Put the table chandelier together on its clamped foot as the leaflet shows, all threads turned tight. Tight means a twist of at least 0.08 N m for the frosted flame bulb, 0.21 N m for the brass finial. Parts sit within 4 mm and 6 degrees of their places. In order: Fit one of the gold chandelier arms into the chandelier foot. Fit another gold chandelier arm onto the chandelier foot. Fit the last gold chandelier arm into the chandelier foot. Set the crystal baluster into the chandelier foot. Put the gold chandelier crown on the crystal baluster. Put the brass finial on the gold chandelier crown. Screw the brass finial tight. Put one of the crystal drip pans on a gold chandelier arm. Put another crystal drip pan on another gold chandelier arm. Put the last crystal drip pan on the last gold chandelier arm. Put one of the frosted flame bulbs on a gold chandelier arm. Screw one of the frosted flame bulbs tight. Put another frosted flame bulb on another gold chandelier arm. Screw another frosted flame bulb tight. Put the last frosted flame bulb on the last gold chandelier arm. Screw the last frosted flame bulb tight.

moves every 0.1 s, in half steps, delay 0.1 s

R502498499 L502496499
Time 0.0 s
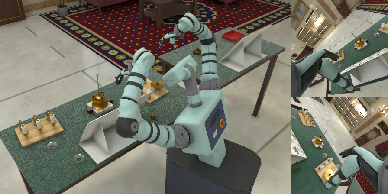C537 R535677602500600500416500554081t513490603i518589604m503590605e598675632 L482683518500600500585500447081t513510603i518411604m503410605e486681447

R505490497e505492497 L505488497e503492498
R509472496501500502500e518470490 L509472496501500502500e515472490
R513452494e525452487 L513454494e521452485
R510444493e521444485 L512444492501500502500e521444488
R503446498e515446487 L505446497e515446494
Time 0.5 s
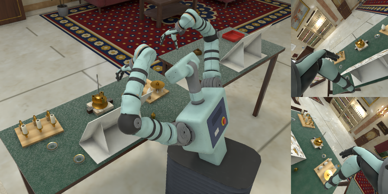C537 R537668600499600500415499553081t513490603i518589604m503590605e603666629 L484674517499600501585501447081t513510603i518411604m503410605e491672444

R497456502e512452492 L495458503e509452496
R492468506e511458498 L492468506e508456494
R492482506e508466502 L493482505499500498500e504464492
R495496503500500500500 L497496502
hold
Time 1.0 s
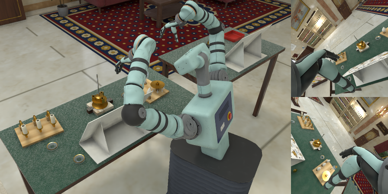C537 R535661601500600500415500553081t513490603i518589604m503590605e606655628 L482667518500600500585500447081t513510603i518411604m503410605e493661442

hold
R502494499500500500500
hold
B500501499
B499506494
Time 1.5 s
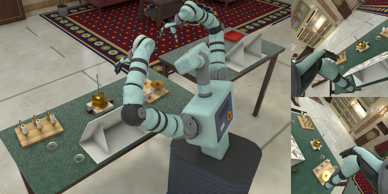C537 R535662602500600500416500554081t513490603i518589604m503590605e606656628 L482667518500600500585500447081t513510603i518411604m503410605e492662442

B499513487
L498498494 B499520480
B498527473
B498535465
B498542459
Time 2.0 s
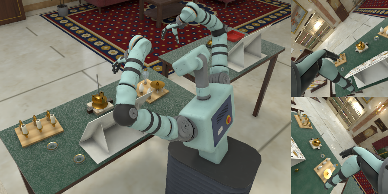C537 R537662596500600500421500561081t513490603i518589604m503590605e610656615 L477667518500600500580500440081t513510603i518411604m503410605e481662441

B498548453
B498553447
B498558442
B498562438
B499565435
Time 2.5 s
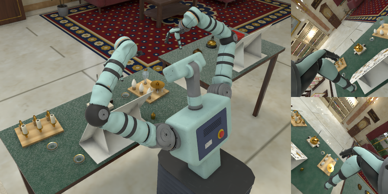C537 R540661581500600500435500576081t513490603i518589604m503590605e615656586 L465667517500600500565500424081t513510603i518411604m503410605e453662441

B499568433
R498498499 B498570431
B498571429
B499571430
B499570430
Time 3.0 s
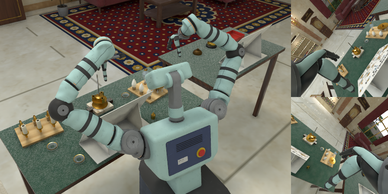C537 R539661562500600500457500590081t513490603i518589604m503590605e612656547 L449667519500600500543500410081t513510603i518411604m503410605e418662450

B498569431
B498567434
B499563438
B499559442
B498555446
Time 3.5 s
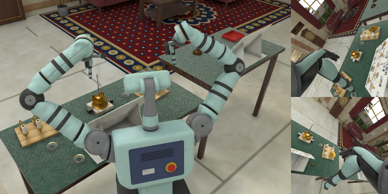C537 R532661545500600500480500598081t513490603i518589604m503590605e601656513 L436667526500600500520500402081t513510603i518411604m503410605e388662466

B498549451
B498543457
B498537463
B498530470
B499522477
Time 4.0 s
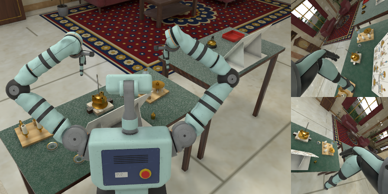C537 R527661536500600500496500600081t513490603i518589604m503590605e589656492 L428667532500600500504500400081t513510603i518411604m503410605e373662480

B499515485
B500508492
hold
hold
hold
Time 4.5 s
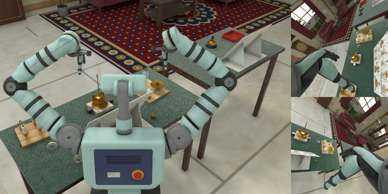C537 R526662534500600500499500600081t513490603i518589604m503590605e587656489 L428667533500600500501500400081t513510603i518411604m503410605e370662483

hold
hold
E503500
E521498
E551495
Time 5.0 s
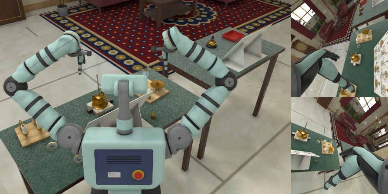C537 R526661534500600500499500600081t513490603i518589604m503590605e587656489 L428667533500600500501500400081t513510603i518411604m503410605e370662483

E585491
E610488
E621487
E613488
E588491
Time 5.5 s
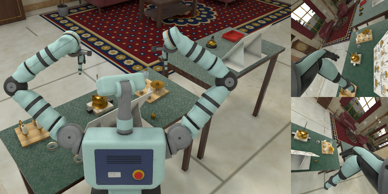C537 R526661534500600500499500600081t513490603i518589604m503590605e587656489 L428667533500600500501500400081t513510603i518411604m503410605e370662483

E553495
hold
hold
hold
hold
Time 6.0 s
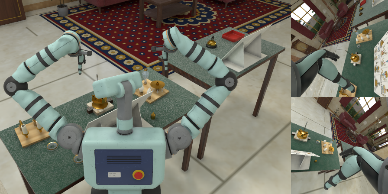C537 R526661534500600500499500600081t513490603i518589604m503590605e587656489 L428667533500600500501500400081t513510603i518411604m503410605e370662483

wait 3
L501498499501500499500
L504496504503498497500
L508496509504496493500
L514496515508494488500e500500500
L515494522510494485500e500498497
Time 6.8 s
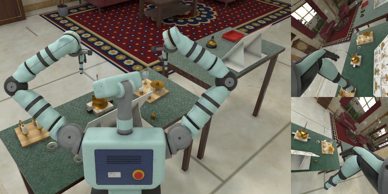C537 R526662534500600500499500600081t513490603i518589604m503590605e587656489 L430667536505600503504503400081t513510603i518411604m503410605e370662483

L519490527514494481500e501498499
L520488534517492478500
L524484543521494476500e500500500
L527478548528496474500e498498496
L528470549532498473500e498500496
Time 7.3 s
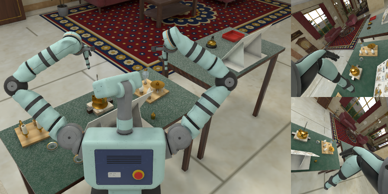C537 R526662534500600500499500600081t513490603i518589604m503590605e587656489 L436663548525594521512519403081t513510603i518411604m503410605e370661483

L527466551535502472500e499502499
L529458552541506472500e499502499
L531452549545512473500e497502497
L535448539548520479500e497502497
L537446528550526483500e497502497
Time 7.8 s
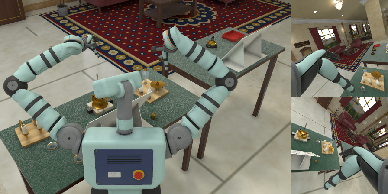C537 R526662534500600500499500600081t513490603i518589604m503590605e587656489 L446652562549572549512550414081t513510603i518411604m503410605e370661482

L542448513552532487500e497502497
L545456497552540493500e497502497
L548466479554548503500e497502497
L549476463558552517500e497504500
L548488446566556532500
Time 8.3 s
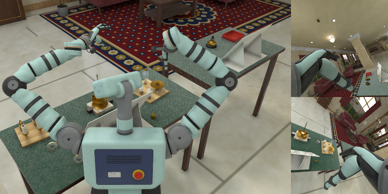C537 R526661534500600500499500600081t513490603i518589604m503590605e587656489 L459641560570547554484584448081t513510603i518411604m503410605e369661481

L543504434573558544500e498508506
L535526427577560552500e498508509
L524554425574560561500
L506578427567562563500
L486596434559562563500
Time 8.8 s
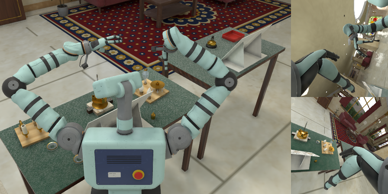C537 R526661534500600500499500600081t513490603i518589604m503590605e587656489 L467652541575549545436570531081t513510603i518411604m503410605e368663481

L468606442549560565500
L450608450539558567500
L434604460529554566500
L422594468519550563500
L412582473508546560500
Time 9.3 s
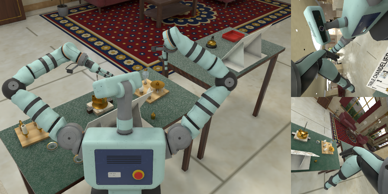C537 R526661534500600500499500600081t513490603i518589604m503590605e587656489 L451682529559575531442512581081t513510603i518411604m503410605e367665483

L409566475500540557500
L412550478496532553500
L418538481491524549500
L427526480488518543500
L435516482485514538500
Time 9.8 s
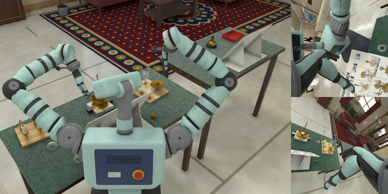C537 R526661534500600500499500600081t513490603i518589604m503590605e587656489 L426696524527595515466494594081t513510603i518411604m503410605e367666484

L445510483485510532500
L457504486486504528500
L465500488489502522500
L474500490490500518500
L481498491491500513500
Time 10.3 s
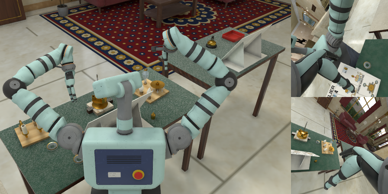C537 R526661534500600500499500600081t513490603i518589604m503590605e587656489 L414698521505600503471498596081t513510603i518411604m503410605e367666484

L487496491494500510500e500502508
L493498493
hold
L500498497499500501500
hold
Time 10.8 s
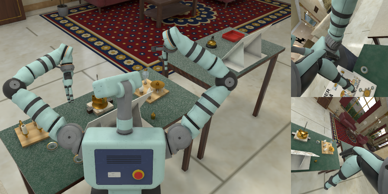C537 R526661534500600500499500600081t513490603i518589604m503590605e587656489 L411698520500600500470500596081t513510603i518411604m503410605e367666485

hold
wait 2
L501496496
L501494496
hold
hold
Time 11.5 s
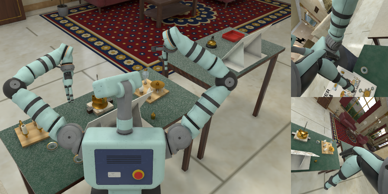C537 R526661534500600500499500600081t513490603i518589604m503590605e587656489 L412698519500600500471500596081t513510603i518411604m503410605e367666485

hold
R520514499500508500500 L485512502t500495501i500505501m500505500
R544534499500516500500 L464530511t500490501i500510501m500511500e486524501
R567554500500524500500 L443548519t500489501i500512501m500512500
R584568502500532500500 L429560525t500487500i500512500m500512500
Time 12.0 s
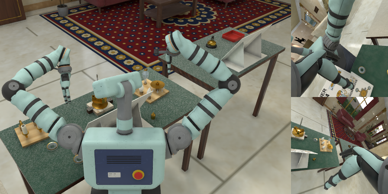C537 R535669534500600500510500599081t513490603i518589604m503590605e593661486 L404705522500600499470501596069t513502605i518421606m503420605e364670484

R594574500500534500500 L421566526i500506500m500507500
R595576499500536500500 L418570526501498501500t500491500i500505500m500503500
R592576499499536499500 L417570527t500498500i500501500m500502500
R588572501499534499500 L414570528t500496500i500502500
R568554502499526499500 L414570528t501484498i500509499m500506499
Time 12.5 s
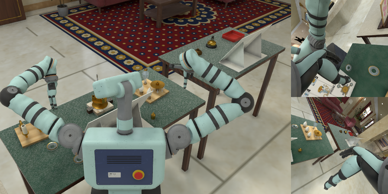C537 R560690535499600500542500591081t513490603i518589604m503590605e607677475 L382724531501600499469501595052t513492605i518428606m503427605e361677484

R545536500500518497500 L415570529t500499500i500501500m500502500
R523516499 L415570529t500496500i500504500m500503500
R507502498 L417570527t499508500i500497500m500500501
R500498497500500500500 L422572524i500499500
L433570521t500505500
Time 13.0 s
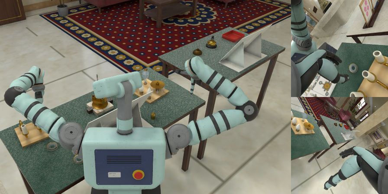C537 R566696535500600500549500587081t513490603i518589604m503590605e609681472 L359745539501600499469501595046t513489604i518431605m504430606e362683493

L458558514
L483544507
L497522500
L500504497
hold
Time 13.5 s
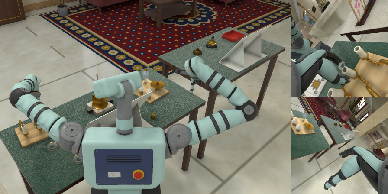C537 R566696535500600500549500587081t513490603i518589604m503590605e609681472 L353755541500600499470501595049t513491604i518431605m504430606e362688498

hold
hold
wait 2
R501494496 L503496500
hold
R503496497
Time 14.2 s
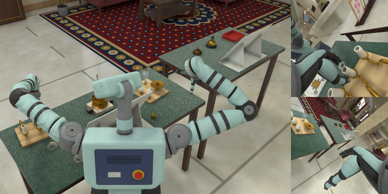C537 R566695535500600500549500587081t513490603i518589604m503590605e609681472 L354755542500600500470500595049t513491604i518431605m504430606e362688498

hold
hold
L501510496t500496500i500503500m500503499
L501524493t500494500i500505500m500506499
L501532496i500505500
L501536496503500500500t500495500i500505500m500505500
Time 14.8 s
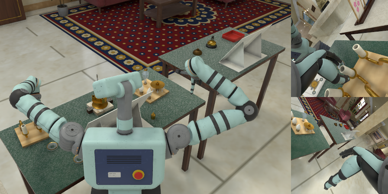C537 R566695534500600500549500587081t513490603i518589604m503590605e609681472 L354760541500600500470500595040t513487604i518435605m504435605e362690498

L501530496t500493499i500504499m500501500
L503520497t500499500i500502500m500501500
L501510499500500500500t500495500i500505500m500502500
Lt501487498i500509499m500506499
Lt500501500i500499500m500501500
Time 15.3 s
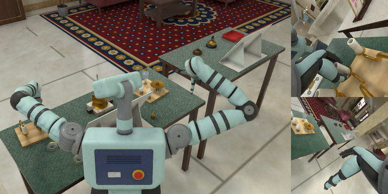C537 R566695535500600500549500587081t513490603i518589604m503590605e609681472 L354766541500600500470500595027t513479604i518442605m504439605e362693499

hold
Lt500504501i500506501m500506501
Lt501490501i501511498m500511497
Lt501486499i500513497m500512496
Lt502484498i500514495m500512495
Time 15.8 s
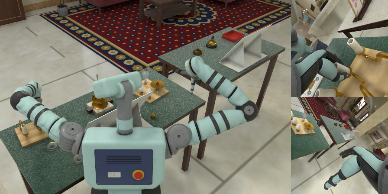C537 R566695534500600500549500587081t513490603i518589604m503590605e609681472 L354766541500600501470499595018t514478605i518448604m503447603e362693499

Lt502480496i499513495m500511496
Lt501478494m500511495
Li498513495m501512494
hold
hold
Li499512495
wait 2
L501472499
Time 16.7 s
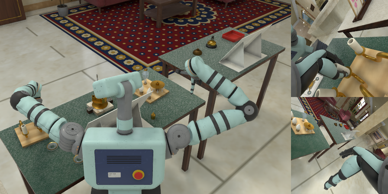C537 R566695535500600500549500587081t513490603i518589604m503590605e609681472 L354766541500600501470499595016t513477606i519450604m503449603e362692499

L501448499
L501436496
L501438496
L503460497
hold
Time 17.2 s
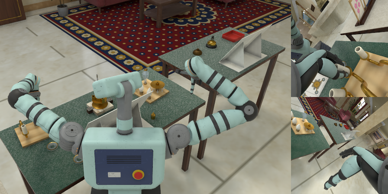C537 R566695534500600500549500587081t513490603i518589604m503590605e609681472 L354753541500600501470499595016t514478606i519451604m503449603e362687496

hold
hold
hold
hold
hold
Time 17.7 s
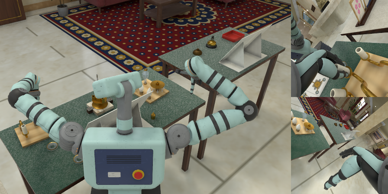C537 R566695535500600500549500587081t513490603i518589604m503590605e609681472 L354753541500600500470500595016t514478606i519451604m503449603e362687496

hold
L499482510500512500500
L497466524501524501500
L495446541501538501500
L493432553501552501500
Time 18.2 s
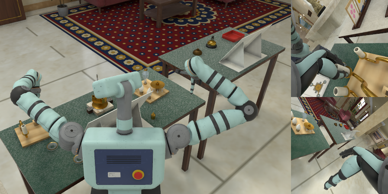C537 R566695535500600500549500587081t513490603i518589604m503590605e609681472 L353747546501600501487499599016t514478606i519451604m503449603e366684501

L495424563501560501500e556476555
L498424568501564501500
L510436576504566501500
L525450581504568501500e557498551
L539468583501568501500e552512547
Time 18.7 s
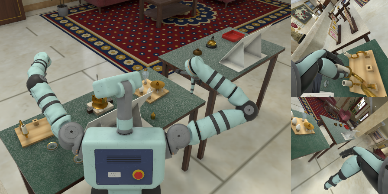C537 R566695535500600500549500587081t513490603i518589604m503590605e609681472 L355730566502600502545497589016t514478606i519451604m503449603e382679514

L550486585501568501500e554516545
L560498583503566500500
L567502578504566498500
L574508571504566498500
L580516563503566500500
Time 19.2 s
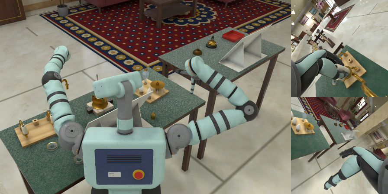C537 R566695535500600500549500587081t513490603i518589604m503590605e610681472 L372729589504600501589496546016t514478606i519451604m503449603e394681523

L584522556503564500500
L585524552503564497500
L581528548503560497500
L569532540503550497500
L544538523503532497500
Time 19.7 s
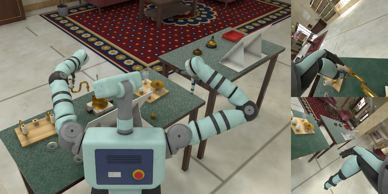C537 R566695535500600500549500587081t513490603i518589604m503590605e610681472 L394737602504600499600495492016t514478606i519451604m503449603e400684527

L520538507503516497500
L506524500
hold
hold
hold
hold
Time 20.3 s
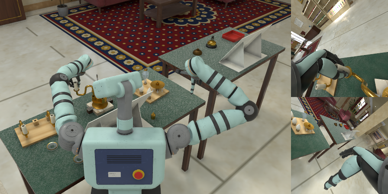C537 R566695535500600500549500587081t513490603i518589604m503590605e610681472 L397743604506600500599494485016t514478606i519451604m503449603e399686527

hold
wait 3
L497498495
hold
hold
hold
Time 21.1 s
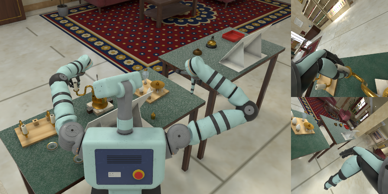C537 R566695535500600500549500587081t513490603i518589604m503590605e610681472 L396743603506600500599494485016t514478606i519451604m503449603e399686527

L500498497
L497502497
L497506497
L500510497
L500512497
L500514497499500499500
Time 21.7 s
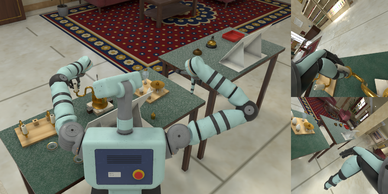C537 R566695535500600500549500587081t513490603i518589604m503590605e610681472 L396746604506600500599494485016t514478606i519451604m503449603e398688528

L499518499
L499522499499502499500
L499518499
L500512497
hold
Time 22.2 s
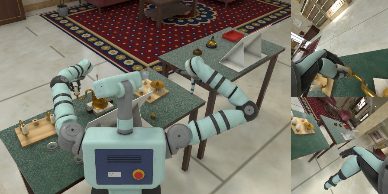C537 R566695535500600500549500587081t513490603i518589604m503590605e610681472 L396752604506600498599494484016t514478606i519451604m503449603e399691529

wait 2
Lt500488498i499506498m501506498
Lt499500500i500501500m500501500
Lt500501500i500499500m500499500
Lt500501500i500498500m500498500
Lt500501500i500498500m500498500
Lt500502499i500497500m500497500
Lt500507499i500490501m500490501
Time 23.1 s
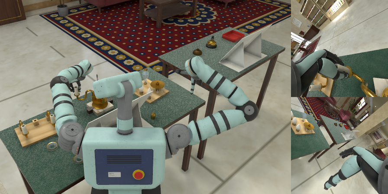C537 R566695535500600500549500587081t513490603i518589604m503590605e610681472 L396752604506600498599493484021t514481606i519448604m503447603e399691529

Lt499510498i499483501m500482501
Lt499510499i499484501m500482501
Lt499506499i499491500m500491501
Lm500499501
hold
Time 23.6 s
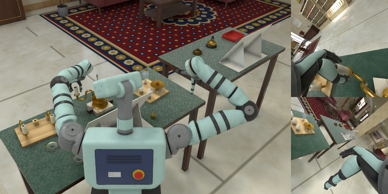C537 R566695535500600500549500587081t513490603i518589604m503590605e610681472 L396752604506600498599493484049t513491605i518431605m503429605e399691529

hold
L498494496t500499500
L498482496
L500460497
L494442489500492500500
L485432478500478500500
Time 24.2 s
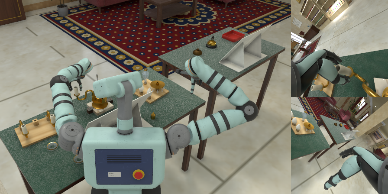C537 R566695535500600500549500587081t513490603i518589604m503590605e610681472 L396746604506600498599493485048t513491604i518431605m503430606e399687528

L469436456500456500500
L451452432499430501500
L438464416497414503500
L432470410497406503500
L432476408497404503500
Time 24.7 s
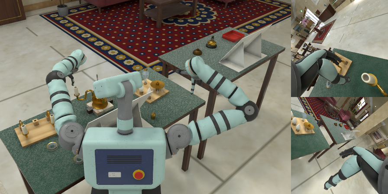C537 R566695535500600500549500587081t513490603i518589604m503590605e609681472 L384733589506600502591494542048t513491605i518431605m503430606e394679522

L432484408497406503500
L432490408496406502500
L434494406496406502500
L434502406496406502500
L432508408496404499500
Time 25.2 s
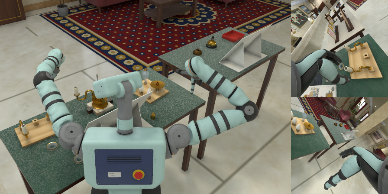C537 R566695535500600500549500587081t513490603i518589604m503590605e610681472 L365730565501600504525496597048t513491605i518431605m503430606e380677512

L435516410496404499500e430530446
L437530412496406499500
L438542416496406499500
L441550418496406499500
L447556424497412497500
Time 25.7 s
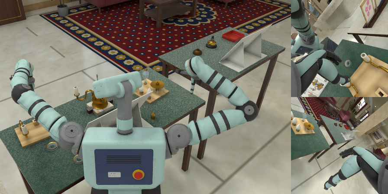C537 R566695534500600500549500587081t513490603i518589604m503590605e610681472 L347738542500600501440499580048t513491605i518431605m503430606e360688493

L454556432499420499500
L466552448500438500500
L483548471500466500500
L495534490500488500500
L500514497
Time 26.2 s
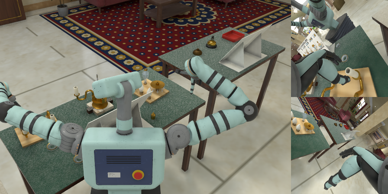C537 R566695534500600500549500587081t513490603i518589604m503590605e609681472 L337754529500600500407500536048t513491605i518431605m503430606e353695481

hold
hold
R501496496
hold
hold
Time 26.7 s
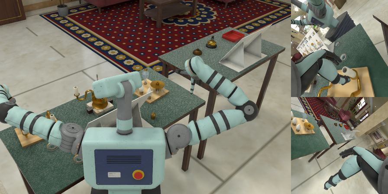C537 R566695535500600500549500587081t513490603i518589604m503590605e609681472 L337755529500600500407500536048t513491605i518431605m503430606e353695480

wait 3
L504496498
L506496500
L503496500
hold
hold
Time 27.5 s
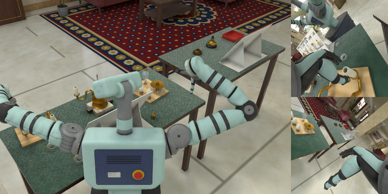C537 R566695535500600500549500587081t513490603i518589604m503590605e609681472 L338755529500600500407500536048t513491605i518431605m503430606e353695481

L501510499t500497500i500503500m500503500
L501524499t500495500i500505500m500505500
L503532497i500505500m500505500
L503536497t500496500i500504500m500505500
L501530499t500494499i500504499m500503499
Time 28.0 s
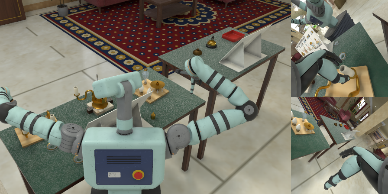C537 R566695535500600500549500587081t513490603i518589604m503590605e609681472 L338761529500600500407500536039t513487605i518435605m503435606e353697482

L501520499t500499500i500502500m500502500
L503510497t500494499i500504499m500503499
Lt500501500i500500501m501500500
L501496499
hold
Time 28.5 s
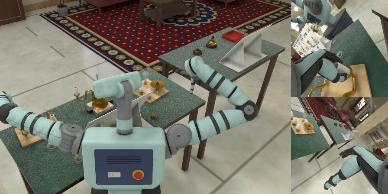C537 R566695535500600500549500587081t513490603i518589604m503590605e609681472 L338766529500600500407500536031t513482604i518439605m504438605e353698483

Lt500495500i500506500m500507500
Lt501488501i501509500m499509500
Lt501486500i500513497m499512497
Lt502485498i500513496m500512495
Lt502480496i499514495m501512494
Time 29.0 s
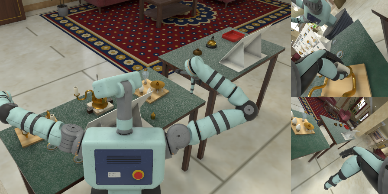C537 R566695535500600500549500587081t513490603i518589604m503590605e609681472 L338766530500600500407500536018t513477605i519446605m503446604e353698483

Lt501478494i499513495m501512493
Li498513495m501512493
Lt499477493
hold
hold
L501472499
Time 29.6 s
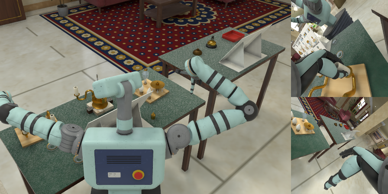C537 R566695534500600500549500587081t513490603i518589604m503590605e609681472 L338766529500600500407500536017t514477606i518448604m504448603e353698483

L501448499
L503436497
L504440496
L503460497
L501484499
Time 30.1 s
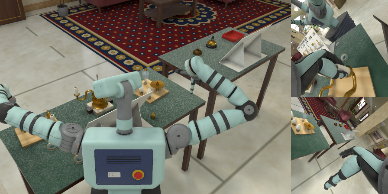C537 R566695534500600500549500587081t513490603i518589604m503590605e609681472 L338753529500600500407500536017t512478606i518449604m504448603e353694480

hold
hold
hold
hold
L524484494
L548472492501498501500
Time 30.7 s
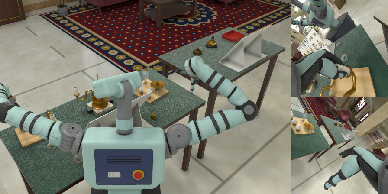C537 R566695535500600500549500587081t513490603i518589604m503590605e609681472 L338752529500600500407500536017t512478606i518449604m504448603e353694478

L569458489
L587448486500498500500
L596446486500496500500
L597446487503496500500
L596446489
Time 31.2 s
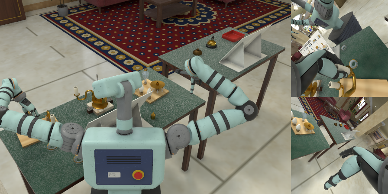C537 R566695534500600500549500587081t513490603i518589604m503590605e609681472 L359741527498600501406498534017t512478606i518449604m504448603e351690465

L596448489501496499500
L599454497
L602460505501496499500
L603470517
L602478527501498499500
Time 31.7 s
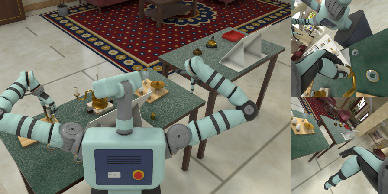C537 R566695534500600500549500587081t513490603i518589604m503590605e609681472 L385730526497600502405497531017t512478606i518449604m504448603e352689466

L600486535501496499500e512486562
L599492542503496500500e517484571
L597496544503496500500e524478575
L598498547e530482580
L594498551503496500500
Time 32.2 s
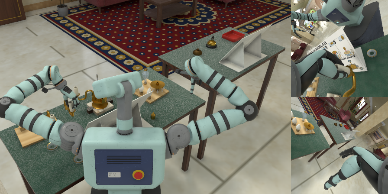C537 R566695535500600500549500587081t513490603i518589604m503590605e609681472 L412728537496600503404495529017t512478606i518449604m504448603e357684484

L590502559
L582506565503496500500
L575508572
L566512580503496500500
L560516586504496501500
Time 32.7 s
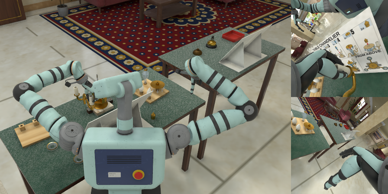C537 R566695535500600500549500587081t513490603i518589604m503590605e609681472 L435730555495600503404494526017t512478606i518449604m504448603e372683507

L556516587
L555518586504496501500
L552522583
L547528577504496501500
L531536549
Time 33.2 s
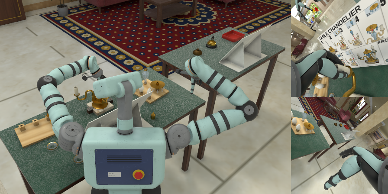C537 R566695535500600500549500587081t513490603i518589604m503590605e609681472 L450736578494600504403493524017t512478606i518449604m504448603e393688525

L514538523
L502524507
hold
hold
hold
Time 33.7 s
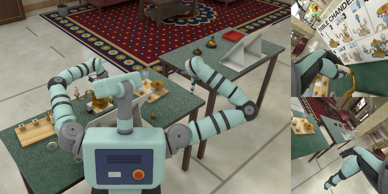C537 R566695534500600500549500587081t513490603i518589604m503590605e609681472 L453743583493600505403492523017t512478606i518449604m504448603e395691528

hold
hold
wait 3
L498496496
L497496495
hold
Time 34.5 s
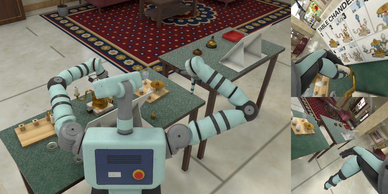C537 R566695535500600500549500587081t513490603i518589604m503590605e609681472 L453743583493600505403492523017t512478606i518449604m504448603e395691527

hold
hold
L497500497
L496504496
L498506496
L498508496
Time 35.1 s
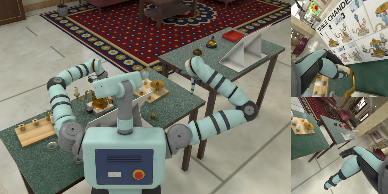C537 R566695535500600500549500587081t513490603i518589604m503590605e609681472 L453744583493600505403492523017t512478606i518449604m504448603e395692527

L500512497
L500516500503498500500
L499522501503496500500
L496526502503496500500
L493526505
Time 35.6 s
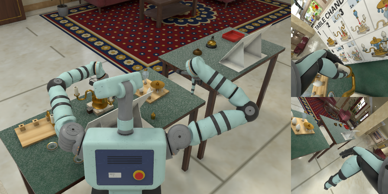C537 R567695534500600500549500587081t513490603i518589604m503590605e609681472 L454749582493600507402492521017t513476606i518448604m504447603e394694528

L492522506
hold
hold
L497498497
hold
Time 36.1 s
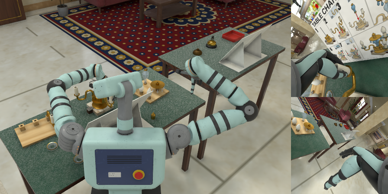C537 R566695534500600500549500587081t513490603i518589604m503590605e609681472 L453752583493600507402492520017t512477606i518448604m504447603e394696528

Lt500482496i499509497m500510496
Lt500494499i500503499m500503499
Lt500501500i500499500m500499500
Li500499500m500498500
Lt500502500i500498500m500498500
Lt500502500i500498500m500498500
Lt500506499i500494500m500494501
Lt500510498i499486500m500487501
Lt500512498i499482501m500483502
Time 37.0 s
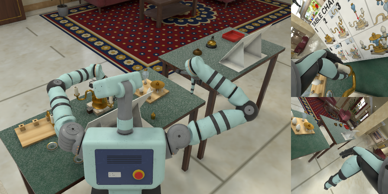C537 R566695535500600500549500587081t513490603i518589604m503590605e609681472 L453752583493600507402492520031t512484606i518440605m504440604e394696528

Lt500508499i500489501
Li500497501m499495501
Li500502500m499501500
Lt501500500m499503500
hold
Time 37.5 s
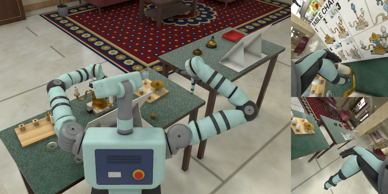C537 R566695535500600500549500587081t513490603i518589604m503590605e609681472 L453752583493600507402492520049t512492605i518430606m503429605e394696528

L500490497
L500472497
L496452496
L484436491500502500500
L466430484499508499500
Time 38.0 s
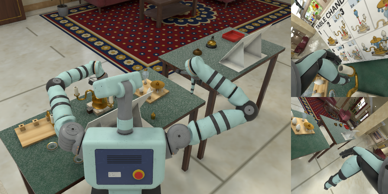C537 R566695535500600500549500587081t513490603i518589604m503590605e609681472 L452743583493600507403492521048t513491605i518431605m503430605e393691526

L435440471499516499500e470470473
L406456462499524499500
L393466455497528497500
L390474455496528499500
L390482455496528499500
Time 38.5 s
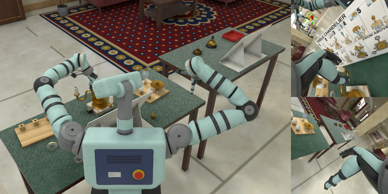C537 R566695534500600500549500587081t513490603i518589604m503590605e609681472 L428732574497600507409494541048t513491605i518431605m503430605e380685516

L388490454494528500500
L388498451494528500500
L390506453494528500500
L391518454494528500500
L393530455494530500500
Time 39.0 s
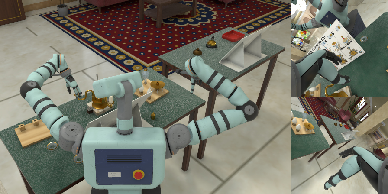C537 R566695534500600500549500587081t513490603i518589604m503590605e610681472 L397732562500600504423497563048t513491605i518431605m503431605e370685506

L398546458496530502500
L404558460496528502500
L414564464496526502500e494514500
L426564469496522502500
L453558477497514503500
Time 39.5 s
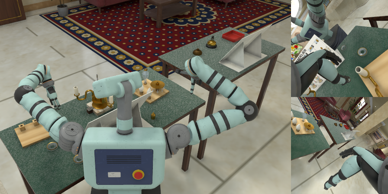C537 R566695535500600500549500587081t513490603i518589604m503590605e609681472 L373748553501600501440500580048t513491605i518431605m503431605e366689503

L481546488499508501500
L494526495
hold
hold
hold
hold
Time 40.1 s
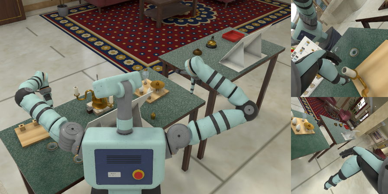C537 R566695535500600500549500587081t513490603i518589604m503590605e609681472 L370755552501600500443500582048t513491605i518431605m503431605e365692504

hold
hold
L503498500
hold
L503496497
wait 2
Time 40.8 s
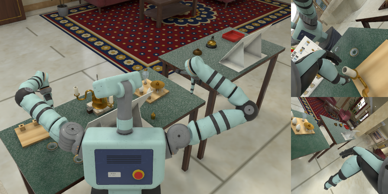C537 R566695535500600500549500587081t513490603i518589604m503590605e609681472 L370755552500600500443500582048t513491605i518431605m503431605e365692504

hold
L501512499t500495500i500505500m500505500
L503526497
L503534497501500501500i500505500m500505500
L501534499t500496500i500504500m500503500
L500530497t500496500m500501500
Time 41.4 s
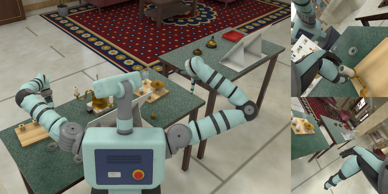C537 R566695535500600500549500587081t513490603i518589604m503590605e609681472 L371761552500600500443500582039t513487605i518436605m503436605e365695505

L501522496t500487498i500509498m500504499
Lt500499500i500501500m500501500
L501500499i500498500
hold
hold
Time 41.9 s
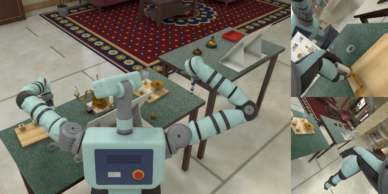C537 R566695535500600500549500587081t513490603i518589604m503590605e609681472 L371766552500600500443500582032t513483604i518439605m503438605e365697505

Lt501494500i500507500m500507500
Lt501485500i501508500m500509500
Lt501484499i501512498m500512497
Lt501483498i500512497m500512496
Lt502478494i499513496m501513494
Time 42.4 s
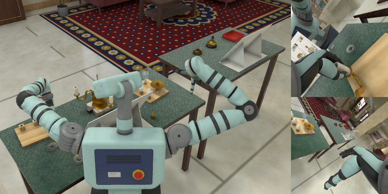C537 R566695535500600500549500587081t513490603i518589604m503590605e609681472 L370766552500600500443500582018t514476606i519446605m503446604e365696505

Lt501477494i499513495m501513494
Lt500477494i499513495
Lt499476493
hold
hold
L500472497
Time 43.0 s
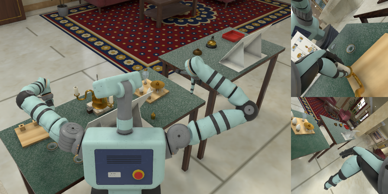C537 R566695535500600500549500587081t513490603i518589604m503590605e609681472 L370766552500600501443499582016t513476606i519448604m503448604e365696505

L500448497
L503438497
L503438497
L503460497
hold
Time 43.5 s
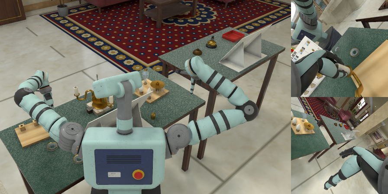C537 R566695534500600500549500587081t513490603i518589604m503590605e609681472 L371752552500600501443499582016t512477607i519448604m503448604e365691503

hold
hold
hold
hold
L506478490
L512458481
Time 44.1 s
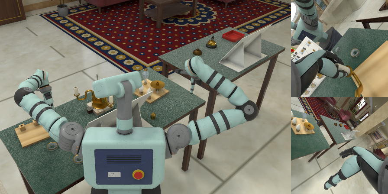C537 R566695535500600500549500587081t513490603i518589604m503590605e609681472 L371752552500600500443500582016t512477607i519448604m503448604e365690502

L517438472
L519426466
L522420463
L523418462
L523420462497500500500
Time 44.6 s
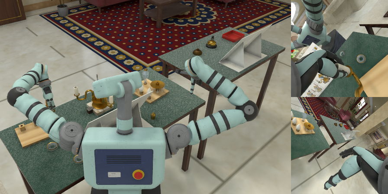C537 R566695534500600500549500587081t513490603i518589604m503590605e609681472 L375734544500600501443499582016t512477607i519449604m503448604e361683492

L522424466
L518438473
L512458481
L505478488
hold
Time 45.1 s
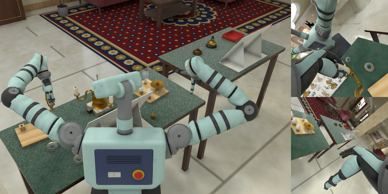C537 R566695534500600500549500587081t513490603i518589604m503590605e609681472 L379719537500600500443499582016t512477607i519449604m503448604e360679486

L501496499
hold
hold
B502497501
B506490504
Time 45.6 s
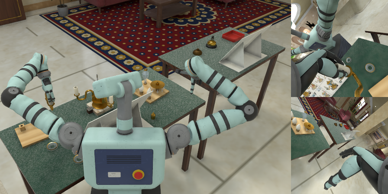C537 R566695535500600500549500587081t513490603i518589604m503590605e610681473 L379719537500600500443500582016t512477607i519449604m503448604e361679487

B511483508
B515476511
B518469514
B522463516
B526458518
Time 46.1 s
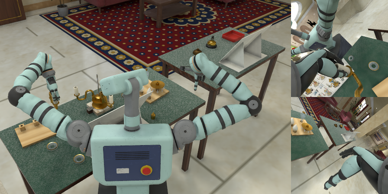C537 R574695546500600500545500589081t513490603i518589604m503590605e622681487 L388719541500600500440500580016t512477607i519449604m503448604e373679491

B529453521
B532449523
B534445525
B536443526
B537442526
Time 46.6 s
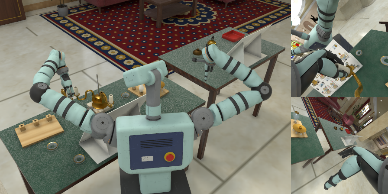C537 R591695571500600500537500593081t513490603i518589604m503590605e644681519 L405719550500600500433500574016t512477607i519449604m503448604e396679499

B537441526
B537440527
B536441526
B535443525
B534446524
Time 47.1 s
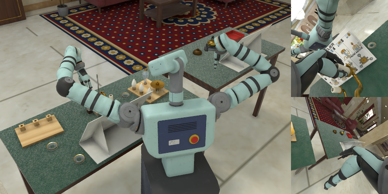C537 R608695603500600500528500596081t513490603i518589604m503590605e666681556 L426719564500600500426500567016t512477607i519449604m503448604e421679511

B532450523
B529454521
B525458519
B522464516
B519470513
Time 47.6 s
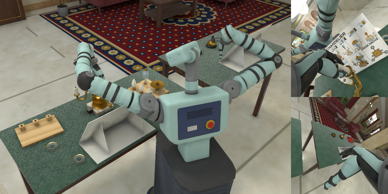C537 R619696630500600500520500598081t513490603i518589604m503590605e680681585 L441719576500600499421500561016t512477607i519449604m503448604e439679522

B514476510
B510483508
B506491504
hold
hold
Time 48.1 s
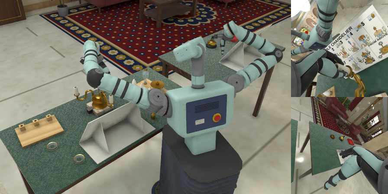C537 R623696640500600500517500598081t513490603i518589604m503590605e684681595 L446719581500600500419500559016t512477607i519449604m503448604e444679526

hold
hold
hold
hold
hold
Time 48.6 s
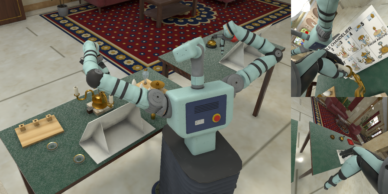C537 R623695639500600500517500599081t513490603i518589604m503590605e684681595 L446719580500600500419500559016t512477607i519449604m503448604e444679526

hold
L521490504501488502500
L541482516501474502500
L560478533501458502500
L571478554503442501500
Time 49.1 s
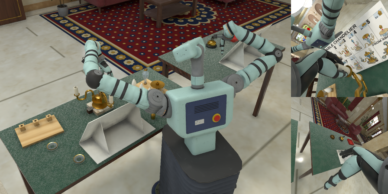C537 R623695639500600500517500598081t513490603i518589604m503590605e684681595 L451717583499600500412499548016t512477607i519449604m503448604e444680526

L566484578503434501500
L552494594503430501500
L535506604503430501500e507498549
L519514608503432501500e510498554
L503520608503432501500e510504554
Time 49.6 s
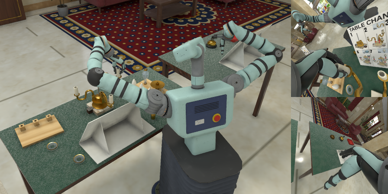C537 R623695639500600500517500598081t513490603i518589604m503590605e684681595 L465716607497600499401496488016t512477607i519449604m503448604e445681537

L490528606504432503500e510508551
L476532600504430503500
L463538594504428503500
L445542578502428503500
L430546559502428503500
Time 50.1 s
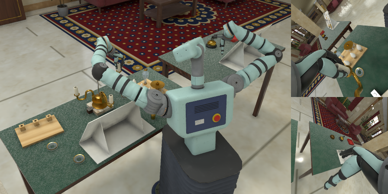C537 R623695639500600500517500598081t513490603i518589604m503590605e684681595 L460726635497600496429495430016t512477607i519449604m503448604e448684550

L420548533502432503500
L419550511502442503500
L443550500502462503500
L473546497502482503500
L492526498
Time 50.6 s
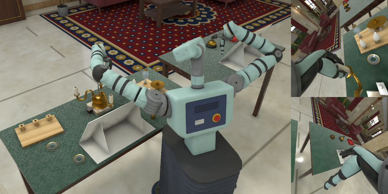C537 R623695639500600500517500598081t513490603i518589604m503590605e684681595 L442740642498600494470494405016t512477607i519449604m503448604e446689550

L499506498
hold
hold
hold
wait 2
L503496498497496499500
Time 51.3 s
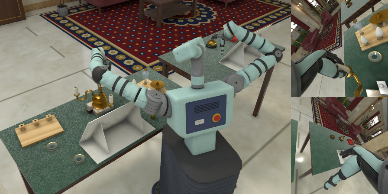C537 R623695639500600500517500598081t513490603i518589604m503590605e684681595 L441743642497600495471494404016t512477607i519449604m503448604e446689550

L504496500496494500500
L503498501
L502500499498498501500
L501500497
hold
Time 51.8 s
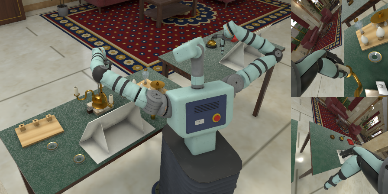C537 R623695639500600500517500598081t513490603i518589604m503590605e684681595 L442743642497600492475492404016t512477607i519449604m503448604e447689551

hold
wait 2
L502500499
L503504501
L502508499
L501512497
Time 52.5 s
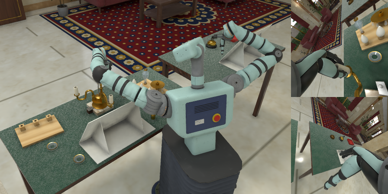C537 R623695639500600500517500598081t513490603i518589604m503590605e684681595 L442745642497600492475492404016t512477607i519449604m503448604e447690552

L503518496
L502524495501498502500
L500522496
L501516497
hold
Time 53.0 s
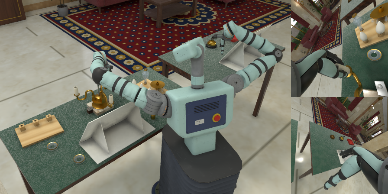C537 R623695639500600500517500598081t513490603i518589604m503590605e684681595 L442751642496600493475492403016t512477607i519449604m503448604e446692552

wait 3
L501498497t501481495i499508497m501509496
Lt500494499i500503499m500503499
Lt500501500i500499500m500499500
Lt500501500i500499500m500499500
Lt500502500i500498500m500498500
L501496497t500502500i500498500m500498500
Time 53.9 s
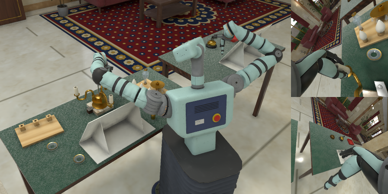C537 R623695639500600500517500598081t513490603i518589604m503590605e684681595 L442752642496600493475492403021t512479607i520446604m503445604e446692552

Lt500505499i500494500m500494500
Lt500510498i500486501m500487500
Lt501512498i498482501m500483501
Lt501509499i498487501m500489501
Lt501504499i498495500m500496500
Li499501500m500502500
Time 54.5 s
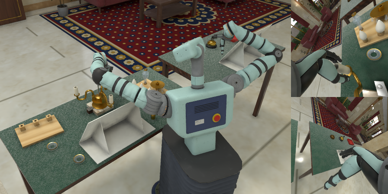C537 R623695639500600500517500598081t513490603i518589604m503590605e684681595 L442752642496600493475492403050t513491605i518428606m503429605e446692552

Lt500499500i500504500
L501496497i500503500
L501490497
L501472497
L504452500
L523442508502504499500
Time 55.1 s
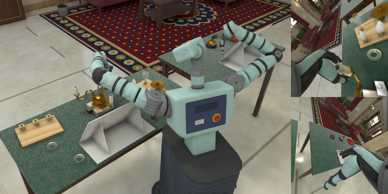C537 R623695639500600500517500598081t513490603i518589604m503590605e684681595 L442748642496600493476492403046t513490605i518431605m503431605e447690551

L543444520502508499500
L571468536502510499500e525482537
L594492550503512498500
L606502555503514498500
L608506554503516498500
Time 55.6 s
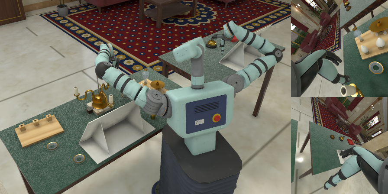C537 R623695639500600500517500598081t513490603i518589604m503590605e684681595 L459740651497600495467494406046t513490605i518431605m503431605e453686561

L606504555505516497500
L606504555505514497500
L604504555505514497500
L604506555505516497500
L601510554503514498500
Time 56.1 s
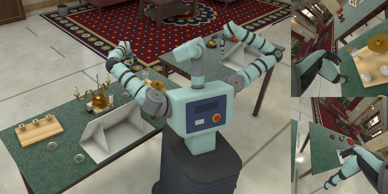C537 R623695639500600500517500598081t513490603i518589604m503590605e684681595 L489742667498600498454498411046t513490605i518431605m503431605e466689578

L592514547503512498500
L560526530503508498500
L526534510503504498500
L505524502
L498506497
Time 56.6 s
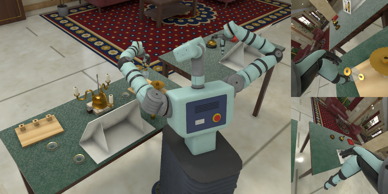C537 R623695640500600500517500598081t513490603i518589604m503590605e684681595 L506749676500600500446500416046t513490605i518431605m503431605e476696586

hold
hold
hold
hold
hold
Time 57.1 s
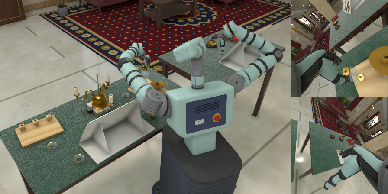C537 R623695639500600500517500598081t513490603i518589604m503590605e684681595 L506749676500600500446500416046t513490605i518431605m503431605e475696586

hold
hold
L497496495
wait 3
L498514497t500496500i500505500m500505500
L498528497
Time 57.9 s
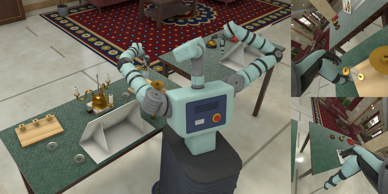C537 R623695639500600500517500598081t513490603i518589604m503590605e684681595 L506750676500600500446500416046t513490605i518431605m503432605e475696586

L499530498t500496500i500505500m500505500
L499524498t500500499i500501500m501500500
L500512496t500493499i500505500m500502500
Lt500498500i500501500m500501500
Lt500494499i500505499m500503499
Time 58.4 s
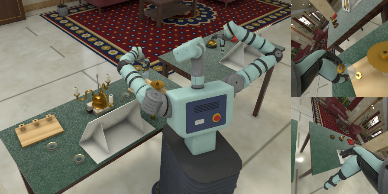C537 R623695640500600500517500598081t513490603i518589604m503590605e684681595 L505757676500600500446500416034t513484604i518438605m504437605e475699587

Lt500501500i500499500m500501500
Lt500494500i500506500m500506500
Lt501488500i501508500m500508501
Lt501486500i500512498m500512497
Lt502485498i500513496m500512495
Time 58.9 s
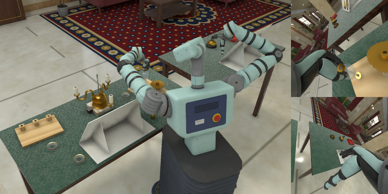C537 R623695639500600500517500598081t513490603i518589604m503590605e684681595 L505756676500600500446500416017t514475605i518446605m503445605e475699587

Lt502483497i499514495m500513494
Lt501479495i499513495m501513494
L501496497500500500500t500478493i499513494m501512493
Lt499477493i499513495
Lt499476493
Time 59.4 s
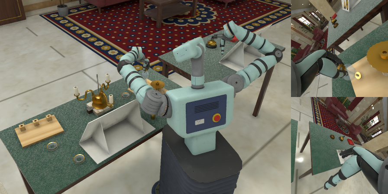C537 R623695639500600500517500598081t513490603i518589604m503590605e684681595 L506757676500600500446500416014t514476606i519450604m503449603e475699587

L498496497i498512495
hold
hold
hold
L501470497
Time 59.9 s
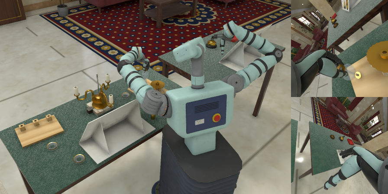C537 R623695639500600500517500598081t513490603i518589604m503590605e684681595 L505757676500600500446500416014t513476607i519450604m503449603e475699587

L498442497
L494422490
L486408483
L470398466500502500500
L454394455
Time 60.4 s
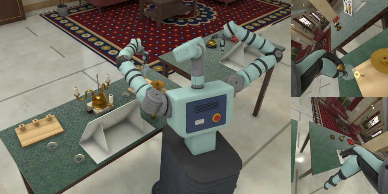C537 R623695640500600500517500598081t513490603i518589604m503590605e684681595 L502736673500600500446500416014t513476607i519450604m503448603e472688582

L448394447500502500500
L448394447
L448394447498502501500
L448394447
L447394445499504498500
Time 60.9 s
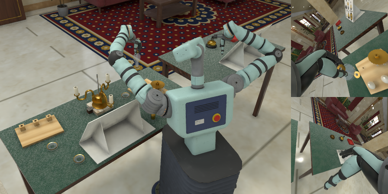C537 R623695639500600500517500598081t513490603i518589604m503590605e684681595 L487708659499600500445500417014t513476607i519450604m503448603e465675569

L446398443
L437410437500504500500
L426426429498506501500
L417448420498508501500
L411470414500508500500
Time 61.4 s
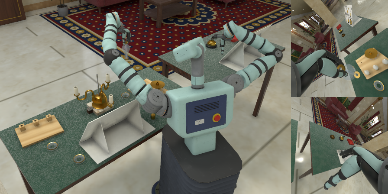C537 R623695639500600500517500599081t513490603i518589604m503590605e684681595 L469687642500600500441500419014t513476607i519450604m503448603e460669557

L408486412500510500500
L408494412498512501500e476504452
L408496414498512501500
L409496415498514501500
L410502417498516501500
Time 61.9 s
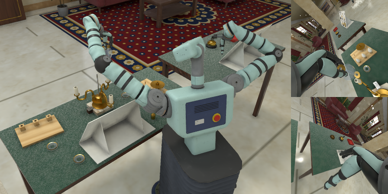C537 R623695639500600500517500599081t513490603i518589604m503590605e684681595 L443686620500600501432501426014t513476607i519450604m503448603e452671543

L418508427498514501500
L447524450498510501500
L476534474
L494522490498502501500
hold
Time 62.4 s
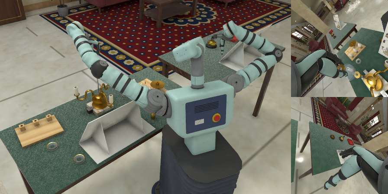C537 R623695639500600500517500598081t513490603i518589604m503590605e684681595 L430692609500600500427500432014t513476607i519450604m503448603e449674538

L503496498
L503496498
hold
hold
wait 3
L506496499
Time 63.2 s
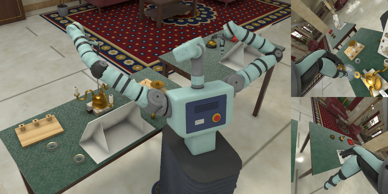C537 R623695639500600500517500598081t513490603i518589604m503590605e684681595 L430693609500600500427500432014t513476607i519450604m503448603e449674539

hold
hold
L503494498
hold
hold
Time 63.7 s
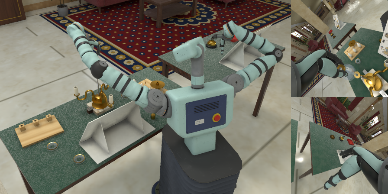C537 R623695639500600500517500598081t513490603i518589604m503590605e684681595 L430693609500600500427500432014t513476607i519450604m503448603e449674539

L503498498497500502500
L506498499493500504500
L507500501493500504500
L506504499494500506500
L503504498
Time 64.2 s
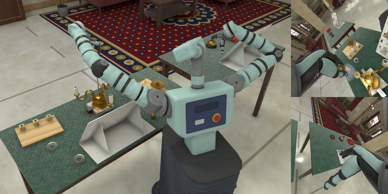C537 R623695639500600500517500598081t513490603i518589604m503590605e684681595 L431694609496600495427494432014t513476607i519450604m503448603e449674540

hold
hold
hold
hold
L503500498
L503504496
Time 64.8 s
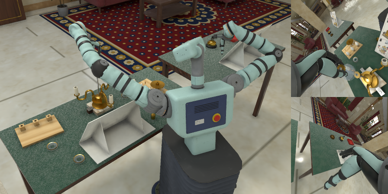C537 R623695639500600500517500598081t513490603i518589604m503590605e684681595 L431694610496600495427493432014t513476607i519450604m503448603e449674540

L503506496
L503510496
L503522498
L503534498
L503546496
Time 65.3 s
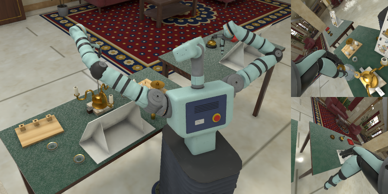C537 R623695639500600500517500598081t513490603i518589604m503590605e684681595 L431700609496600495427493432014t513476607i519450604m503448603e447676537

L503556496
L501560497499500498500
L502558499
L503558498
L503560498e494514494
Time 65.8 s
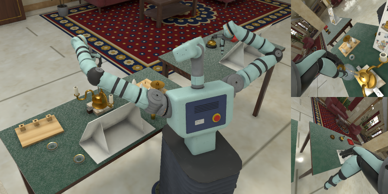C537 R623695639500600500517500598081t513490603i518589604m503590605e684681595 L431717610497600494427493432014t513476607i519450604m503448603e444683533

L503560496
L503556498
L503546498
L503534496
L503522496
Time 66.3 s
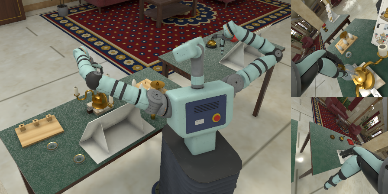C537 R623695639500600500517500598081t513490603i518589604m503590605e684681595 L431733609497600494427493432014t512476607i519450604m503448603e442686531

L503512498
L503504498
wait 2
Lt501481495i499509497m501509496
Lt500494499i500503499m500503499
Lt500501500i500499500m500499500
Lt500501500i500499500m500499500
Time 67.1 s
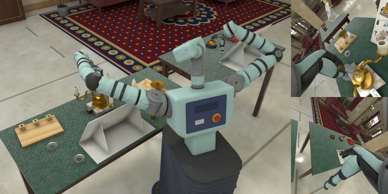C537 R623695639500600500517500598081t513490603i518589604m503590605e684681595 L431736609497600494427493432018t512478607i519449604m503447603e442687531

Lt500501500i500498500m500498500
Lt500502500i500497500m500498500
Lt500505499i500494501m500494501
Lt501511498i500487501m500487502
Lt501513498i499482501m500482502
Lt501509498i499486500m500487501
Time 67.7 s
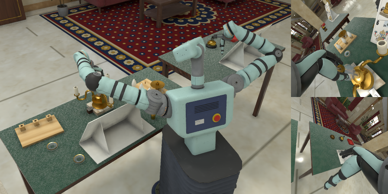C537 R623695639500600500517500598081t513490603i518589604m503590605e684681595 L431736609497600494427493432039t512487605i519437605m503435605e442687531

Lt500504499i499494500m500494500
Li499500500m501500500
L502496499t500499500i500502500m500503500
L502494499m500503500
L502490499
L501472497
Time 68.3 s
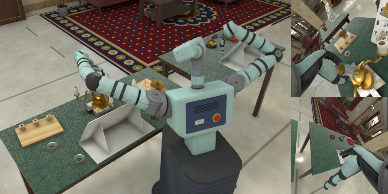C537 R623695639500600500517500598081t513490603i518589604m503590605e684681595 L431735609497600494427494432046t513490604i518431605m503431605e442687531

L503450498
L507430501
L517424506
L552446524500504500500
L587474541500506500500
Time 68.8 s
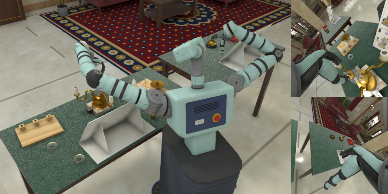C537 R623695639500600500517500598081t513490603i518589604m503590605e684681595 L436720612496600494426494433046t513490604i518432605m503431605e444682533

L606490551502508499500e512484530
L612496552502508499500
L611498551502508499500
L611498551503508498500
L612500552503508496500
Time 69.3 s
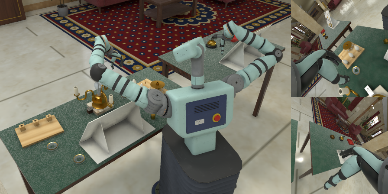C537 R623695639500600500517500598081t513490603i518589604m503590605e684681595 L466719626496600496421494439046t513490604i518432605m503431605e447679543

L612502552503508496500
L609512552503508498500
L608522550503508498500e533500568
L602540548503508496500e534508566
L596558545503508498500
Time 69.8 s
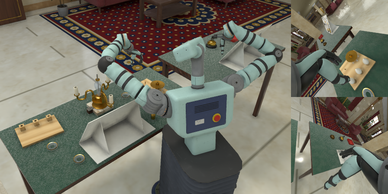C537 R623695639500600500517500598081t513490603i518589604m503590605e684681595 L495725640497600497417496445046t513490604i518432605m503431605e456678560

L586574539503506498500
L579582536503506498500
L577586535503508498500
L574588534503508498500
L570588532503506496500
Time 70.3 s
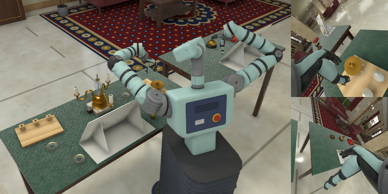C537 R623695639500600500517500598081t513490603i518589604m503590605e684681595 L518747650498600498413498451046t513490604i518432605m503431605e466688577

L561584528503506498500
L537570516
L515552506
L503528498502500499500
hold
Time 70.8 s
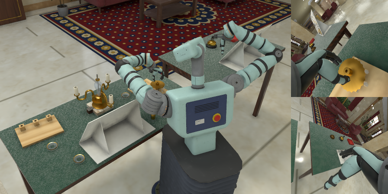C537 R623695639500600500517500598081t513490603i518589604m503590605e684681595 L527764655499600499412499453046t513490604i518432605m503431605e472699585

hold
L499498498
hold
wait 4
L496496497
hold
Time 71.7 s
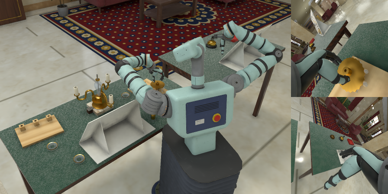C537 R623695639500600500517500598081t513490603i518589604m503590605e684681595 L527764655499600499412499453046t513490604i518432605m503431605e472699585

hold
L498498497
hold
L500498496t500498500i500502500m500502500
L500508496502500499500t500495500i500505500m500505500
L500522496
L501526497t500496500i500505500m500505500
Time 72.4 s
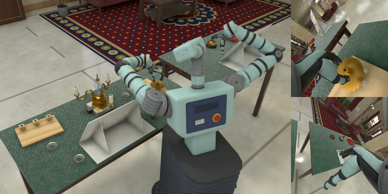C537 R623695639500600500517500598081t513490603i518589604m503590605e684681595 L527766655500600500412500453040t513487604i518434605m503434605e472701585

L501522497t500496500i500504500m500505500
L499512498t500496500i500504500m500505500
Lt500496500i500504500m500505500
L500498496t500496500i500504500m500505500
Lt500496500i500504500m500505500
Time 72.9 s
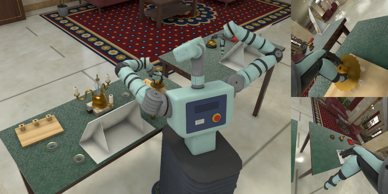C537 R623695639500600500517500598081t513490603i518589604m503590605e684681595 L527770655500600500412500453028t513482604i518441605m503442605e472703585

Lt500496500i500504500m500505500
L499496498t500496500i500504500m500505500
Lt500496500i500504500m500499500
Lt500496500i500504500m500498500
Lt500496499i500502499m500502499
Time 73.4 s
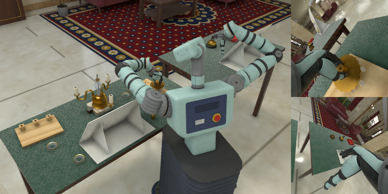C537 R623695639500600500517500598081t513490603i518589604m503590605e684681595 L527770655500600500412500453020t513477605i518446605m503445605e472703585

Lt501487496i500507497m500506498
Lt501486495i499509497m500507498
Lt501485495
L501492497t501485495i499510497
L498472497
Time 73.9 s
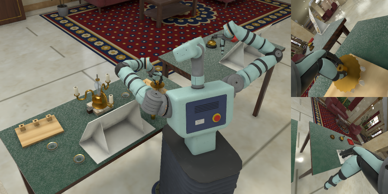C537 R623695639500600500517500598081t513490603i518589604m503590605e684681595 L527770655500600500412500453016t513475604i517446605m503447605e472702585

L497446495m501505498
L487418489
L474398482t501483495i500512496m501506498
L461388476t501481493i499514495m501507497
L455384472499500498500t502479492i499515495m500508497
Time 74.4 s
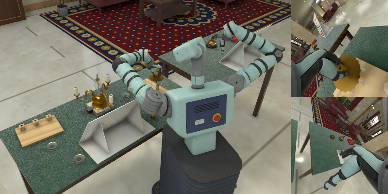C537 R623695639500600500517500598081t513490603i518589604m503590605e684681595 L522749652500600501412500453016t513475604i518446605m504447605e467690579

L454382471
L453380469
L451380470
L452380472
L454382471
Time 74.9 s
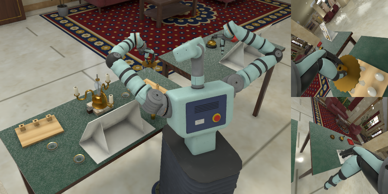C537 R623695639500600500517500598081t513490603i518589604m503590605e684681595 L509717645500600501412501453015t513475604i517446605m503448605e462677567

L451382470
L446386468
L438392463
L423410456
L407434449
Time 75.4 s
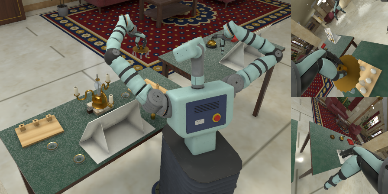C537 R623695639500600500517500598081t513490603i518589604m503590605e684681595 L492689636500600500412501453015t513475604i517446605m503448605e462668559

L394462445e483492466
L387484441e479500462
L386502442
L387516444
L392532446
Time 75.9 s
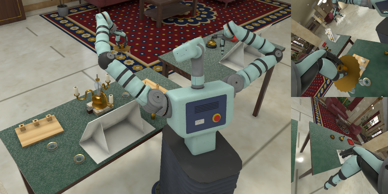C537 R623695639500600500517500598081t513490603i518589604m503590605e684681595 L462687622501600501412501453015t513475604i517446605m503448605e455669548

L398550452
L405568457
L411578460
L421582464
L430582468
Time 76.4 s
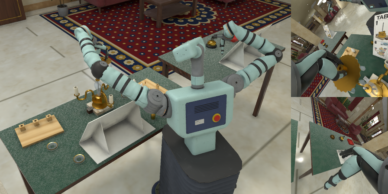C537 R623695639500600500517500599081t513490603i518589604m503590605e684681595 L436706612501600500412501453015t513475604i517446605m503448605e447678541

L455570477t501480492i500515494
L483552489
L497528495
hold
L503496498
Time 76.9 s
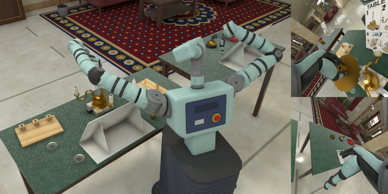C537 R623695639500600500517500598081t513490603i518589604m503590605e684681595 L429719609501600500412500453014t513474604i519447605m502447605e444684539

Lm501509496
hold
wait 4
L506496499
hold
hold
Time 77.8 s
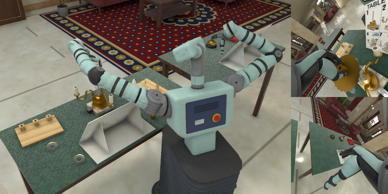C537 R623695639500600500517500598081t513490603i518589604m503590605e684681595 L430719609500600500412500453014t513474604i519447604m502447605e444684539

hold
L504498495503500501500
L504500495504500500500
L504502495506500499500
L504506495
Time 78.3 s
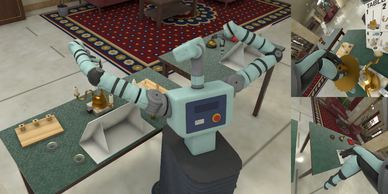C537 R623695639500600500517500598081t513490603i518589604m503590605e684681595 L430720609501600503412502453014t513474604i519447604m502447605e444684537

L503508496
L502510499
L503516498
L503522498
L503524496
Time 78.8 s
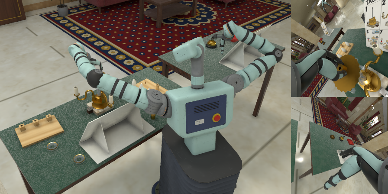C537 R623695639500600500517500598081t513490603i518589604m503590605e684681595 L430725609501600503412502453014t513474604i519448604m502447605e443686536

L503524496e499504503
L502516499t502481493i498513495m502510495e501502506
L503510498e500500509
Le498506505
L503498496
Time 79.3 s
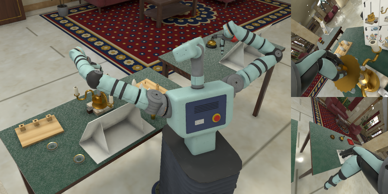C537 R623695639500600500517500598081t513490603i518589604m503590605e684681595 L430730609501600503412502453015t513475604i519448604m503447605e443687535

hold
hold
Lt501490497i499507498m500505498
Lt501500500i500501500m500501500
Lt500501500i500499500m500499500
Lt500501500i500498500m500498500
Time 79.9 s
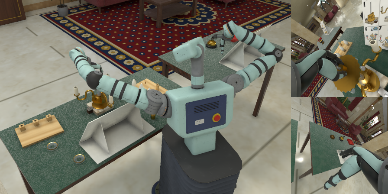C537 R623695639500600500517500598081t513490603i518589604m503590605e684681595 L430730609501600503412502453018t513477604i519446605m503446605e442687535

Lt500501500i500498500m500498500
Lt500502500i500497500m500497500
Lt500509500i500490500m501490499
L502496499t500514500i499485500m501484499
Lt500513501i499487501
Lt500508500m500492500
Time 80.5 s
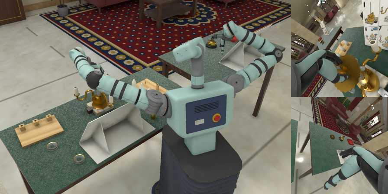C537 R623695639500600500517500598081t513490603i518589604m503590605e684681595 L430730609501600503412502453045t513489604i519432605m504431605e442687535

Lt500504500i499497500
Lm500500501
hold
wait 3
L502480499
L503458498
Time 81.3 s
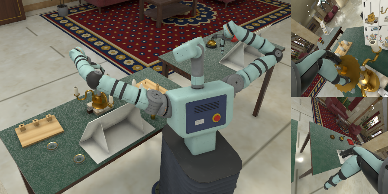C537 R623695639500600500517500598081t513490603i518589604m503590605e684681595 L430730609501600503412502453051t513492604i518429605m504429606e443687535

L522450490
L552456478500496500500
L585478471500498500500
L606510469499506498500
L615534473499516498500
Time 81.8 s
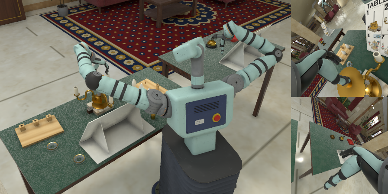C537 R623695639500600500517500598081t513490603i518589604m503590605e684681595 L443722604500600503412501453051t513492604i518429605m504429606e442685524

L616548481497528499500e500502491
L614556487497540499500e501498518
L613562490499550498500e501498538
L609566490499556498500
L608568488499562498500
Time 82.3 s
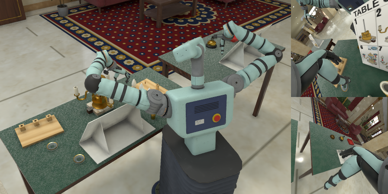C537 R623695639500600500517500598081t513490603i518589604m503590605e684681595 L474737600500600502401500485051t513492604i518429605m504429606e442685528

L606572485499568498500
L605572483499572498500
L603570475500578500500
L600568462500584500500e540514608
L592560451500584500500
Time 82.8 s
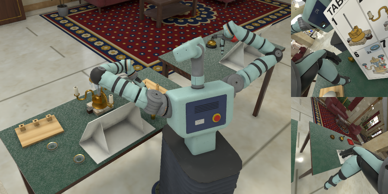C537 R623695639500600500517500598081t513490603i518589604m503590605e684681595 L502757594500600500414500551051t513492604i518429605m504429606e448688554

L582550441500580500500
L558546447500560500500
L530546467500532500500
L510536485500512500500
hold
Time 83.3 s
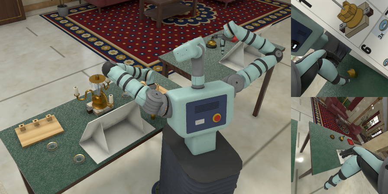C537 R623695639500600500517500598081t513490603i518589604m503590605e684681595 L518771583499600500453500588051t513492604i518429605m504429606e457693570

hold
L499498498502500499500
hold
hold
hold
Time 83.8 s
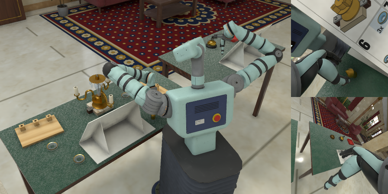C537 R623695639500600500517500598081t513490603i518589604m503590605e684681595 L518773583500600500454500589051t513492604i518429605m504429606e457694570

hold
hold
L496498497
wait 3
L498510501t500495500i500505500m500505500
L498524501497500499500
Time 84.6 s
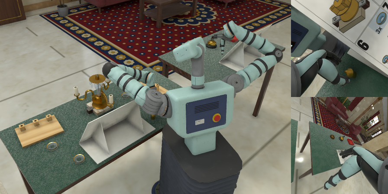C537 R623695639500600500517500598081t513490603i518589604m503590605e684681595 L517773583500600500454500589051t513492604i518429605m504429606e457694570

L500534500t500495500i500505500m500505500
L500536500t500495500i500505500m500506499
L499530498t500496500i500505500m500506499
L498520497t500496500i500505500m500505500
L501510497503500501500t500496500i500505500m500504500
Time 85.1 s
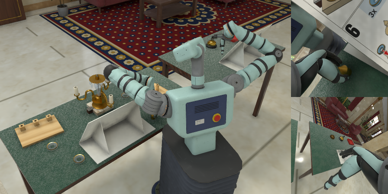C537 R623695640500600500517500598081t513490603i518589604m503590605e684681595 L517782583500600499454501589035t513485604i518437605m504438605e458700573

L501502497t500496500i500504500m500504500
Lt500496500i500504500m500505500
Lt500496500i500504500m500505500
Lt500498500i500505500m499500500
Lt500497499i500502499m500501499
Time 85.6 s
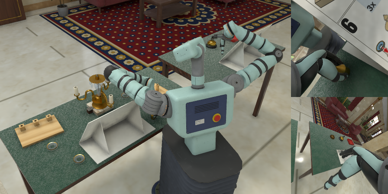C537 R623695639500600500517500598081t513490603i518589604m503590605e684681595 L517783583500600500454500589026t513481605i518443605m504443606e458700573

Lt501488497i500506498m500504498
Lt501480495i500510497m500506498
Lt501485496i500509498m500505499
Lm500505499
L499494498m500506498
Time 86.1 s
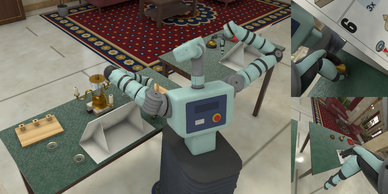C537 R623695639500600500517500598081t513490603i518589604m503590605e684681595 L517783583500600500454500589023t513479604i518443605m503443605e458700573

L497474504500502500500i499510497
L494450515500504500500
L483434539500510500500
L470424562500518500500t501485496
L457418567500528500500t501482495i499511497m501506498
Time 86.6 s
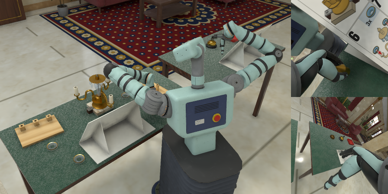C537 R623695639500600500517500598081t513490603i518589604m503590605e684681595 L514772590500600500459500591023t513480604i518444605m503444605e459692572

L445414562500536500500t501480494i499512496m501507498e533440509
L433414553500544500500t502479494i499513496
L425414542501550502500
L419416531501552502500
L412418524501552502500
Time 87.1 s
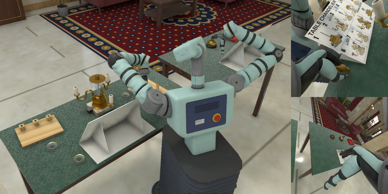C537 R623695639500600500517500598081t513490603i518589604m503590605e684681595 L498749605501600500496500600023t513479604i517444605m503443605e466676571

L409422517499552503500
L404424512499552503500
L401428507501550502500
L398430502502548503500e504464466
L394434499500544504500e495476466
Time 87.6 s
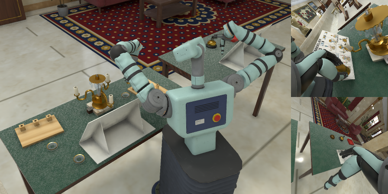C537 R623695639500600500517500598081t513490603i518589604m503590605e684681595 L472729610502600500542499591023t513479604i517444605m503443605e469662561

L392438498499540503500e487488468
L391442497499534503500e478500469
L390448495500528504500e477506476
L390456495499524503500e479512482
L398466493499518503500e477520492
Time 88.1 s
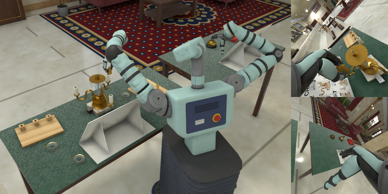C537 R623695639500600500517500599081t513490603i518589604m503590605e684681595 L443714610501600500569500573023t513479604i517444605m503443605e463662553

L430496493501510502500
L463522495
L486520499500502504500
hold
hold
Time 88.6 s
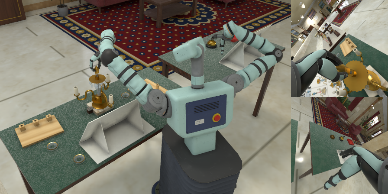C537 R623695639500600500517500598081t513490603i518589604m503590605e684681595 L430716610500600499573500568023t513479604i517444605m503443605e459666552

hold
hold
L500498496
hold
L501496497t501480494m500508497
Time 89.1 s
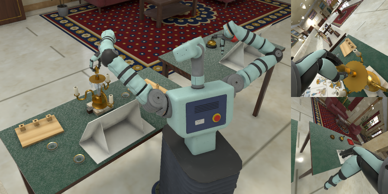C537 R623695639500600500517500598081t513490603i518589604m503590605e684681595 L430716610500600499573501568023t513479604i517444605m503443605e459666552

hold
hold
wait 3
L503496496
hold
hold
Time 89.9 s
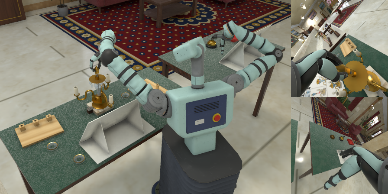C537 R623695639500600500517500598081t513490603i518589604m503590605e684681595 L430716610500600499573501568023t513479604i517444605m503444605e459665552

hold
L499504498499500498500
L499512498
L500514500
L501512497
L501512497
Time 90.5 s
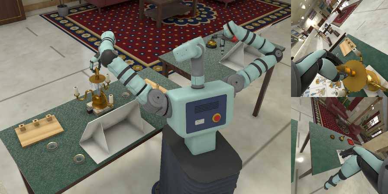C537 R623695639500600500517500598081t513490603i518589604m503590605e684681595 L430719610500600499573501568023t513479604i517444605m503444605e458667553

L501512497
L501506497t500480494i500513496
hold
hold
L501500497498510501500
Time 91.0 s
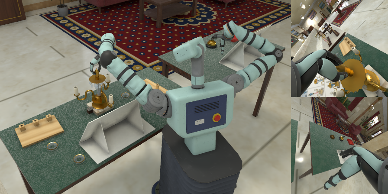C537 R623695639500600500517500598081t513490603i518589604m503590605e684681595 L430721610500600499573501568023t513479604i518444605m503444605e458668553

L502500499500524500500
L502498499500542500500
L503500496500562500500
L503500496500586500500
L503500496502602499500
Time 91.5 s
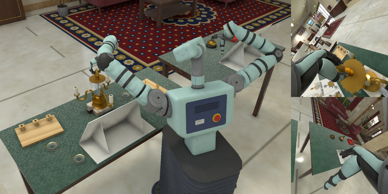C537 R623695639500600500517500599081t513490603i518589604m503590605e684681595 L430721610499600498597502526023t513479604i518444605m503444605e453668542

L503500496502610499500
L503500496502612499500
L504500495500612500500
L504500495500602500500
L503498496502564499500
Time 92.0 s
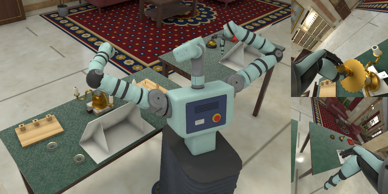C537 R623695639500600500517500598081t513490603i518589604m503590605e684681595 L431721610498600500573501431023t512479604i518444605m503443605e444679519

L501498497502524499500
L501498497
hold
Lt500485496i500510497m501506498
L500498496502498499500t500495499i500503499m500502499
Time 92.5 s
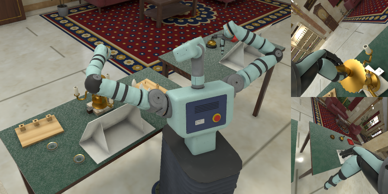C537 R623695639500600500517500598081t513490603i518589604m503590605e684681595 L431721610498600501565501424023t512479604i518444605m503443605e444680517

L499498494501498497500t500501500i500499500m500499500
L500498496501496497500t500501500m500499500
L498498497499492498500t500502500i500499500m500499500
L499496498495476496500t500502500i500498500m500498500
L499496498493458492500t500506500i500494500m500495500
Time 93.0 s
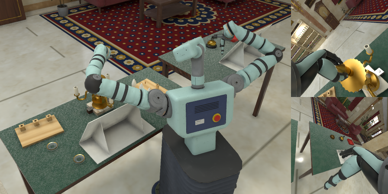C537 R623695639500600500517500598081t513490603i518589604m503590605e684681595 L430721610501600500572499431028t513481604i518441605m503441605e444680518

L497498499490430485500t500506500i499493500m500494500
L497498499490404478500m500495500
L497496499494394476500t500502500i500498500e525464578
L498496497496392477500
L499494494498392485500
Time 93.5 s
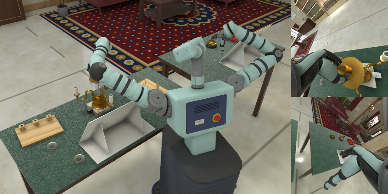C537 R623695640500600500517500598081t513490603i518589604m503590605e684681595 L430721610522598503597478509040t513487604i518434605m503435605e449672535

L501496493499392494500
L503498494499394498500
L504498495500394500500
L504496495498392501500
L504496495498392501500
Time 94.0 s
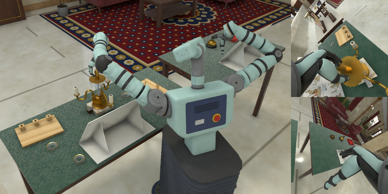C537 R623695639500600500517500598081t513490603i518589604m503590605e684681595 L430721609511597522542475587040t513487604i518434605m503435605e454671548

L504498495498394501500
L505498497500394500500
L505498497500394500500
L503498498500394500500
L504498500500394500500
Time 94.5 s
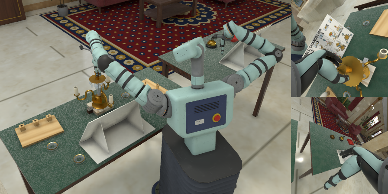C537 R623695639500600500517500598081t513490603i518589604m503590605e684681595 L430721609487597521447475581040t513487604i518434605m503435605e454676554

L504498500500394500500
L502498499499392498500
L502498499499392498500
L503498501500394500500
L503498501503394501500
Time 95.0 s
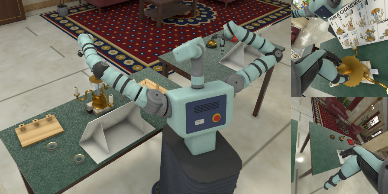C537 R623695639500600500517500599081t513490603i518589604m503590605e684681595 L430721609476597499403476498040t513487604i518434605m503435605e447684547

L501496502503392501500
L500496500502392499500
L500496500502392499500
L498496501503392501500
L498496501501392502500
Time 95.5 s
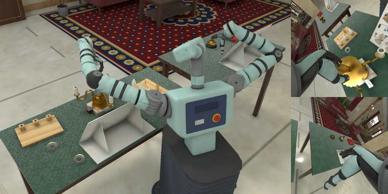C537 R623695639500600500517500598081t513490603i518589604m503590605e684681595 L430721609488597478452475416040t513487604i518434605m503435605e442687532

L498496501502400499500
L500496500502438499500
hold
hold
L502498499501500502500
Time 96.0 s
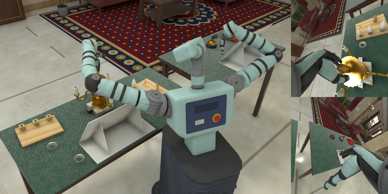C537 R623695639500600500517500598081t513490603i518589604m503590605e684681595 L430721610500597476496476403040t513487604i518434605m503435605e442687527

hold
hold
Lt500496500i500503500m500503500
L501496497500502500500t500494500i500505500m500505500
L501496497500504500500i500505500
L502496499500506500500t500495500i500505500m500505500
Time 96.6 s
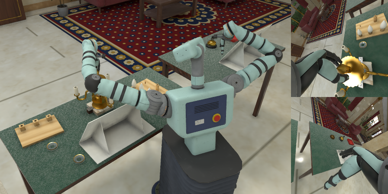C537 R623695639500600500517500598081t513490603i518589604m503590605e684681595 L430721610499597476495476403033t513483604i518438605m503438605e442687527

L502498499500508500500t500496500i500505500m500505500
L502498499500512500500t500496500i500505500m500505500
L503498498500530500500t500501500i500501500m500505500
L503498498500550500500t500499500i500501500m500501500e504496519
L504496495500576500500t500491498i499506498m501502499
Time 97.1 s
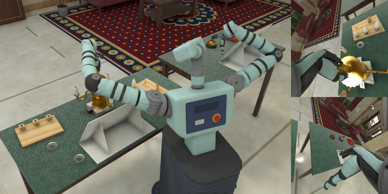C537 R623695639500600500517500598081t513490603i518589604m503590605e684681595 L430721610495597476477476406026t513481605i518442606m503444606e442686529

L503496494500600500500t501482495i499511497m501504498
L504496495500610500500t501477493i499515495m501507497
L504496495501612502500t501480493
L503496494501612502500t501480493i500515495m500508497
L503494494500612500500
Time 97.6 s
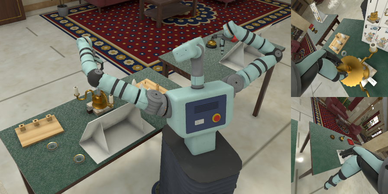C537 R623695639500600500517500598081t513490603i518589604m503590605e684681595 L430721609478597492410476464022t513478604i518443605m503444605e445685543

L503494494500612500500t501480494
L503496494501612502500
L501496493499612503500
L501494493499612503500
L499494494501612502500
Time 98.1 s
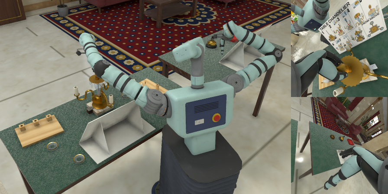C537 R623695639500600500517500598081t513490603i518589604m503590605e684681595 L430721609482597516425476561022t513478604i519444605m503444605e452679554

L499494494500612500500
L497494495501612502500
L497496495501612502500
L497494495501612502500
L496494497500612500500
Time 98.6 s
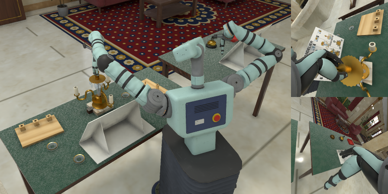C537 R623695639500600500517500598081t513490603i518589604m503590605e684681595 L430721609505597524517475595022t513479604i519444605m503445605e454672550

L497494499500612500500
L497494499501610502500
L497494499503612501500
L498496501502612499500
L498494501502612499500
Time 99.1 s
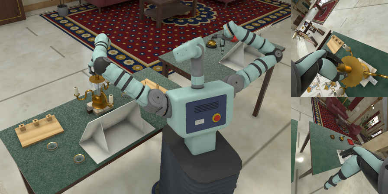C537 R623695639500600500517500598081t513490603i518589604m503590605e684681595 L430721610523597507592476532022t513479604i519444605m503445605e450672537

L501494502502612499500
L501496502504610500500
L503494501504604500500
L502494499502566499500
L500494500502522499500
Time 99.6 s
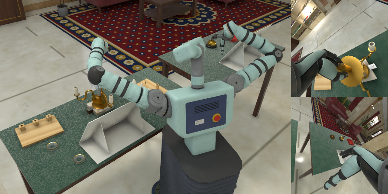C537 R623695639500600500517500599081t513490603i518589604m503590605e684681595 L430721610519597485577476441022t513479604i519444605m503445605e445677527

hold
hold
Lt501483495i499510497m501505498
L501494497502498499500t500494499i499503500m500502500
L501494497502494499500t500501500i500499500m500499500
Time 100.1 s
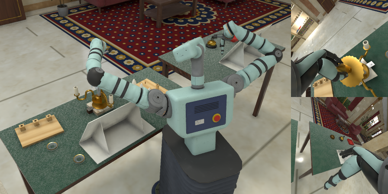C537 R623695639500600500517500598081t513490603i518589604m503590605e684681595 L430721610519597485574476438023t514479605i519443605m503445605e445677527

L501494497500490500500t500501500i500499500m500499500
L501496497500476500500t500502500i500499500m500498500
L501496497500458500500t500502500i500498500m500498500e508486518
L500496496500428500500t500505500i500494500m500494500
L500496496500400500500t500506500i500492500m500493500
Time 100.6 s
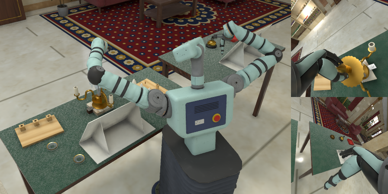C537 R623695639500600500517500598081t513490603i518589604m503590605e684681595 L430721610523597492591475467030t513483605i519440605m503441605e447675530

L500498496498388501500t500504500i499495500m500494500
L502498495498386501500
L503496494498388501500
L503496494498388501500
L503498494500386500500
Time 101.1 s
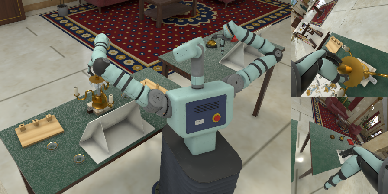C537 R623695639500600500517500598081t513490603i518589604m503590605e684681595 L430721609518597516573475564039t513487605i518435605m503435605e452671543

L504498495500386500500
L504498495499388498500
L505498497499388498500
L505498497498388501500
L505498497498390501500
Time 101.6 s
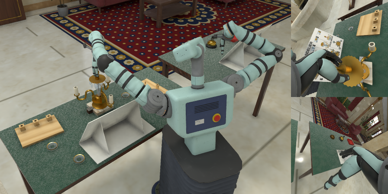C537 R623695639500600500517500598081t513490603i518589604m503590605e684681595 L430721609494597524478475594039t513487605i518435605m503435605e454674553

L505498497500390500500
L504498500500388500500
L504498500499388498500
L502498499502388499500
L502498499502388499500
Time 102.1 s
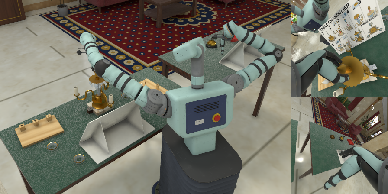C537 R623695639500600500517500599081t513490603i518589604m503590605e684681595 L430721609477597506407476526039t513487605i518435605m503435605e449683550

L503496501502388499500
L501496502500386500500e479514450
L499496503500386500500
L499496503503388501500
L498498501503388501500
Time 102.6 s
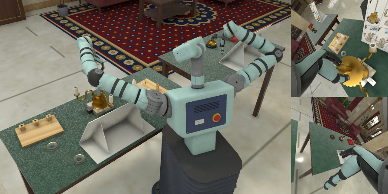C537 R623695639500600500517500599081t513490603i518589604m503590605e684681595 L430721610483597481432475431039t513487605i518435605m503435605e443687536

L498496501503388501500
L498496501503396501500
L500496500503434501500
hold
hold
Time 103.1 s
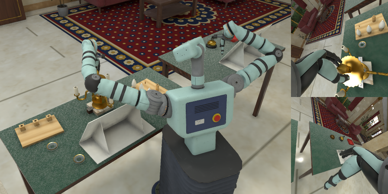C537 R623695639500600500517500598081t513490603i518589604m503590605e684681595 L430721610499597476495476403039t513487605i518435605m503435605e441687527

hold
Lt500493500i500505500m500505500
L503496496500502500500
L503496496500504500500i500505500m500505500
L502496499500506500500t499495500i500505500m500506500
L502498499500508500500t499495500i500505500m500505500
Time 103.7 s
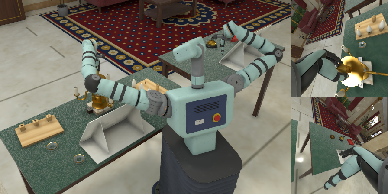C537 R623695639500600500517500598081t513490603i518589604m503590605e684681595 L430721610498597476493476403028t513481605i518440605m503440605e441687528

L502498499500512500500t499500500i500505500m500506500
L503496498500528500500t500497499i500501499m500501499
L503496496500550500500t500489497i500506498m501503498
L504498495500578500500t501480494i499510497m501505498
L504496495500600500500t501476492i499514496m501507497e508496548
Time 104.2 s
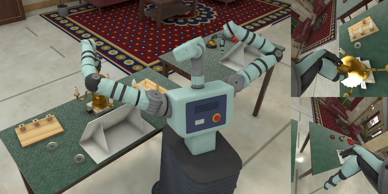C537 R623695639500600500517500598081t513490603i518589604m503590605e684681595 L430721610491597477464476410024t513479605i518442605m503443605e442687531

L504496495500610500500t501478493
L504496495501612502500m500508497
L504496495501612502500
L503496494500612500500
L503496494500612500500
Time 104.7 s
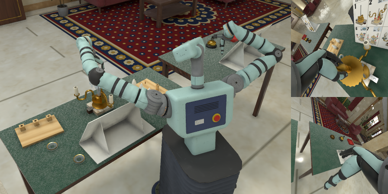C537 R623695639500600500517500598081t513490603i518589604m503590605e684681595 L430722609476597497404476485022t513478604i517443605m503444605e446685546

L502496495499612503500
L502496495499612503500
L501496493499612503500
L499494494499612503500
L499494494498612501500
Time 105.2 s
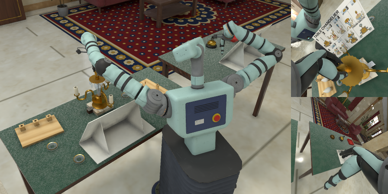C537 R623695639500600500517500598081t513490603i518589604m503590605e684681595 L430722609486597520440475576022t513478604i517443605m503444605e453677554

L497496495500612500500
L497496495501614502500
L498494497501612502500
L496496497501612502500
L496496497501612502500
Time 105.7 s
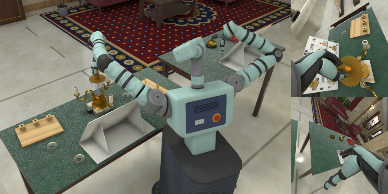C537 R623695639500600500517500598081t513490603i518589604m503590605e684681595 L430722610510597522537475589022t514478605i517443605m503444605e453671548

L497494499501612502500
L497496499503612501500
L498496501502612499500
L500496500502612499500
L500496500503610501500
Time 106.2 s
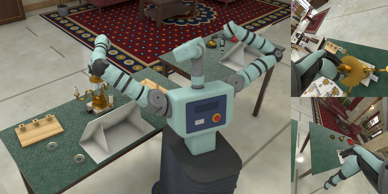C537 R623695639500600500517500598081t513490603i518589604m503590605e684681595 L430722610525597502596475511022t514478605i518443605m503444605e448673534

L501496502503612501500t499478493m501506498
L503494501502604499500
L500494500502564499500
L499496498503522501500
L499496498503504501500
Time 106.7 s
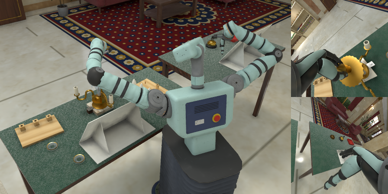C537 R623695639500600500517500598081t513490603i518589604m503590605e684681595 L430722610519597484574475437022t513478605i518443605m503444605e445677527

hold
Lt500483495i500510497m500505498
Lt500494499i500503500m500502500
L499494498502498499500t500501500i500499500m500499500
L499496498500494500500t500501500i500499500m500498500
L501496497500490500500t500501500i500498500m500498500
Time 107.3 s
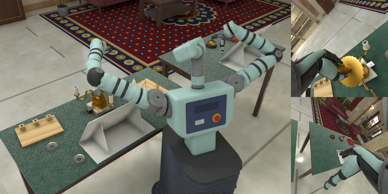C537 R623695639500600500517500598081t513490603i518589604m503590605e684681595 L430721610519597485574476437025t513480605i518442605m503443605e445677527

L501496497500476500500t500501500i500497500m500497500
L500496496500458500500t500505500i500494500m500494500e507486517
L500496496500426500500t499507499i500494500m500493500
L500496496500400500500
L502498495500388500500t500502500
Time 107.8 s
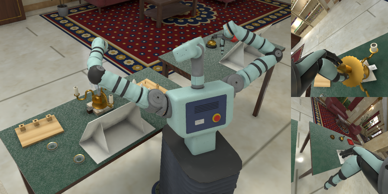C537 R623695639500600500517500599081t513490603i518589604m503590605e684681595 L430721610524597494594475476037t513486605i518436605m503436605e447674532

L502498495498386501500
L502498495497384499500t500499500
L503498494498384501500
L503496494498386501500
L503496494500386500500
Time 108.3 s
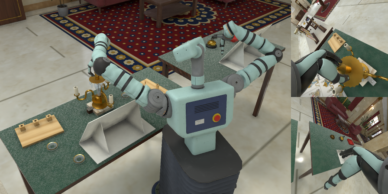C537 R623695639500600500517500598081t513490603i518589604m503590605e684681595 L430721609516597518565475572039t513487604i518435605m503434605e452671546

L505498497500386500500
L505498497497386499500
L505498497499388498500
L505498497500388500500
L505498497500388500500
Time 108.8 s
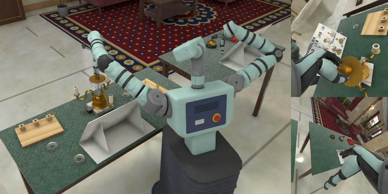C537 R623695640500600500517500598081t513490603i518589604m503590605e684681595 L430721609492597523466475591039t513487604i518435605m503434605e453676554

L506498499500386500500
L504498500499386498500
L503498501499386498500
L502498499500386500500
L500498500500386500500
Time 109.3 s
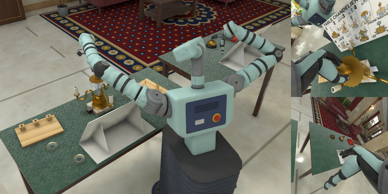C537 R623695639500600500517500599081t513490603i518589604m503590605e684681595 L430721609476597502404476513039t513487604i518435605m503434605e447685547

L501496502503386501500e479512445
L501496502503386501500
L501496502503386501500
L499496503503386501500
L497496502502386499500
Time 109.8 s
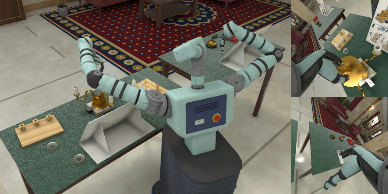C537 R623695639500600500517500599081t513490603i518589604m503590605e684681595 L430722609486597479444475421039t513487604i518435605m503434605e442687532

L498496501503394501500
L500496500503434501500
hold
hold
L501498497500500500500
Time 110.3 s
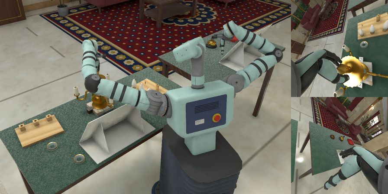C537 R623695639500600500517500598081t513490603i518589604m503590605e684681595 L430721610501597476500476403039t513487604i518435605m503434605e441687527

hold
Lt500497500i500503500m500503500
Lt500495500i500505500m500505500
L502496499500502500500i500505500m500505500
L502496499500504500500t500496500i500505500m500505500
L502496499500506500500t500496500i500505500m500505500
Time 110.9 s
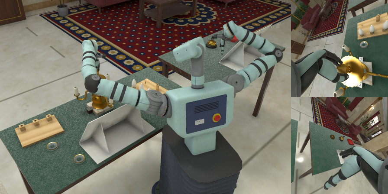C537 R623695639500600500517500598081t513490603i518589604m503590605e684681595 L430721610500597476499476403030t513482604i518440605m503440605e441687527

L502496499500508500500t500496500i500505500m500505500
L503498498501512502500t500501500m500505500
L503498496501528502500t500499500i500502500m500501500
L503496496500550500500t500491498i500506498m500502499
L504496495500578500500t501482496i499511497m500504498
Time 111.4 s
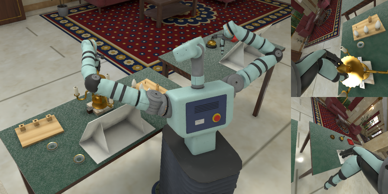C537 R623695639500600500517500598081t513490603i518589604m503590605e684681595 L430721610494597476476476406025t513481605i518443606m503444606e441687529

L504496495500600500500t501478493i499515495m501507497
L504496495500610500500
L504496495500612500500t501480494i499517495m501508497
L506496494501612502500
L503496494501612502500
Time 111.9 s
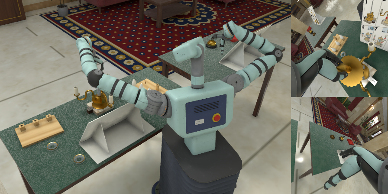C537 R623695639500600500517500598081t513490603i518589604m503590605e684681595 L430722609477597493408476470022t513479604i518444606m504444605e444687542

L502496492500612500500t501479493i500516495
L501496493500612500500
L501496493501612502500
L501496493501612502500
L499496494499612503500
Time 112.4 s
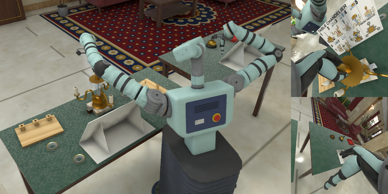C537 R623695639500600500517500598081t513490603i518589604m503590605e684681595 L430722609483597517428476565022t513479604i519444606m504444605e451680553

L497496495499612503500
L497496495501612502500
L497496495500612500500
L495496496500612500500
L496496497501612502500
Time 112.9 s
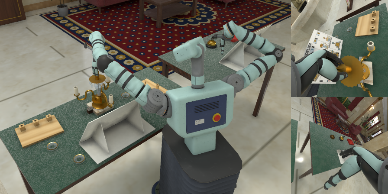C537 R623695640500600500517500598081t513490603i518589604m503590605e684681595 L430722609506597523522476594022t513479604i519445606m504445605e454673550

L497496499503612501500
L497496499502612499500
L498496501502612499500
L498496501502610499500
L501496502502612499500
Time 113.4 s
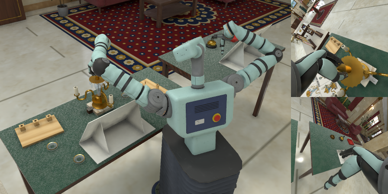C537 R623695639500600500517500599081t513490603i518589604m503590605e684681595 L430722610524597506593476527022t513479604i519445606m504445605e449672538

L501496502502612499500
L503496501503612498500
L503496501503602498500
L503494501503564501500
L502494499t502478493
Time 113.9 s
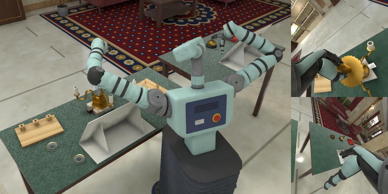C537 R623695639500600500517500598081t513490603i518589604m503590605e684681595 L430722610519597485578476443022t513479604i519445606m504445605e445677527

hold
hold
L501496497502500499500
Lt502483495i498511496m500505498
Lt500494499i499504499m500502500
L502494499500498500500t500501500i500499500m500499500
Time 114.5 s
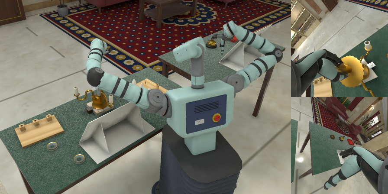C537 R623695639500600500517500598081t513490603i518589604m503590605e684681595 L430722610519597486577476441022t514479604i519444606m504445605e445677527

L501496497500496500500t500501500m500499500
L501496497500492500500t500502500i501499500m500498500
L501496497500476500500t500502500i500498500m500498500
L501496497500456500500t500505500i500493500m500494500e509486520
L500496496500426500500t500506500i499491500m500492500
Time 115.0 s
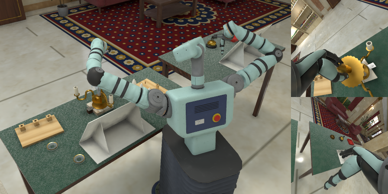C537 R623695639500600500517500598081t513490603i518589604m503590605e684681595 L430722610521597488585476453028t513483605i519441606m504442605e446676529

L502496495499402498500t500504500i499494500
L502498495500390500500
L502498495498386501500
L501498493497386499500
L503496494497388499500
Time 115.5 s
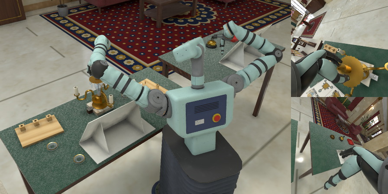C537 R623695639500600500517500598081t513490603i518589604m503590605e684681595 L430722610523597511587475542040t513487605i518434606m504435605e450672541

L506496494498388501500
L504498495498388501500
L504498495498388501500
L505498497500388500500
L505498497500388500500
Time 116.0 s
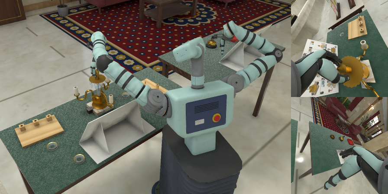C537 R623695639500600500517500598081t513490603i518589604m503590605e684681595 L430722609501597525504475597040t513487605i518434606m504435605e454674552

L505498497499388498500
L506498499499388498500
L504498500500388500500
L503498498500390500500
L503498498500388500500
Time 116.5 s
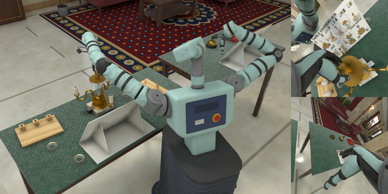C537 R623695639500600500517500598081t513490603i518589604m503590605e684681595 L430722609479597513417476550040t513487605i518434606m504434605e449682551

L503498501500388500500
L501498502502388499500
L501496502502388499500
L499496503502386499500e483510445
L499496503503386501500
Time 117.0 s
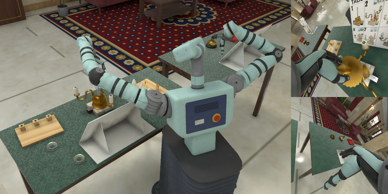C537 R623695639500600500517500598081t513490603i518589604m503590605e684681595 L430722609479597487416476452040t513487605i518434606m504434605e443688538

L500496500503388501500
L498496501501388502500
L498496501502396499500
L500496500502436499500
L502496499503478501500
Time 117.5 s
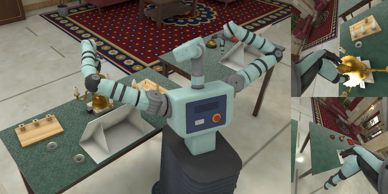C537 R623695639500600500517500598081t513490603i518589604m503590605e684681595 L430722610500597476495476403040t513487605i518434606m504434605e441688527

hold
hold
Lt499496500i500504500m500503500
L501498497500502500500t499494500i500506500m500505500
L501498497500504500500i500507500m500505500
L502496499500506500500t500495500i500507500m500505500
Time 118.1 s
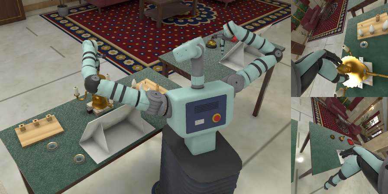C537 R623695639500600500517500598081t513490603i518589604m503590605e684681595 L430722610500597476499476403033t512483605i518439606m504438605e441688527

L502496499500508500500t500495500i500507500m500505500
L503496498500512500500i500507500m500505500
L503496498500528500500t500501500i499502499m500505500
L503498496500550500500t500498500i499505499m500501500
L504498495500578500500t501489497i499510497m500502498
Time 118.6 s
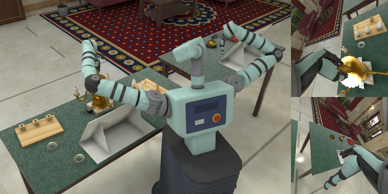C537 R623695639500600500517500598081t513490603i518589604m503590605e684681595 L430722610496597476481476405026t513482605i518443606m503444606e441688529

L506496494500600500500t501480495i500515496m500504498e507494546
L503496494501610502500t502476492i499518494m500507497
L503494494501612502500t502478493
L503496494501612502500i499519494
L503496494500612500500
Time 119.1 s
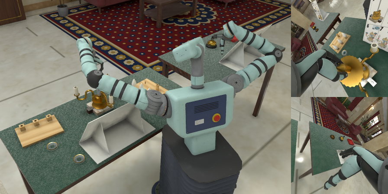C537 R623695639500600500517500598081t513490603i518589604m503590605e684681595 L430722609478597491411476461022t513478604i517444606m503444605e444686542

L503496494500612500500
L502496495501612502500
L501496493501614502500
L499494494499612503500
L499494494501612502500
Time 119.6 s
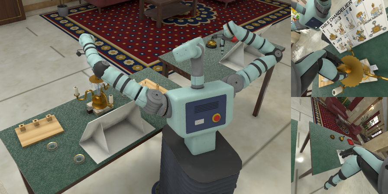C537 R623695639500600500517500598081t513490603i518589604m503590605e684681595 L430722609482597515422477558022t512479605i519445606m503444605e452680554

L499496494501612502500
L497496495501612502500
L495494496501612502500
L496494497501612502500
L496496497501612502500
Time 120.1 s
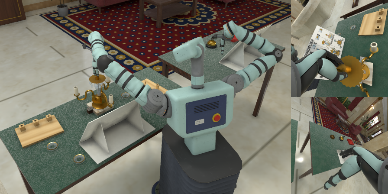C537 R623695639500600500517500598081t513490603i518589604m503590605e684681595 L430722609504597524513476596022t512479605i519445606m503445605e454673550

L497496499502612499500
L497494499502612499500
L498494501502610499500
L500496500502610499500
L501496502502612499500
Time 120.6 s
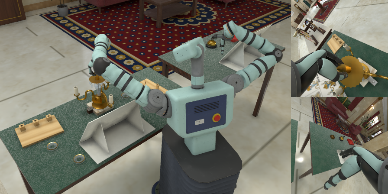C537 R623695639500600500517500598081t513490603i518589604m503590605e684681595 L430722610523597508590476535022t513480605i519445606m503445605e449672537

L501494502502610499500t502477492
L503494501502610499500
L503496501502604499500
L502494499503564498500
L501494497503522498500
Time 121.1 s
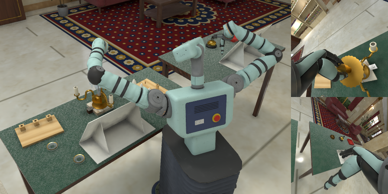C537 R623695639500600500517500598081t513490603i518589604m503590605e684681595 L430722610519597486579476444022t513479605i519445606m503445605e445677527

hold
hold
L502494499499498498500
hold
Lt501488497i499509497m500502499
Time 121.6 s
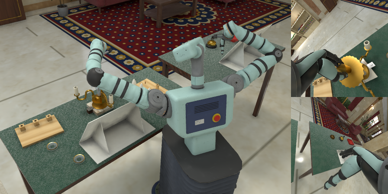C537 R623695639500600500517500598081t513490603i518589604m503590605e684681595 L430722610519597485577476440022t512479604i519445606m503445605e445678527

Lt501500500i500500501m500501500
L501494497500496500500t500501500i500499500m500499500
L503494496500494500500t500501500i500499500m500498500
L503496496500484500500t500501500i500498499m500498500
L501496497500468500500t500502500i500498500m500497500
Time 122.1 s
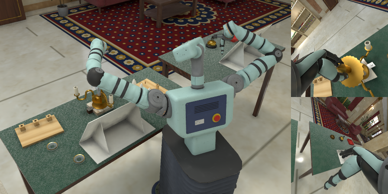C537 R623695639500600500517500598081t513490603i518589604m503590605e684681595 L430722610520597487580476446027t513482605i519442607m503443605e445677527

L500496496500444500500t500508500i499489499m500492500
L500498496500412500500t500506500i499490499m500492500e515476540
L500498496497392499500t500503500i499494499m500495500
L502496495498386501500i499499499
L503498494498386501500i499501500
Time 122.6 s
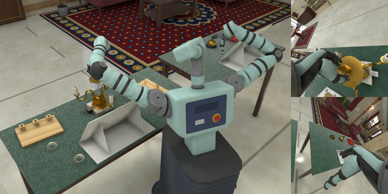C537 R623695639500600500517500598081t513490603i518589604m503590605e684681595 L430722610524597506594475522041t512487605i518433605m503435605e449672537

L502496492498386501500
L503496494498386501500i500501500
L504498495498386501500
L504498495499388498500
L504498495500388500500
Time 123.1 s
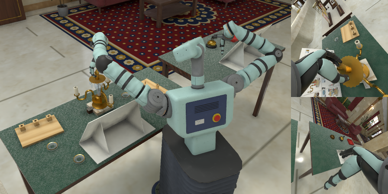C537 R623695639500600500517500598081t513490603i518589604m503590605e684681595 L430722609507597524524475594040t512487605i518435605m503435605e454672550

L505498497500388500500
L506498499499388498500
L506498499499388498500
L504498500500388500500
L503498498500386500500
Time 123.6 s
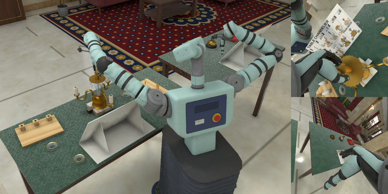C537 R623695639500600500517500598081t513490603i518589604m503590605e684681595 L430722610482597517429476566040t512487605i518435605m503435605e452679553

L503498498500386500500
L502496499500386500500
L501496502500388500500
L501498502502388499500
L501496502502386499500
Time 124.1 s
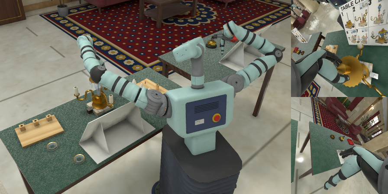C537 R623695639500600500517500599081t513490603i518589604m503590605e684681595 L430722609477597491408475469040t512487605i518435605m503435605e444686542

L501496502502386499500
L499496503503386501500
L498496501503386501500
L497496499503386501500
L500496500503412501500
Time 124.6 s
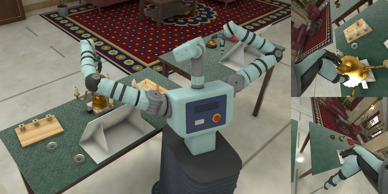C537 R623695639500600500517500598081t513490603i518589604m503590605e684681595 L430722610497597476485475404040t512487605i518435605m503435605e441688528

L500496500502458499500
hold
hold
hold
Lt500494500i500505500m500505500
L503496496501502502500
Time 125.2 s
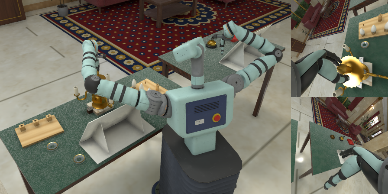C537 R623695639500600500517500598081t513490603i518589604m503590605e684681595 L430722610502597476503476403039t512487605i518435605m503435605e441688527

L503496498500504500500i500505500m500505500
L502496499500506500500t500495500i500505500m500505500
L502498499500508500500t500495500i500505500m500505500
L501498497500512500500t500500499i500505500m500505500
L503496496500530500500i500499500m500503500
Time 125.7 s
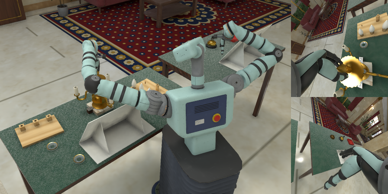C537 R623695639500600500517500598081t513490603i518589604m503590605e684681595 L430722610500597476497476403026t513481605i518442606m503443605e441688527

L503496498500550500500t500491498i500505499m501502499
L505498497500578500500t501482496i499510497m501504498
L506496494501600502500
L506496494501610502500t501483496i499512497m500506498
L504496495500612500500t501482494i500513496m500507497e514492563
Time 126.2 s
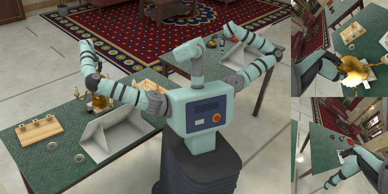C537 R623695639500600500517500598081t513490603i518589604m503590605e684681595 L430722609484597482437476426023t513478604i517442605m503443605e442689535

L504496495500612500500t501480493i500515495m500508497
L503496494501612502500
L503496494501612502500i499514496
L503496494498612501500
L502496495498612501500
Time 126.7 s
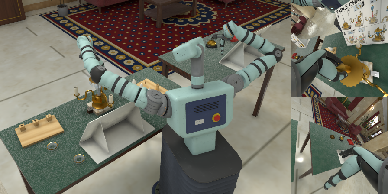C537 R623695639500600500517500598081t513490603i518589604m503590605e684681595 L430722609477597505405476518022t513478604i518443605m503444605e448684550

L502496495501612502500
L501496493501612502500
L499494494499612503500
L499496494499612503500
L497496495499612503500
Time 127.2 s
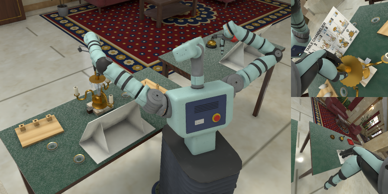C537 R623695639500600500517500598081t513490603i518589604m503590605e684681595 L430722609493597523469476592022t513478604i518443605m503444605e453675553

L498494497501614502500
L498496497501614502500
L496496497501612502500
L497496499501612502500
L497496499501612502500
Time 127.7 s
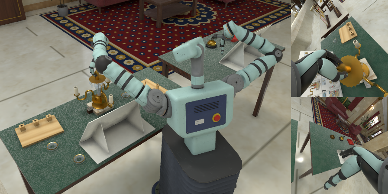C537 R623695639500600500517500598081t513490603i518589604m503590605e684681595 L430722610517597518565475572022t514479604i518444605m503445605e451672544

L497496499503612501500
L500496500503612501500
L500496500503614501500
L501496502502614499500t498479493m501505498
L501494502503606501500
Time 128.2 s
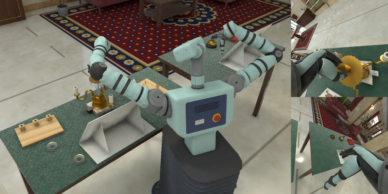C537 R623695639500600500517500599081t513490603i518589604m503590605e684681595 L430722610524597494594475478022t516478604i517443605m503445605e446676530

L502494499503566501500t495479493
L502494499503524501500
Lt492480493
hold
Lt496486496i500511497m501505499
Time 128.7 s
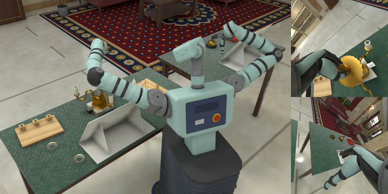C537 R623695639500600500517500598081t513490603i518589604m503590605e684681595 L430722610520597486579475444021t518477604i517443605m503444605e445677527

Lt498495499i500504499m500502499
Lt500501500i500499500m500499500
L499496498502496499500t500501500i500499500
L499496498500490500500t499501500i500498500m500498500
L500496496500476500500t499502500i500498500m500498500
L500496496500460500500t498505500i500494500m500494500
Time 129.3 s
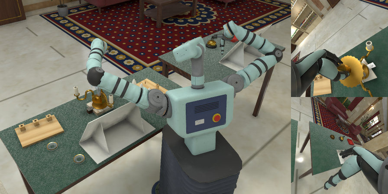C537 R623695639500600500517500598081t513490603i518589604m503590605e684681595 L430722610522597488584475451027t518480604i517440606m503442605e445677528

L500496496500438500500t496508500i500494500m500493500e510484526
L500498496500418500500t496506500
L502498495498412501500t497503500m501497500
L502496495498410501500t498500500
L502496495498410501500
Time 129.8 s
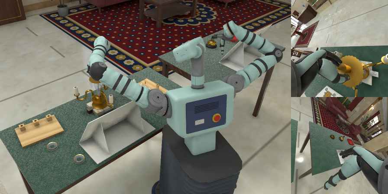C537 R623695639500600500517500598081t513490603i518589604m503590605e684681595 L430722609524597505595475520040t514487604i517435606m503435605e449673536

L503496496498410501500
L503498496498410501500t499500500
L504498495500416500500
L503496496500448500500
hold
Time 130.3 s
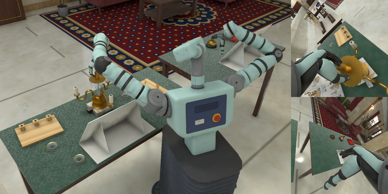C537 R623695639500600500517500598081t513490603i518589604m503590605e684681595 L430722609515597520556475579040t513487604i517435606m504435605e452672546

hold
hold
Lt500495500i500506500m500505500
L501498497500502500500
L501498497500504500500t500495500i500506500m500505500
L501496497500506500500t500496500i500506500m500505500
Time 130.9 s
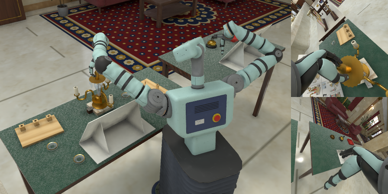C537 R623695639500600500517500598081t513490603i518589604m503590605e684681595 L430722609515597520556475579031t513483604i517440606m504439605e452672546

L501496497500508500500t500496500i500506500m500505500
L501498497501514502500t500501500i500506500m500505500
L499498498501530502500i500501499m500505500
L500496500500546500500t500498500i500503499m499500500
L501496502502556499500t501484497i500510497m500502499
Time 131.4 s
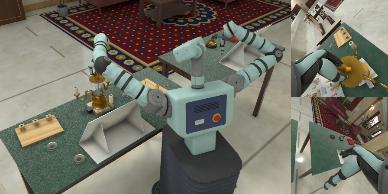C537 R623695639500600500517500598081t513490603i518589604m503590605e684681595 L430722609517597517570476567026t513483605i517444606m504445606e451672543

L501496502502560499500t502473492i500518494m500506497
L502496499500556500500t502470489i499521492m501509496
L500494500500550500500t501471488i499522491m501510496
L500494500500546500500t499470487i498524490m501510496
L501494497503546501500
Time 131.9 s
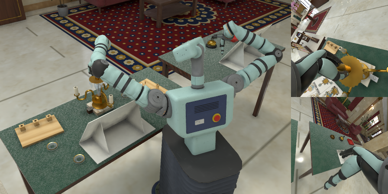C537 R623695639500600500517500598081t513490603i518589604m503590605e684681595 L430723610524597506594475524020t518478604i519445605m503445605e449673537

L499494498503546501500
L499494498502544499500t495471488i491517493m501511495
L500494496502528499500t495472488i490515493m502513494
L500494496
Lt494473488i493519491
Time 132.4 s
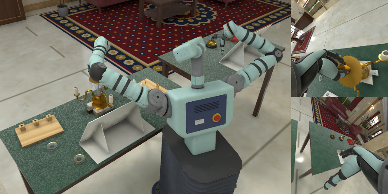C537 R623695640500600500517500598081t513490603i518589604m503590605e684681595 L430722610524597498597476491017t519475604i522448605m502444605e447675533

Lt499473488i497519491m501512495
L499494487500502500500
L499494487500518500500
L498492485500536500500
L500492484502560499500
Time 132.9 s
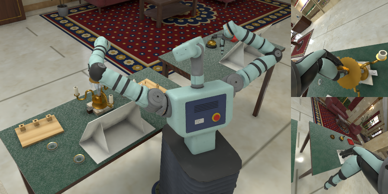C537 R623696640500600500517500598081t513490603i518589604m503590605e685681595 L430723612524597495595476480015t518474603i515449605m503444605e446676531

L501494486502574499500
L499494487500550500500
hold
hold
hold
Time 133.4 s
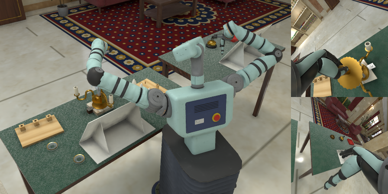C537 R623695640500600500517500598081t513490603i518589604m503590605e684681595 L430723611519597486579476444011t524470602i514447605m503445605e445678527

Lt495480491m500510496
L498492488t494488496i503514495m500505498
Lt492506501i503499500m500495500
Lt492519502i503487500m501489500
Lt491521502i501485500m501488500
L498496492499500498500t489519501i501486500m500490500
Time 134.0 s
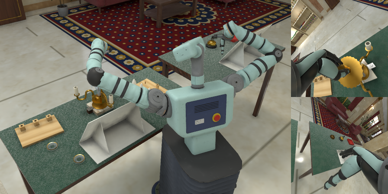C537 R623695639500600500517500599081t513490603i518589604m503590605e684681595 L430722609520597487580476444035t518484604i517437605m504436605e445678527

Lt493508500i501493500m500496500
Lt496501500i500499500
Lt499498500
L502494499
L503490496i500501500
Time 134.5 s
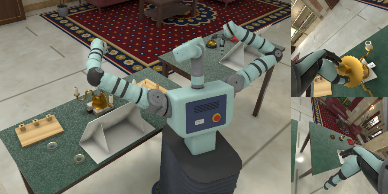C537 R623695640500600500517500599081t513490603i518589604m503590605e684681595 L430722610520597486579475444046t512490604i518431605m503432605e445678528

L503472496
L503452496e509482504
L515438485502500503500e510478492
L531432469504500507500
L553440448507500508500
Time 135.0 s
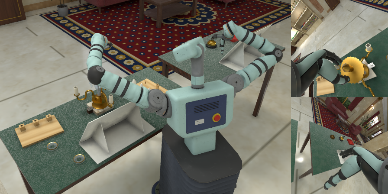C537 R623695640500600500517500599081t513490603i518589604m503590605e684681595 L433710607518598488580478444046t512490604i518432605m503432605e447674524

L572450428509500511500
L583456419508500514500e491530443
L583458419507500512500e494530456
L578460422507498512500e497522465
L575462429506500510500
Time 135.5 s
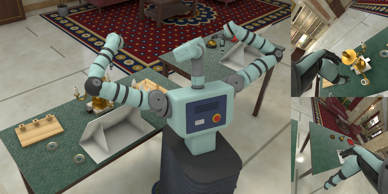C537 R623695639500600500517500598081t513490603i518589604m503590605e684681595 L453698587506600497582494443046t512490604i518432605m504432605e445681509

L559470442505500509500
L541478459503500505500
L521488479
hold
L501496497
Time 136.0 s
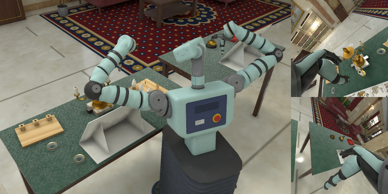C537 R623695639500600500517500598081t513490603i518589604m503590605e684681595 L462694578501600500582499443046t512490604i518432605m504432605e445681506

hold
hold
hold
L501498497
B499504503
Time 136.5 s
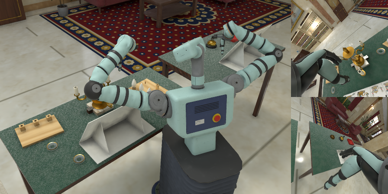C537 R623695639500600500517500598081t513490603i518589604m503590605e684681595 L462694578501600500582499443046t512490604i518432605m504432605e445681506

B498515510
B495530520
B492543529
B491551535
B490554537
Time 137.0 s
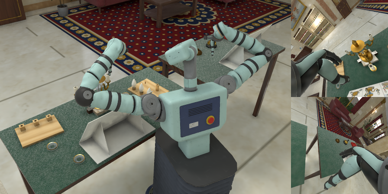C537 R597695633500600500509500600081t513490603i518589604m503590605e661680595 L442694558501600500586499450046t512490604i518432605m504432605e431682485

B491551534
B492542529
B495529521
B498515511
B499510507
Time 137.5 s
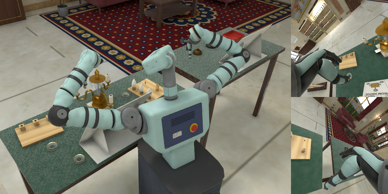C537 R568695624501600500500500600081t513490603i518589604m503590605e638681591 L421694534502600501591499458046t512490604i518432605m504432605e417681463

B500519512
B500534521
B500546530
B500553535
B500554536
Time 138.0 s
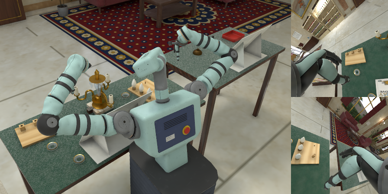C537 R540695615501600500491500600081t513490603i518589604m503590605e611680589 L401694513502600500594499466046t512490604i518432605m504432605e404682440

B500550534
L516490507498500502500 B500541528
B500528519
B500513508
hold
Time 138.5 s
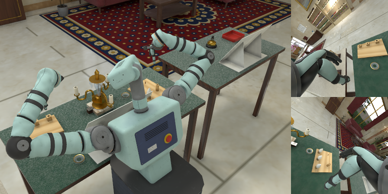C537 R513695604501600500482500598081t513490603i518589604m503590605e587681585 L384694491501600500597499475046t512490604i518432605m504432605e393681419

hold
hold
hold
hold
hold
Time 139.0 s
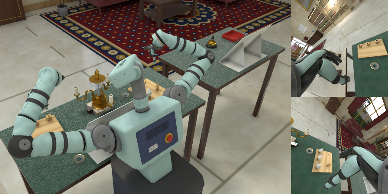C537 R514695605500600500482500598081t513490603i518589604m503590605e587681585 L385694492501600500597499475046t512490604i518432605m504432605e393681419

hold
hold
E494500
E475500
E445502
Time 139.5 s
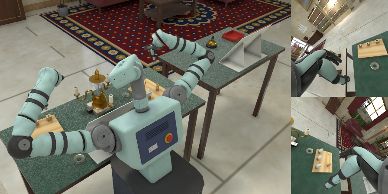C537 R514695605500600500482500598081t513490603i518589604m503590605e587681585 L385694492501600500597499475046t512490604i518432605m504432605e393681419

E412503
E383504
E364505
E357505
E363505
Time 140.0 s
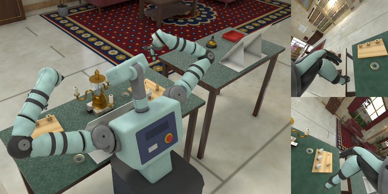C537 R514695605500600500482500598081t513490603i518589604m503590605e587681585 L385694492501600500597499475046t512490604i518432605m504432605e393681419

E381504
E409503
E444502
hold
hold
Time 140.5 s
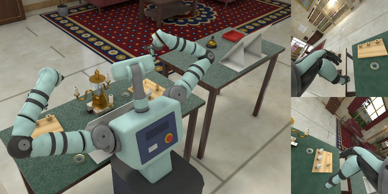C537 R514695605500600500482500598081t513490603i518589604m503590605e587681585 L385694492501600500597499475046t512490604i518432605m504432605e393681419

hold
hold
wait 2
R489516507500498500500t500502501i500498501m500498500
R478540518500496500500t500504501m500499500
R464564529500492500500t500515504i500491503m500495501
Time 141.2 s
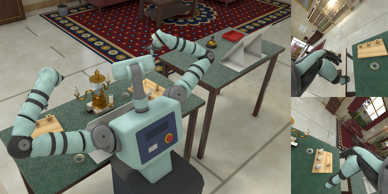C537 R512698607501600500481500598081t513491604i518588605m503589605e587681585 L385694492501600500597499475046t512490604i518432605m504432605e393681419

R455582537500490500500t500503501i500498501m500499500
R450590541501490502500t500499500m500498500
R447594542501488502500
R447594542501488502500
R447594542501488502500
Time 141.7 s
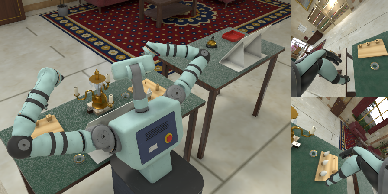C537 R499722617501600500472501596079t513494605i518585606m503586605e579682591 L385694492501600500597499475046t512490604i518432605m504432605e393681419

R447594542501488502500t500499500e450506533
R447594542501488502500
R447594542501490502500
R447596544501490502500
R447596544501488502500
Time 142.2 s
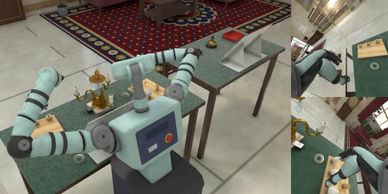C537 R484748629501600499463501593080t513493604i518585605m503586605e564687601 L385694492501600500597499475046t512490604i518432605m504432605e393681419

R447594542501488502500
R453592538501490502500
R461588532503492503500
R475572520504494501500
R489550507502496501500e470526508
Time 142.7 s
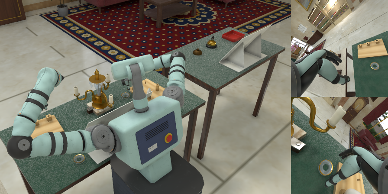C537 R471774639500600499454501589080t513493604i518585605m503586605e549699607 L385694492501600500597499475046t512490604i518432605m504432605e393681419

R498524501
R502506501
hold
hold
hold
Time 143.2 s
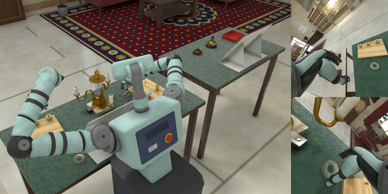C537 R470779640500600500453500588080t513493604i518585605m503586605e547700607 L385694492501600500597499475046t512490604i518432605m504432605e393681419

R501496498
hold
R499494498
hold
hold
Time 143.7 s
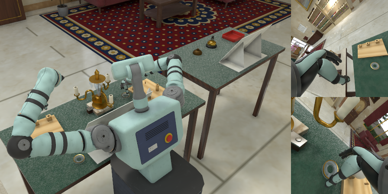C537 R470779640500600500453500588080t513493604i518585605m503586605e547700607 L385694492501600500597499475046t512490604i518432605m504432605e393681419

hold
R502516499t500505500i500496500m500495500
R504532499
R502532499t500505500i500496500
R502526499t500504500i500497500m500495500
R502514499t500504500i500496500m500495500
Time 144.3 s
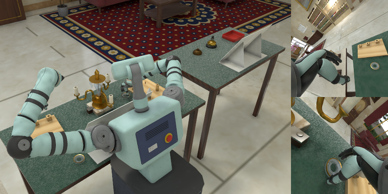C537 R470785640500600500453500588070t513499605i518581606m503581605e545704608 L385694492501600500597499475046t512490604i518432605m504432605e393681419

Rt500504500m500495500
Rt500504500i500497500m500495500
Rt500504500i500496500m500495500
Rt500504500m500495500
Rt500504500i500496500m500495500
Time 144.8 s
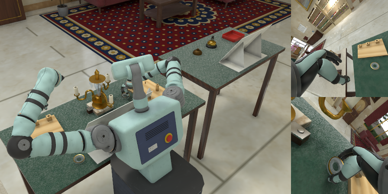C537 R470787640500600500453500588057t513504605i518575606m504573605e545705608 L385694492501600500597499475046t512490604i518432605m504432605e393681419

Rt500504500i500497500m500495500
Rt500499500i500496500m500500499
Rm500501500
Rt500504500i500499500m500498500
Rt500512500i500496500m500496500
Rt501518499i500492500m500494499
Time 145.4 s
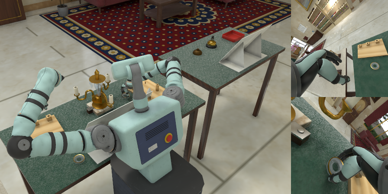C537 R470787640500600500453500588053t513506605i518572606m503571605e545705608 L385694492501600500597499475046t512490604i518432605m504432605e393681419

R501494498t501518499i500491500m500494499
R503474497500506500500t501517498i500490499m500493499
R507450492500514500500
R514428481500540500500m500492499
R522416469499566502500
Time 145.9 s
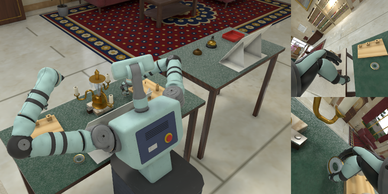C537 R472778638500600500467500594051t513507605i518571605m503571605e547699607 L385694492501600500597499475046t512490604i518432605m504432605e393681419

R526408462500582500500
R529406461500590500500
R529406461500592500500
R529406459499592498500
R531406459499592498500
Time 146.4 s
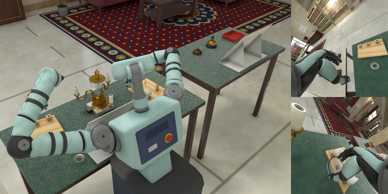C537 R480753628498600501546500589051t513507605i518571605m503571605e541685604 L385694492501600500597499475046t512490604i518432605m504432605e393681419

R531404459498594499500
R529404459498594499500
R529406459499592498500
R529406459499592498500e481442467
R529406459500592500500e484438462
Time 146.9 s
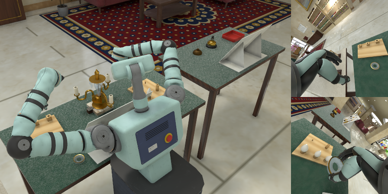C537 R488728618499600501598501522051t513507605i518571605m503571605e536670597 L385694492501600500597499475046t512490604i518432605m504432605e393681419

R531404459500594500500e494440458
R531406459499592498500e498444458
R529406461499592498500e503446457
R524410463500592500500e503444451
R503426470500592500500e491460460
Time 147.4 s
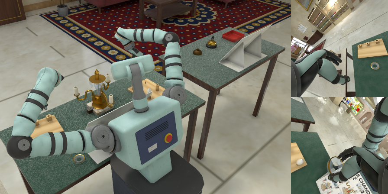C537 R495703607500600502580501440051t513507605i518571605m503571605e538654585 L385694492501600500597499475046t512490604i518432605m504432605e393681419

R477446480500592500500e485490489
R442472497498590499500e484540537
R421496511498590499500e481572563
R422518528498592499500
R429532539499594502500
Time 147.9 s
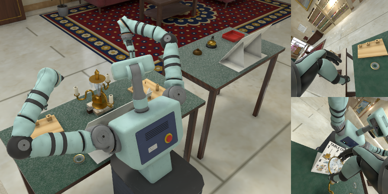C537 R479698608503600501507501400051t513507605i518571605m503571605e534664592 L384694492501600500597499475046t512490604i518432605m504432605e393681419

R435544547501594504500
R440552553501592504500
R443558558501594504500
R441558562501594502500e504530516
R441558562501592502500e499522510
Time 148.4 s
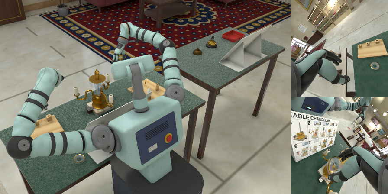C537 R462713622503600498428501431051t513507605i518571605m503571605e534674599 L385694492501600500597499475046t512490604i518432605m504432605e393681419

R442558560501592504500
R443556558503592505500
R443556558503592503500
R446558553503586503500
R454558547503574503500
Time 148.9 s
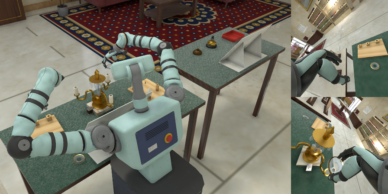C537 R446729638501600496400502508051t513507605i518571605m503571605e530677600 L385694492501600500597499475046t512490604i518432605m504432605e393681419

R472554529503546503500
R490546514503520503500t500517499i498490500m502493499
R499526504
hold
hold
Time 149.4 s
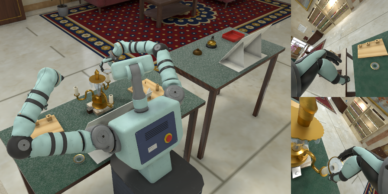C537 R441739642499600497404500529051t513507605i517571606m504571605e526680600 L385694492501600500597499475046t512490604i518432605m504432605e393682419

hold
hold
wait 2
R504498499
hold
hold
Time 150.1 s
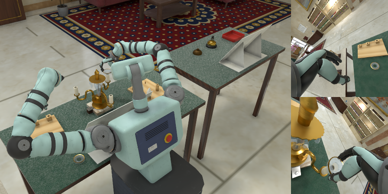C537 R442739642499600498404500529051t513507605i517571606m504571605e526680600 L385694492501600500597499475046t512490604i518432605m504432605e393681419

hold
R502504499498502501500
R503510497
R503518497498500501500
R501526498
R501534498
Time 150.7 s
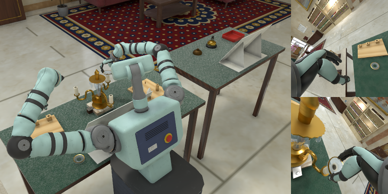C537 R442743642498600496405500530051t513507605i517571606m504571605e526682601 L385694492501600500597499475046t512490604i518432605m504432605e393681419

R503538497
R501538496
R501536496
R501526496
R502516499
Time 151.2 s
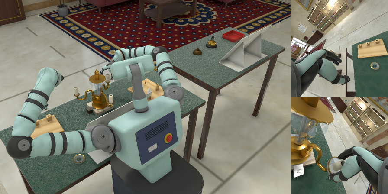C537 R441754642499600496405500530051t513507605i517571606m504571605e525687603 L385694492501600500597499475046t512490604i518432605m504432605e393682419

R502506499
hold
hold
E502500
Ri500491499m499493499 E519499
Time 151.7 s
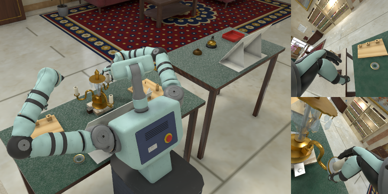C537 R441756642498600496405500530051t513507605i517571606m504571605e525688603 L385694492501600500597499475046t512490604i518432605m504432605e393682419

E549499
E582499
E607499
E616499
E606499
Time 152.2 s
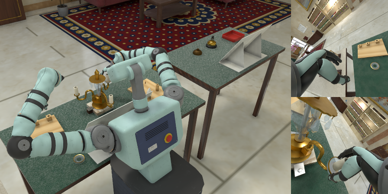C537 R441756642498600496405500530051t513507605i517571605m503571605e525688603 L385694492501600500597499475046t512490604i518432605m504432605e393682419

E579499
hold
hold
hold
hold
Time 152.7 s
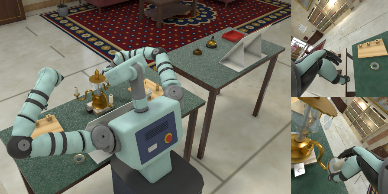C537 R441756642498600496405500530051t513507605i517571605m503571605e525688603 L385694492501600500597499475046t512490604i518432605m504432605e393682419

hold
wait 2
Rt500510500i500495500m501496500 L499520506500494500500t500505500i500495500m500495500
Rt500501500i500499500m500499500 L495546515500486500500t500510500i500489500m500489500
R502496499t500499500i500501500m500501500 L493574526500480500500t500515500i500484500m500484500
R502490499t500499500i500502500m500502500 L490594533500474500500t501513500i500487500m500487500
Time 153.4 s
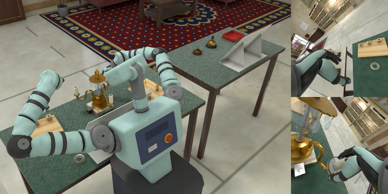C537 R441756642498600496405500530054t513505605i518572605m503571606e525688603 L383704495501600500599499484065t512499605i518421606m503422605e392682421

R502472499t500499500i500502500m500502500 L488606536501470502500
R503452498t500498500i500503500m500503500 L488610536501468502500
R504432495t500492500i500508500m500509500 L488610536501468502500t500501500
R512420492t500493500 L488610536501470502500
R540424481 L488610536503470501500
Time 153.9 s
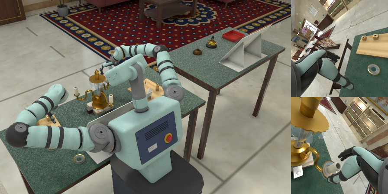C537 R442742641498600496405500530068t512498605i518580606m503579606e527681601 L379735506500600499599500513080t513507604i518414605m503415605e385681436

R566430466502500499500 L487612539503470501500
R584436457i500501500 L489610538501470502500e472534597
R595440455 L488610536501470502500e478544598
R598442453 L488606534501472502500
R597442451e603498479 L491600530501476502500
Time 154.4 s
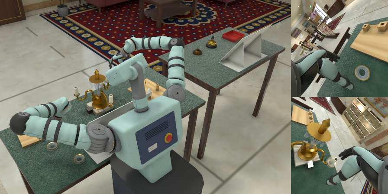C537 R464725631498600498405499530072t512497605i518582606m503581606e553667594 L376766516500600499592500540080t513507604i518414605m503415605e379691460

R594442451500500496500e604526485 L493580519503484501500
R595442452e601544487 L497554507
R597440451501500497500e592550483 L500524500
R597440451e580550479 L502506499
R595440452501498497500e567546475
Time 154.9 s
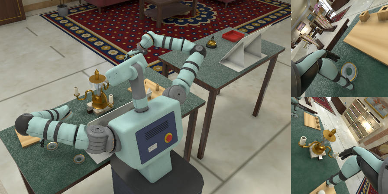C537 R490710618498600499405499530072t512497605i518582606m503582606e581679589 L375779519500600500588500547080t513507604i518414605m503415605e377700467

R594442454
R592444455500500496500
R586446456
R568456465
R547470477499500498500
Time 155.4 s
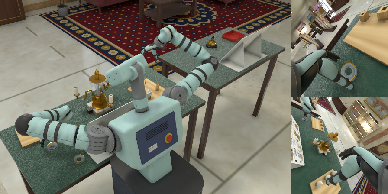C537 R513696606499600500405499530072t512497605i518582606m503582606e595690581 L375779519500600500589500546080t513507604i518414605m503415605e377700467

R523482488e507500493
R506492494e501492497
Re497492499
hold
hold
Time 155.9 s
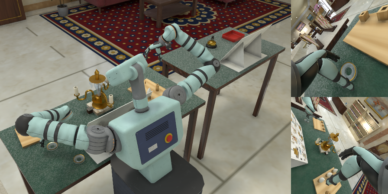C537 R515695605500600499405500530072t512497605i518582606m503582606e596691580 L375779519500600500589500546080t513507604i518414605m503415605e377700467

hold
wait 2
R501496497 L498496497
hold
hold
L502498499
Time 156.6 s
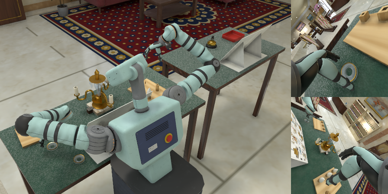C537 R515694605500600500405500530072t512497605i518582606m503582606e596690580 L375779519500600500589500546080t513507604i518414605m503415605e377700467

hold
L502506499t500495500i500503500m500505500
L501522497
L501532497498500501500t500495500i500503500m500505500
L501532497t500496500i500504500m500505500
L502522499t500495500i500504500m500505500
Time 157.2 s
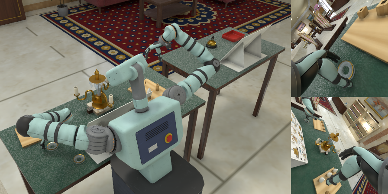C537 R515694605500600500405500530072t512497605i518582606m503582606e596690580 L375786519500600499589501546069t513501605i518418606m503420605e377704469

Lt500495500i500504500m500505500
L501498497t500495500i500504500m500505500
Lt500495500i500504500m500505500
Lt500495500i500504500m500505500
Lt500496500i500504500m500505500
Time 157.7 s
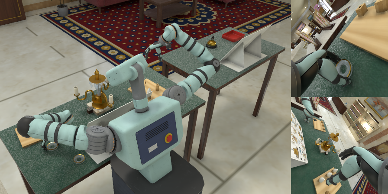C537 R515694605500600500405500530072t512497605i518582606m503582606e596690580 L375787519500600499589500546055t513494605i518426606m504428605e377704469

Lt500501500i500504500m500501500
Li500504500
Lt500499500i500499500
Lt500491500i500502500m500503500
Lt500484499i500506500m500505499
Lt501482498i500510499m500506499
Lm500507499
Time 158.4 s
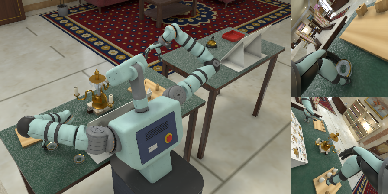C537 R515694605500600500405500530072t512497605i518582606m503582606e596690580 L375787519500600499589500546052t513492605i518428606m503429605e377704469

L500484500t501483498i500512499m500508499
L502460503500504500500
L506432517502516499500
L511410538502532499500
L513398553501542502500
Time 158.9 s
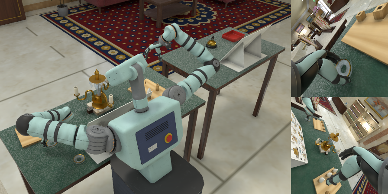C537 R515694605500600500405500530072t512497605i518582606m503582606e596690580 L376776522500600500592500539051t513492604i518428605m503429605e378696468

L516394561501546502500
L517392563500550500500
L514392562500550500500
L516396566502550499500
L520404575502552499500
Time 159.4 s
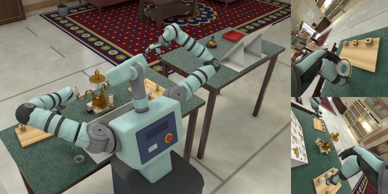C537 R515695605500600500405500530072t512497605i518582606m503582606e596690580 L380748539500600500600500494051t513492604i518428605m503429605e382683468

L522424588502554499500
L524446603502554499500
L528468613503554501500
L528486617504552500500
L528498617503550498500
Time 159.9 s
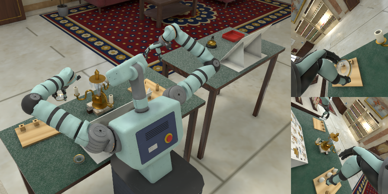C537 R515695605500600500405500530072t512497605i518582606m503582606e596690580 L387732567501600500584500446051t513492604i518428605m503429605e387681483

L528500617503548498500
L527502616504548500500
L526504610504546500500
L521518584503536501500
L512534547503520501500
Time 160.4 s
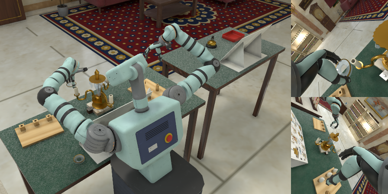C537 R515695605500600500405500530072t512497605i518582606m503582606e596690580 L395733598502600500552499415051t513492604i518428605m503429605e397690505

L503536515
L498518501504502500500
hold
hold
hold
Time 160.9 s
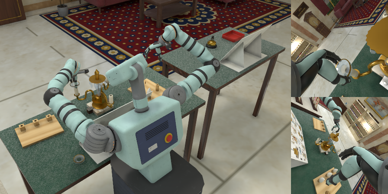C537 R515694605500600500405500530072t512497605i518582606m503582606e596690580 L396739603502600501547500412051t513492604i518428605m503429605e397694507

L502504496498500501500
L502510496497500499500
L501514497497500499500
R500496496 L501516497
L502522496
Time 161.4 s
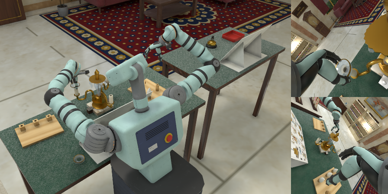C537 R515695605500600499405500530072t512497605i518582606m503582606e596690580 L396742603502600499547499412051t513492604i518428605m503429605e397695508

L502528496
L501532497
L501534497
L501534497
L502528496
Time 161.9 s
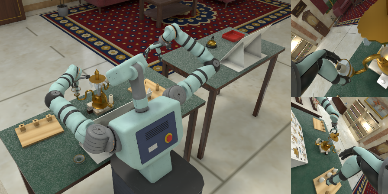C537 R515695605500600500405500530072t512497605i518582606m503582606e596690580 L396751603502600499547498412051t513492604i518428605m503429605e397700508

L502522496
L501514497
L500504496
hold
hold
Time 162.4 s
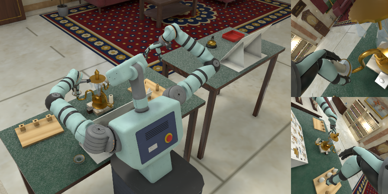C537 R515694605500600500405500530072t512497605i518582606m503582606e596690580 L396756603502600499547499412051t513492604i518428605m503429605e396702508

hold
Lt500492500i499506500m501504500
Lt500499500i500501500m500501500
Lt500501500i500499500m500499500
Lt500501500i500498500m500498500
Lt500501500i500497500m500497500
Lt500502500i500497500m500497500
Lt500508500i500492500m500492500
Lt500512500i500489500m500488500
hold
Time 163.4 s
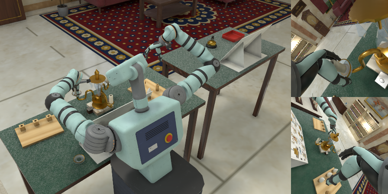C537 R515695605500600500405500530072t512497605i518582606m503582606e596690580 L396756603502600499547499412065t513499605i518421605m503422606e396702508

hold
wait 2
L501496497
L501494497
L501482497
L501462497
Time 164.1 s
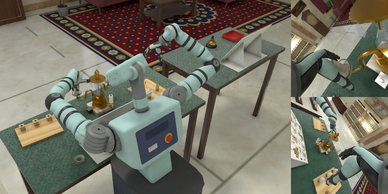C537 R515695605500600499405500530072t512497605i518582606m503582606e596690580 L396755603502600499547498412080t513507604i518414605m503414605e396701508

L501442494500498500500
L499424491500496500500
L498428471500478500500
L495450437500448500500e489458472
L491472408500426500500e487454465
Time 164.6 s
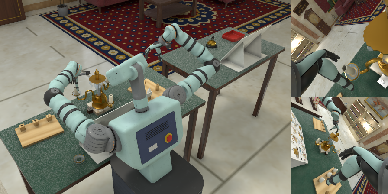C537 R515695605500600499405500530072t512497605i518582606m503582606e596690580 L396740599502600500558499418080t513507604i518414605m503414605e395690504

L487484392498416501500e492448462
L484492384498410501500e494458468
L480498382498408501500
L479506380497408499500
L479510380496410500500
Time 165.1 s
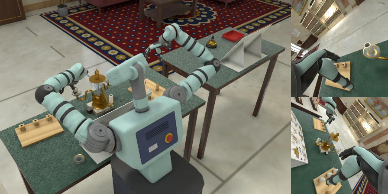C537 R515695605500600499405500530072t512497605i518582606m503582606e596690580 L392737569501600503599499485080t513507604i518414605m503414605e392679493

L482514381496410500500
L485518381497408499500
L489524383497408499500
L493528386494408499500
L499532391494408499500
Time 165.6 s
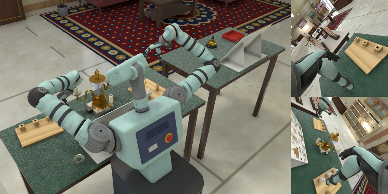C537 R515694605500600499405500530072t512497605i518582606m503582606e596690580 L387743538500600503576498565080t513507604i518414605m503414605e388679482

L506538396497408499500
L515542402497408499500e461558444
L524544408496408498500
L537548417498408497500
L549550425499408498500
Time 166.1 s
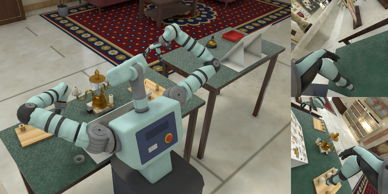C537 R515695605500600499405500530072t512497605i518582606m503582606e596691580 L391754512499600501501499600080t513507604i518414605m503414605e378694465

L563554435497408499500
L579556446498408497500
L585558459501414497500
L580560469499426498500
L562556479500446496500
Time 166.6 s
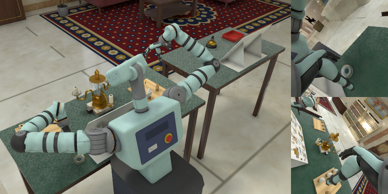C537 R515694605500600500405500530072t512497605i518582606m503582606e596691580 L410769498498600500427499569080t513507604i518414605m503414605e376714447

L536550489501470497500
L514536496501488497500
L505516497
hold
hold
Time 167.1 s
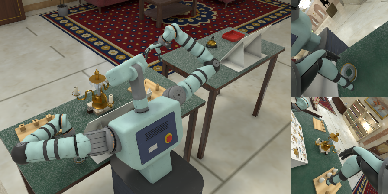C537 R515694605500600500405500530072t512497605i518582606m503582606e596691580 L416779496500600500415500553080t513507604i518414605m503414605e377719444

hold
hold
L500514500t500497500i500502500m500502500
L498530501501500502500t500495500i500504500m500504500
L498532501t500495500i500504500m500504500
L502526499t500495500i500504500m500505500
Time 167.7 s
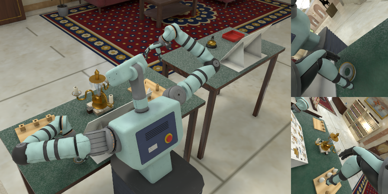C537 R515694605500600500405500530072t512497605i518582606m503582606e596691580 L416784496500600500415500553074t513503605i518417606m503417605e377722445

L503514498t500495500i500504500m500505500
L501502497t500495500i500504500m500505500
Lt500495500i500504500m500505500
Lt500495500i500504500m500505500
Lt500495500i500504500m500505500
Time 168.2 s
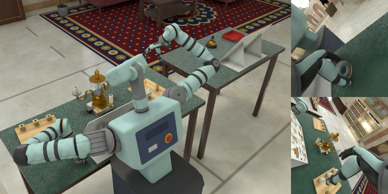C537 R515694605500600500405500530072t512497605i518582606m503582606e596691580 L416787496500600500415500553060t513496605i518423606m503424605e377723445

Lt500495500i500504500m500505500
Lt500496500i500504500m500505500
Lt499501500i500504500m500500499
Lt499498500i500501500m500501500
Lt500490500i500504500m500503500
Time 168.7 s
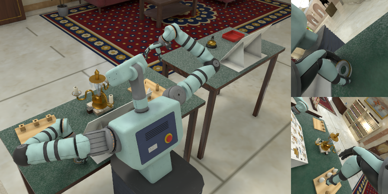C537 R515694605500600500405500530072t512497605i518582606m503582606e596691580 L416787496500600500415500553055t513495605i518428605m503428605e377723445

Lt501483499i500507500m500505500
Lt501482498i499509499m500506499
L502498499t501483498i499510499m500507499
Lt501483498i499511499m500508499e498480511
Le494456520
Le495448525
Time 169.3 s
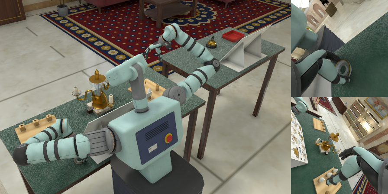C537 R515694605500600500405500530072t512497605i518582606m503582606e596690580 L416787496500600500415500553051t513492605i518428605m503428605e377718447

Le496448527
Le498450530
Le500452533
Le502452532
Le504452536
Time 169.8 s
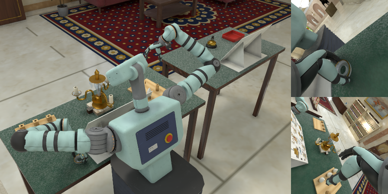C537 R515694605500600500405500530072t512497605i518582606m503582606e596690580 L416787496500600500415500553051t513492605i518429605m503428605e376704454

Le506452539
Le508458538
hold
hold
hold
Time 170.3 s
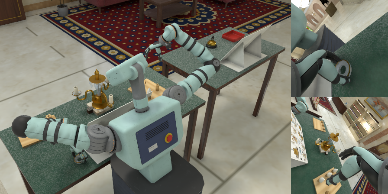C537 R515694605500600500405500530072t512497605i518582606m503582606e596690580 L416787496500600500415500553051t513492605i517429605m503428605e378696460

L499494498
L491472501500498500500
L480448506500496500500
L450436515500492500500
L424432530500484500500
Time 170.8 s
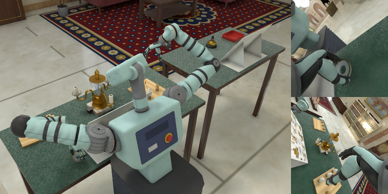C537 R515694605500600500405500530072t512497605i518582606m503582606e596690580 L413779498500600500414499551051t513492605i517429605m503428605e379691455

L424426552500476500500e508474505
L443422570500470500500e507474526
L480424587500466500500
L514428598501462502500
L541436600501460502500
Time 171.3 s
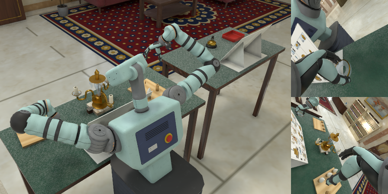C537 R515694605500600500405500530072t512497605i518582606m503582606e596690580 L400760516500600500404500527051t513492605i517429605m503428605e381685461

L558444596502462499500
L566450595502462499500
L575456594503462501500
L581460593503462501500e522480564
L582462590504462500500t499483498m501507499e529476567
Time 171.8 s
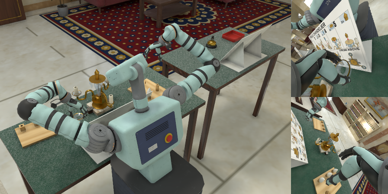C537 R515694605500600500405500530072t512497605i518582606m503582606e596690580 L417746543499600500400499492051t513492605i517429605m503428605e385680476

L585464590504462500500
L586468589502460499500
L587468589502458499500
L584470589504456500500
L578474588504454500500
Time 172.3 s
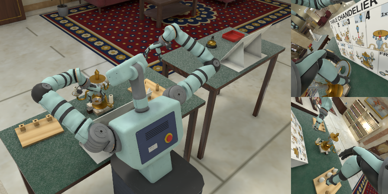C537 R515695605500600500405500530072t512497605i518582606m503582606e596690580 L440737568498600500410498456051t512492604i518429605m503428605e398672495

L569482581504454500500
L546506556503468501500t502483498
L522530526503482501500
L507524507
L502508499
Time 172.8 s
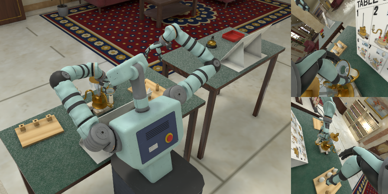C537 R516695605500600499405500530072t512497605i518582606m503582606e596690580 L453739583498600500427498432051t513492605i518429605m504428605e409669505

hold
hold
L504502495503500501500
L504510495506500501500
L501518494504500502500
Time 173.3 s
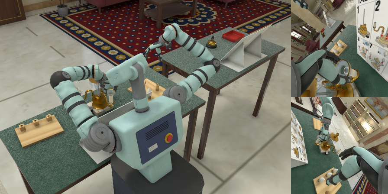C537 R516695605500600500405500530072t512497605i518582606m503582606e596690580 L453740583498600502427500432051t513492605i518429605m504428605e409669505

L500524496
L501532497
L501540497
L499540498
L499538498
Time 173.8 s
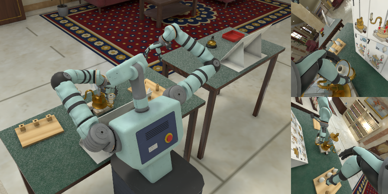C537 R515695605500600500405500530072t512497605i518582606m503582606e596690580 L453750583497600503427500432051t513492605i518429605m504428605e409673508

L501528497
L501518497
L501508497
hold
hold
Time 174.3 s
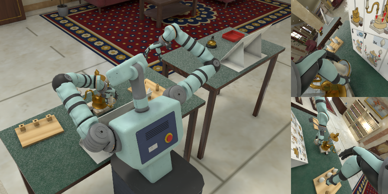C537 R515694605500600500405500530072t512497605i518582606m503582606e596690580 L453756583497600503427500432051t513492605i518429605m504428605e409676510

E498500
E482501
E453501
E419502
E391503
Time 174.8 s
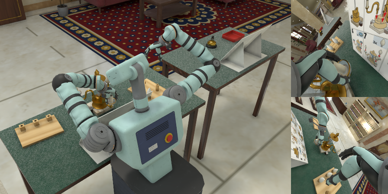C537 R515695605500600500405500530072t512497605i518582606m503582606e596690580 L453756583497600503427500432051t513492605i518429605m504428605e409676510

E377503
E380503
E400502
E434502
hold
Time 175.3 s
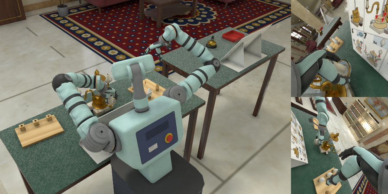C537 R515695605500600500405500530072t512497605i518582606m503582606e596690580 L453756583497600503427500432051t513492605i518429605m504428605e409676510

hold
hold
hold
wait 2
R494516511500490500500 Lt502485498i500509500
R489540526502478500500t500504500i500496500m500496500 Lt501493500i500504500m500503500
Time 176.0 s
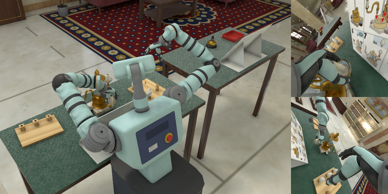C537 R515695605500600500404500529072t512497605i518582606m503582606e596690580 L453756583497600503427500432051t513492605i518429605m504428605e409676510

R481564541502466498500 L500496498t499500500i500499500m500499500
R477584554500456498500i500496500m500496500 L500490498t499501500
R473594564500450500500i500500499m501500500 L498472498t499501500i500498500m500498500
R472596566500448502500t500503500i500498500m500499499 L499452496t500502500i500498500m500498500
R473598564502450500500t500501500m500498500 L499432494t500504500i500496500m500496500
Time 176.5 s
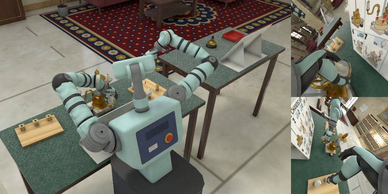C537 R509717620501600499400501491064t513501605i518577605m503578606e589687586 L453752583497600503427500432056t513494605i518426605m503426605e409673508

R473598564504450501500t500503500i500497500m500498500e417476555 L495422487500498500500t500509500i500492500m500492500
R472598566502448500500t500509500i500493500m500496500e400486561 L473428464500494500500
R472596566502448500500t500501500i500499500m500499500e387506565 L451440439498490500500t500505500
R472596559502452500500t500498500i500502500e386530560 L436448422498488498500
R475590550504460501500m500501500e391544553 L432452413498486498500
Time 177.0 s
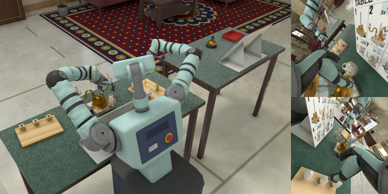C537 R502744638501600499416500445055t513506605i518573605m503575605e563687601 L446734574497600503431500428072t513503605i518418605m503418606e404661491

R485574532504474501500m500501500 L433454411498486500500
R496554511502488500500 L432454411498486500500
R500528500 L433454409496484499500
L433454409496484499500e463522390
L432454411496486499500e455550393
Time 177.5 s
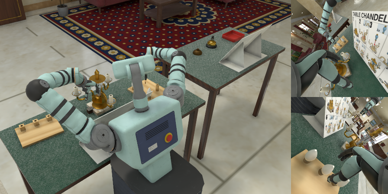C537 R499760645500600500427500432060t512503605i518576605m503576605e553694605 L428722550498600503442501419072t513503605i518418605m503418606e395659459

L428456412496486499500e462558396
L428456412496486499500e475558401
L430454412496484499500e486556407
L432454413498484500500e494556417
L432454413498486500500e503550427
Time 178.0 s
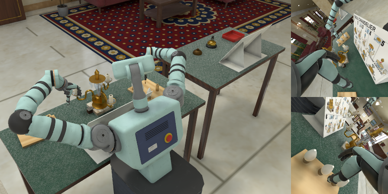C537 R498760645500600500427500432060t512503605i518576605m503576605e553694605 L409710526499600502454501411072t513503605i518418605m503418605e390675431

L430456412496486499500e509546436
R500498498 L430454412496484499500
L432456415496484499500
L438458422498486500500
L454466437498490500500
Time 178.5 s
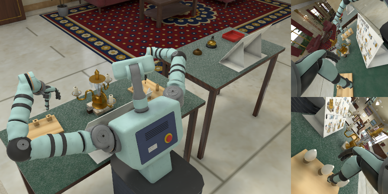C537 R498760645500600500427500432060t512503605i518576605m503576605e553694605 L391699503500600501467501406072t513503605i518418605m503418605e394687415

L468476457496494501500
L482486478498496502500
hold
hold
hold
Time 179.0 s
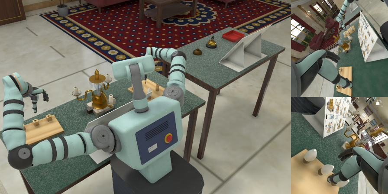C537 R498760645500600500427500432060t512503605i518576605m503576605e553694605 L385695495500600501471501404072t513503605i518418605m503418605e394689414

R501514496i500497500m500497500
R501534494t500503500i500495500m500495500
R503546496i500495500m500495500
R502548498i500495500m500495500
R502540498t500503500i500495500m500495500
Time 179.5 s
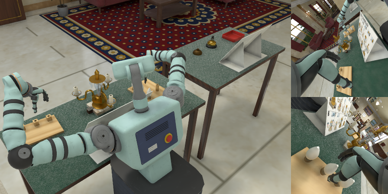C537 R499768644500600500427500432053t513505605i518571605m503571605e552698607 L385695495500600501471501404072t513503605i518418605m503418605e394689414

R502530498i500495500m500495500
R501516496t500503500i500495500m500495500
Rt500503500i500495500m500495500
Rt500503500i500495500m500495500
Rt500503500i500495500m500495500
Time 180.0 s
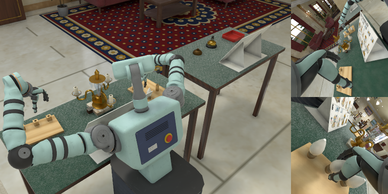C537 R499774644500600500427500432042t513509605i517564605m503563605e551701607 L385695495500600501471501404072t513503605i518418605m503418605e394689414

Rt500504500i500495500m500495500
Rt500504500i500495500m500495500
Rt500505500i500495500m500495500
Rt500505500i500495500m500495500
Rt500501500i500499500m500495500
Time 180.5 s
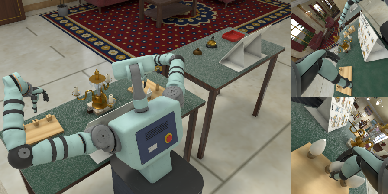C537 R499774644500600500427500432031t513513605i517557605m503556606e551701607 L385695495500600501471501404072t513503605i518418605m503418605e394689414

Rt500506499i500497499m500499499
Rt501512498i500494498m500498498
Rt501519496i500490497m500496498
R502492498m500495498
R502470498t501518496i499488497m500493498
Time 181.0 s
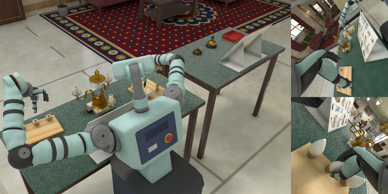C537 R499774644500600500427500432028t513515605i518556605m503556605e551701607 L385695495500600501471500404072t513503605i518418605m503418605e394689414

R499446496500496500500
R489436483500474500500
R480436469500448500500
R470446459500426500500e434478503
R463458452498410500500e419478498
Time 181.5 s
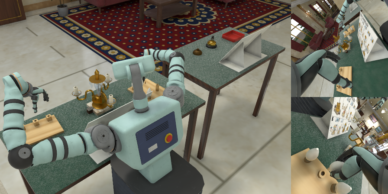C537 R496760640500600501447501415027t512515605i517555606m503555605e546694606 L385695495500600501471500404072t513503605i518418605m503418605e394688414

R460462447498404500500
R460466445498404498500
R462464445500404498500 L502496498500500500500
R462464445500404498500
R462464445498402498500
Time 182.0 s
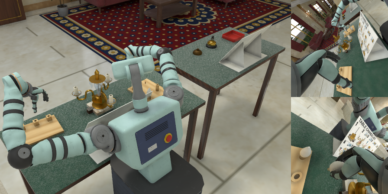C537 R485751626500600500533501406027t512515605i517555606m503555605e527685603 L385695495500600500471500404072t513503605i518418605m503418605e394689414

R462466445498402498500
R462464445500404498500
R462464447500404498500
R464464448500404498500
R464466446500406500500e466448454
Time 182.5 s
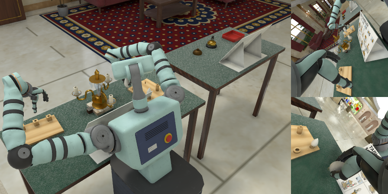C537 R474742612501600501595499470027t512515605i517555606m503555605e514672592 L385695495500600500471500404072t513503605i518418605m503418605e394689414

R464466448500406500500 L504496499
R466464448500406500500
R466464448500406500500
R463464450502406500500
R463466450502406500500
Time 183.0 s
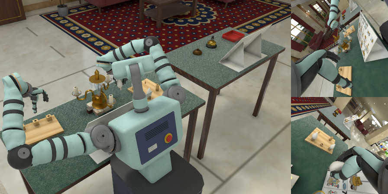C537 R464733597500600502582499557027t512515605i517555606m503555605e512658581 L385695495500600500471500404072t513503605i518418605m503418605e394688414

R466464448500406500500
R465466450500408502500
R468474455500416502500
R480502469500442502500
R491526484500470502500
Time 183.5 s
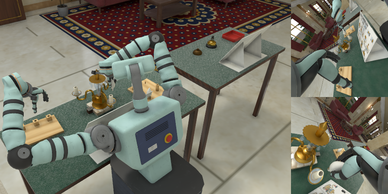C537 R454726584498600502512498599027t512515605i517555606m503555605e518653578 L385695495500600500471500404072t513503605i518418605m503418605e394688414

R497522495498488500500
hold
R504498499
hold
hold
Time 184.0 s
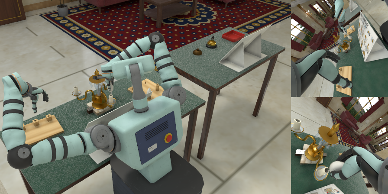C537 R453730583498600502503498600027t512515605i517555606m503555605e518654579 L385695495500600500471500404072t513503605i518418605m503418605e394688414

hold
hold
hold
hold
R504498501
R504498503
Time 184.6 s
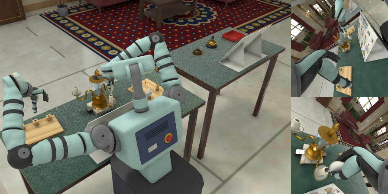C537 R453730583498600502504499600027t512515605i517555606m503555605e518654580 L385695495500600500471500404072t513503605i518418605m503418605e394688414

hold
hold
hold
R504500501498500502500
R504502503496500501500
R501506504492500500500
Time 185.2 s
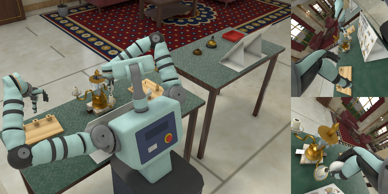C537 R453731584498600500504500600027t512515605i517555606m503555605e518655580 L385695495500600500471500404072t513503605i518418605m503418605e394688414

R501508506487500502500
R501506504490500500500
R502506502494500501500
R502508500
R504510501
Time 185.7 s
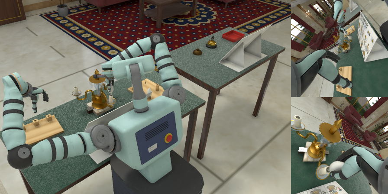C537 R453733584498600492504508600027t512515605i517555606m503555605e519657584 L385695495500600500471500404072t513503605i518418605m503418605e394688414

R504510501
R502510500
R502506498
hold
R502500500
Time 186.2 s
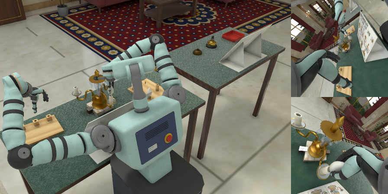C537 R453736584498600492504508600027t512515604i517555606m503555605e518658584 L385695495500600500471500404072t513503605i518418605m503418605e394688414

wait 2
R504500501500508500500
R504500501500522500500
R506500501500542502500
R506500499500562502500
R506500499498584502500
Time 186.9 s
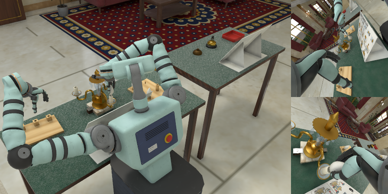C537 R453736584495600493533508594027t512515604i517555606m503555605e513659582 L385695495500600500471500404072t513503605i518418605m503418605e394688414

R509500498497600504500
R509500496499606504500
R507500495497608504500
R505500495497608504500
R506500493497608504500
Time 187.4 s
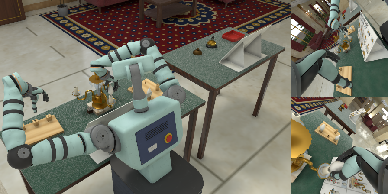C537 R454736584487599500596512525027t512515604i517555606m503555605e506665583 L385695495500600500471500404072t513503605i518418605m503418605e394688414

R506502493497608504500
R503502495497608504500
R501500494497608504500
R501500496495606503500
R499500496495608503500
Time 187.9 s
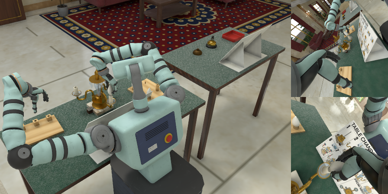C537 R454736582490599510572515432027t512515604i517555606m503555605e510674592 L385695495500600500471500404072t513503605i518418605m503418605e394688414

R499500496497608504500e552524533
R498500498497608505500
R496500499497608505500
R496500501497608505500
R498500502495608505500e564494509
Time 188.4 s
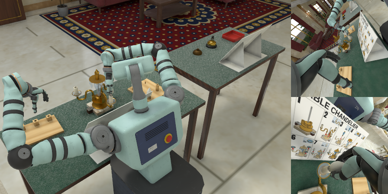C537 R453736582500599515480514403027t512515604i517555606m503555605e527678600 L385695495500600501471501404072t513503605i518418605m503418605e394689414

R497500504495608505500
R497500504497608505500
R497500504497608505500
R497500505497600505500
R499500504497562505500
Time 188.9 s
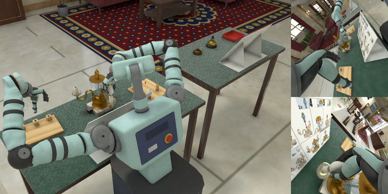C537 R452736582508599507407510464027t513515604i517555606m503555605e539669596 L385695495500600500471500404072t513503605i518418605m503418605e394688414

R502500500499522504500
R502500500
hold
Rt500514498i500491497m501496499
R505498503500498500500t500505499i500497499m500499499
R509496504t500499500i500501500m500501500
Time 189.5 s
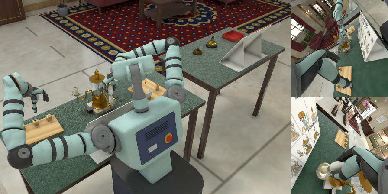C537 R452736582507600506404509473028t512515605i518555605m503555605e540668596 L385695495500600500471500404072t513503605i518418605m503418605e394688414

R508496502500496498500t500499500i500501500
R506496501500490498500t500498500i500502500m500502500
R504496499501476496500t500498500i500502500m500502500
R504498499503458495500t500495500i500507500m500507500
R502498498508430491500t500494500i500512500m500512500
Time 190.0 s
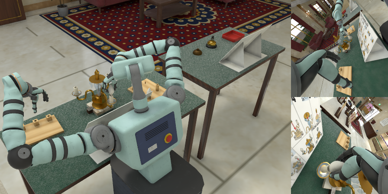C537 R453736583509599508409512460034t512512605i518559606m503558605e539670597 L385695495500600500471500404072t513503605i518418605m503418605e394688414

R503498496511408488500t500497500i500509500m500509500
R503498496513398486500t500501500
R503498495515394489500e432502492
R505498495510394492500
R507496497507394495500
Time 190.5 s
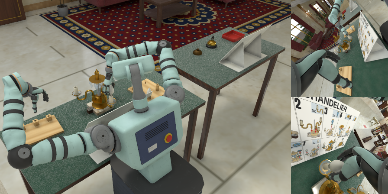C537 R453736583503597526475526407046t513510605i518569606m503568605e525673597 L385695495500600500471500404072t513503605i518418605m503418605e394688414

R506498501505392497500i500499500
R505498503503394496500
R505498503505394497500
R505498503505394497500
R505498503505394495500e464474468
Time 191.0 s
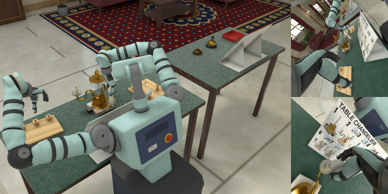C537 R453736583480596520566528430045t513510605i518568606m503568605e514672592 L385695495500600500471500404072t513503605i518418605m503418605e394688414

R504496503505394497500
R504496503505394497500
R503498505505394497500
R503498505505392497500
R501496504505394497500
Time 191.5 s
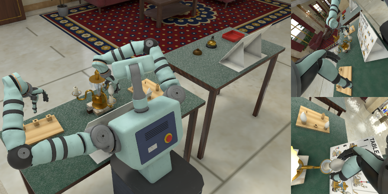C537 R453736583474597498595526520045t513510605i518568606m503568605e511665586 L385695495500600500471500404072t513503605i518418605m503418605e394688414

R501496504505394497500
R502496502503394496500
R500496502503394496500
R498498500503394496500
R498496500502396498500
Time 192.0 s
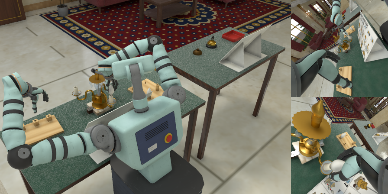C537 R453736584490598480533522592045t513510605i518568606m503568605e519661587 L385695495500600500471500404072t513503605i518418605m503418605e394688414

R500496500500396498500
R500498498501396496500
R500498498503394496500e543516521
R501498496502394498500
R501496496500402498500
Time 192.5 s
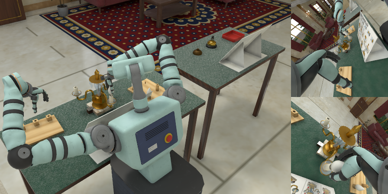C537 R453736583513598484440520578045t513510605i518568606m503568605e531664592 L385695495500600500471500404072t513503605i518418605m503418605e394688414

R502496500500440498500
R502498500500480500500
hold
hold
hold
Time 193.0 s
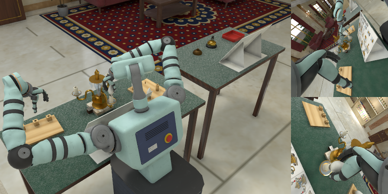C537 R453736583519598491416521551045t513510605i518568606m503568605e534666594 L385695495500600500471500404072t513503605i518418605m503418605e394688414

hold
Rt500505500i500495500m501495500
R502496500500502500500
R502496500500504500500t500505500i500494500m500495500
R504498499500506502500t500504500i500493500m500495500
R504498499500508502500t500504500i500493500m500495500
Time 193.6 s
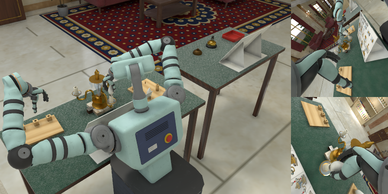C537 R453736583518598490418521553035t513515605i518562606m504563605e534666594 L385695495500600500471500404072t513503605i518418605m503418605e394688414

R502498500500512500500t500504500i500493500m500495500
R502496500498530500500t500505500i500498500m500499500
R504496501498550502500t500504499i500496499m500499499
R506498501499576504500t501510498i500492498m500497499e469480481
R508498502499598504500t502516496i499487496m500494498
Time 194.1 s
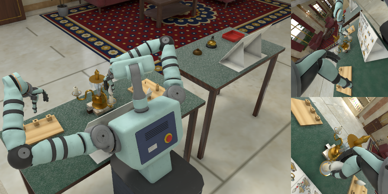C537 R453736583513598484437521575029t512517605i518558606m504560605e530663592 L385695495500600500471500404072t513503605i518418605m503418605e394688414

R506496499497608504500
R506498499497608504500t502516496i499486496m500492498
R509498498498608502500
R509496496498610502500
R507496495497610504500
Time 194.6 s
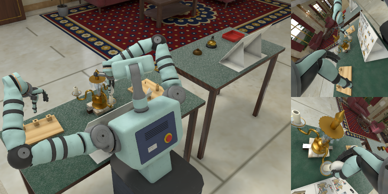C537 R453736584490597479530523593027t513519604i518558606m503560605e517661586 L385695495500600500471500404072t513503605i518418605m503418605e394688414

R507498493497608504500
R507498493498610502500
R506496493497610504500e473518501
R504498493497608504500
R503498495497608504500
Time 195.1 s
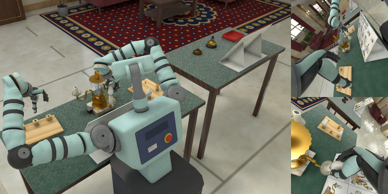C537 R453736584474597498594526521027t514519604i518557606m503559605e511666587 L385695495500600500471500404072t513503605i518418605m503418605e394688414

R503498495497608504500
R503498495497608504500
R503498496497608505500
R500498498497608505500
R500498498497610505500e532520525
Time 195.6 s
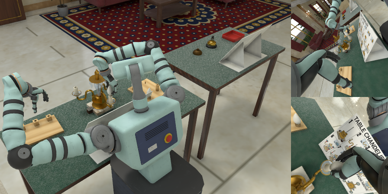C537 R453736583482596521566528430027t513518604i518557606m503559605e515673594 L385695495500600500471500404072t513503605i518418605m503418605e394688414

R500500500497610504500
R498498500497608505500
R498500502499608506500e545500511
R499500504499610506500
R499500504499610506500
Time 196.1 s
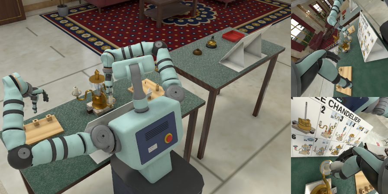C537 R453736583505596526472527408027t513518604i518557606m503559605e527673598 L385695495500600500471500404072t513503605i518418605m503418605e394688414

R497498504499608506500
R499498504497600505500
R502498502497562504500
R502498500500522502500
hold
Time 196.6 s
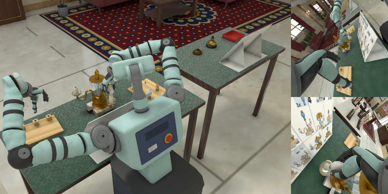C537 R453736583519597514414524455027t513518604i518556606m503558605e534669596 L385695495500600500471500404072t513503605i518418605m503418605e394688414

hold
Rt500513497i499491497m501496498
Rt500504499i500497499m500499499
R504498501500496500500t500499500i500501500m500501500
R504498501500490500500t500499500i500501500m500501500
R502498498500476498500t500499500i500502500m500502500
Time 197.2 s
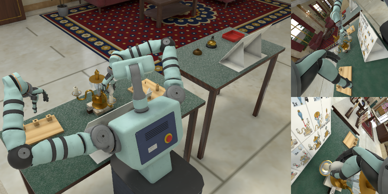C537 R453736583519597515415524453030t513516604i519558606m503559605e534670596 L385695495500600500471500404072t513503605i518418605m503418605e394688414

R502498498500458498500t500498500i500502500m500503500
R504498499502428498500t500495500i500507500m500506500
R507498497503402496500t499493500i499511499m500507500
R507498497503390496500t499496500i499508500e451514500
R506498499503390496500
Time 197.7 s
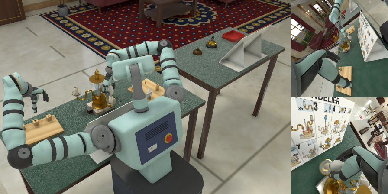C537 R453737583508596525459526412043t513511605i518567605m503566605e527674598 L385695495500600500471500404072t513503605i518418605m503418605e394688414

R507498497503390496500i500501500
R506498499503388496500t500501500i500499500
R506498501503388495500
R505498503505388495500
R505496503505388497500
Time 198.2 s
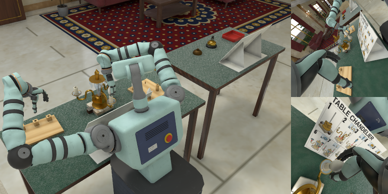C537 R453737583483596522556527422045t513511605i518568605m503568605e515673594 L385695495500600500471500404072t513503605i518418605m503418605e394688414

R506496501505388497500e468470467
R504498503505390495500
R503496505505390495500
R503496505505388497500
R501496504505388497500
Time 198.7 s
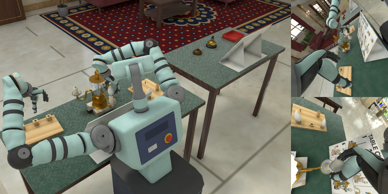C537 R453737583474596500596526512045t513511605i518568606m503568605e511665587 L385695495500600500471500404072t513503605i518418605m503418605e394688414

R502496502503388496500
R502496502503390496500
R500498502503390496500
R498498502503390496500
R498496500503390496500
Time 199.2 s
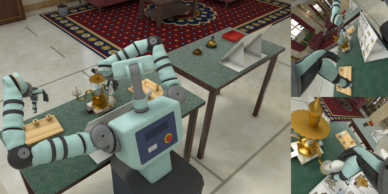C537 R453737584489597480537522590045t513511605i518568606m503568605e518661587 L385695495500600500471500404072t513503605i518418605m503418605e394688414

R498496500502390498500
R500496498502390498500
R500498498503390496500
R500498498501390496500e544520523
R500498498500398498500
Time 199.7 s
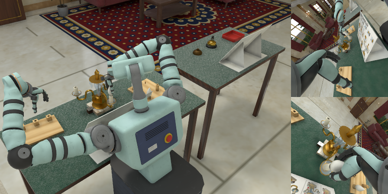C537 R453737583514598485440520577045t513511605i518568606m503568605e531664593 L385695495500600500471500404072t513503605i518418605m503418605e394688414

R502498498500436500500
hold
hold
R502496498
hold
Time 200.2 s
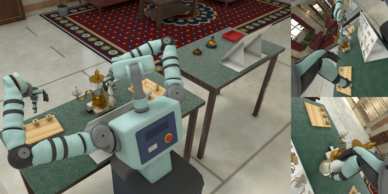C537 R453737583519598491415521548045t513511605i518568606m503568605e534667595 L385695495500600500471500404072t513503605i518418605m503418605e394688414

R502498500500500500500
R502498500t500505500i500495500m500495500
R502498498500502500500
Rt500505500i500495500m500495500
R504496499500504500500t500504500i500494500m500495500
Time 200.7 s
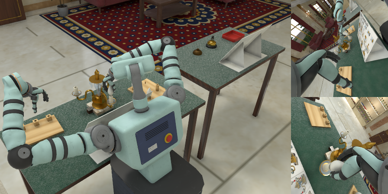C537 R453737583519598491415521549036t513515605i518564606m503563605e534667594 L385695495500600500471500404072t513503605i518418605m503418605e394688414

R504496501500506500500t500504500i500494500m500495500
R504498501500510502500t500504500i500494500m500495500
R504498501500522502500t500501500i500499500m500495500
R504498501500538502500t500505499i500496499m500499500
R504498501498562502500t501512498i500492498m500498499
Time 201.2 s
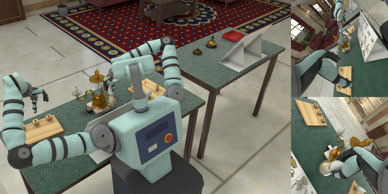C537 R453737583516598487426520564030t513517605i518560606m503559606e532665594 L385695495500600500471500404072t513503605i518418605m503418605e394688414

R506498501498588502500t501517496i499488497m500496498
R506498501497604504500t502516496
R506498499499608504500t502517496i499487497m500494498e448482473
R506498499499610504500
R506498499497610504500
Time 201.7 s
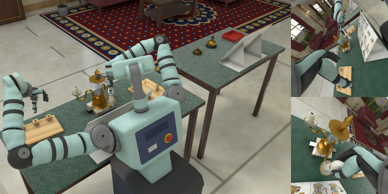C537 R453737584495598479507522597027t512519604i518559606m503559605e521661588 L385695495500600500471500404072t513503605i518418605m503418605e394688414

R507498497497610504500
R507498497498608502500
R507498495498608502500
R505498495497610504500
R505498495497610504500
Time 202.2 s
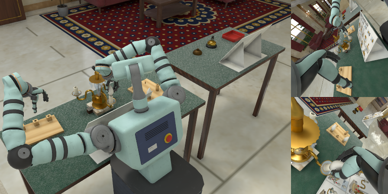C537 R453737583476597492587525543027t513519605i518559606m503559605e512664586 L385695495500600500471500404072t513503605i518418605m503418605e394688414

R505498495497608504500
R503498495497606504500
R503498496497608504500e502528521
R503498496497608505500
R501500496499608506500
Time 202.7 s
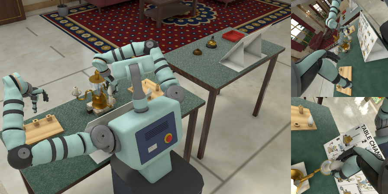C537 R453737583478596516581527447027t513519605i518558606m503559605e513671592 L385695495500600500471500404072t513503605i518418605m503418605e394688414

R500500498497608504500
R500498500497610505500e534518523
R498498500497610505500
R498500500497608505500
R498498502499608506500
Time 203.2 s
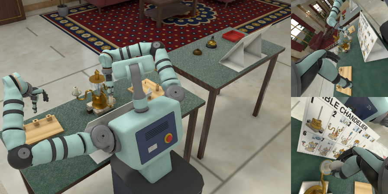C537 R453737583500596527495527404027t513519605i518559606m503559605e523675598 L385695495500600500471500404072t513503605i518418605m503418605e394688414

R499498504499608506500e544488503
R500500502499608506500
R500498502499608506500
R500498502497584505500
R502498502499540504500
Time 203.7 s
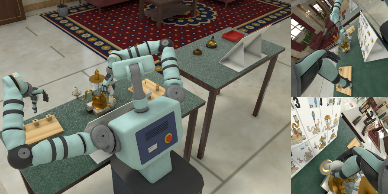C537 R453737583519597515417524449027t513519605i518558606m503558605e533671597 L385695495500600500471500404072t513503605i518418605m503418605e394688414

hold
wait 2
Rt501509498i500494498m500497499
R502498500500498500500t499500500i500499500m500499500
R502498500500496500500t500499500i500501500m500501500
R504498499500492500500t500499500i500502500m500502500
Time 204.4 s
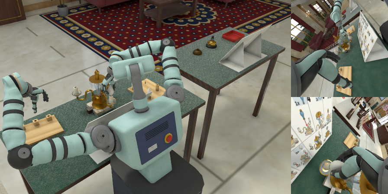C537 R453737583519597515415523452029t513517605i518559606m503559605e534670597 L385695495500600500471500404072t513503605i518418605m503418605e394688414

R504498499500476498500t500499500i500502500m500503500
R504498499502456498500t500498500i500503500m500503500
R504498499502428498500t500493500i500509500m500508500
R507498497503402496500t500494500i500507500m500506500
R507498497503388496500t500496500
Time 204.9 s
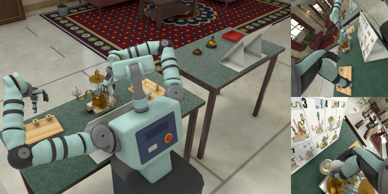C537 R453737583512597523444526421040t513513605i518566606m503565605e529674598 L385695495500600500471500404072t513503605i518418605m503418605e394688414

R506498499503386496500m501502500
R506498499503386496500
R506498499503388495500
R506496501505388495500e446482473
R506496501505388497500
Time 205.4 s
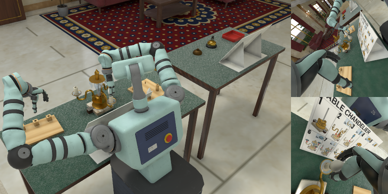C537 R453737583487596524543527414045t513510605i518569606m504568605e516674595 L385695495500600500471500404072t513503605i518418605m503418605e394688414

R505498503505386495500
R505498505505386495500
R503496505505388497500
R504496503505388497500
R501496504505386497500
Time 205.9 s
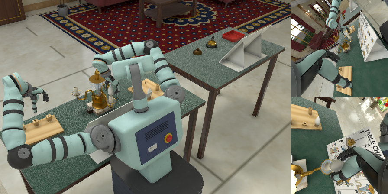C537 R453737583473596503596527498045t513510605i518569606m504568605e511667588 L385695495500600500471500404072t513503605i518418605m503418605e394688414

R501496504505386497500
R502498502503388495500
R500498502503388496500e522480494
R498496502503388496500
R500496500503388496500
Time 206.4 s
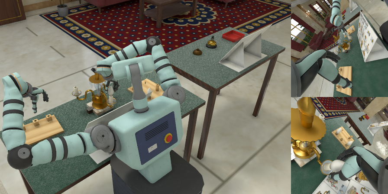C537 R453737584486597482548523585045t513510605i518569606m504568605e517661586 L385695495500600500471500404072t513503605i518418605m503418605e394688414

R500496500503388496500
R498496500502388498500
R498498498502388498500
R500498498501388496500
R500496498501388496500
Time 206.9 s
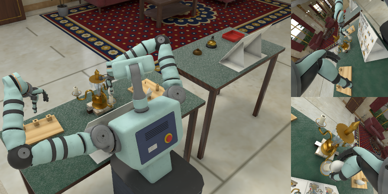C537 R453737583511598483448521583045t513510605i518569606m504568605e529664592 L385695495500600500471500404072t513503605i518418605m503418605e394688414

R501498496500396498500
R502498498500436500500
R502498500500478500500
R502496498
hold
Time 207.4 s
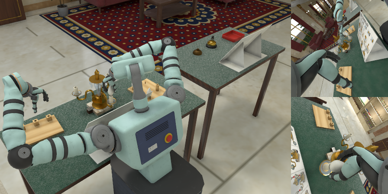C537 R453737583520598494410521538045t513510605i518569606m504568605e534668596 L385695495500600500471500404072t513503605i518418605m503418605e394688414

hold
hold
Rt500505500i500495500m500495500
R502498500500502502500
R502498498500504502500t500505500i500495500
R504498499500506500500t500505499i500494499m500495500
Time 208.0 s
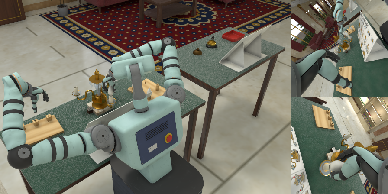C537 R453737583520598493411521540038t513514605i518565606m504564605e535668596 L385695495500600500471500404072t513503605i518418605m503418605e394688414

R504498501500508500500t500505499i500493499m500495500
R502498500500512500500t500504500
R502496500500530502500t500499500i499500500m500495500e487488491
R504496501498550502500t500502500i499499500m500499500
R506498501498578502500t501509498i499495499m500498499
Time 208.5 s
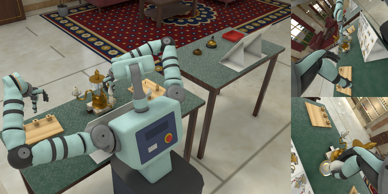C537 R453737583518598489419521556031t513516605i518560605m504559605e533666594 L385695495500600500471500404072t513503605i518418605m503418605e394688414

R506498501497600504500t501516497i500490498m500497498
R506498501499610504500t502516496m500495498
R506498499499612504500i500489497m500494498
R506498499499612504500t502515496i499489497e444490474
R506498499497612504500m500493498
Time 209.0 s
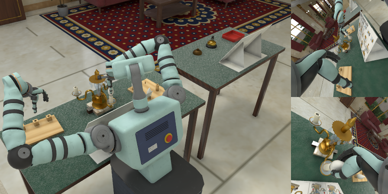C537 R453737583498598479498521598028t513519604i518559605m504560605e521662588 L385695495500600500471500404072t513503605i518418605m503418605e394688414

R506498499497612504500
R507498497498612502500
R507498495498612502500
R505498495497612504500
R505498495497612504500
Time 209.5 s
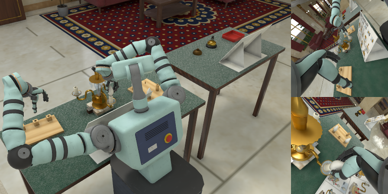C537 R453737583477597491584524548027t513519604i518559605m504559605e511665587 L385695495500600500471500404072t513503605i518418605m503418605e394688414

R505498495497610504500
R503498495497610505500
R503498496497610505500e510526522
R503498496497612504500
R501498496497608504500
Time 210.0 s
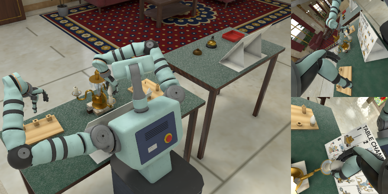C537 R453737583477596516582528450028t513519604i518559605m503559605e513672592 L385695495500600500471500404072t513503605i518418605m503418605e394688414

R500498498497586504500
R502498500497562504500
R502498500499552504500
R500498500500550502500
R500498500500550502500
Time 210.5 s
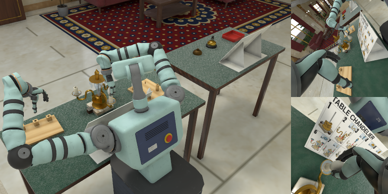C537 R453737583491596526530528409028t511519604i518559605m504559605e519676597 L385695495500600500471500404072t513503605i518418605m503418605e394688414

R502498500499550504500
R502498500499550504500
R502498500500550502500e518498504
R500498502500550502500t506516497m500494499
R500498502500546502500
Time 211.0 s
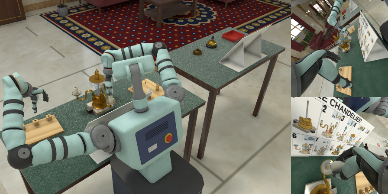C537 R453737583502596527485527405027t509519604i518558605m504560605e525676598 L385695495500600500471500404072t513503605i518418605m503418605e394688414

R502500502500530502500
Rt506515496i499492498m500492498
hold
hold
R502500509500492498500
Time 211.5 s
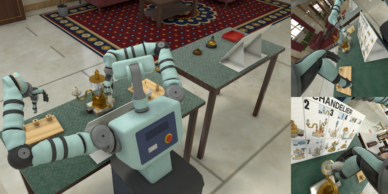C537 R453737582506597525468526409024t515521604i518556604m503560605e527676599 L385695495500600500471500404072t513503605i518418605m503418605e394688414

R505498513501484496500t500513497m500491498
hold
hold
R501500504502498500500
hold
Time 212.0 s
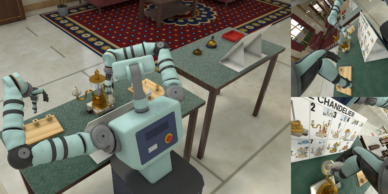C537 R454737583506597525474526407024t515521604i518556604m503560605e526676598 L385695495500600500471500404072t513503605i518418605m503418605e394688414

hold
Rt499510498i500495499m500494499
Rt500503500i500498500m500498500
Rt500499500i500501500m500501500
Rt500499500i500501500m500501500
R501500504t500498500i500502500m500502500
Rt500498500i500502500m500502500
Rt499494500i499506500m500505500
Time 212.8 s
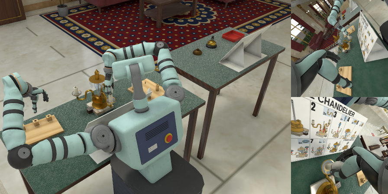C537 R453737584506596526475526407030t515519604i519559605m503563605e525676598 L385695495500600500471500404072t513503605i518418605m503418605e394688414

Rt498490500i499512500m500509500
Ri499513500
Rt498493500i499511500m500504500
Ri500504500
Ri500498500
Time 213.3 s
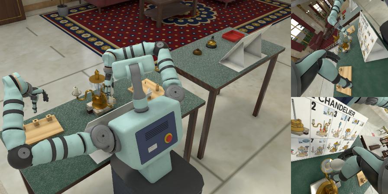C537 R453737584506596526475527407052t513508604i517573605m503571605e526676598 L385695495500600500471500404072t513503605i518418605m503418605e394688414

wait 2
R504492499
R504472499
R504450499
R508432500498502500500
R518422504498508500500
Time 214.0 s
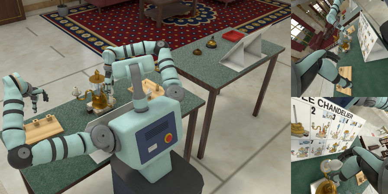C537 R454730584506596526475527407051t513508604i517571605m503571605e527672597 L385695495500600500471500404072t513503605i518418605m503418605e394688414

R548428516496528501500
R582442529491546504500
R603452535489556506500e623500497
R610452539489560506500e631508486
R611452537488560508500e629520479
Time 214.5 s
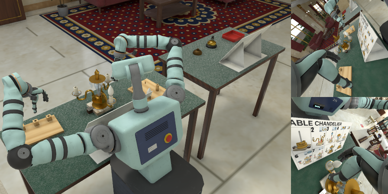C537 R472713591510598516442519421051t513508604i517571605m503571605e555670595 L385695495500600500471500404072t513503605i518418605m503418605e394688414

R609452537490562508500
R611454537492562509500
R611454535492560511500
R605456534494558511500
R596460532496554509500
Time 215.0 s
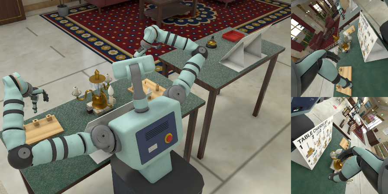C537 R501701601505600503407505464051t513508604i517571605m503571605e586682586 L385695495500600500471500404072t513503605i518418605m503418605e394688414

R573468523497540505500
R548478514499528504500
R525488507
R508494502500504498500
hold
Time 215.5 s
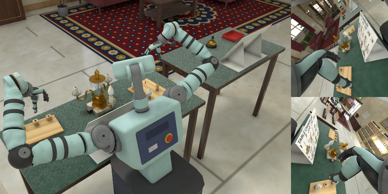C537 R515695606500600500400500491051t513508604i517571605m503571605e594688582 L385695495500600500471500404072t513503605i518418605m503418605e394688414

hold
hold
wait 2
R501496496
hold
hold
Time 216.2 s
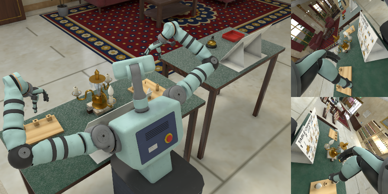C537 R515695606501600500400501491051t513508604i517571605m503571605e593688582 L385695495500600500471500404072t513503605i518418605m503418605e394688414

hold
R502498498 B496501500
B487503500
B480504500
B481504501
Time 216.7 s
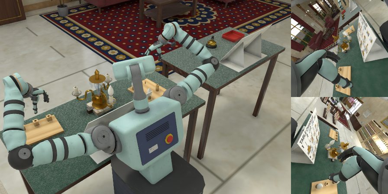C537 R517695602501600500400501491051t513508604i517571605m503571605e596689577 L387695492500600500471500404072t513503605i518418605m503418605e397688409

B490502500
B497501493
B500500481
B500500469
B500500458
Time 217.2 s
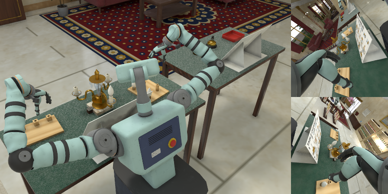C537 R525696600501600500400501496051t513508604i517571605m503571605e602688571 L389696496501600500466500406072t513503605i518418605m503418605e395688414

B499500447
B498500439
B498500432
B499499427
B499499425
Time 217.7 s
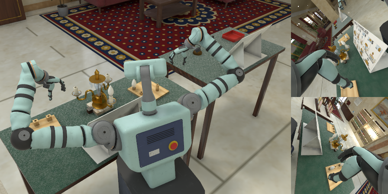C537 R557695592501600500402501520051t513508604i517571605m503571605e625688547 L401695524500600500445500417072t513503605i518418605m503418605e386688444

B499500424
B499500425
B498500429
B498500435
B499500443
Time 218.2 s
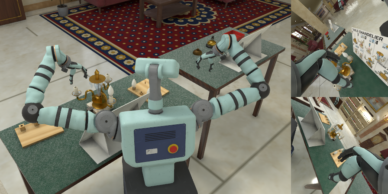C537 R591695576501600500411500546051t513508604i517571605m503571605e644688515 L422695553500600500424500435072t513503605i518418605m503418605e386688480

B499500452
B499500462
B500500474
B500500487
hold
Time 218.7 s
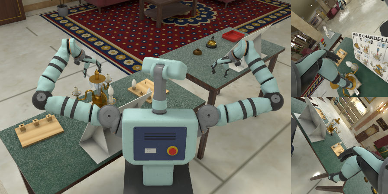C537 R604695566501600500418500557051t513508604i517571605m503571605e649688498 L434695565500600500416500445072t513503605i518418605m503418605e388688496

hold
hold
hold
hold
E502499
E519498
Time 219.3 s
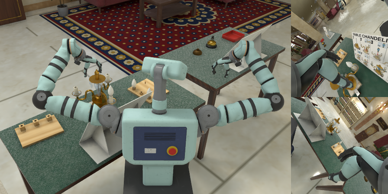C537 R604695566501600500418501557051t513508604i517571605m503571605e649688498 L433695565500600500416500445072t513503605i518418605m503418605e388688496

E549496
E584493
E613490
E629489
E630489
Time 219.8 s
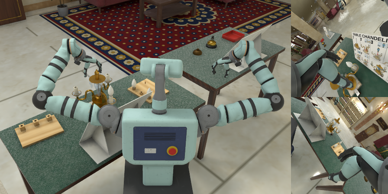C537 R604695566501600500418501557051t513508604i517571605m503571605e649688498 L433695565500600500416500445072t513503605i518418605m503418605e388688496

E614491
E585493
hold
hold
hold
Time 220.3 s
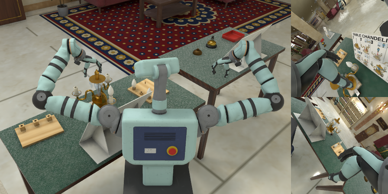C537 R604695566501600500418501557051t513508604i517571605m503571605e649688498 L433695564500600500416500445072t513503605i518418605m503418605e388688496

hold
hold
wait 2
L519498512t500497500i500504500m500503500
L539498531t500496500i500505500m500504500
L561496552500502500500t500496500i500505500m500504500
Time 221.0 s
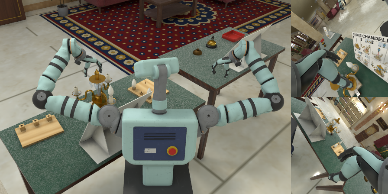C537 R604695566501600500418501557051t513508604i517571605m503571605e649688498 L436695567500600500416500445069t513502605i518420605m503419605e390685499

L579496566t500499500i500501500m500500499
L586498573500502500500t500495501i500504501m500502500
L590498575t500499500i500501500m500502500
L590498575503502499500t500496500i500503500
L590498575t500491500i500506500m500503500
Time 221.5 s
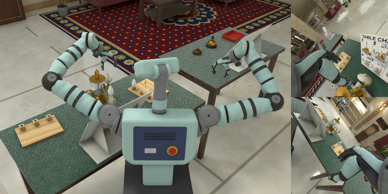C537 R604695566501600500418501557051t513508604i517571605m503571605e649688498 L458695586499600499415499447060t513497605i518425606m503423605e401672520

L588500574503502499500t500484500i499511500m500505500
L588506574t500503500i500497500m500501500
L585524572503502499500t500508499m500499500
L578544567503502497500
L567566558503502497500
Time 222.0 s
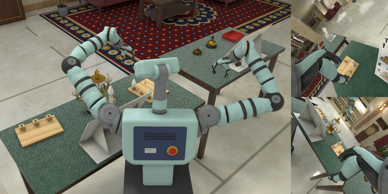C537 R604695566501600500418501557051t513508604i517571605m503571605e649688498 L482699606499600499414499449057t513494605i518425606m503425605e419668541

L557582550503502499500e547526554
L551592543503502499500e543534553
L547598539503502499500e537544550
L545600538503502499500e542548550
L543600538503502499500
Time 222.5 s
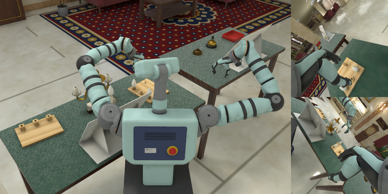C537 R604695566501600500418501557051t513508604i517571605m503571605e649688498 L498723619500600499413499451061t513498604i518424606m503424605e431678554

L545600538503502499500
L543598538
L540596534502502501500
L534590527
L520572515
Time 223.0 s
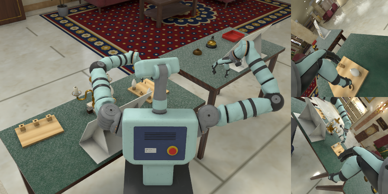C537 R604695566501600500418501557051t513508604i517571605m503571605e649688498 L510751629499600499412499453061t513498604i518424606m503424605e445694565

L507552505
L500526500501500498500
hold
L497498497
hold
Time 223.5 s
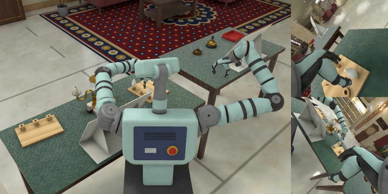C537 R604695566501600500418501557051t513508604i517571605m503571605e649688498 L512760631500600500412500453061t513498604i518424606m503424605e446699566

hold
hold
L497514497t500493500i500504500m500505500
L497532497503500499500
L496544498i500504500m500505500
L496548498t500495500i500504500m500505500
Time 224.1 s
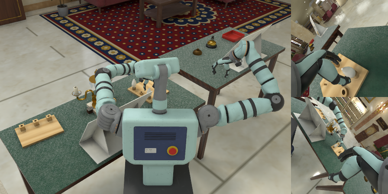C537 R604695566501600500418501557051t513508604i517571605m503571605e649688498 L512767631500600500412500453051t513492604i518428606m503429605e446703567

L499540497500500500500t500495500i500504500m500505500
L500530496t500495500i500504500m500505500
L500514496t500496500i500505500m500505500
Lt500496500i500505500m500505500
Li500505500m500505500
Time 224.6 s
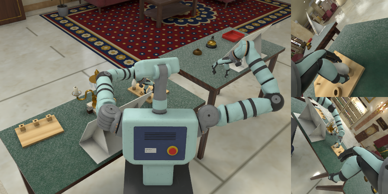C537 R604695566501600500418501557051t513508604i517571605m503571605e649688498 L512774631500600500412500453038t513486604i518434606m504436605e447707567

Lt500496500i500506500m500505500
Li500506500m500505500
Lt500496500i500506500m500505500
Lt500501500i500506500m500500499
Lt500494499i500504499m500502499
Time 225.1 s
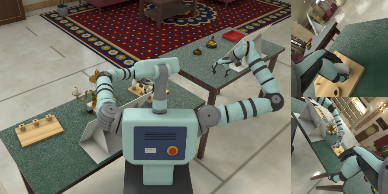C537 R604695566501600500418501557051t513508604i517571605m503571605e649688498 L512774631500600500412500453030t513484605i518441606m503441606e447707567

Lt501487498i500506498m500503499
Lt501481496i499509497m500506499
L497494497t501485497i499508498m500504499
L497472497i499509498m500506498
L497448497500502500500t501486497i500510498
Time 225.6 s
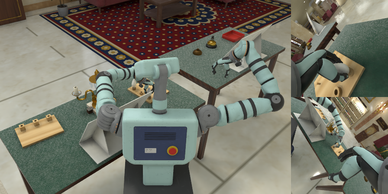C537 R604695566501600500418501557051t513508604i517571605m503571605e649689498 L512772631500600500412500453028t513482604i517441605m503442605e446706567

L492430488500512500500
L481416477500524500500t501485496
L467408460500542500500t501484496i499510497
L455404446500558500500t501483496i499511497m501506498
L450402442499564502500
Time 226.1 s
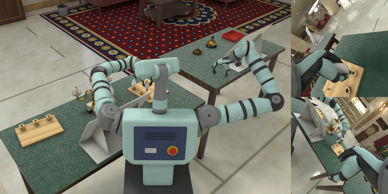C537 R604695566501600500418501557051t513508604i517571605m503571605e649688498 L505750624500600501402500481028t513482604i518442605m503442605e438695563

L449402442497566501500t502483496
L451402440497568501500
L451402440497568501500
L449402440497566501500
L447402441497568501500
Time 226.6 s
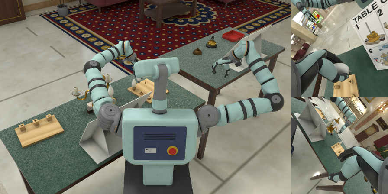C537 R604695566501600500418501557051t513508604i517571605m503571605e649689498 L492724609500600502409499542028t513482604i518442605m504442605e434684558

L438412441497570501500
L424424442499572502500
L406446450498574504500
L393466455498574504500
L388484462497570501500
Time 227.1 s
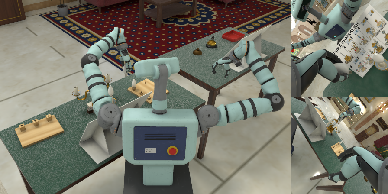C537 R604695566501600500418501557051t513508604i517571605m503571605e649688498 L469707595500600503456498590028t513482604i518442605m504442605e432671551

L384494466497568501500
L382500470499566502500
L381504474501566503500
L381512485500570504500
L381520500500570504500
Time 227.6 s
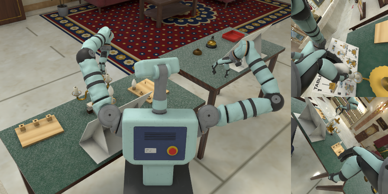C537 R604695566501600500418501557051t513508604i517571605m503571605e649688498 L438708590502600502517497598028t513482604i518442605m504442605e431659540

L384530518499570502500
L387538531499568502500e465532505
L389542536501568503500e450544505
L392544535503568503500e445548501
L400544532503562503500e444554498
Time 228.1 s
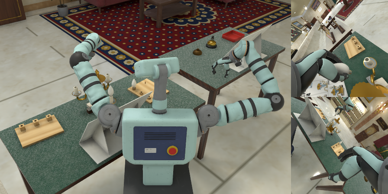C537 R604695566501600500418501557051t513508604i517571605m503571605e649688498 L408719598503600501572497569028t513482604i518442605m504442605e420666540

L414546529502554501500e450556496
L442546519502536501500e465544501
L474542506503516503500e480530502
L492524499
L499506497
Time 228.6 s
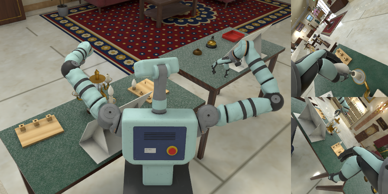C537 R604695566501600500418501557051t513508604i517571605m503571605e649688498 L395730603502600501588498547028t513482604i518442605m504442605e412676539

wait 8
L501498498
hold
hold
L502496496
hold
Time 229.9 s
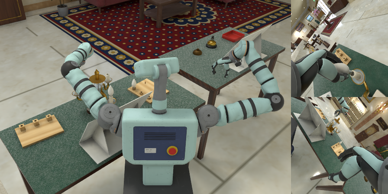C537 R604695566501600500418501557051t513508604i517571605m503571605e649688498 L395730603502600501588498547028t513482604i518442605m504442605e412676539

L499502497499500497500
L498506499498500495500
L501508498
L501510498499500497500
L499510497
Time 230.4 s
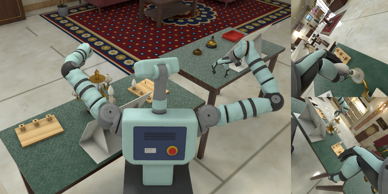C537 R604695566501600500418501557051t513508604i517571605m503571605e649688498 L396733603505600500588496547028t513482604i518442605m504442605e411677540

L499508497
L501510498
L502510496
hold
L501500498
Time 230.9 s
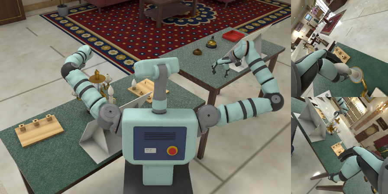C537 R604695566501600500418501557051t513508604i517571605m503571605e649688498 L395735603505600500588496547028t513482604i518442605m504442605e411678540

hold
hold
L501498498501510498500
L501498498501524498500
L501500498502542501500
L501500498502562501500
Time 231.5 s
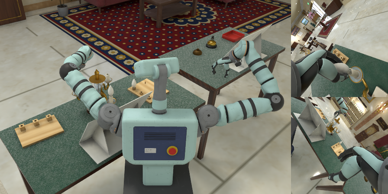C537 R604695566501600500418501557051t513508604i517571605m503571605e649688498 L395735603505600499595496530028t513482604i518442605m504442605e408678537

L501500498503586499500
L503500499504602500500
L503500497504610500500
L503500497503612499500
L503500497503612499500
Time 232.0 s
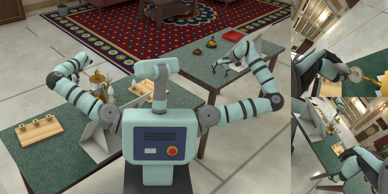C537 R604695566501600500418501557051t513508604i517571605m503571605e649688498 L396735603503600497581496442028t513482604i518441605m504442605e395682518

L503500497505604498500
L502498496505564498500
L501498498503522499500
hold
hold
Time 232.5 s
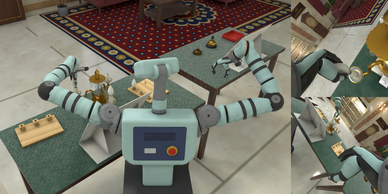C537 R604695566501600500418501557051t513508604i517571605m503571605e649688498 L396735603502600498544497410028t513482604i518441605m504442605e391686509

L500498496501500498500t501487497i500508498m500505498
L500498494502498496500t500496499i500503499m500502499
L500498496501496498500t500501500i500499500m500499500
L499498497499492497500t500501500i500499500m500499500
L499498497495476496500t500502500i500498500m500498500
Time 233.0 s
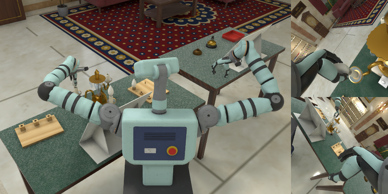C537 R604695566501600500418501557051t513508604i517571605m503571605e649688498 L396735603504600499547497412031t513484604i518440605m503441605e391686509

L498498499492458494500t500502500i500498500m500497500
L498496499485430489500t500506500i500494500m500494500
L498496499483406484500t500506500i500493500m500493500e534472569
L498496499484396480500t500504500
L496496498489392480500
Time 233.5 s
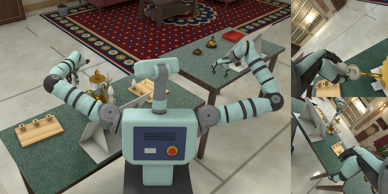C537 R604695566501600500418501557051t513508604i517571605m503571605e649688498 L396736603521598495591479464044t512489604i518433605m503433605e397681522

L498498495493392486500
L499496493495392496500
L500496494496392500500
L502498494496392500500
L502498494496392500500
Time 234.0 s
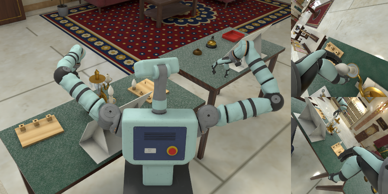C537 R604695566501600500418501557051t513508604i517571605m503571605e649688498 L395736603522596515576473559045t512490604i518432605m503432605e406680535

L502496494496394500500
L504498495496394500500
L504498495496394500500
L504498495496394498500
L503498497498394499500
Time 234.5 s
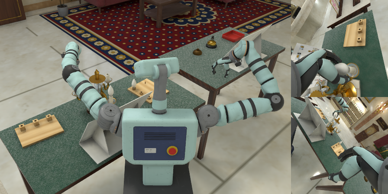C537 R604695566501600500418501557051t513508604i517571605m503571605e649688498 L396735603501597524489476596045t512490604i518432605m503432605e411685544

L503498497497392501500
L503498497496394500500
L503498499496394498500
L503498499498394499500
L503496499498392499500
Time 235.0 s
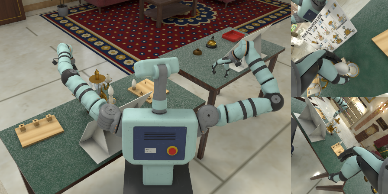C537 R604695566501600500418501557051t513508604i517571605m503571605e649688498 L396736603481598510412478542045t512490604i518432605m503432605e406691542

L503496499498392499500e464502452
L502496501498392499500
L502496501498392499500
L499496502498392499500
L499496502498400499500
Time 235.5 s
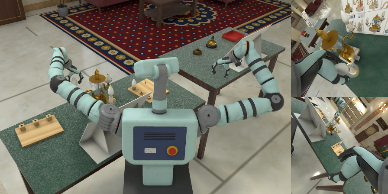C537 R604695566501600500418501557051t513508604i517571605m503571605e649688498 L396736603482597486419477446045t512490604i518432605m503432605e396691527

L500496500501438498500
hold
hold
hold
Lt500494500i500505500m500505500
hold
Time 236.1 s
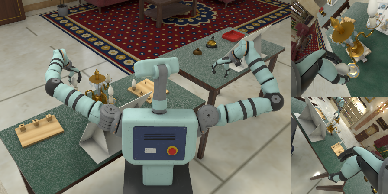C537 R604695566501600500418501557051t513508604i517571605m503571605e649688498 L396735603488598482436478426045t512490604i518432605m503432605e394691523

L502498496500504500500i500505500
L502498496500506500500t500496500i500505500m500505500
L501498498502508501500t500496500i500505500
L501496498502514501500t500496500i500505500m500504500
L502496496500530500500t500501500i500501500m500504500
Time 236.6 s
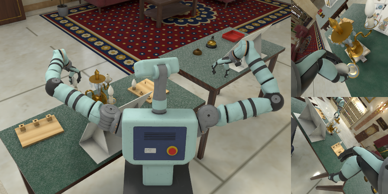C537 R604695566501600500418501557051t513508604i517571605m503571605e649688498 L396736603486598483432478430031t513483605i518439606m504440605e394691524

L502498496502550501500t500499500i500502500m500501500
L500498494502574501500t500493499i500506499m500501500
L500498494502594501500t501485497i499510498m500502499
L500498494504604502500t501483496i499512497m500504499
L500496494504606502500i499513497m500505498
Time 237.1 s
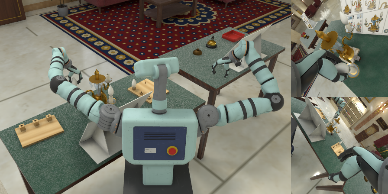C537 R604695566501600500418501557051t513508604i517571605m503571605e649688498 L396736603479598496403479485028t513481604i518439606m503441605e400692535

L499498493504606502500t501484496i500514496m500506498
L499498493504606502500
L498496495504606502500
L496496494503604503500
L496498494503606503500
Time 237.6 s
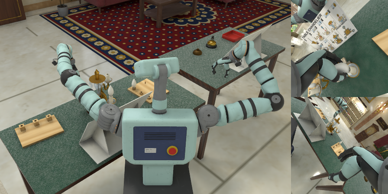C537 R604695566501600500418501557051t513508604i517571605m503571605e649688498 L396736603488597519435478572027t512480604i518440606m503441605e410689545

L495498496504606502500
L495496496502606501500
L495498496502606501500
L494498498504606502500
L496496498504604500500
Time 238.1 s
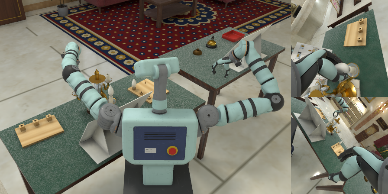C537 R604695566501600500418501557051t513508604i517571605m503571605e649688498 L396736603510597523526475593027t512481604i518440605m503442605e409682541

L496496500504604500500
L496498500504604500500
L497498501504604500500
L499496502504604500500
L499496502504604500500
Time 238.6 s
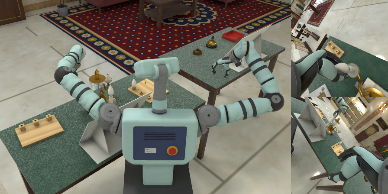C537 R604695566501600500418501557051t513508604i517571605m503571605e649688498 L395736603526596507592473527027t512481604i518440605m503442605e402680530

L502498501504604500500
L502498501504604500500
L503496499504596500500
L503498499503560499500e492502484
hold
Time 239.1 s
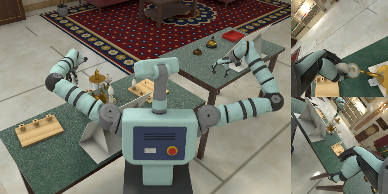C537 R604695566501600500418501557051t513508604i517571605m503571605e649688498 L396736603522597486577474441027t512481604i518440605m503442605e396683520

hold
hold
Lt502487497i499510498m501504499
Lt501496500i500503500m500501500
L501496498500496500500t500501500i500499500m500499500
L501496498500490500500t500501500i500499500m500499500
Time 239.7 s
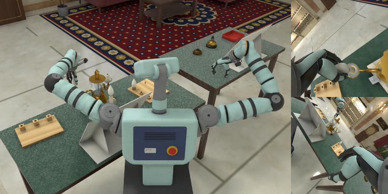C537 R604695566501600500418501557051t513508604i517571605m503571605e649688498 L396736603522596485575474439029t512482605i518440606m503441605e396682520

L502498496500476500500t500502500i500498500m500498500
L500498496498458499500t500502500i500498500m500498500
L500496496497430501500t501505500i500494500m500494500
L500496496496404500500t501506500i500494500m500493500
L499496493496392500500
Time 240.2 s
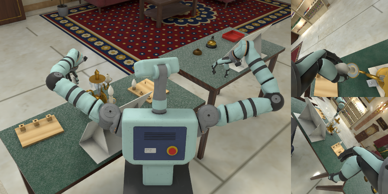C537 R604695566501600500418501557051t513508604i517571605m503571605e649688498 L396736603527596495593473476038t512486605i518435606m503436605e399681526

L499498493496390500500
L500498494496390500500
L502496494496390500500
L502496494496392500500
L504498495496392500500
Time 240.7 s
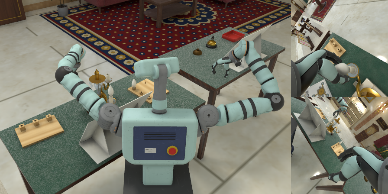C537 R604695566501600500418501557051t513508604i517571605m503571605e649688498 L395736603520596518566473570045t513489605i518432606m503432605e407681538

L504498495496392500500
L504498495496394500500
L504498495497394501500
L503498497497392501500
L505498498496390498500
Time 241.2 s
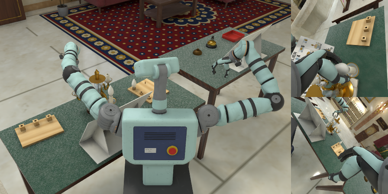C537 R604695566501600500418501557051t513508604i517571605m503571605e649688498 L396736603496597524474476594045t513489605i518432606m503432605e411687545

L505498498496392498500
L503498497496392498500
L501498498498392499500
L500496500497392501500e462510460
L502496501498392499500
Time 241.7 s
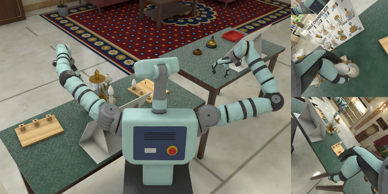C537 R604695566501600500418501557051t513508604i517571605m503571605e649688498 L396736603479598506406478526045t513489605i518432606m503432605e403692538

L502496501498390499500
L500496500498390499500
L499496502500392500500
L499496502500400500500e481488453
L500496500501436498500
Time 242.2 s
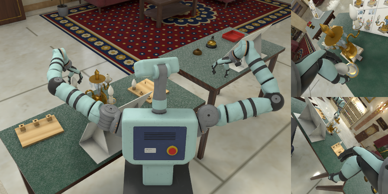C537 R604695566501600500418501557051t513508604i517571605m503571605e649688498 L396736603485597483429477434045t513490605i518432606m503432605e394691524

hold
hold
hold
Lt500496500i499503500m500503500
Lt500493500i499505500m500505500
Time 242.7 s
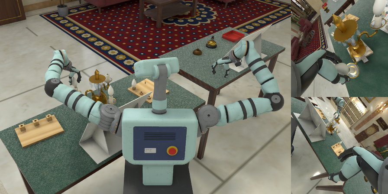C537 R604695566501600500418501557051t513508604i517571605m503571605e649688498 L396736603489597481442478421045t513489605i518432606m503432605e394691522

L502496496500504500500i500505500
L501496498500506500500t500495500i500506500m500505500
L501498498502508501500t500495500i500506500m500505500
L501498498502512501500t500496500i500506500m500505500
L502496496502530501500t500501500i500501500m500505500
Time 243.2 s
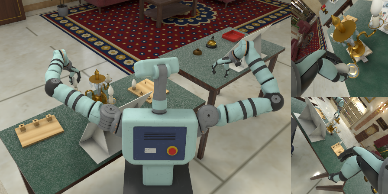C537 R604695566501600500418501557051t513508604i517571605m503571605e649688498 L396736603488598482438478424031t513482605i518439606m503439605e394691523

L502496494502550501500t500496499i500504499m500501500
L500498494502574501500t500489497i500508498m500502499
L500498494502594501500t501484496i500511497m501503498
L500498494504604502500t500487497i499510498
L500498494504606502500t501487497i499511498
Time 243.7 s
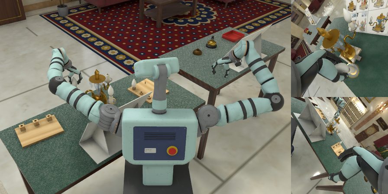C537 R604695566501600500418501557051t513508604i517571605m503571605e649688498 L396736603480598495405479477028t513481604i518440606m503440605e399692533

L500496494502606501500t501485497i499512497m500505499
L500498496502606501500t501485496i499513497
L498498495504606502500
L498498495503606503500
L498498495503606503500
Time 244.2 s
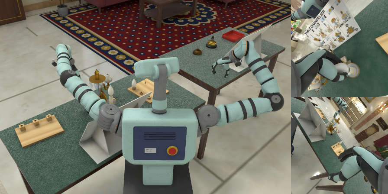C537 R604695566501600500418501557051t513508604i517571605m503571605e649688498 L396736603487598518429478567028t513480604i517440606m503441605e410690545

L496496494504606502500
L495498496504606502500
L495498496504606502500
L497496497504606502500
L496498498504604502500
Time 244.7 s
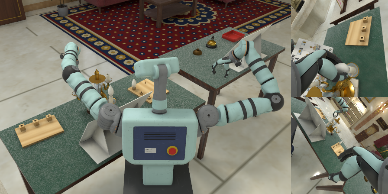C537 R604695566501600500418501557051t513508604i517571605m503571605e649688498 L396736603508597524518475595028t513481604i517440606m503441605e409683541

L496498500504604502500
L497496501504604500500
L499498502504604500500
L499498502504604500500
L499498502504604500500
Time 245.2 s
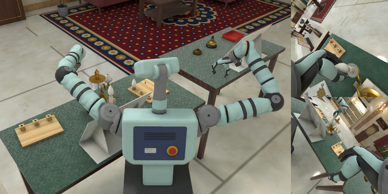C537 R604695566501600500418501557051t513508604i517571605m503571605e649688498 L396737603525596509590473535028t513481604i517440606m503441605e402680531

L502498501504604500500
L502496501504606500500
L502498501503598499500
L503498499503558499500
L501496498501520498500
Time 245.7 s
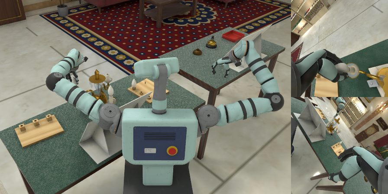C537 R604695566501600500418501557051t513508604i517571605m503571605e649688498 L396737603523597487581474448028t513481604i517440606m503441605e396683521

L501498498501502498500
hold
hold
Lt500488498i500509498m500503499
Lt500496499i500503499m500501499
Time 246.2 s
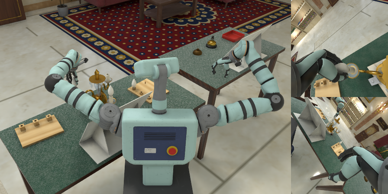C537 R604695566501600500418501557051t513508604i517571605m503571605e649688498 L396737603523597487579474445028t513481604i517440606m503441605e396683521

L501496498498496499500t500501500i500499500m500499500
L502496496498490499500t500501500i500499500m500499500
L500498496500476500500t500502500i500498500m500498500
L500498496500458500500t500502500i500498500m500497500e514488519
L500496496498430499500t500506500i500494500m500494500
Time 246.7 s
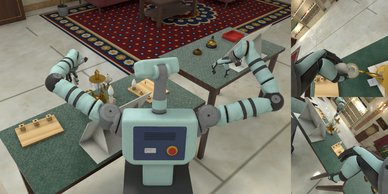C537 R604695566501600500418501557051t513508604i517571605m503571605e649688498 L396737603525596491588473461033t513484604i518437606m503438605e397682522

L500496496496408500500t500506500i500494500m500493500
L500498496496398500500m501495500
L500498494496396500500
L500496494496394500500
L500496494496394500500
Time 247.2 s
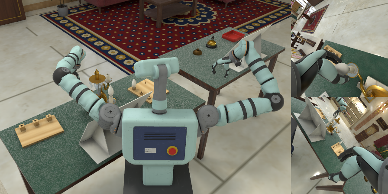C537 R604695566501600500418501557051t513508604i517571605m503571605e649688498 L396737603524596513583472549045t512489604i518432606m504432605e405680534

L502496494496396500500
L504498495496396500500
L504498495497396501500
L504498495497398501500
L504498495496398500500
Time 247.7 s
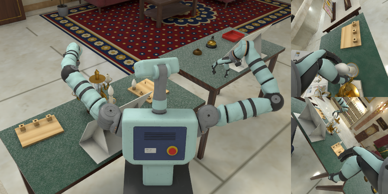C537 R604695566501600500418501557051t513508604i517571605m503571605e649688498 L396736603504597525503475597045t512489604i518432606m504432605e410685543

L503498497496396498500
L504498500496396498500
L505498498496396498500
L503498497497396501500
L501498498497396501500
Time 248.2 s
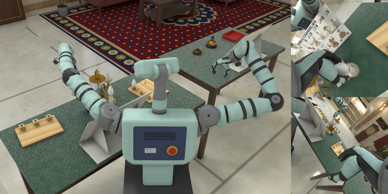C537 R604695566501600500418501557051t513508604i517571605m503571605e649689498 L396737603483598514420478556045t512489604i518432606m504432605e408691543

L503496499498396499500
L503496499498396499500
L502496501498394499500
L499496502498394499500
L499496502498396499500
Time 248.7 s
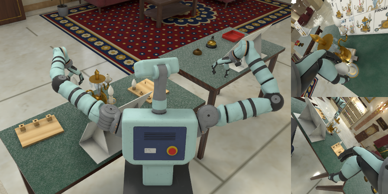C537 R604695566501600500418501557051t513508604i517571605m503571605e649688498 L396737603480597490410478464045t512489604i518432606m504432605e397693530

L500496500501404498500e477492451
L500496500503440499500
L501496498
L501496498502498501500
L501498498
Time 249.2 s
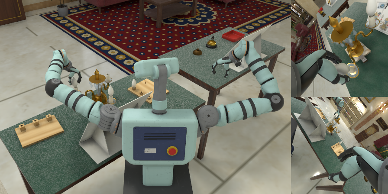C537 R604695566501600500418501557051t513508604i517571605m503571605e649688498 L396736603487598482435478427045t512489604i518432606m504432605e394692523

hold
L502496496500500500500t500496500i500503500m500503500
Lt500494500i500505500m500505500
L501496498500502500500t500494500
L501498498500504500500t500495500i500506500m500505500
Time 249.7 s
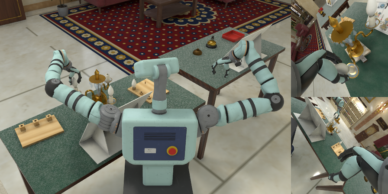C537 R604695566501600500418501557051t513508604i517571605m503571605e649689498 L396736603487598482435478427037t513485604i518435606m504436605e394692523

L501498498500506500500t500496500i500506500m500505500
L501496498502508501500t500496500i500506500m500505500
L501496498502512501500t500501500i500501500m500505500
L500498496500528500500t500498499i500504499m500501499
L500498494502550501500t500491498i500507498m500502499
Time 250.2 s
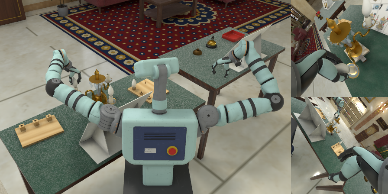C537 R604695566501600500418501557051t513508604i517571605m503571605e649689498 L396737603485598484426478436031t513483605i518439606m504441606e395692525

L500498494502576501500t501484496i500511497m500503498
L500496494502596501500t501483496i499512497m500504499
L500496494504604502500m500505499
L500498494504606502500t501486497i499513497
L500498494504606502500
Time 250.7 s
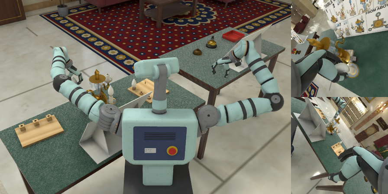C537 R604695566501600500418501557051t513508604i517571605m503571605e649689498 L396737603479598504403479515028t513480604i517440605m503440605e402693537

L500498496502606501500
L498498495502606501500
L498498495504604502500
L498498495504606502500
L495498496503606503500
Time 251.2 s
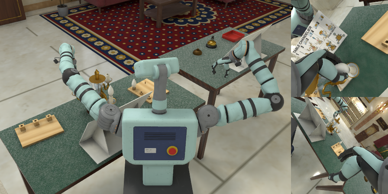C537 R604695566501600500418501557051t513508604i517571605m503571605e649689498 L396737603494597523460477588028t513481604i518441605m503441605e410688545

L495498496503606503500
L497498497504606502500
L496498498504606502500
L496498498504606502500
L498498499504606502500
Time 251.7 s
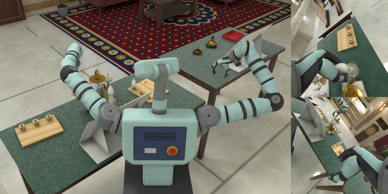C537 R604695566501600500418501557051t513508604i517571605m503571605e649689498 L396737603516597520553474580028t513481604i518441605m503441605e408682539

L497496501504604500500
L499496502503604499500
L499498502504604500500
L502498501504604500500
L502498501504604500500
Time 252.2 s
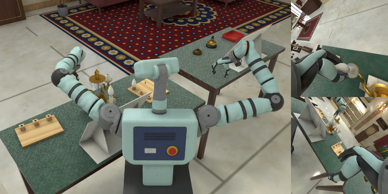C537 R604695566501600500418501557051t513508604i517571605m503571605e649689498 L396737603527596499596473498028t513481604i518441605m503441605e400682527

L502498501504604500500t500484496e479504463
L502498501504598500500
L503496499503560499500
L501496498501520498500
hold
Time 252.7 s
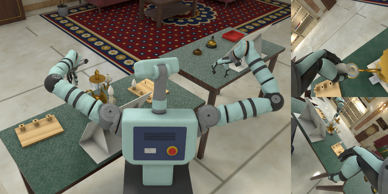C537 R604695566501600500418501557051t513508604i517571605m503571605e649688498 L396737603521597485574474437028t512481604i518441605m503441605e396683520

hold
Lt501488498i500509498m500503499
Lt500496500i500503500m500501500
L500498496500496500500t500501500i500499500m500499500
L502498496500490500500t500501500i500499500m500499500
L501498498500476500500t500502500i500498500m500498500
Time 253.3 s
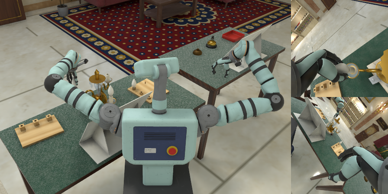C537 R604695566501600500418501557051t513508604i517571605m503571605e649688498 L396737603522596486576474440031t512483605i518439606m503440605e396683520

L499496497498458499500t500502500i500498500m500498500
L498496495496430498500t500506500i500494500m500494500
L498498495498406499500t501506500i500494500m500493500
L500498496497396501500
L500496494496394500500
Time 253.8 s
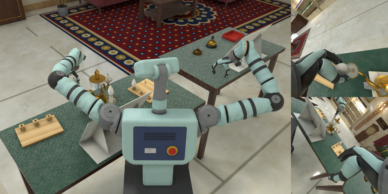C537 R604695566501600500418501557051t513508604i517571605m503571605e649688498 L395737603528596502596472504044t512489605i518433606m503432605e400681528

L502496494496394500500
L502498494496396500500
L503498493496396500500
L502496494496396500500
L504496495496396500500
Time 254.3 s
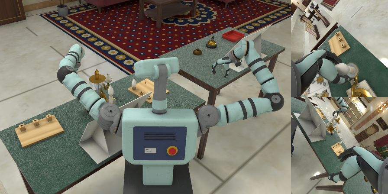C537 R604695566501600500418501557051t513508604i517571605m503571605e649688498 L395737603515596522548474584045t513490605i518432606m503432605e408683539

L506498496496396500500
L503498497496396498500
L503498497498396499500
L503498497497396501500
L503498497496394500500
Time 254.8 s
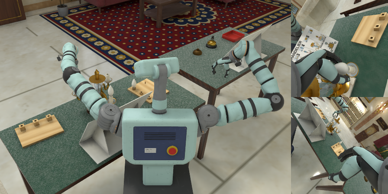C537 R604695566501600500418501557051t513508604i517571605m503571605e649688498 L396737603492597522455476586045t513490605i518432606m503432605e410689545

L503498497496396498500
L503498497496396498500
L503498499498396499500
L502498501498394499500
L502496501498394499500e466504453
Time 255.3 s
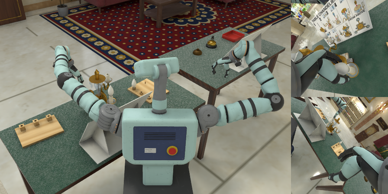C537 R604695566501600500418501557051t513508604i517571605m503571605e649688498 L396737603479598502403478509045t513490605i518432606m503432605e402693537

L500496500498394499500
L500496500498396499500
L500496500498396499500
L499496502500394500500
L499496502500402500500
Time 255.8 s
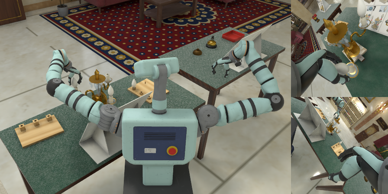C537 R604695566501600500418501557051t513508604i517571605m503571605e649688498 L396737603488597480440477423045t513490605i518432606m503432605e394692523

L500496500500440500500
L501496498
L501496498503498499500
hold
L501498498500500500500
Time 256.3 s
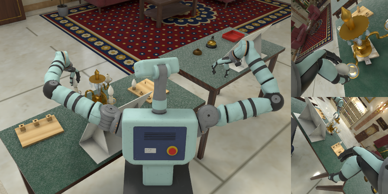C537 R604695566501600500418501557051t513508604i517571605m503571605e649688498 L396737603494597478463478410045t513490605i518432606m503432605e392692520

hold
Lt500496500i500503500m500503500
Lt500493500i500505500m500505500
L502496496500502500500t500494500i500505500m500505500
L500496496500504500500t500495500i500506500m500505500
L499496497502506501500t500496500i500506500m500505500
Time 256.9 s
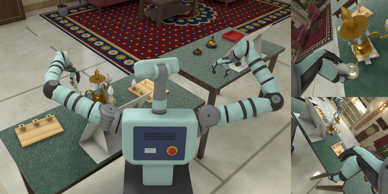C537 R604695566501600500418501557051t513508604i517571605m503571605e649688498 L396737603494597478462477410035t513484605i518437606m503436605e392692520

L501498498502508501500t500496500i500507500m500505500
L501498498500512500500t500501500i500501500m500505500
L502496496500528500500m500506500
L502496496502550501500t500494499i500506499m500501500
L502498494502576501500t500487498i499510498m500501499
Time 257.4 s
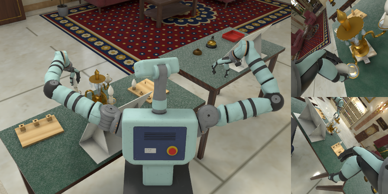C537 R604695566501600500418501557051t513508604i517571605m503571605e649688498 L396737603490597480446478419031t513484605i518440606m503442606e393693522

L502498494502596501500t501485497i499511497m500501498e526502552
L502498494504606502500i499511497m500503498
L502498494504606502500t501485497i500513497
L500498494504606502500t501484496i500514496m501504499
L499498493504608502500i499515496
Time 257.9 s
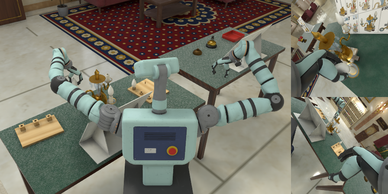C537 R604695566501600500418501557051t513508604i517571605m503571605e649688498 L396737603479598499403479493028t513481605i518440606m503442605e401693536

L499498493502608501500i499515496
L496498494502606501500
L496498494504606502500
L496498494503608503500
L493498495503608503500
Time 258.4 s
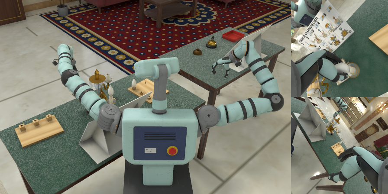C537 R604695566501600500418501557051t513508604i517571605m503571605e649688498 L396737603490597521442477578027t512481604i519440606m504441605e410689545

L493498495504608502500
L495498496504606502500
L494498498504602502500
L496498498502584501500
L496498498502562501500
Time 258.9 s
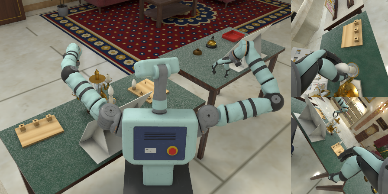C537 R604695566501600500418501557051t513508604i517571605m503571605e649688498 L396737603512597523533474591027t512481604i518441606m504442605e409683540

L498498499502550501500t504484496
L498498499502548501500
L498498499503550499500
L498498499503550499500
L498498499502550501500t499483496
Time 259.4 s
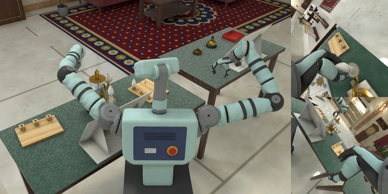C537 R604695566501600500418501557051t513508604i517571605m503571605e649688498 L396737603522596516573473563027t516482605i518441606m504443605e405682535

L498496499502550501500
L498498499503550499500t496483495
L500498500503548499500
L500498500502530501500
Lt494483495
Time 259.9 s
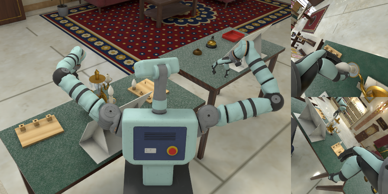C537 R604695566501600500418501557051t513508604i517571605m503571605e649688498 L396737603526596507593473525027t517482604i518441606m504444605e402681531

hold
hold
L505494493498494504500
L511490489499490508500t493483496m500501500
L510492491500494504500
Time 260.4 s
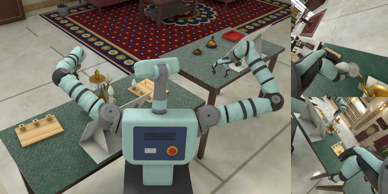C537 R604695566501600500418501557051t513508604i517571605m503571605e649688498 L396737602524597506593475527027t516481604i517441606m504444605e403680531

hold
L502496496500500500500
hold
Lt496488497i500511497
Lt499496499i500504499m500501499
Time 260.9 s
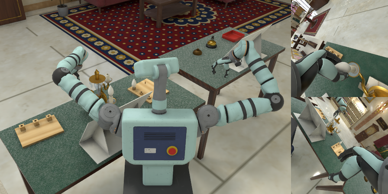C537 R604695566501600500418501557051t513508604i517571605m503571605e649688498 L397736602522597507593477529027t514481605i518440606m504443605e403680531

Lt500501500i500499500m500499500
L501496498t500501500i500499500m500498500
Lt500502500i500499500m500498500
Lt500503500i500498500m500497500
Lt500506500i500495500m500493500
Lt499510500i500490499m500488500
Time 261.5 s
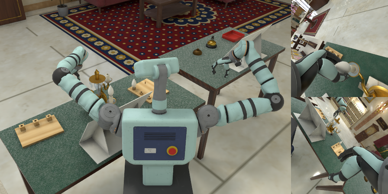C537 R604695566501600500418501557051t513508604i517571605m503571605e649688498 L397736602522597507593477529033t515484605i518436606m504440605e403680531

L502496496t499508500i500491499
Lt499505500i500495499m500494500
Li500499500
Lt499500500i500502500
hold
L501496498
L501490498
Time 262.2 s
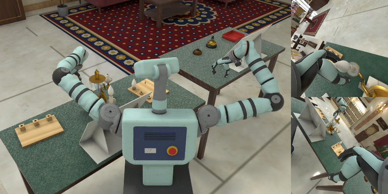C537 R604695566501600500418501557051t513508604i517571605m503571605e649688498 L397736602522597507593477529051t513492605i518429605m503429605e403680531

L499472497
L498450499
L497432503499500502500
L492426514497500507500
L478446543494500519500
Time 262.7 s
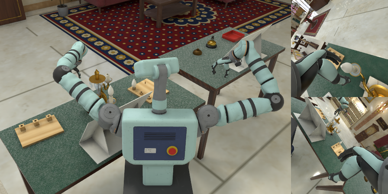C537 R604695566501600500418501557051t513508604i517571605m503571605e649688498 L396725603521597506593478529050t513492605i518429605m503429605e406675532

L465474568492500529500
L468492565492500529500
L477496545493500523500
L487496521
hold
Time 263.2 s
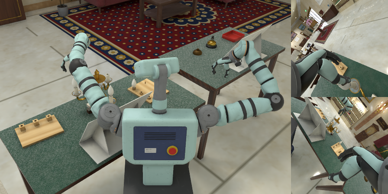C537 R604695567501600500418501557051t513508604i517571605m503571605e649689498 L389720617501600499595499530050t513492605i518429605m503429605e422678549

L498498495501502503500
hold
hold
hold
hold
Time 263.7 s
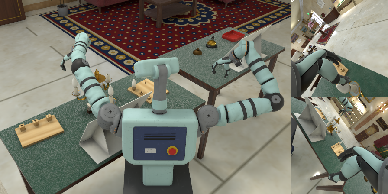C537 R604695566501600500418501557051t513508604i517571605m503571605e649688498 L389720617500600499596500529050t513492605i518429605m503429605e422678549

B502498500
B508491499
L503498499 B516481499
B523472500
B530464500
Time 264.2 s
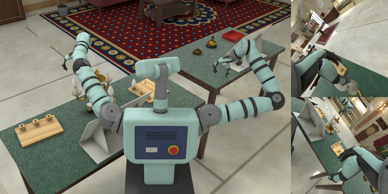C537 R608694570501600500418501557051t513508604i517571605m503571605e657688505 L393720621501600500596500529050t513492605i518429605m503429605e430679556

B536458499
B539454499
B540453499
B540453499
B538455499
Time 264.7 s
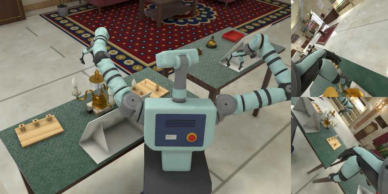C537 R634695592501600500418501557051t513508604i517571605m503571605e681688525 L419720643500600499596500529050t513492605i518429605m503429605e454678577

B533460499
B528467499
B521475499
B513485499
hold
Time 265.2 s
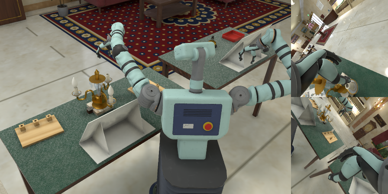C537 R653695607500600500418500557051t513508604i517571605m503571605e697689538 L438720660499600499596501529050t513492605i518429605m503429605e470678591

hold
hold
hold
hold
hold
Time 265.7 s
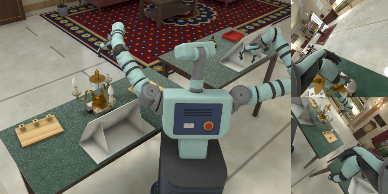C537 R652695607501600500418501557051t513508604i517571605m503571605e697688538 L438720659500600500596500529050t513492605i518429605m503429605e470678591

hold
hold
hold
hold
L519512497500514500500t500503500i500497500m500496500
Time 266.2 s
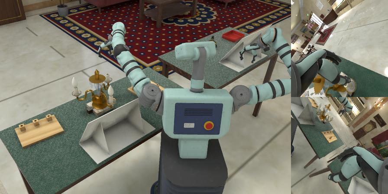C537 R653695607501600500418501557051t513508604i517571605m503571605e697688538 L438720660500600499596500529050t513492605i518429605m503429605e470678591

L538526496500532500500t500505500i500495500m500495500
L562542495500552500500
L583556493501570498500
L596564494501580498500
L602568494501584498500
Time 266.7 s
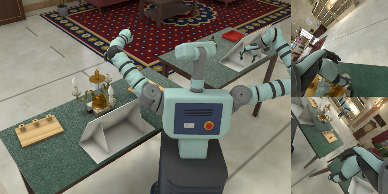C537 R653695607501600500418501557051t513508604i517571605m503571605e697688538 L453731659499600500599501484060t513497605i518424605m503425605e459677581

L604572495500586496500
L602572494500586496500
L595570496502580496500
L582568495502568496500
L552562495499544497500
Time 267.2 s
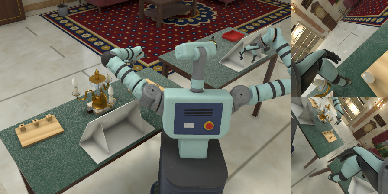C537 R653695607501600500418501557051t513508604i517571605m503571605e697688538 L480751658499600500559501420060t513497605i518424605m503425605e454684580

L522550498499522497500
L507530499
hold
hold
hold
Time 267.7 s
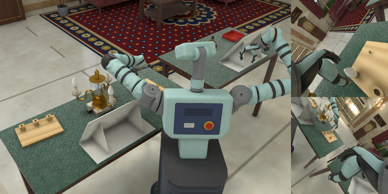C537 R653695607501600500418501557051t513508604i517571605m503571605e697688538 L486760658500600500547500411060t513497605i518424605m503425605e454687581

hold
hold
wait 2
L496496498
hold
hold
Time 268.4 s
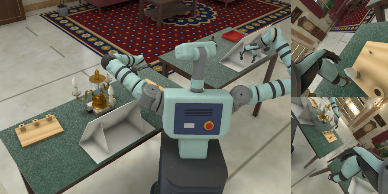C537 R653695607501600500418501557051t513508604i517571605m503571605e697688538 L485760658500600500547500412060t513497605i518424605m503425605e454687581

hold
L498516499t500495500i500506500m500505500
L498534499
L499546497i500506500m500505500
L499548497t500496500i500505500m500505500
L499540497t500496500i500505500m500505500
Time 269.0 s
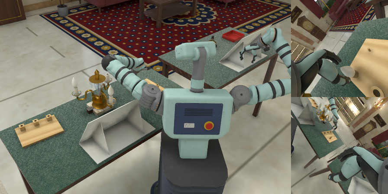C537 R653695607501600500418501557051t513508604i517571605m503571605e697688538 L485768658500600500547500412050t513493605i518430605m504430605e454692584

L499530497t500496500i500505500m500505500
L501516498t500496500i500505500m500505500
Lt500496500i500505500m500505500
Lt500496500i500505500m500505500
Lt500496500i500504500m500505500
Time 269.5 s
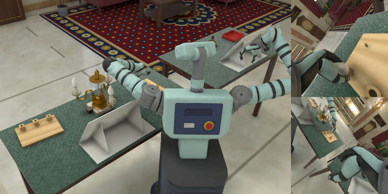C537 R653695607501600500418501557051t513508604i517571605m503571605e697688538 L485774658500600500547500412037t513487605i518438605m504437605e455694585

Lt500495500i500504500m500505500
Li500504500m500505500
Lt500501500i500499500m500505500
Lt500495499i500502499m500500499
Lt501488498i500506499m500501499
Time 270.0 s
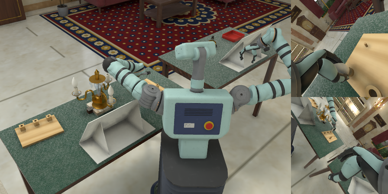C537 R653695607501600500418501557051t513508604i517571605m503571605e697688538 L485774658500600500547500412031t513486605i518441605m504443606e455694585

Lt501483496i500509498m500502498
L499492497t501485497m500504499
L499472497t501485497i499510498m500506499
L498450499502498501500
L493428497502488501500
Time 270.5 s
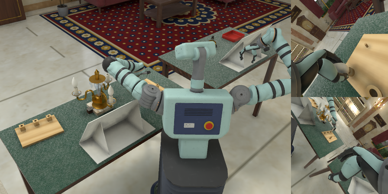C537 R653695607501600500418501557051t513508604i517571605m503571605e697688538 L485771658500600500547500412028t513482604i518441605m503442605e454692583

L486414492500476500500
L475402488499456502500t501484496i500511497
L463392485499434502500t501483496e522450498
L457388483499426502500e531446504
L456390482499424502500m500506498
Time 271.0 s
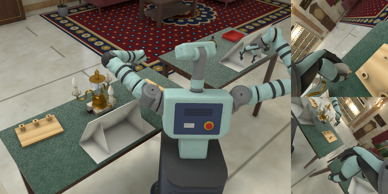C537 R653695607501600500418501557051t513508604i517571605m503571605e697688538 L478746656500600501577501437028t513483604i518442605m503442605e456679580

L443400476499418502500
L423416471497414503500
L406442466497414503500
L397470462498418504500
L397492462498426504500
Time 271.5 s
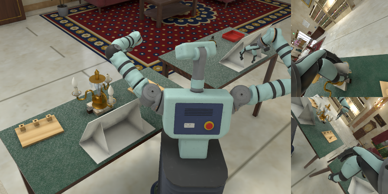C537 R653695607501600500418501557051t513508604i517571605m503571605e697688538 L458725648500600499600501509028t512483604i518442605m503443605e461672579

L409506465498438504500
L441522476498460504500
L470532488499480502500
L490522494
L497506497
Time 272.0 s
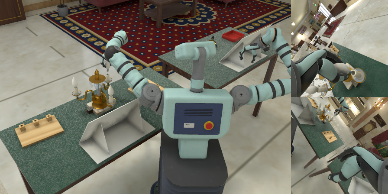C537 R653695607501600500418501557051t513508604i517571605m503571605e697688538 L442730643499600498588502547028t512483604i518442605m503443605e459676580

hold
hold
hold
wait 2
L499502497499500497500
L499506497500500494500
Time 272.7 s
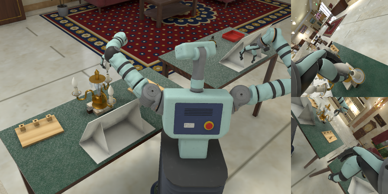C537 R653695607501600500418501557051t513508604i517571605m503571605e697688538 L441731643500600497588502547028t512483604i518442605m503443605e459676580

L497506497501500492500
L498508495500500494500
L500510496
L501512498501500498500
L501512498
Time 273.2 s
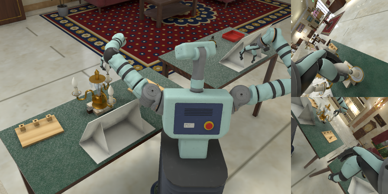C537 R653695607501600500418501557051t513508604i517571605m503571605e697688538 L441734643504600498588497547028t512483604i518442605m503443605e458678580

L499512497
hold
hold
L499500497500510500500
L499500497500522500500
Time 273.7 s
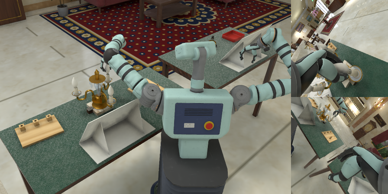C537 R653695607501600500418501557051t513508604i517571605m503571605e697688538 L441736643504600498590497544028t513483604i518442605m503443605e457679580

L501500498500542500500
L501500498499562497500
L499500497499586497500
L501500498499602497500
L501500498497610497500
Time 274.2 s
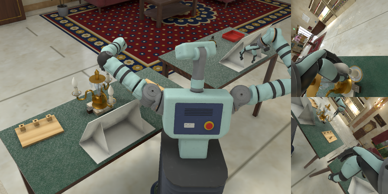C537 R653695607501600500418501557051t513508604i517571605m503571605e697688538 L442736643503600494598496480028t513483604i518442605m503443605e448679567

L501500498498612495500
L502500496500612496500
L502500496502602496500
L500500496501564498500
hold
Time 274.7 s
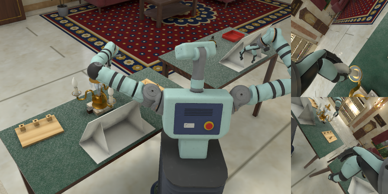C537 R653695607501600500418501557051t513508604i517571605m503571605e697688538 L442736643498600492545493411028t513483604i518442605m503443605e440686552

hold
hold
L500496496502500496500t501488498i499508498m501504499
L498494495502498494500t500496499i500503499m500502499
L498496495502496496500t500501500i500499500m500499500
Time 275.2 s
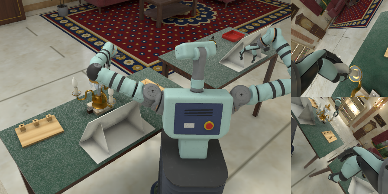C537 R653695607501600500418501557051t513508604i517571605m503571605e697688538 L442736643500600492544493411029t513483605i518441605m503442605e439686551

L500496496499492497500t500501500i500499500
L501498498496476498500t500502500i500498500m500498500
L501498498494456498500t500502500i500498500m500498500
L498498499492428493500t500505500i500494500m500493500
L496496498489402489500t500505500i500493500m500492500e533474563
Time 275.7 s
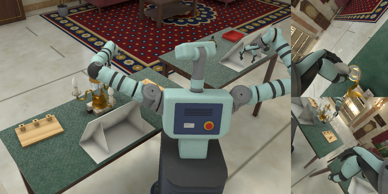C537 R653695607501600500418501557051t513508604i517571605m503571605e697688538 L442736642508599490572487431036t513486604i518437605m503439605e441684556

L496496498491390485500
L497496497495390487500
L498496495499390493500
L499496493500388500500
L501496492501388503500
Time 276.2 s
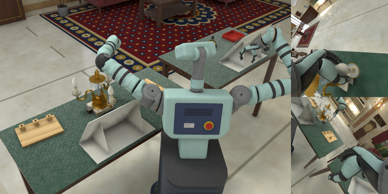C537 R653695607501600500418501557051t513508604i517571605m503571605e697689538 L441736642522597504593477527045t513490604i518432605m503432605e450680572

L503498493500390504500
L504498495500390504500
L504498495501390503500
L504496495501390503500
L503496497501390503500
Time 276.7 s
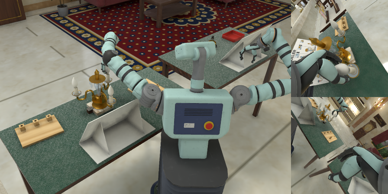C537 R653695607501600500418501557051t513508604i517571605m503571605e697689538 L441735642504598521522478595045t513490604i518432605m503432605e457683583

L505498498501390503500
L505498498501392503500
L503498497501390503500
L503498497501390503500
L503498499501390503500
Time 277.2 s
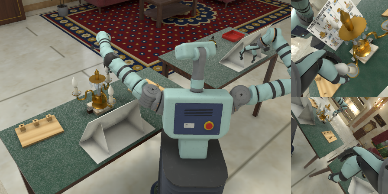C537 R653695607501600500418501557051t513508604i517571605m503571605e697689538 L442736642481597514429477567045t513490604i518432605m503432605e456690585

L503498499503390503500
L503498499503390503500
L500496500503390503500e464504451
L499496502503390503500
L501496503504388502500
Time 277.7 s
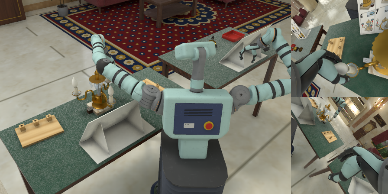C537 R653695607501600500418501557051t513508604i517571605m503571605e697689538 L442736642475596489408473472045t513490604i518432605m503432605e446692572

L499496502506388502500
L498496499506398502500
L500496500504438502500
L503498499502478501500
L501498498
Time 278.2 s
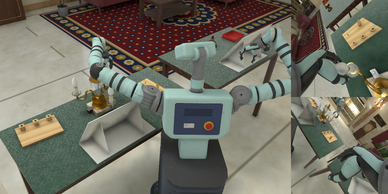C537 R653695607501600500418501557051t513508604i517571605m503571605e697689538 L442736642486596477449473418045t513490604i518432605m503432605e441692562

hold
L501496498t500496500i500503500m501503500
Lt500494500i500505500m501505500
L501496498500502500500m500505500
L501498498500504500500t500495500i500505500m500505500
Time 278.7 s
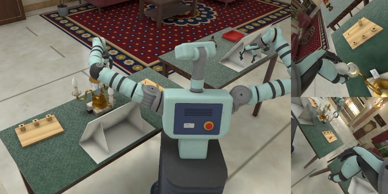C537 R653695607501600500418501557051t513508604i517571605m503571605e697689538 L442735642485596477449473419037t513486605i518436605m504436605e441692562

L501498498500506500500t500496500i500505500m500505500
L502498496500508500500t500496500i500505500m500505500
L502496496500512500500t500496500i499500500m500505500
L500496496501528498500t500497499i499502499m500501499
L500498496501550498500t500491498i499506499m500502499
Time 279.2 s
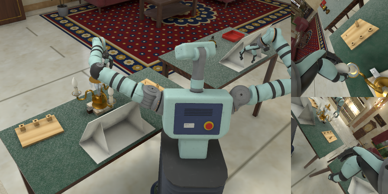C537 R653695607501600500418501557051t513508604i517571605m503571605e697689538 L442736642483596479438473426030t513482605i518438605m503441606e442692564

L502498494498576499500t500489497i500509498m500503498
L502498494498596499500t500490498
L502498494499604497500t500489498i500509498m500505499
L500498494499606497500t500487497i500510498
L500496494498604499500t501486497i500511498m501506499
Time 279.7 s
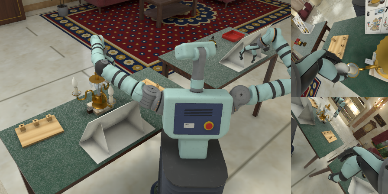C537 R653695607501600500418501557051t513508604i517571605m503571605e697689538 L442736642475597498403475500028t513481604i518440605m503441605e448693576

L500498494498606499500t501485496
L499498493498606499500
L498498495498606499500
L498498495498606499500
L498496495498606499500
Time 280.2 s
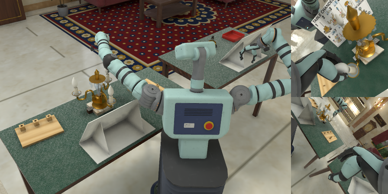C537 R653695607501600500418501557051t513508604i517571605m503571605e697689538 L442736642486597518448477582028t513481604i519440605m504441605e457689585

L495496496498606499500
L495498496499606497500
L497498497497606497500
L496496498499606497500
L497498501499604497500
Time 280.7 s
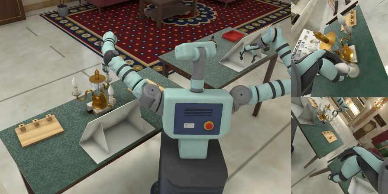C537 R653695607501600500418501557051t513508604i517571605m503571605e697689538 L441736642509598519541479588028t513481604i519440605m504441605e456682581

L498498499499604497500
L498496499499604497500
L499496502499604497500
L499496502499604497500
L500496500500604496500
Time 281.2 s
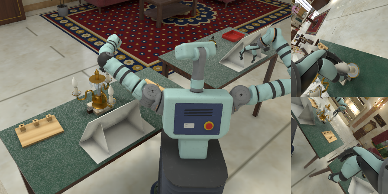C537 R653695607501600500418501557051t513508604i517571605m503571605e697689538 L441736642522598500597478513028t513481604i519440605m504441605e449681570

L502496501500604496500
L502496501500596496500e480506464
L502496501501560498500
hold
L501496498
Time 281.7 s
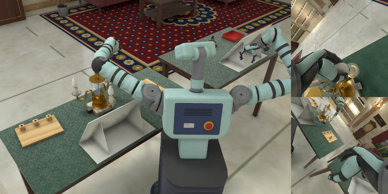C537 R653695607501600500418501557051t513508604i517571605m503571605e697688538 L441736643519597485584476451028t513481604i519440605m504441605e444682562

Lt502485497
hold
hold
L502496496
L503496497
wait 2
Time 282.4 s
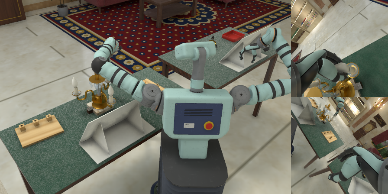C537 R653695607501600500418501557051t513508604i517571605m503571605e697688538 L442736643519597485584476451028t513481604i519440605m504441605e444682562

hold
Lt501492499i499505499m500503499
L501494498500498500500t500499500i500501500m500501500
L502494496500496500500t500501500i500499500m500499500
L502496496500490500500t500501500i500498500m500498500
L499496497500476500500t500502500i500498500m500497500
L499496497502458501500t500502500i500497500m500497500
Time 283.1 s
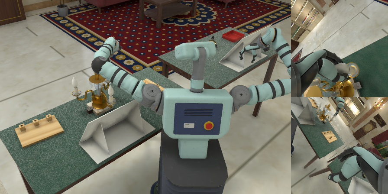C537 R653695607501600500418501557051t513508604i517571605m503571605e697688538 L442736642520597486587476457032t513483605i519438606m504439606e445682563

L498498495501430503500t500507500i500494500m500493500
L499498493501408503500t500506500
L500496494501398503500t500504500i499496500
L500498494501394503500
L502498494500394504500
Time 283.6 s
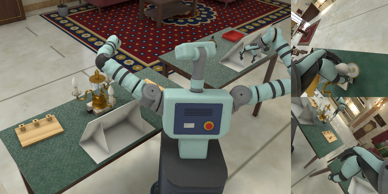C537 R653695607501600500418501557051t513508604i517571605m503571605e697688538 L442736642522597505593477529045t512489605i518432606m504432606e451680573

L502496494500396504500
L502496494501396503500
L504498495501396503500
L504498495501396503500
L504498495501396503500
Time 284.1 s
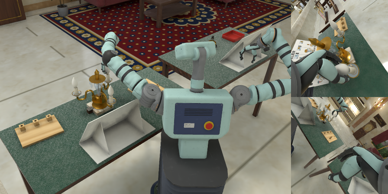C537 R653695607501600500418501557051t513508604i517571605m503571605e697689538 L442736642505598521525478594045t512489605i518432606m504432606e457684583

L503498497501398503500
L503498497501396503500
L503498497501396503500
L503498499501396503500
L503498499501396503500
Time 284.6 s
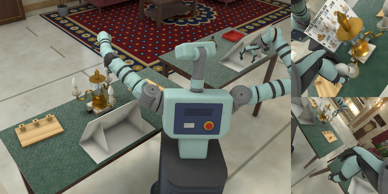C537 R653695607501600500418501557051t513508604i517571605m503571605e697689538 L442736642482597515435477573045t512489605i518432606m504432606e456690585

L503498499503396503500
L503498499503396503500
L502496501504396502500e465508453
L500496500504396502500
L500496500504396502500
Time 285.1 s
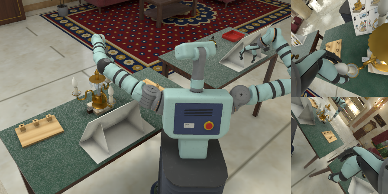C537 R653695607501600500418501557051t513508604i517571605m503571605e697688538 L442736642474596493405473486045t512489605i518432606m504432606e446693573

L499496502503394503500
L499496502503402503500
L500496500504440502500
L501496498504480500500
hold
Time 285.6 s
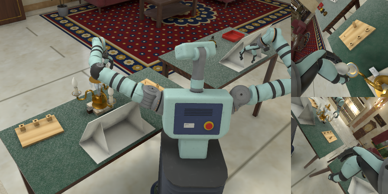C537 R653695607501600500418501557051t513508604i517571605m503571605e697688538 L442736642484596478442473423045t512489605i518432606m504432606e441692563

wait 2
L501496498500500500500
Lt500494500i500505500m500506500
L501498498500502500500
L500498496500504500500t500494500i500505500m500506500
L500498496500504500500t500495500i500506500m500506500
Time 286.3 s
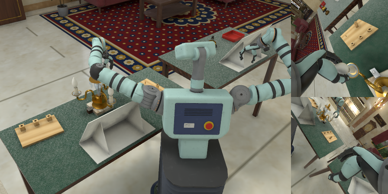C537 R653695607501600500418501557051t513508604i517571605m503571605e697688538 L442736642484596478441473424036t513485605i518436606m504437606e441692563

L501496498500506500500t500495500i500506500m500506500
L501496498500508500500t500495500i500506500m500501500
L502496496500520500500t500497499i500503499m500502499
L502498496500540500500t501490497i500506498m500504498
L502498494498562499500t501485496i499510497m500507498
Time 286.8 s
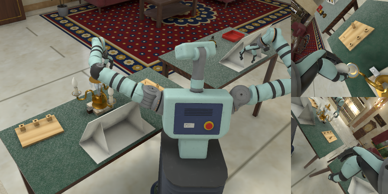C537 R653695607501600500418501557051t513508604i517571605m503571605e697688538 L442736642481596481432473432030t513482605i518440606m503440606e442693565

L502498494498586499500t501488497i500508498m500505498e526498547
L502498494499600497500t500489498
L500496494499604497500t500488498
L499496493498606499500t500486497i499509498
L500496494498608499500t501484496i499510498m501505499
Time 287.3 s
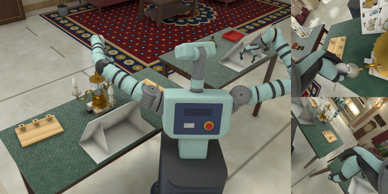C537 R653695607501600500418501557051t513508604i517571605m503571605e697689538 L442736642475597500404475508028t513481605i518440605m503441605e450692578

L500498494498606499500m501506499
L498496495498606499500
L498496495498606499500m500506498
L498498495498606499500
L498498495496606498500
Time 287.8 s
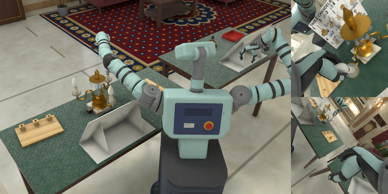C537 R653695607501600500418501557051t513508604i517571605m503571605e697689538 L442736642488597520454477586028t513481604i518440605m504441606e457687585

L497496497496606498500
L496496498499606497500
L496498498499606497500
L496496498499604497500
L498496499499604497500
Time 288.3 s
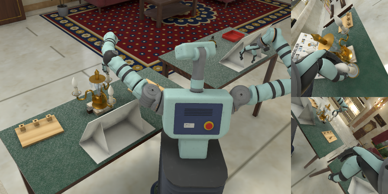C537 R653695607501600500418501557051t513508604i517571605m503571605e697689538 L442736642511598518548479585028t513481604i518440605m503441605e455681579

L498498499499606497500
L499498502499604497500
L499498502499604497500
L500496500500604496500
L500496500500604496500
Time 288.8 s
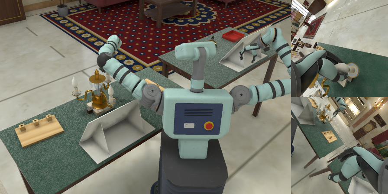C537 R653695607501600500418501557051t513508604i517571605m503571605e697689538 L442736642522597498597478505028t513481604i518440605m503441605e448681568

L502498501500604496500
L502496501501580498500
L501496498501538498500
Lt499487497i500509498m500505499
Lt499489498i500508499m500504499
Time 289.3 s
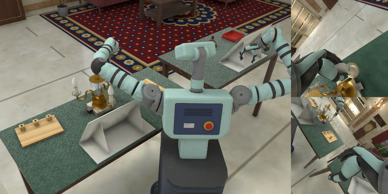C537 R653695607501600500418501557051t513508604i517571605m503571605e697689538 L442736642518597483579476444028t513481604i518440605m503441605e444683561

hold
Lt500495499i500504499m500502499
L499496497500498500500t501500500i500500499m500501500
L499498497500496500500t501501500i500499500m500499500
L501498498500494500500t501501500i500498500m500498500
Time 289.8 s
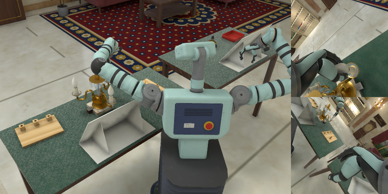C537 R653695607501600500418501557051t513508604i517571605m503571605e697689538 L442736642518597483580475445030t513482605i518439605m503440606e444683562

L502496496502484501500t500501500i500498500m500497500
L500496496502468501500t500502500i500497500m500497500
L498496495502444501500t500507500i499493500m500493500e517484527
L498498495501414503500
L500496494501394503500i500497500
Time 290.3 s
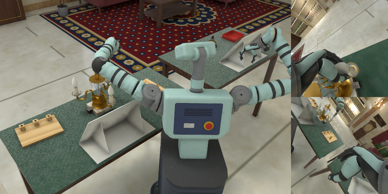C537 R653695607501600500418501557051t513508604i517571605m503571605e697688538 L441736642522597492594476475040t513486605i518434606m503434606e447681566

L500498494501390503500
L500498494500390504500
L502498494498388504500
L502496494501390503500
L504496495501390503500
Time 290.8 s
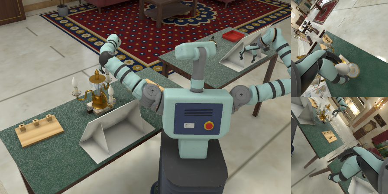C537 R653695607501600500418501557051t513508604i517571605m503571605e697688538 L442736642516598515569478569045t513490605i518432606m503431606e455681578

L504498495501390503500
L504498495501390503500
L503498497501390503500
L505498498501392503500
L505498498501392503500
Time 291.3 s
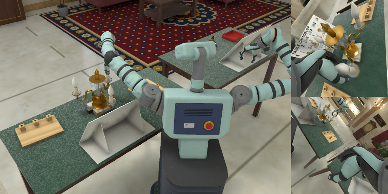C537 R653695607501600500418501557051t513508604i517571605m503571605e697688538 L442736642492597521474477594045t513490605i518432606m503431606e458687585

L503498497501390503500
L503498497501390503500
L503498499503390503500
L500498500503390503500
L500496500504390502500
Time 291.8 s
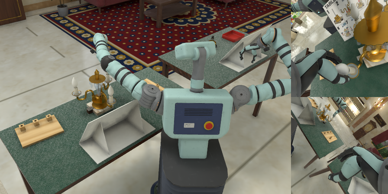C537 R653695607501600500418501557051t513508604i517571605m503571605e697688538 L442737642474597503407474525045t513490605i518432606m503431606e450692578

L502496501504388502500
L501496503503390503500
L499496502503390503500
L497496501506390502500
L500496500506414502500
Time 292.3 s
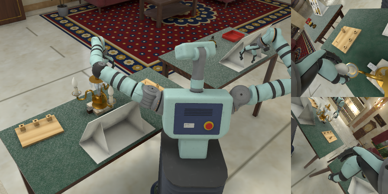C537 R653695607501600500418501557051t513508604i517571605m503571605e697688538 L442737642481596479433472431045t513490605i518432606m503431606e441693564

L501496498504460502500
hold
hold
hold
L501496498
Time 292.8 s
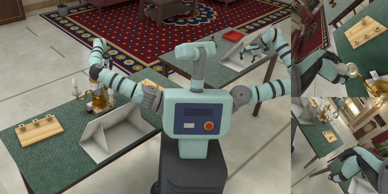C537 R653695607501600500418501557051t513508604i517571605m503571605e697688538 L442737642487596476455473415045t513490605i518432606m503431606e440692561

Lt500494500i500505500m500506500
hold
L501498498500502500500t500494500i500505500m500506500
L501498498500504500500t500495500i500506500m500506500
L501496498500506500500t500496500i500506500m500506500
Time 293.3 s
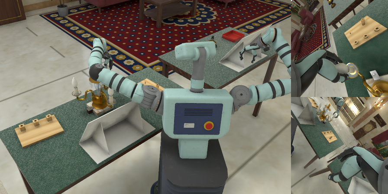C537 R653695607501600500418501557051t513508604i517571605m503571605e697688538 L442737642487596476454473416033t513483605i518438606m503438606e441692561

L502496496500510500500t500496500i500506500m500506500
L502496496501520498500t500498499i499503499m501502499
L500498496501538498500t500491498i499505498m501503498
L500498496498562499500t501484496i499509497m501505497
L502498494498586499500t501483496i500510498
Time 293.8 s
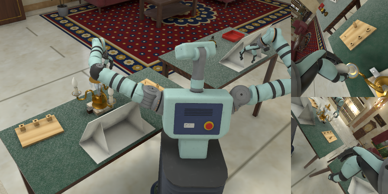C537 R653695607501600500418501557051t513508604i517571605m503571605e697688538 L442736642481596481430473434028t513482604i518441605m504441605e442693565

L504498495499602497500i500511498m500506499
L502496494499606497500t500484496
L500496494498606499500m500506498
L500496494498606499500
L500496494498606499500
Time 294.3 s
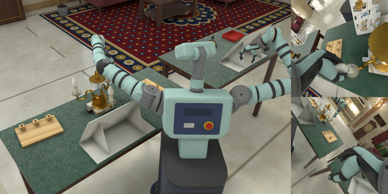C537 R653695607501600500418501557051t513508604i517571605m503571605e697688538 L442737642475597503406475522028t513481604i518441605m503441605e450693579

L500496494498606499500
L500496496498606499500
L498496495498606499500
L498496495498606499500
L497496497498606499500
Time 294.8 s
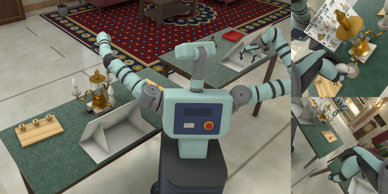C537 R653695607501600500418501557051t513508604i517571605m503571605e697688538 L442737642491597521467477592028t513481604i518441606m503441605e457688585

L497496497498606499500
L497496497498606499500
L496496498498606499500
L496496498498606499500
L498498499499606497500
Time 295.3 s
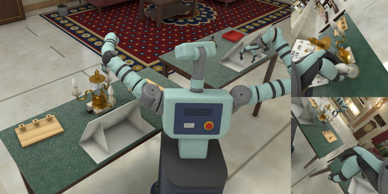C537 R653695607501600500418501557051t513508604i517571605m503571605e697688538 L442737642513598516560479577028t513481604i518441606m503441605e455682579

L497498501499606497500
L497498501499604497500
L499498502500604496500
L500498500500604496500
L500498500500606496500
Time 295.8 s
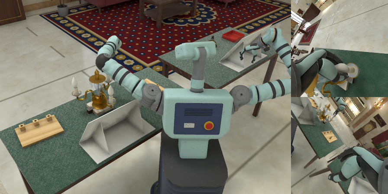C537 R653695607501600500418501557051t513508604i517571605m503571605e697688538 L442737642523597495597477492028t513481604i518441606m503441605e447682567

L500496500501582498500
L499498497501538498500
L499498497
hold
hold
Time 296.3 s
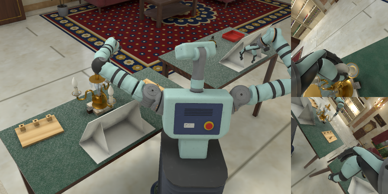C537 R653695607501600500418501557051t513508604i517571605m503571605e697688538 L442737642520597486587476457028t513481604i518441606m503441605e444683563

Lt500492499i499505499m500503500e505492504
L500496496500496500500t501500500i500501500m500501500
L500498496500494500500t500501500i500499500m500499500
L499498497502490501500t500501500i500498500m500498500
L499498497502476501500t500501500i500498500m500497500
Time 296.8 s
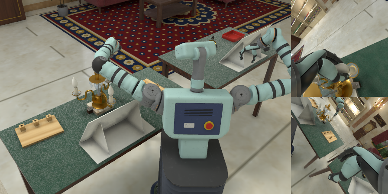C537 R653695607501600500418501557051t513508604i517571605m503571605e697688538 L442737642521597488589476461031t514483605i518439606m503440605e445682563

L500496496499458502500t500502500i500497500m500497500
L500496496499428502500t499507500i500492500m500493500
L500496496501404503500t499506500
L500498494501394503500i499496500
L502498494500392504500
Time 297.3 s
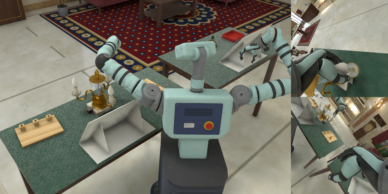C537 R653695607501600500418501557051t513508604i517571605m503571605e697688538 L441737642522597505593477529045t513489605i518432606m503432606e450681572

L502496494500390504500
L503496493501390503500
L504498495501392503500
L504498495500392504500
L504498495500392504500
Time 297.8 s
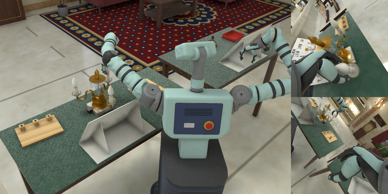C537 R653695607501600500418501557051t513508604i517571605m503571605e697688538 L442737642504598521522479595045t513490605i517432606m503432606e457684583

L505498498503392503500
L505498498503392503500
L503498497501392503500
L503498499501392503500
L503498499501392503500
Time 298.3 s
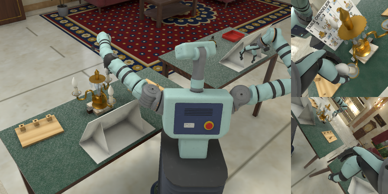C537 R653695607501600500418501557051t513508604i517571605m503571605e697688538 L442737642480597514430476567045t513490605i517432606m503432606e456690584

L503498499503390503500
L501498498504390502500
L500496500504390502500
L502496501503390503500
L501496503503390503500
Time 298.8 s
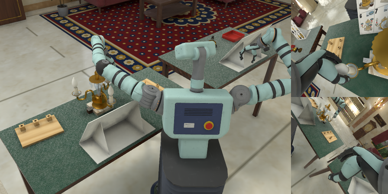C537 R653695607501600500418501557051t513508604i517571605m503571605e697688538 L442737642475596489408473473045t513490605i517432606m503432606e445694572

L499496502506392502500e474494446
L497496501506392502500
L498496499504398502500
L500496500504436502500
hold
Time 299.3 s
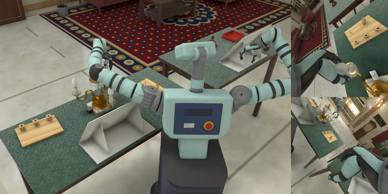C537 R653695607501600500418501557051t513508604i517571605m503571605e697688538 L442737642489596475464473411045t513490605i517432606m503432606e440692560

hold
hold
L501496498500500500500
Lt500496500i500503500m500503500
Lt500494500i500505500m500505500
L502498496500502500500t500494500m500506500
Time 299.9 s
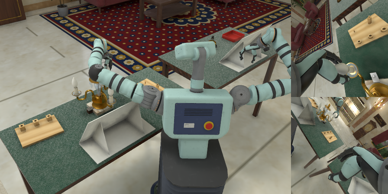C537 R653695607501600500418501557051t513508604i517571605m503571605e697688538 L442737642490596475465473410040t513487605i517434606m503434606e440692560

L501498498500504500500t500495500i500506500m500506500
L501496498500506500500t500496500i500507500m500506500
L501496498500508500500t500496500i500507500m500506500
L502496496500512500500t500496500i500502500m500501500
L500498496500530500500t500494499i500505499m500502499
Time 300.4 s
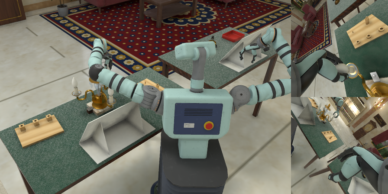C537 R653695607501600500418501557051t513508604i517571605m503571605e697688538 L442737642488596476459473413030t513483605i517440606m503440606e440693561

L500498496501550498500t500488497i500509497m501504498
L502498494499574497500t501484495i500513496m501506497
L502498494496596498500t501484496
L502498494498606499500t501483496i499513497m500507498
L502498494499608497500i499512497m500506499
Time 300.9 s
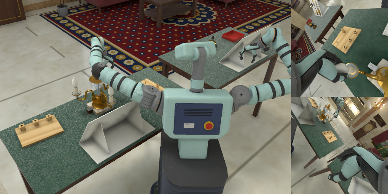C537 R653695607501600500418501557051t513508604i517571605m503571605e697688538 L442737642476596489410473465028t513481604i518442605m504441605e444694570

L501496492499606497500
L500496494498606499500
L500496494498608499500
L500496494498608499500
L498496495498608499500
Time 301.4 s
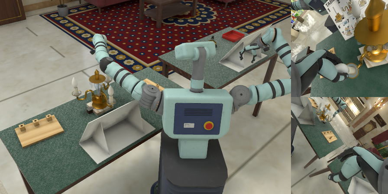C537 R653695607501600500418501557051t513508604i517571605m503571605e697689538 L442737642480597512422476558028t513481604i518442605m503441605e453692583

L498496495498608499500
L498496495498608499500
L497496497498606499500
L496496498498608499500
L496496498498604499500
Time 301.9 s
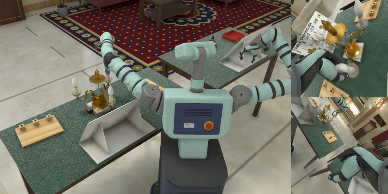C537 R653695607501600500418501557051t513508604i517571605m503571605e697688538 L442737642501598522507478597028t514481604i518441606m503441605e457686584

L499496497498584499500
L499496497500562500500
L498496499500552500500
L498496499500552500500
L498496499500552500500
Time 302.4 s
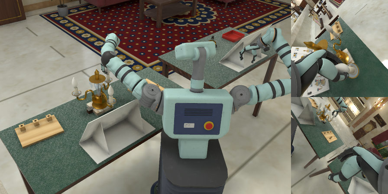C537 R653695607501600500418501557051t513508604i517571605m503571605e697688538 L442737642514598516563479575027t516481604i517441606m503442605e454682578

L498496499501550498500t497483496i500513497
L500496500499550497500
L500496500498550499500
L500498500500550500500t495484496i500512497
L500500500501548498500
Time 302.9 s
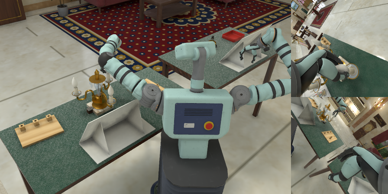C537 R653695607501600500418501557051t513508604i517571605m503571605e697688538 L442737642521598506590479537025t516480604i518444605m503441605e451681573

L499500497501530498500
Lt494485496i499507498m501506498
hold
hold
L492498493503492499500
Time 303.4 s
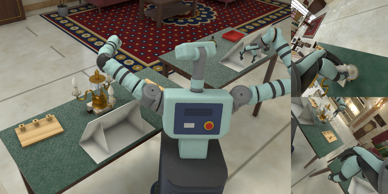C537 R653695607501600500418501557051t513508604i517571605m503571605e697688538 L442737643522597504594478525024t516480604i518446605m504441605e449682571

L487496490505486498500
L489496491503488499500
L494498493t494485495
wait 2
Lt497492498i500503499m500503499
Lt500500501i500499500m500500501
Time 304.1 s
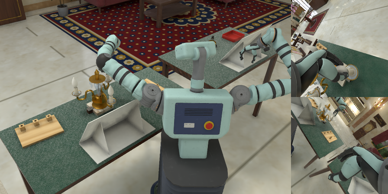C537 R653695607501600500418501557051t513508604i517571605m503571605e697689538 L440736642522597507592477531025t515481604i518446605m504442605e449682571

Lt500501500m500499500
Lt500501500i500498500m500498500
Lt499501499i500497500m500497499
L500498496t499501500i500496500m500496500
Lt497507500i500489500m500492500
Lt496510500i500487500m500490500
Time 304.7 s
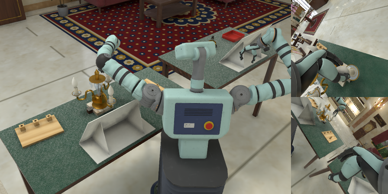C537 R653695607501600500418501557051t513508604i517571605m503571605e697689538 L440737642522597507592477531033t517486604i518442605m504438605e449682571

Lt495510499i500489500
Lt497506500
Lt499500500
Lt500497500
L501496498t501497500
L501494498
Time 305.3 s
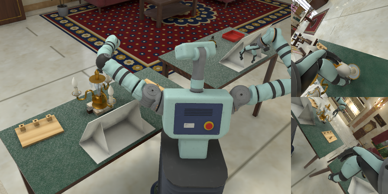C537 R653695607501600500418501557051t513508604i517571605m503571605e697688538 L440737642522597507592477531052t512494604i518430605m504429605e449682571

L499484497
L499466497
L502446496502502501500
L504430495
L518426483499514502500e512466487
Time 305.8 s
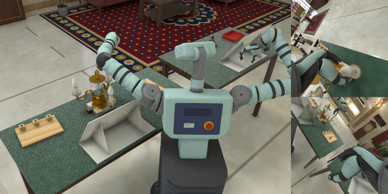C537 R653695607501600500418501557051t513508604i517571605m503571605e697688538 L440728642522597508592477530051t513493604i518430605m504429605e450678570

L540434467498532506500
L560444449498548510500
L571448438499558513500e475498444
L577450432499564513500e474510448
L578452430500566511500e478514454
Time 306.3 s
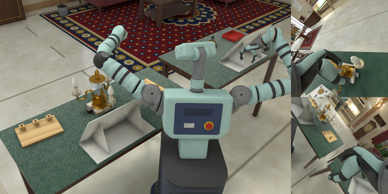C537 R653695607501600500418501557051t513508604i517571605m503571605e697688538 L454712630515599500599485492051t513493604i518430605m504429605e445675555

L579452433500564511500e481516462
L579450433502564512500e484516470
L575452433504562510500e487514473
L569456437505558509500e491512479
L556464447504548506500e495508487
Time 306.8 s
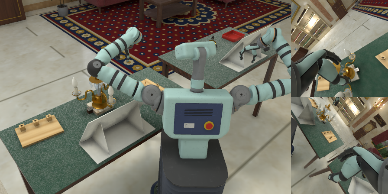C537 R653695607501600500418501557051t513508604i517571605m503571605e697688538 L474700612502600499578497437051t513493604i518430605m504429605e441679546

L539474462501534503500
L522484479500520500500
L508492490
hold
hold
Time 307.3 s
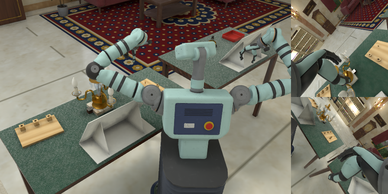C537 R653695607501600500418501557051t513508604i517571605m503571605e697688538 L481695605500600501562500422051t513493604i518430605m504429605e440679545

hold
hold
L499498497
hold
hold
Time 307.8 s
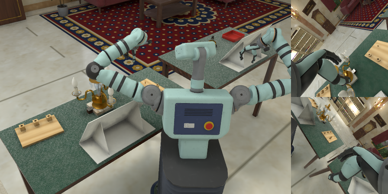C537 R653695607501600500418501557051t513508604i517571605m503571605e697688538 L481695605500600500562500422051t513493604i518430605m504429605e440680545

L499498497
hold
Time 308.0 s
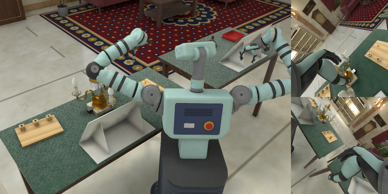C537 R653695607501600500418501557051t513508604i517571605m503571605e697688538 L481695605500600500562500422051t513493604i518430605m504429605e440680545

L499498497
done
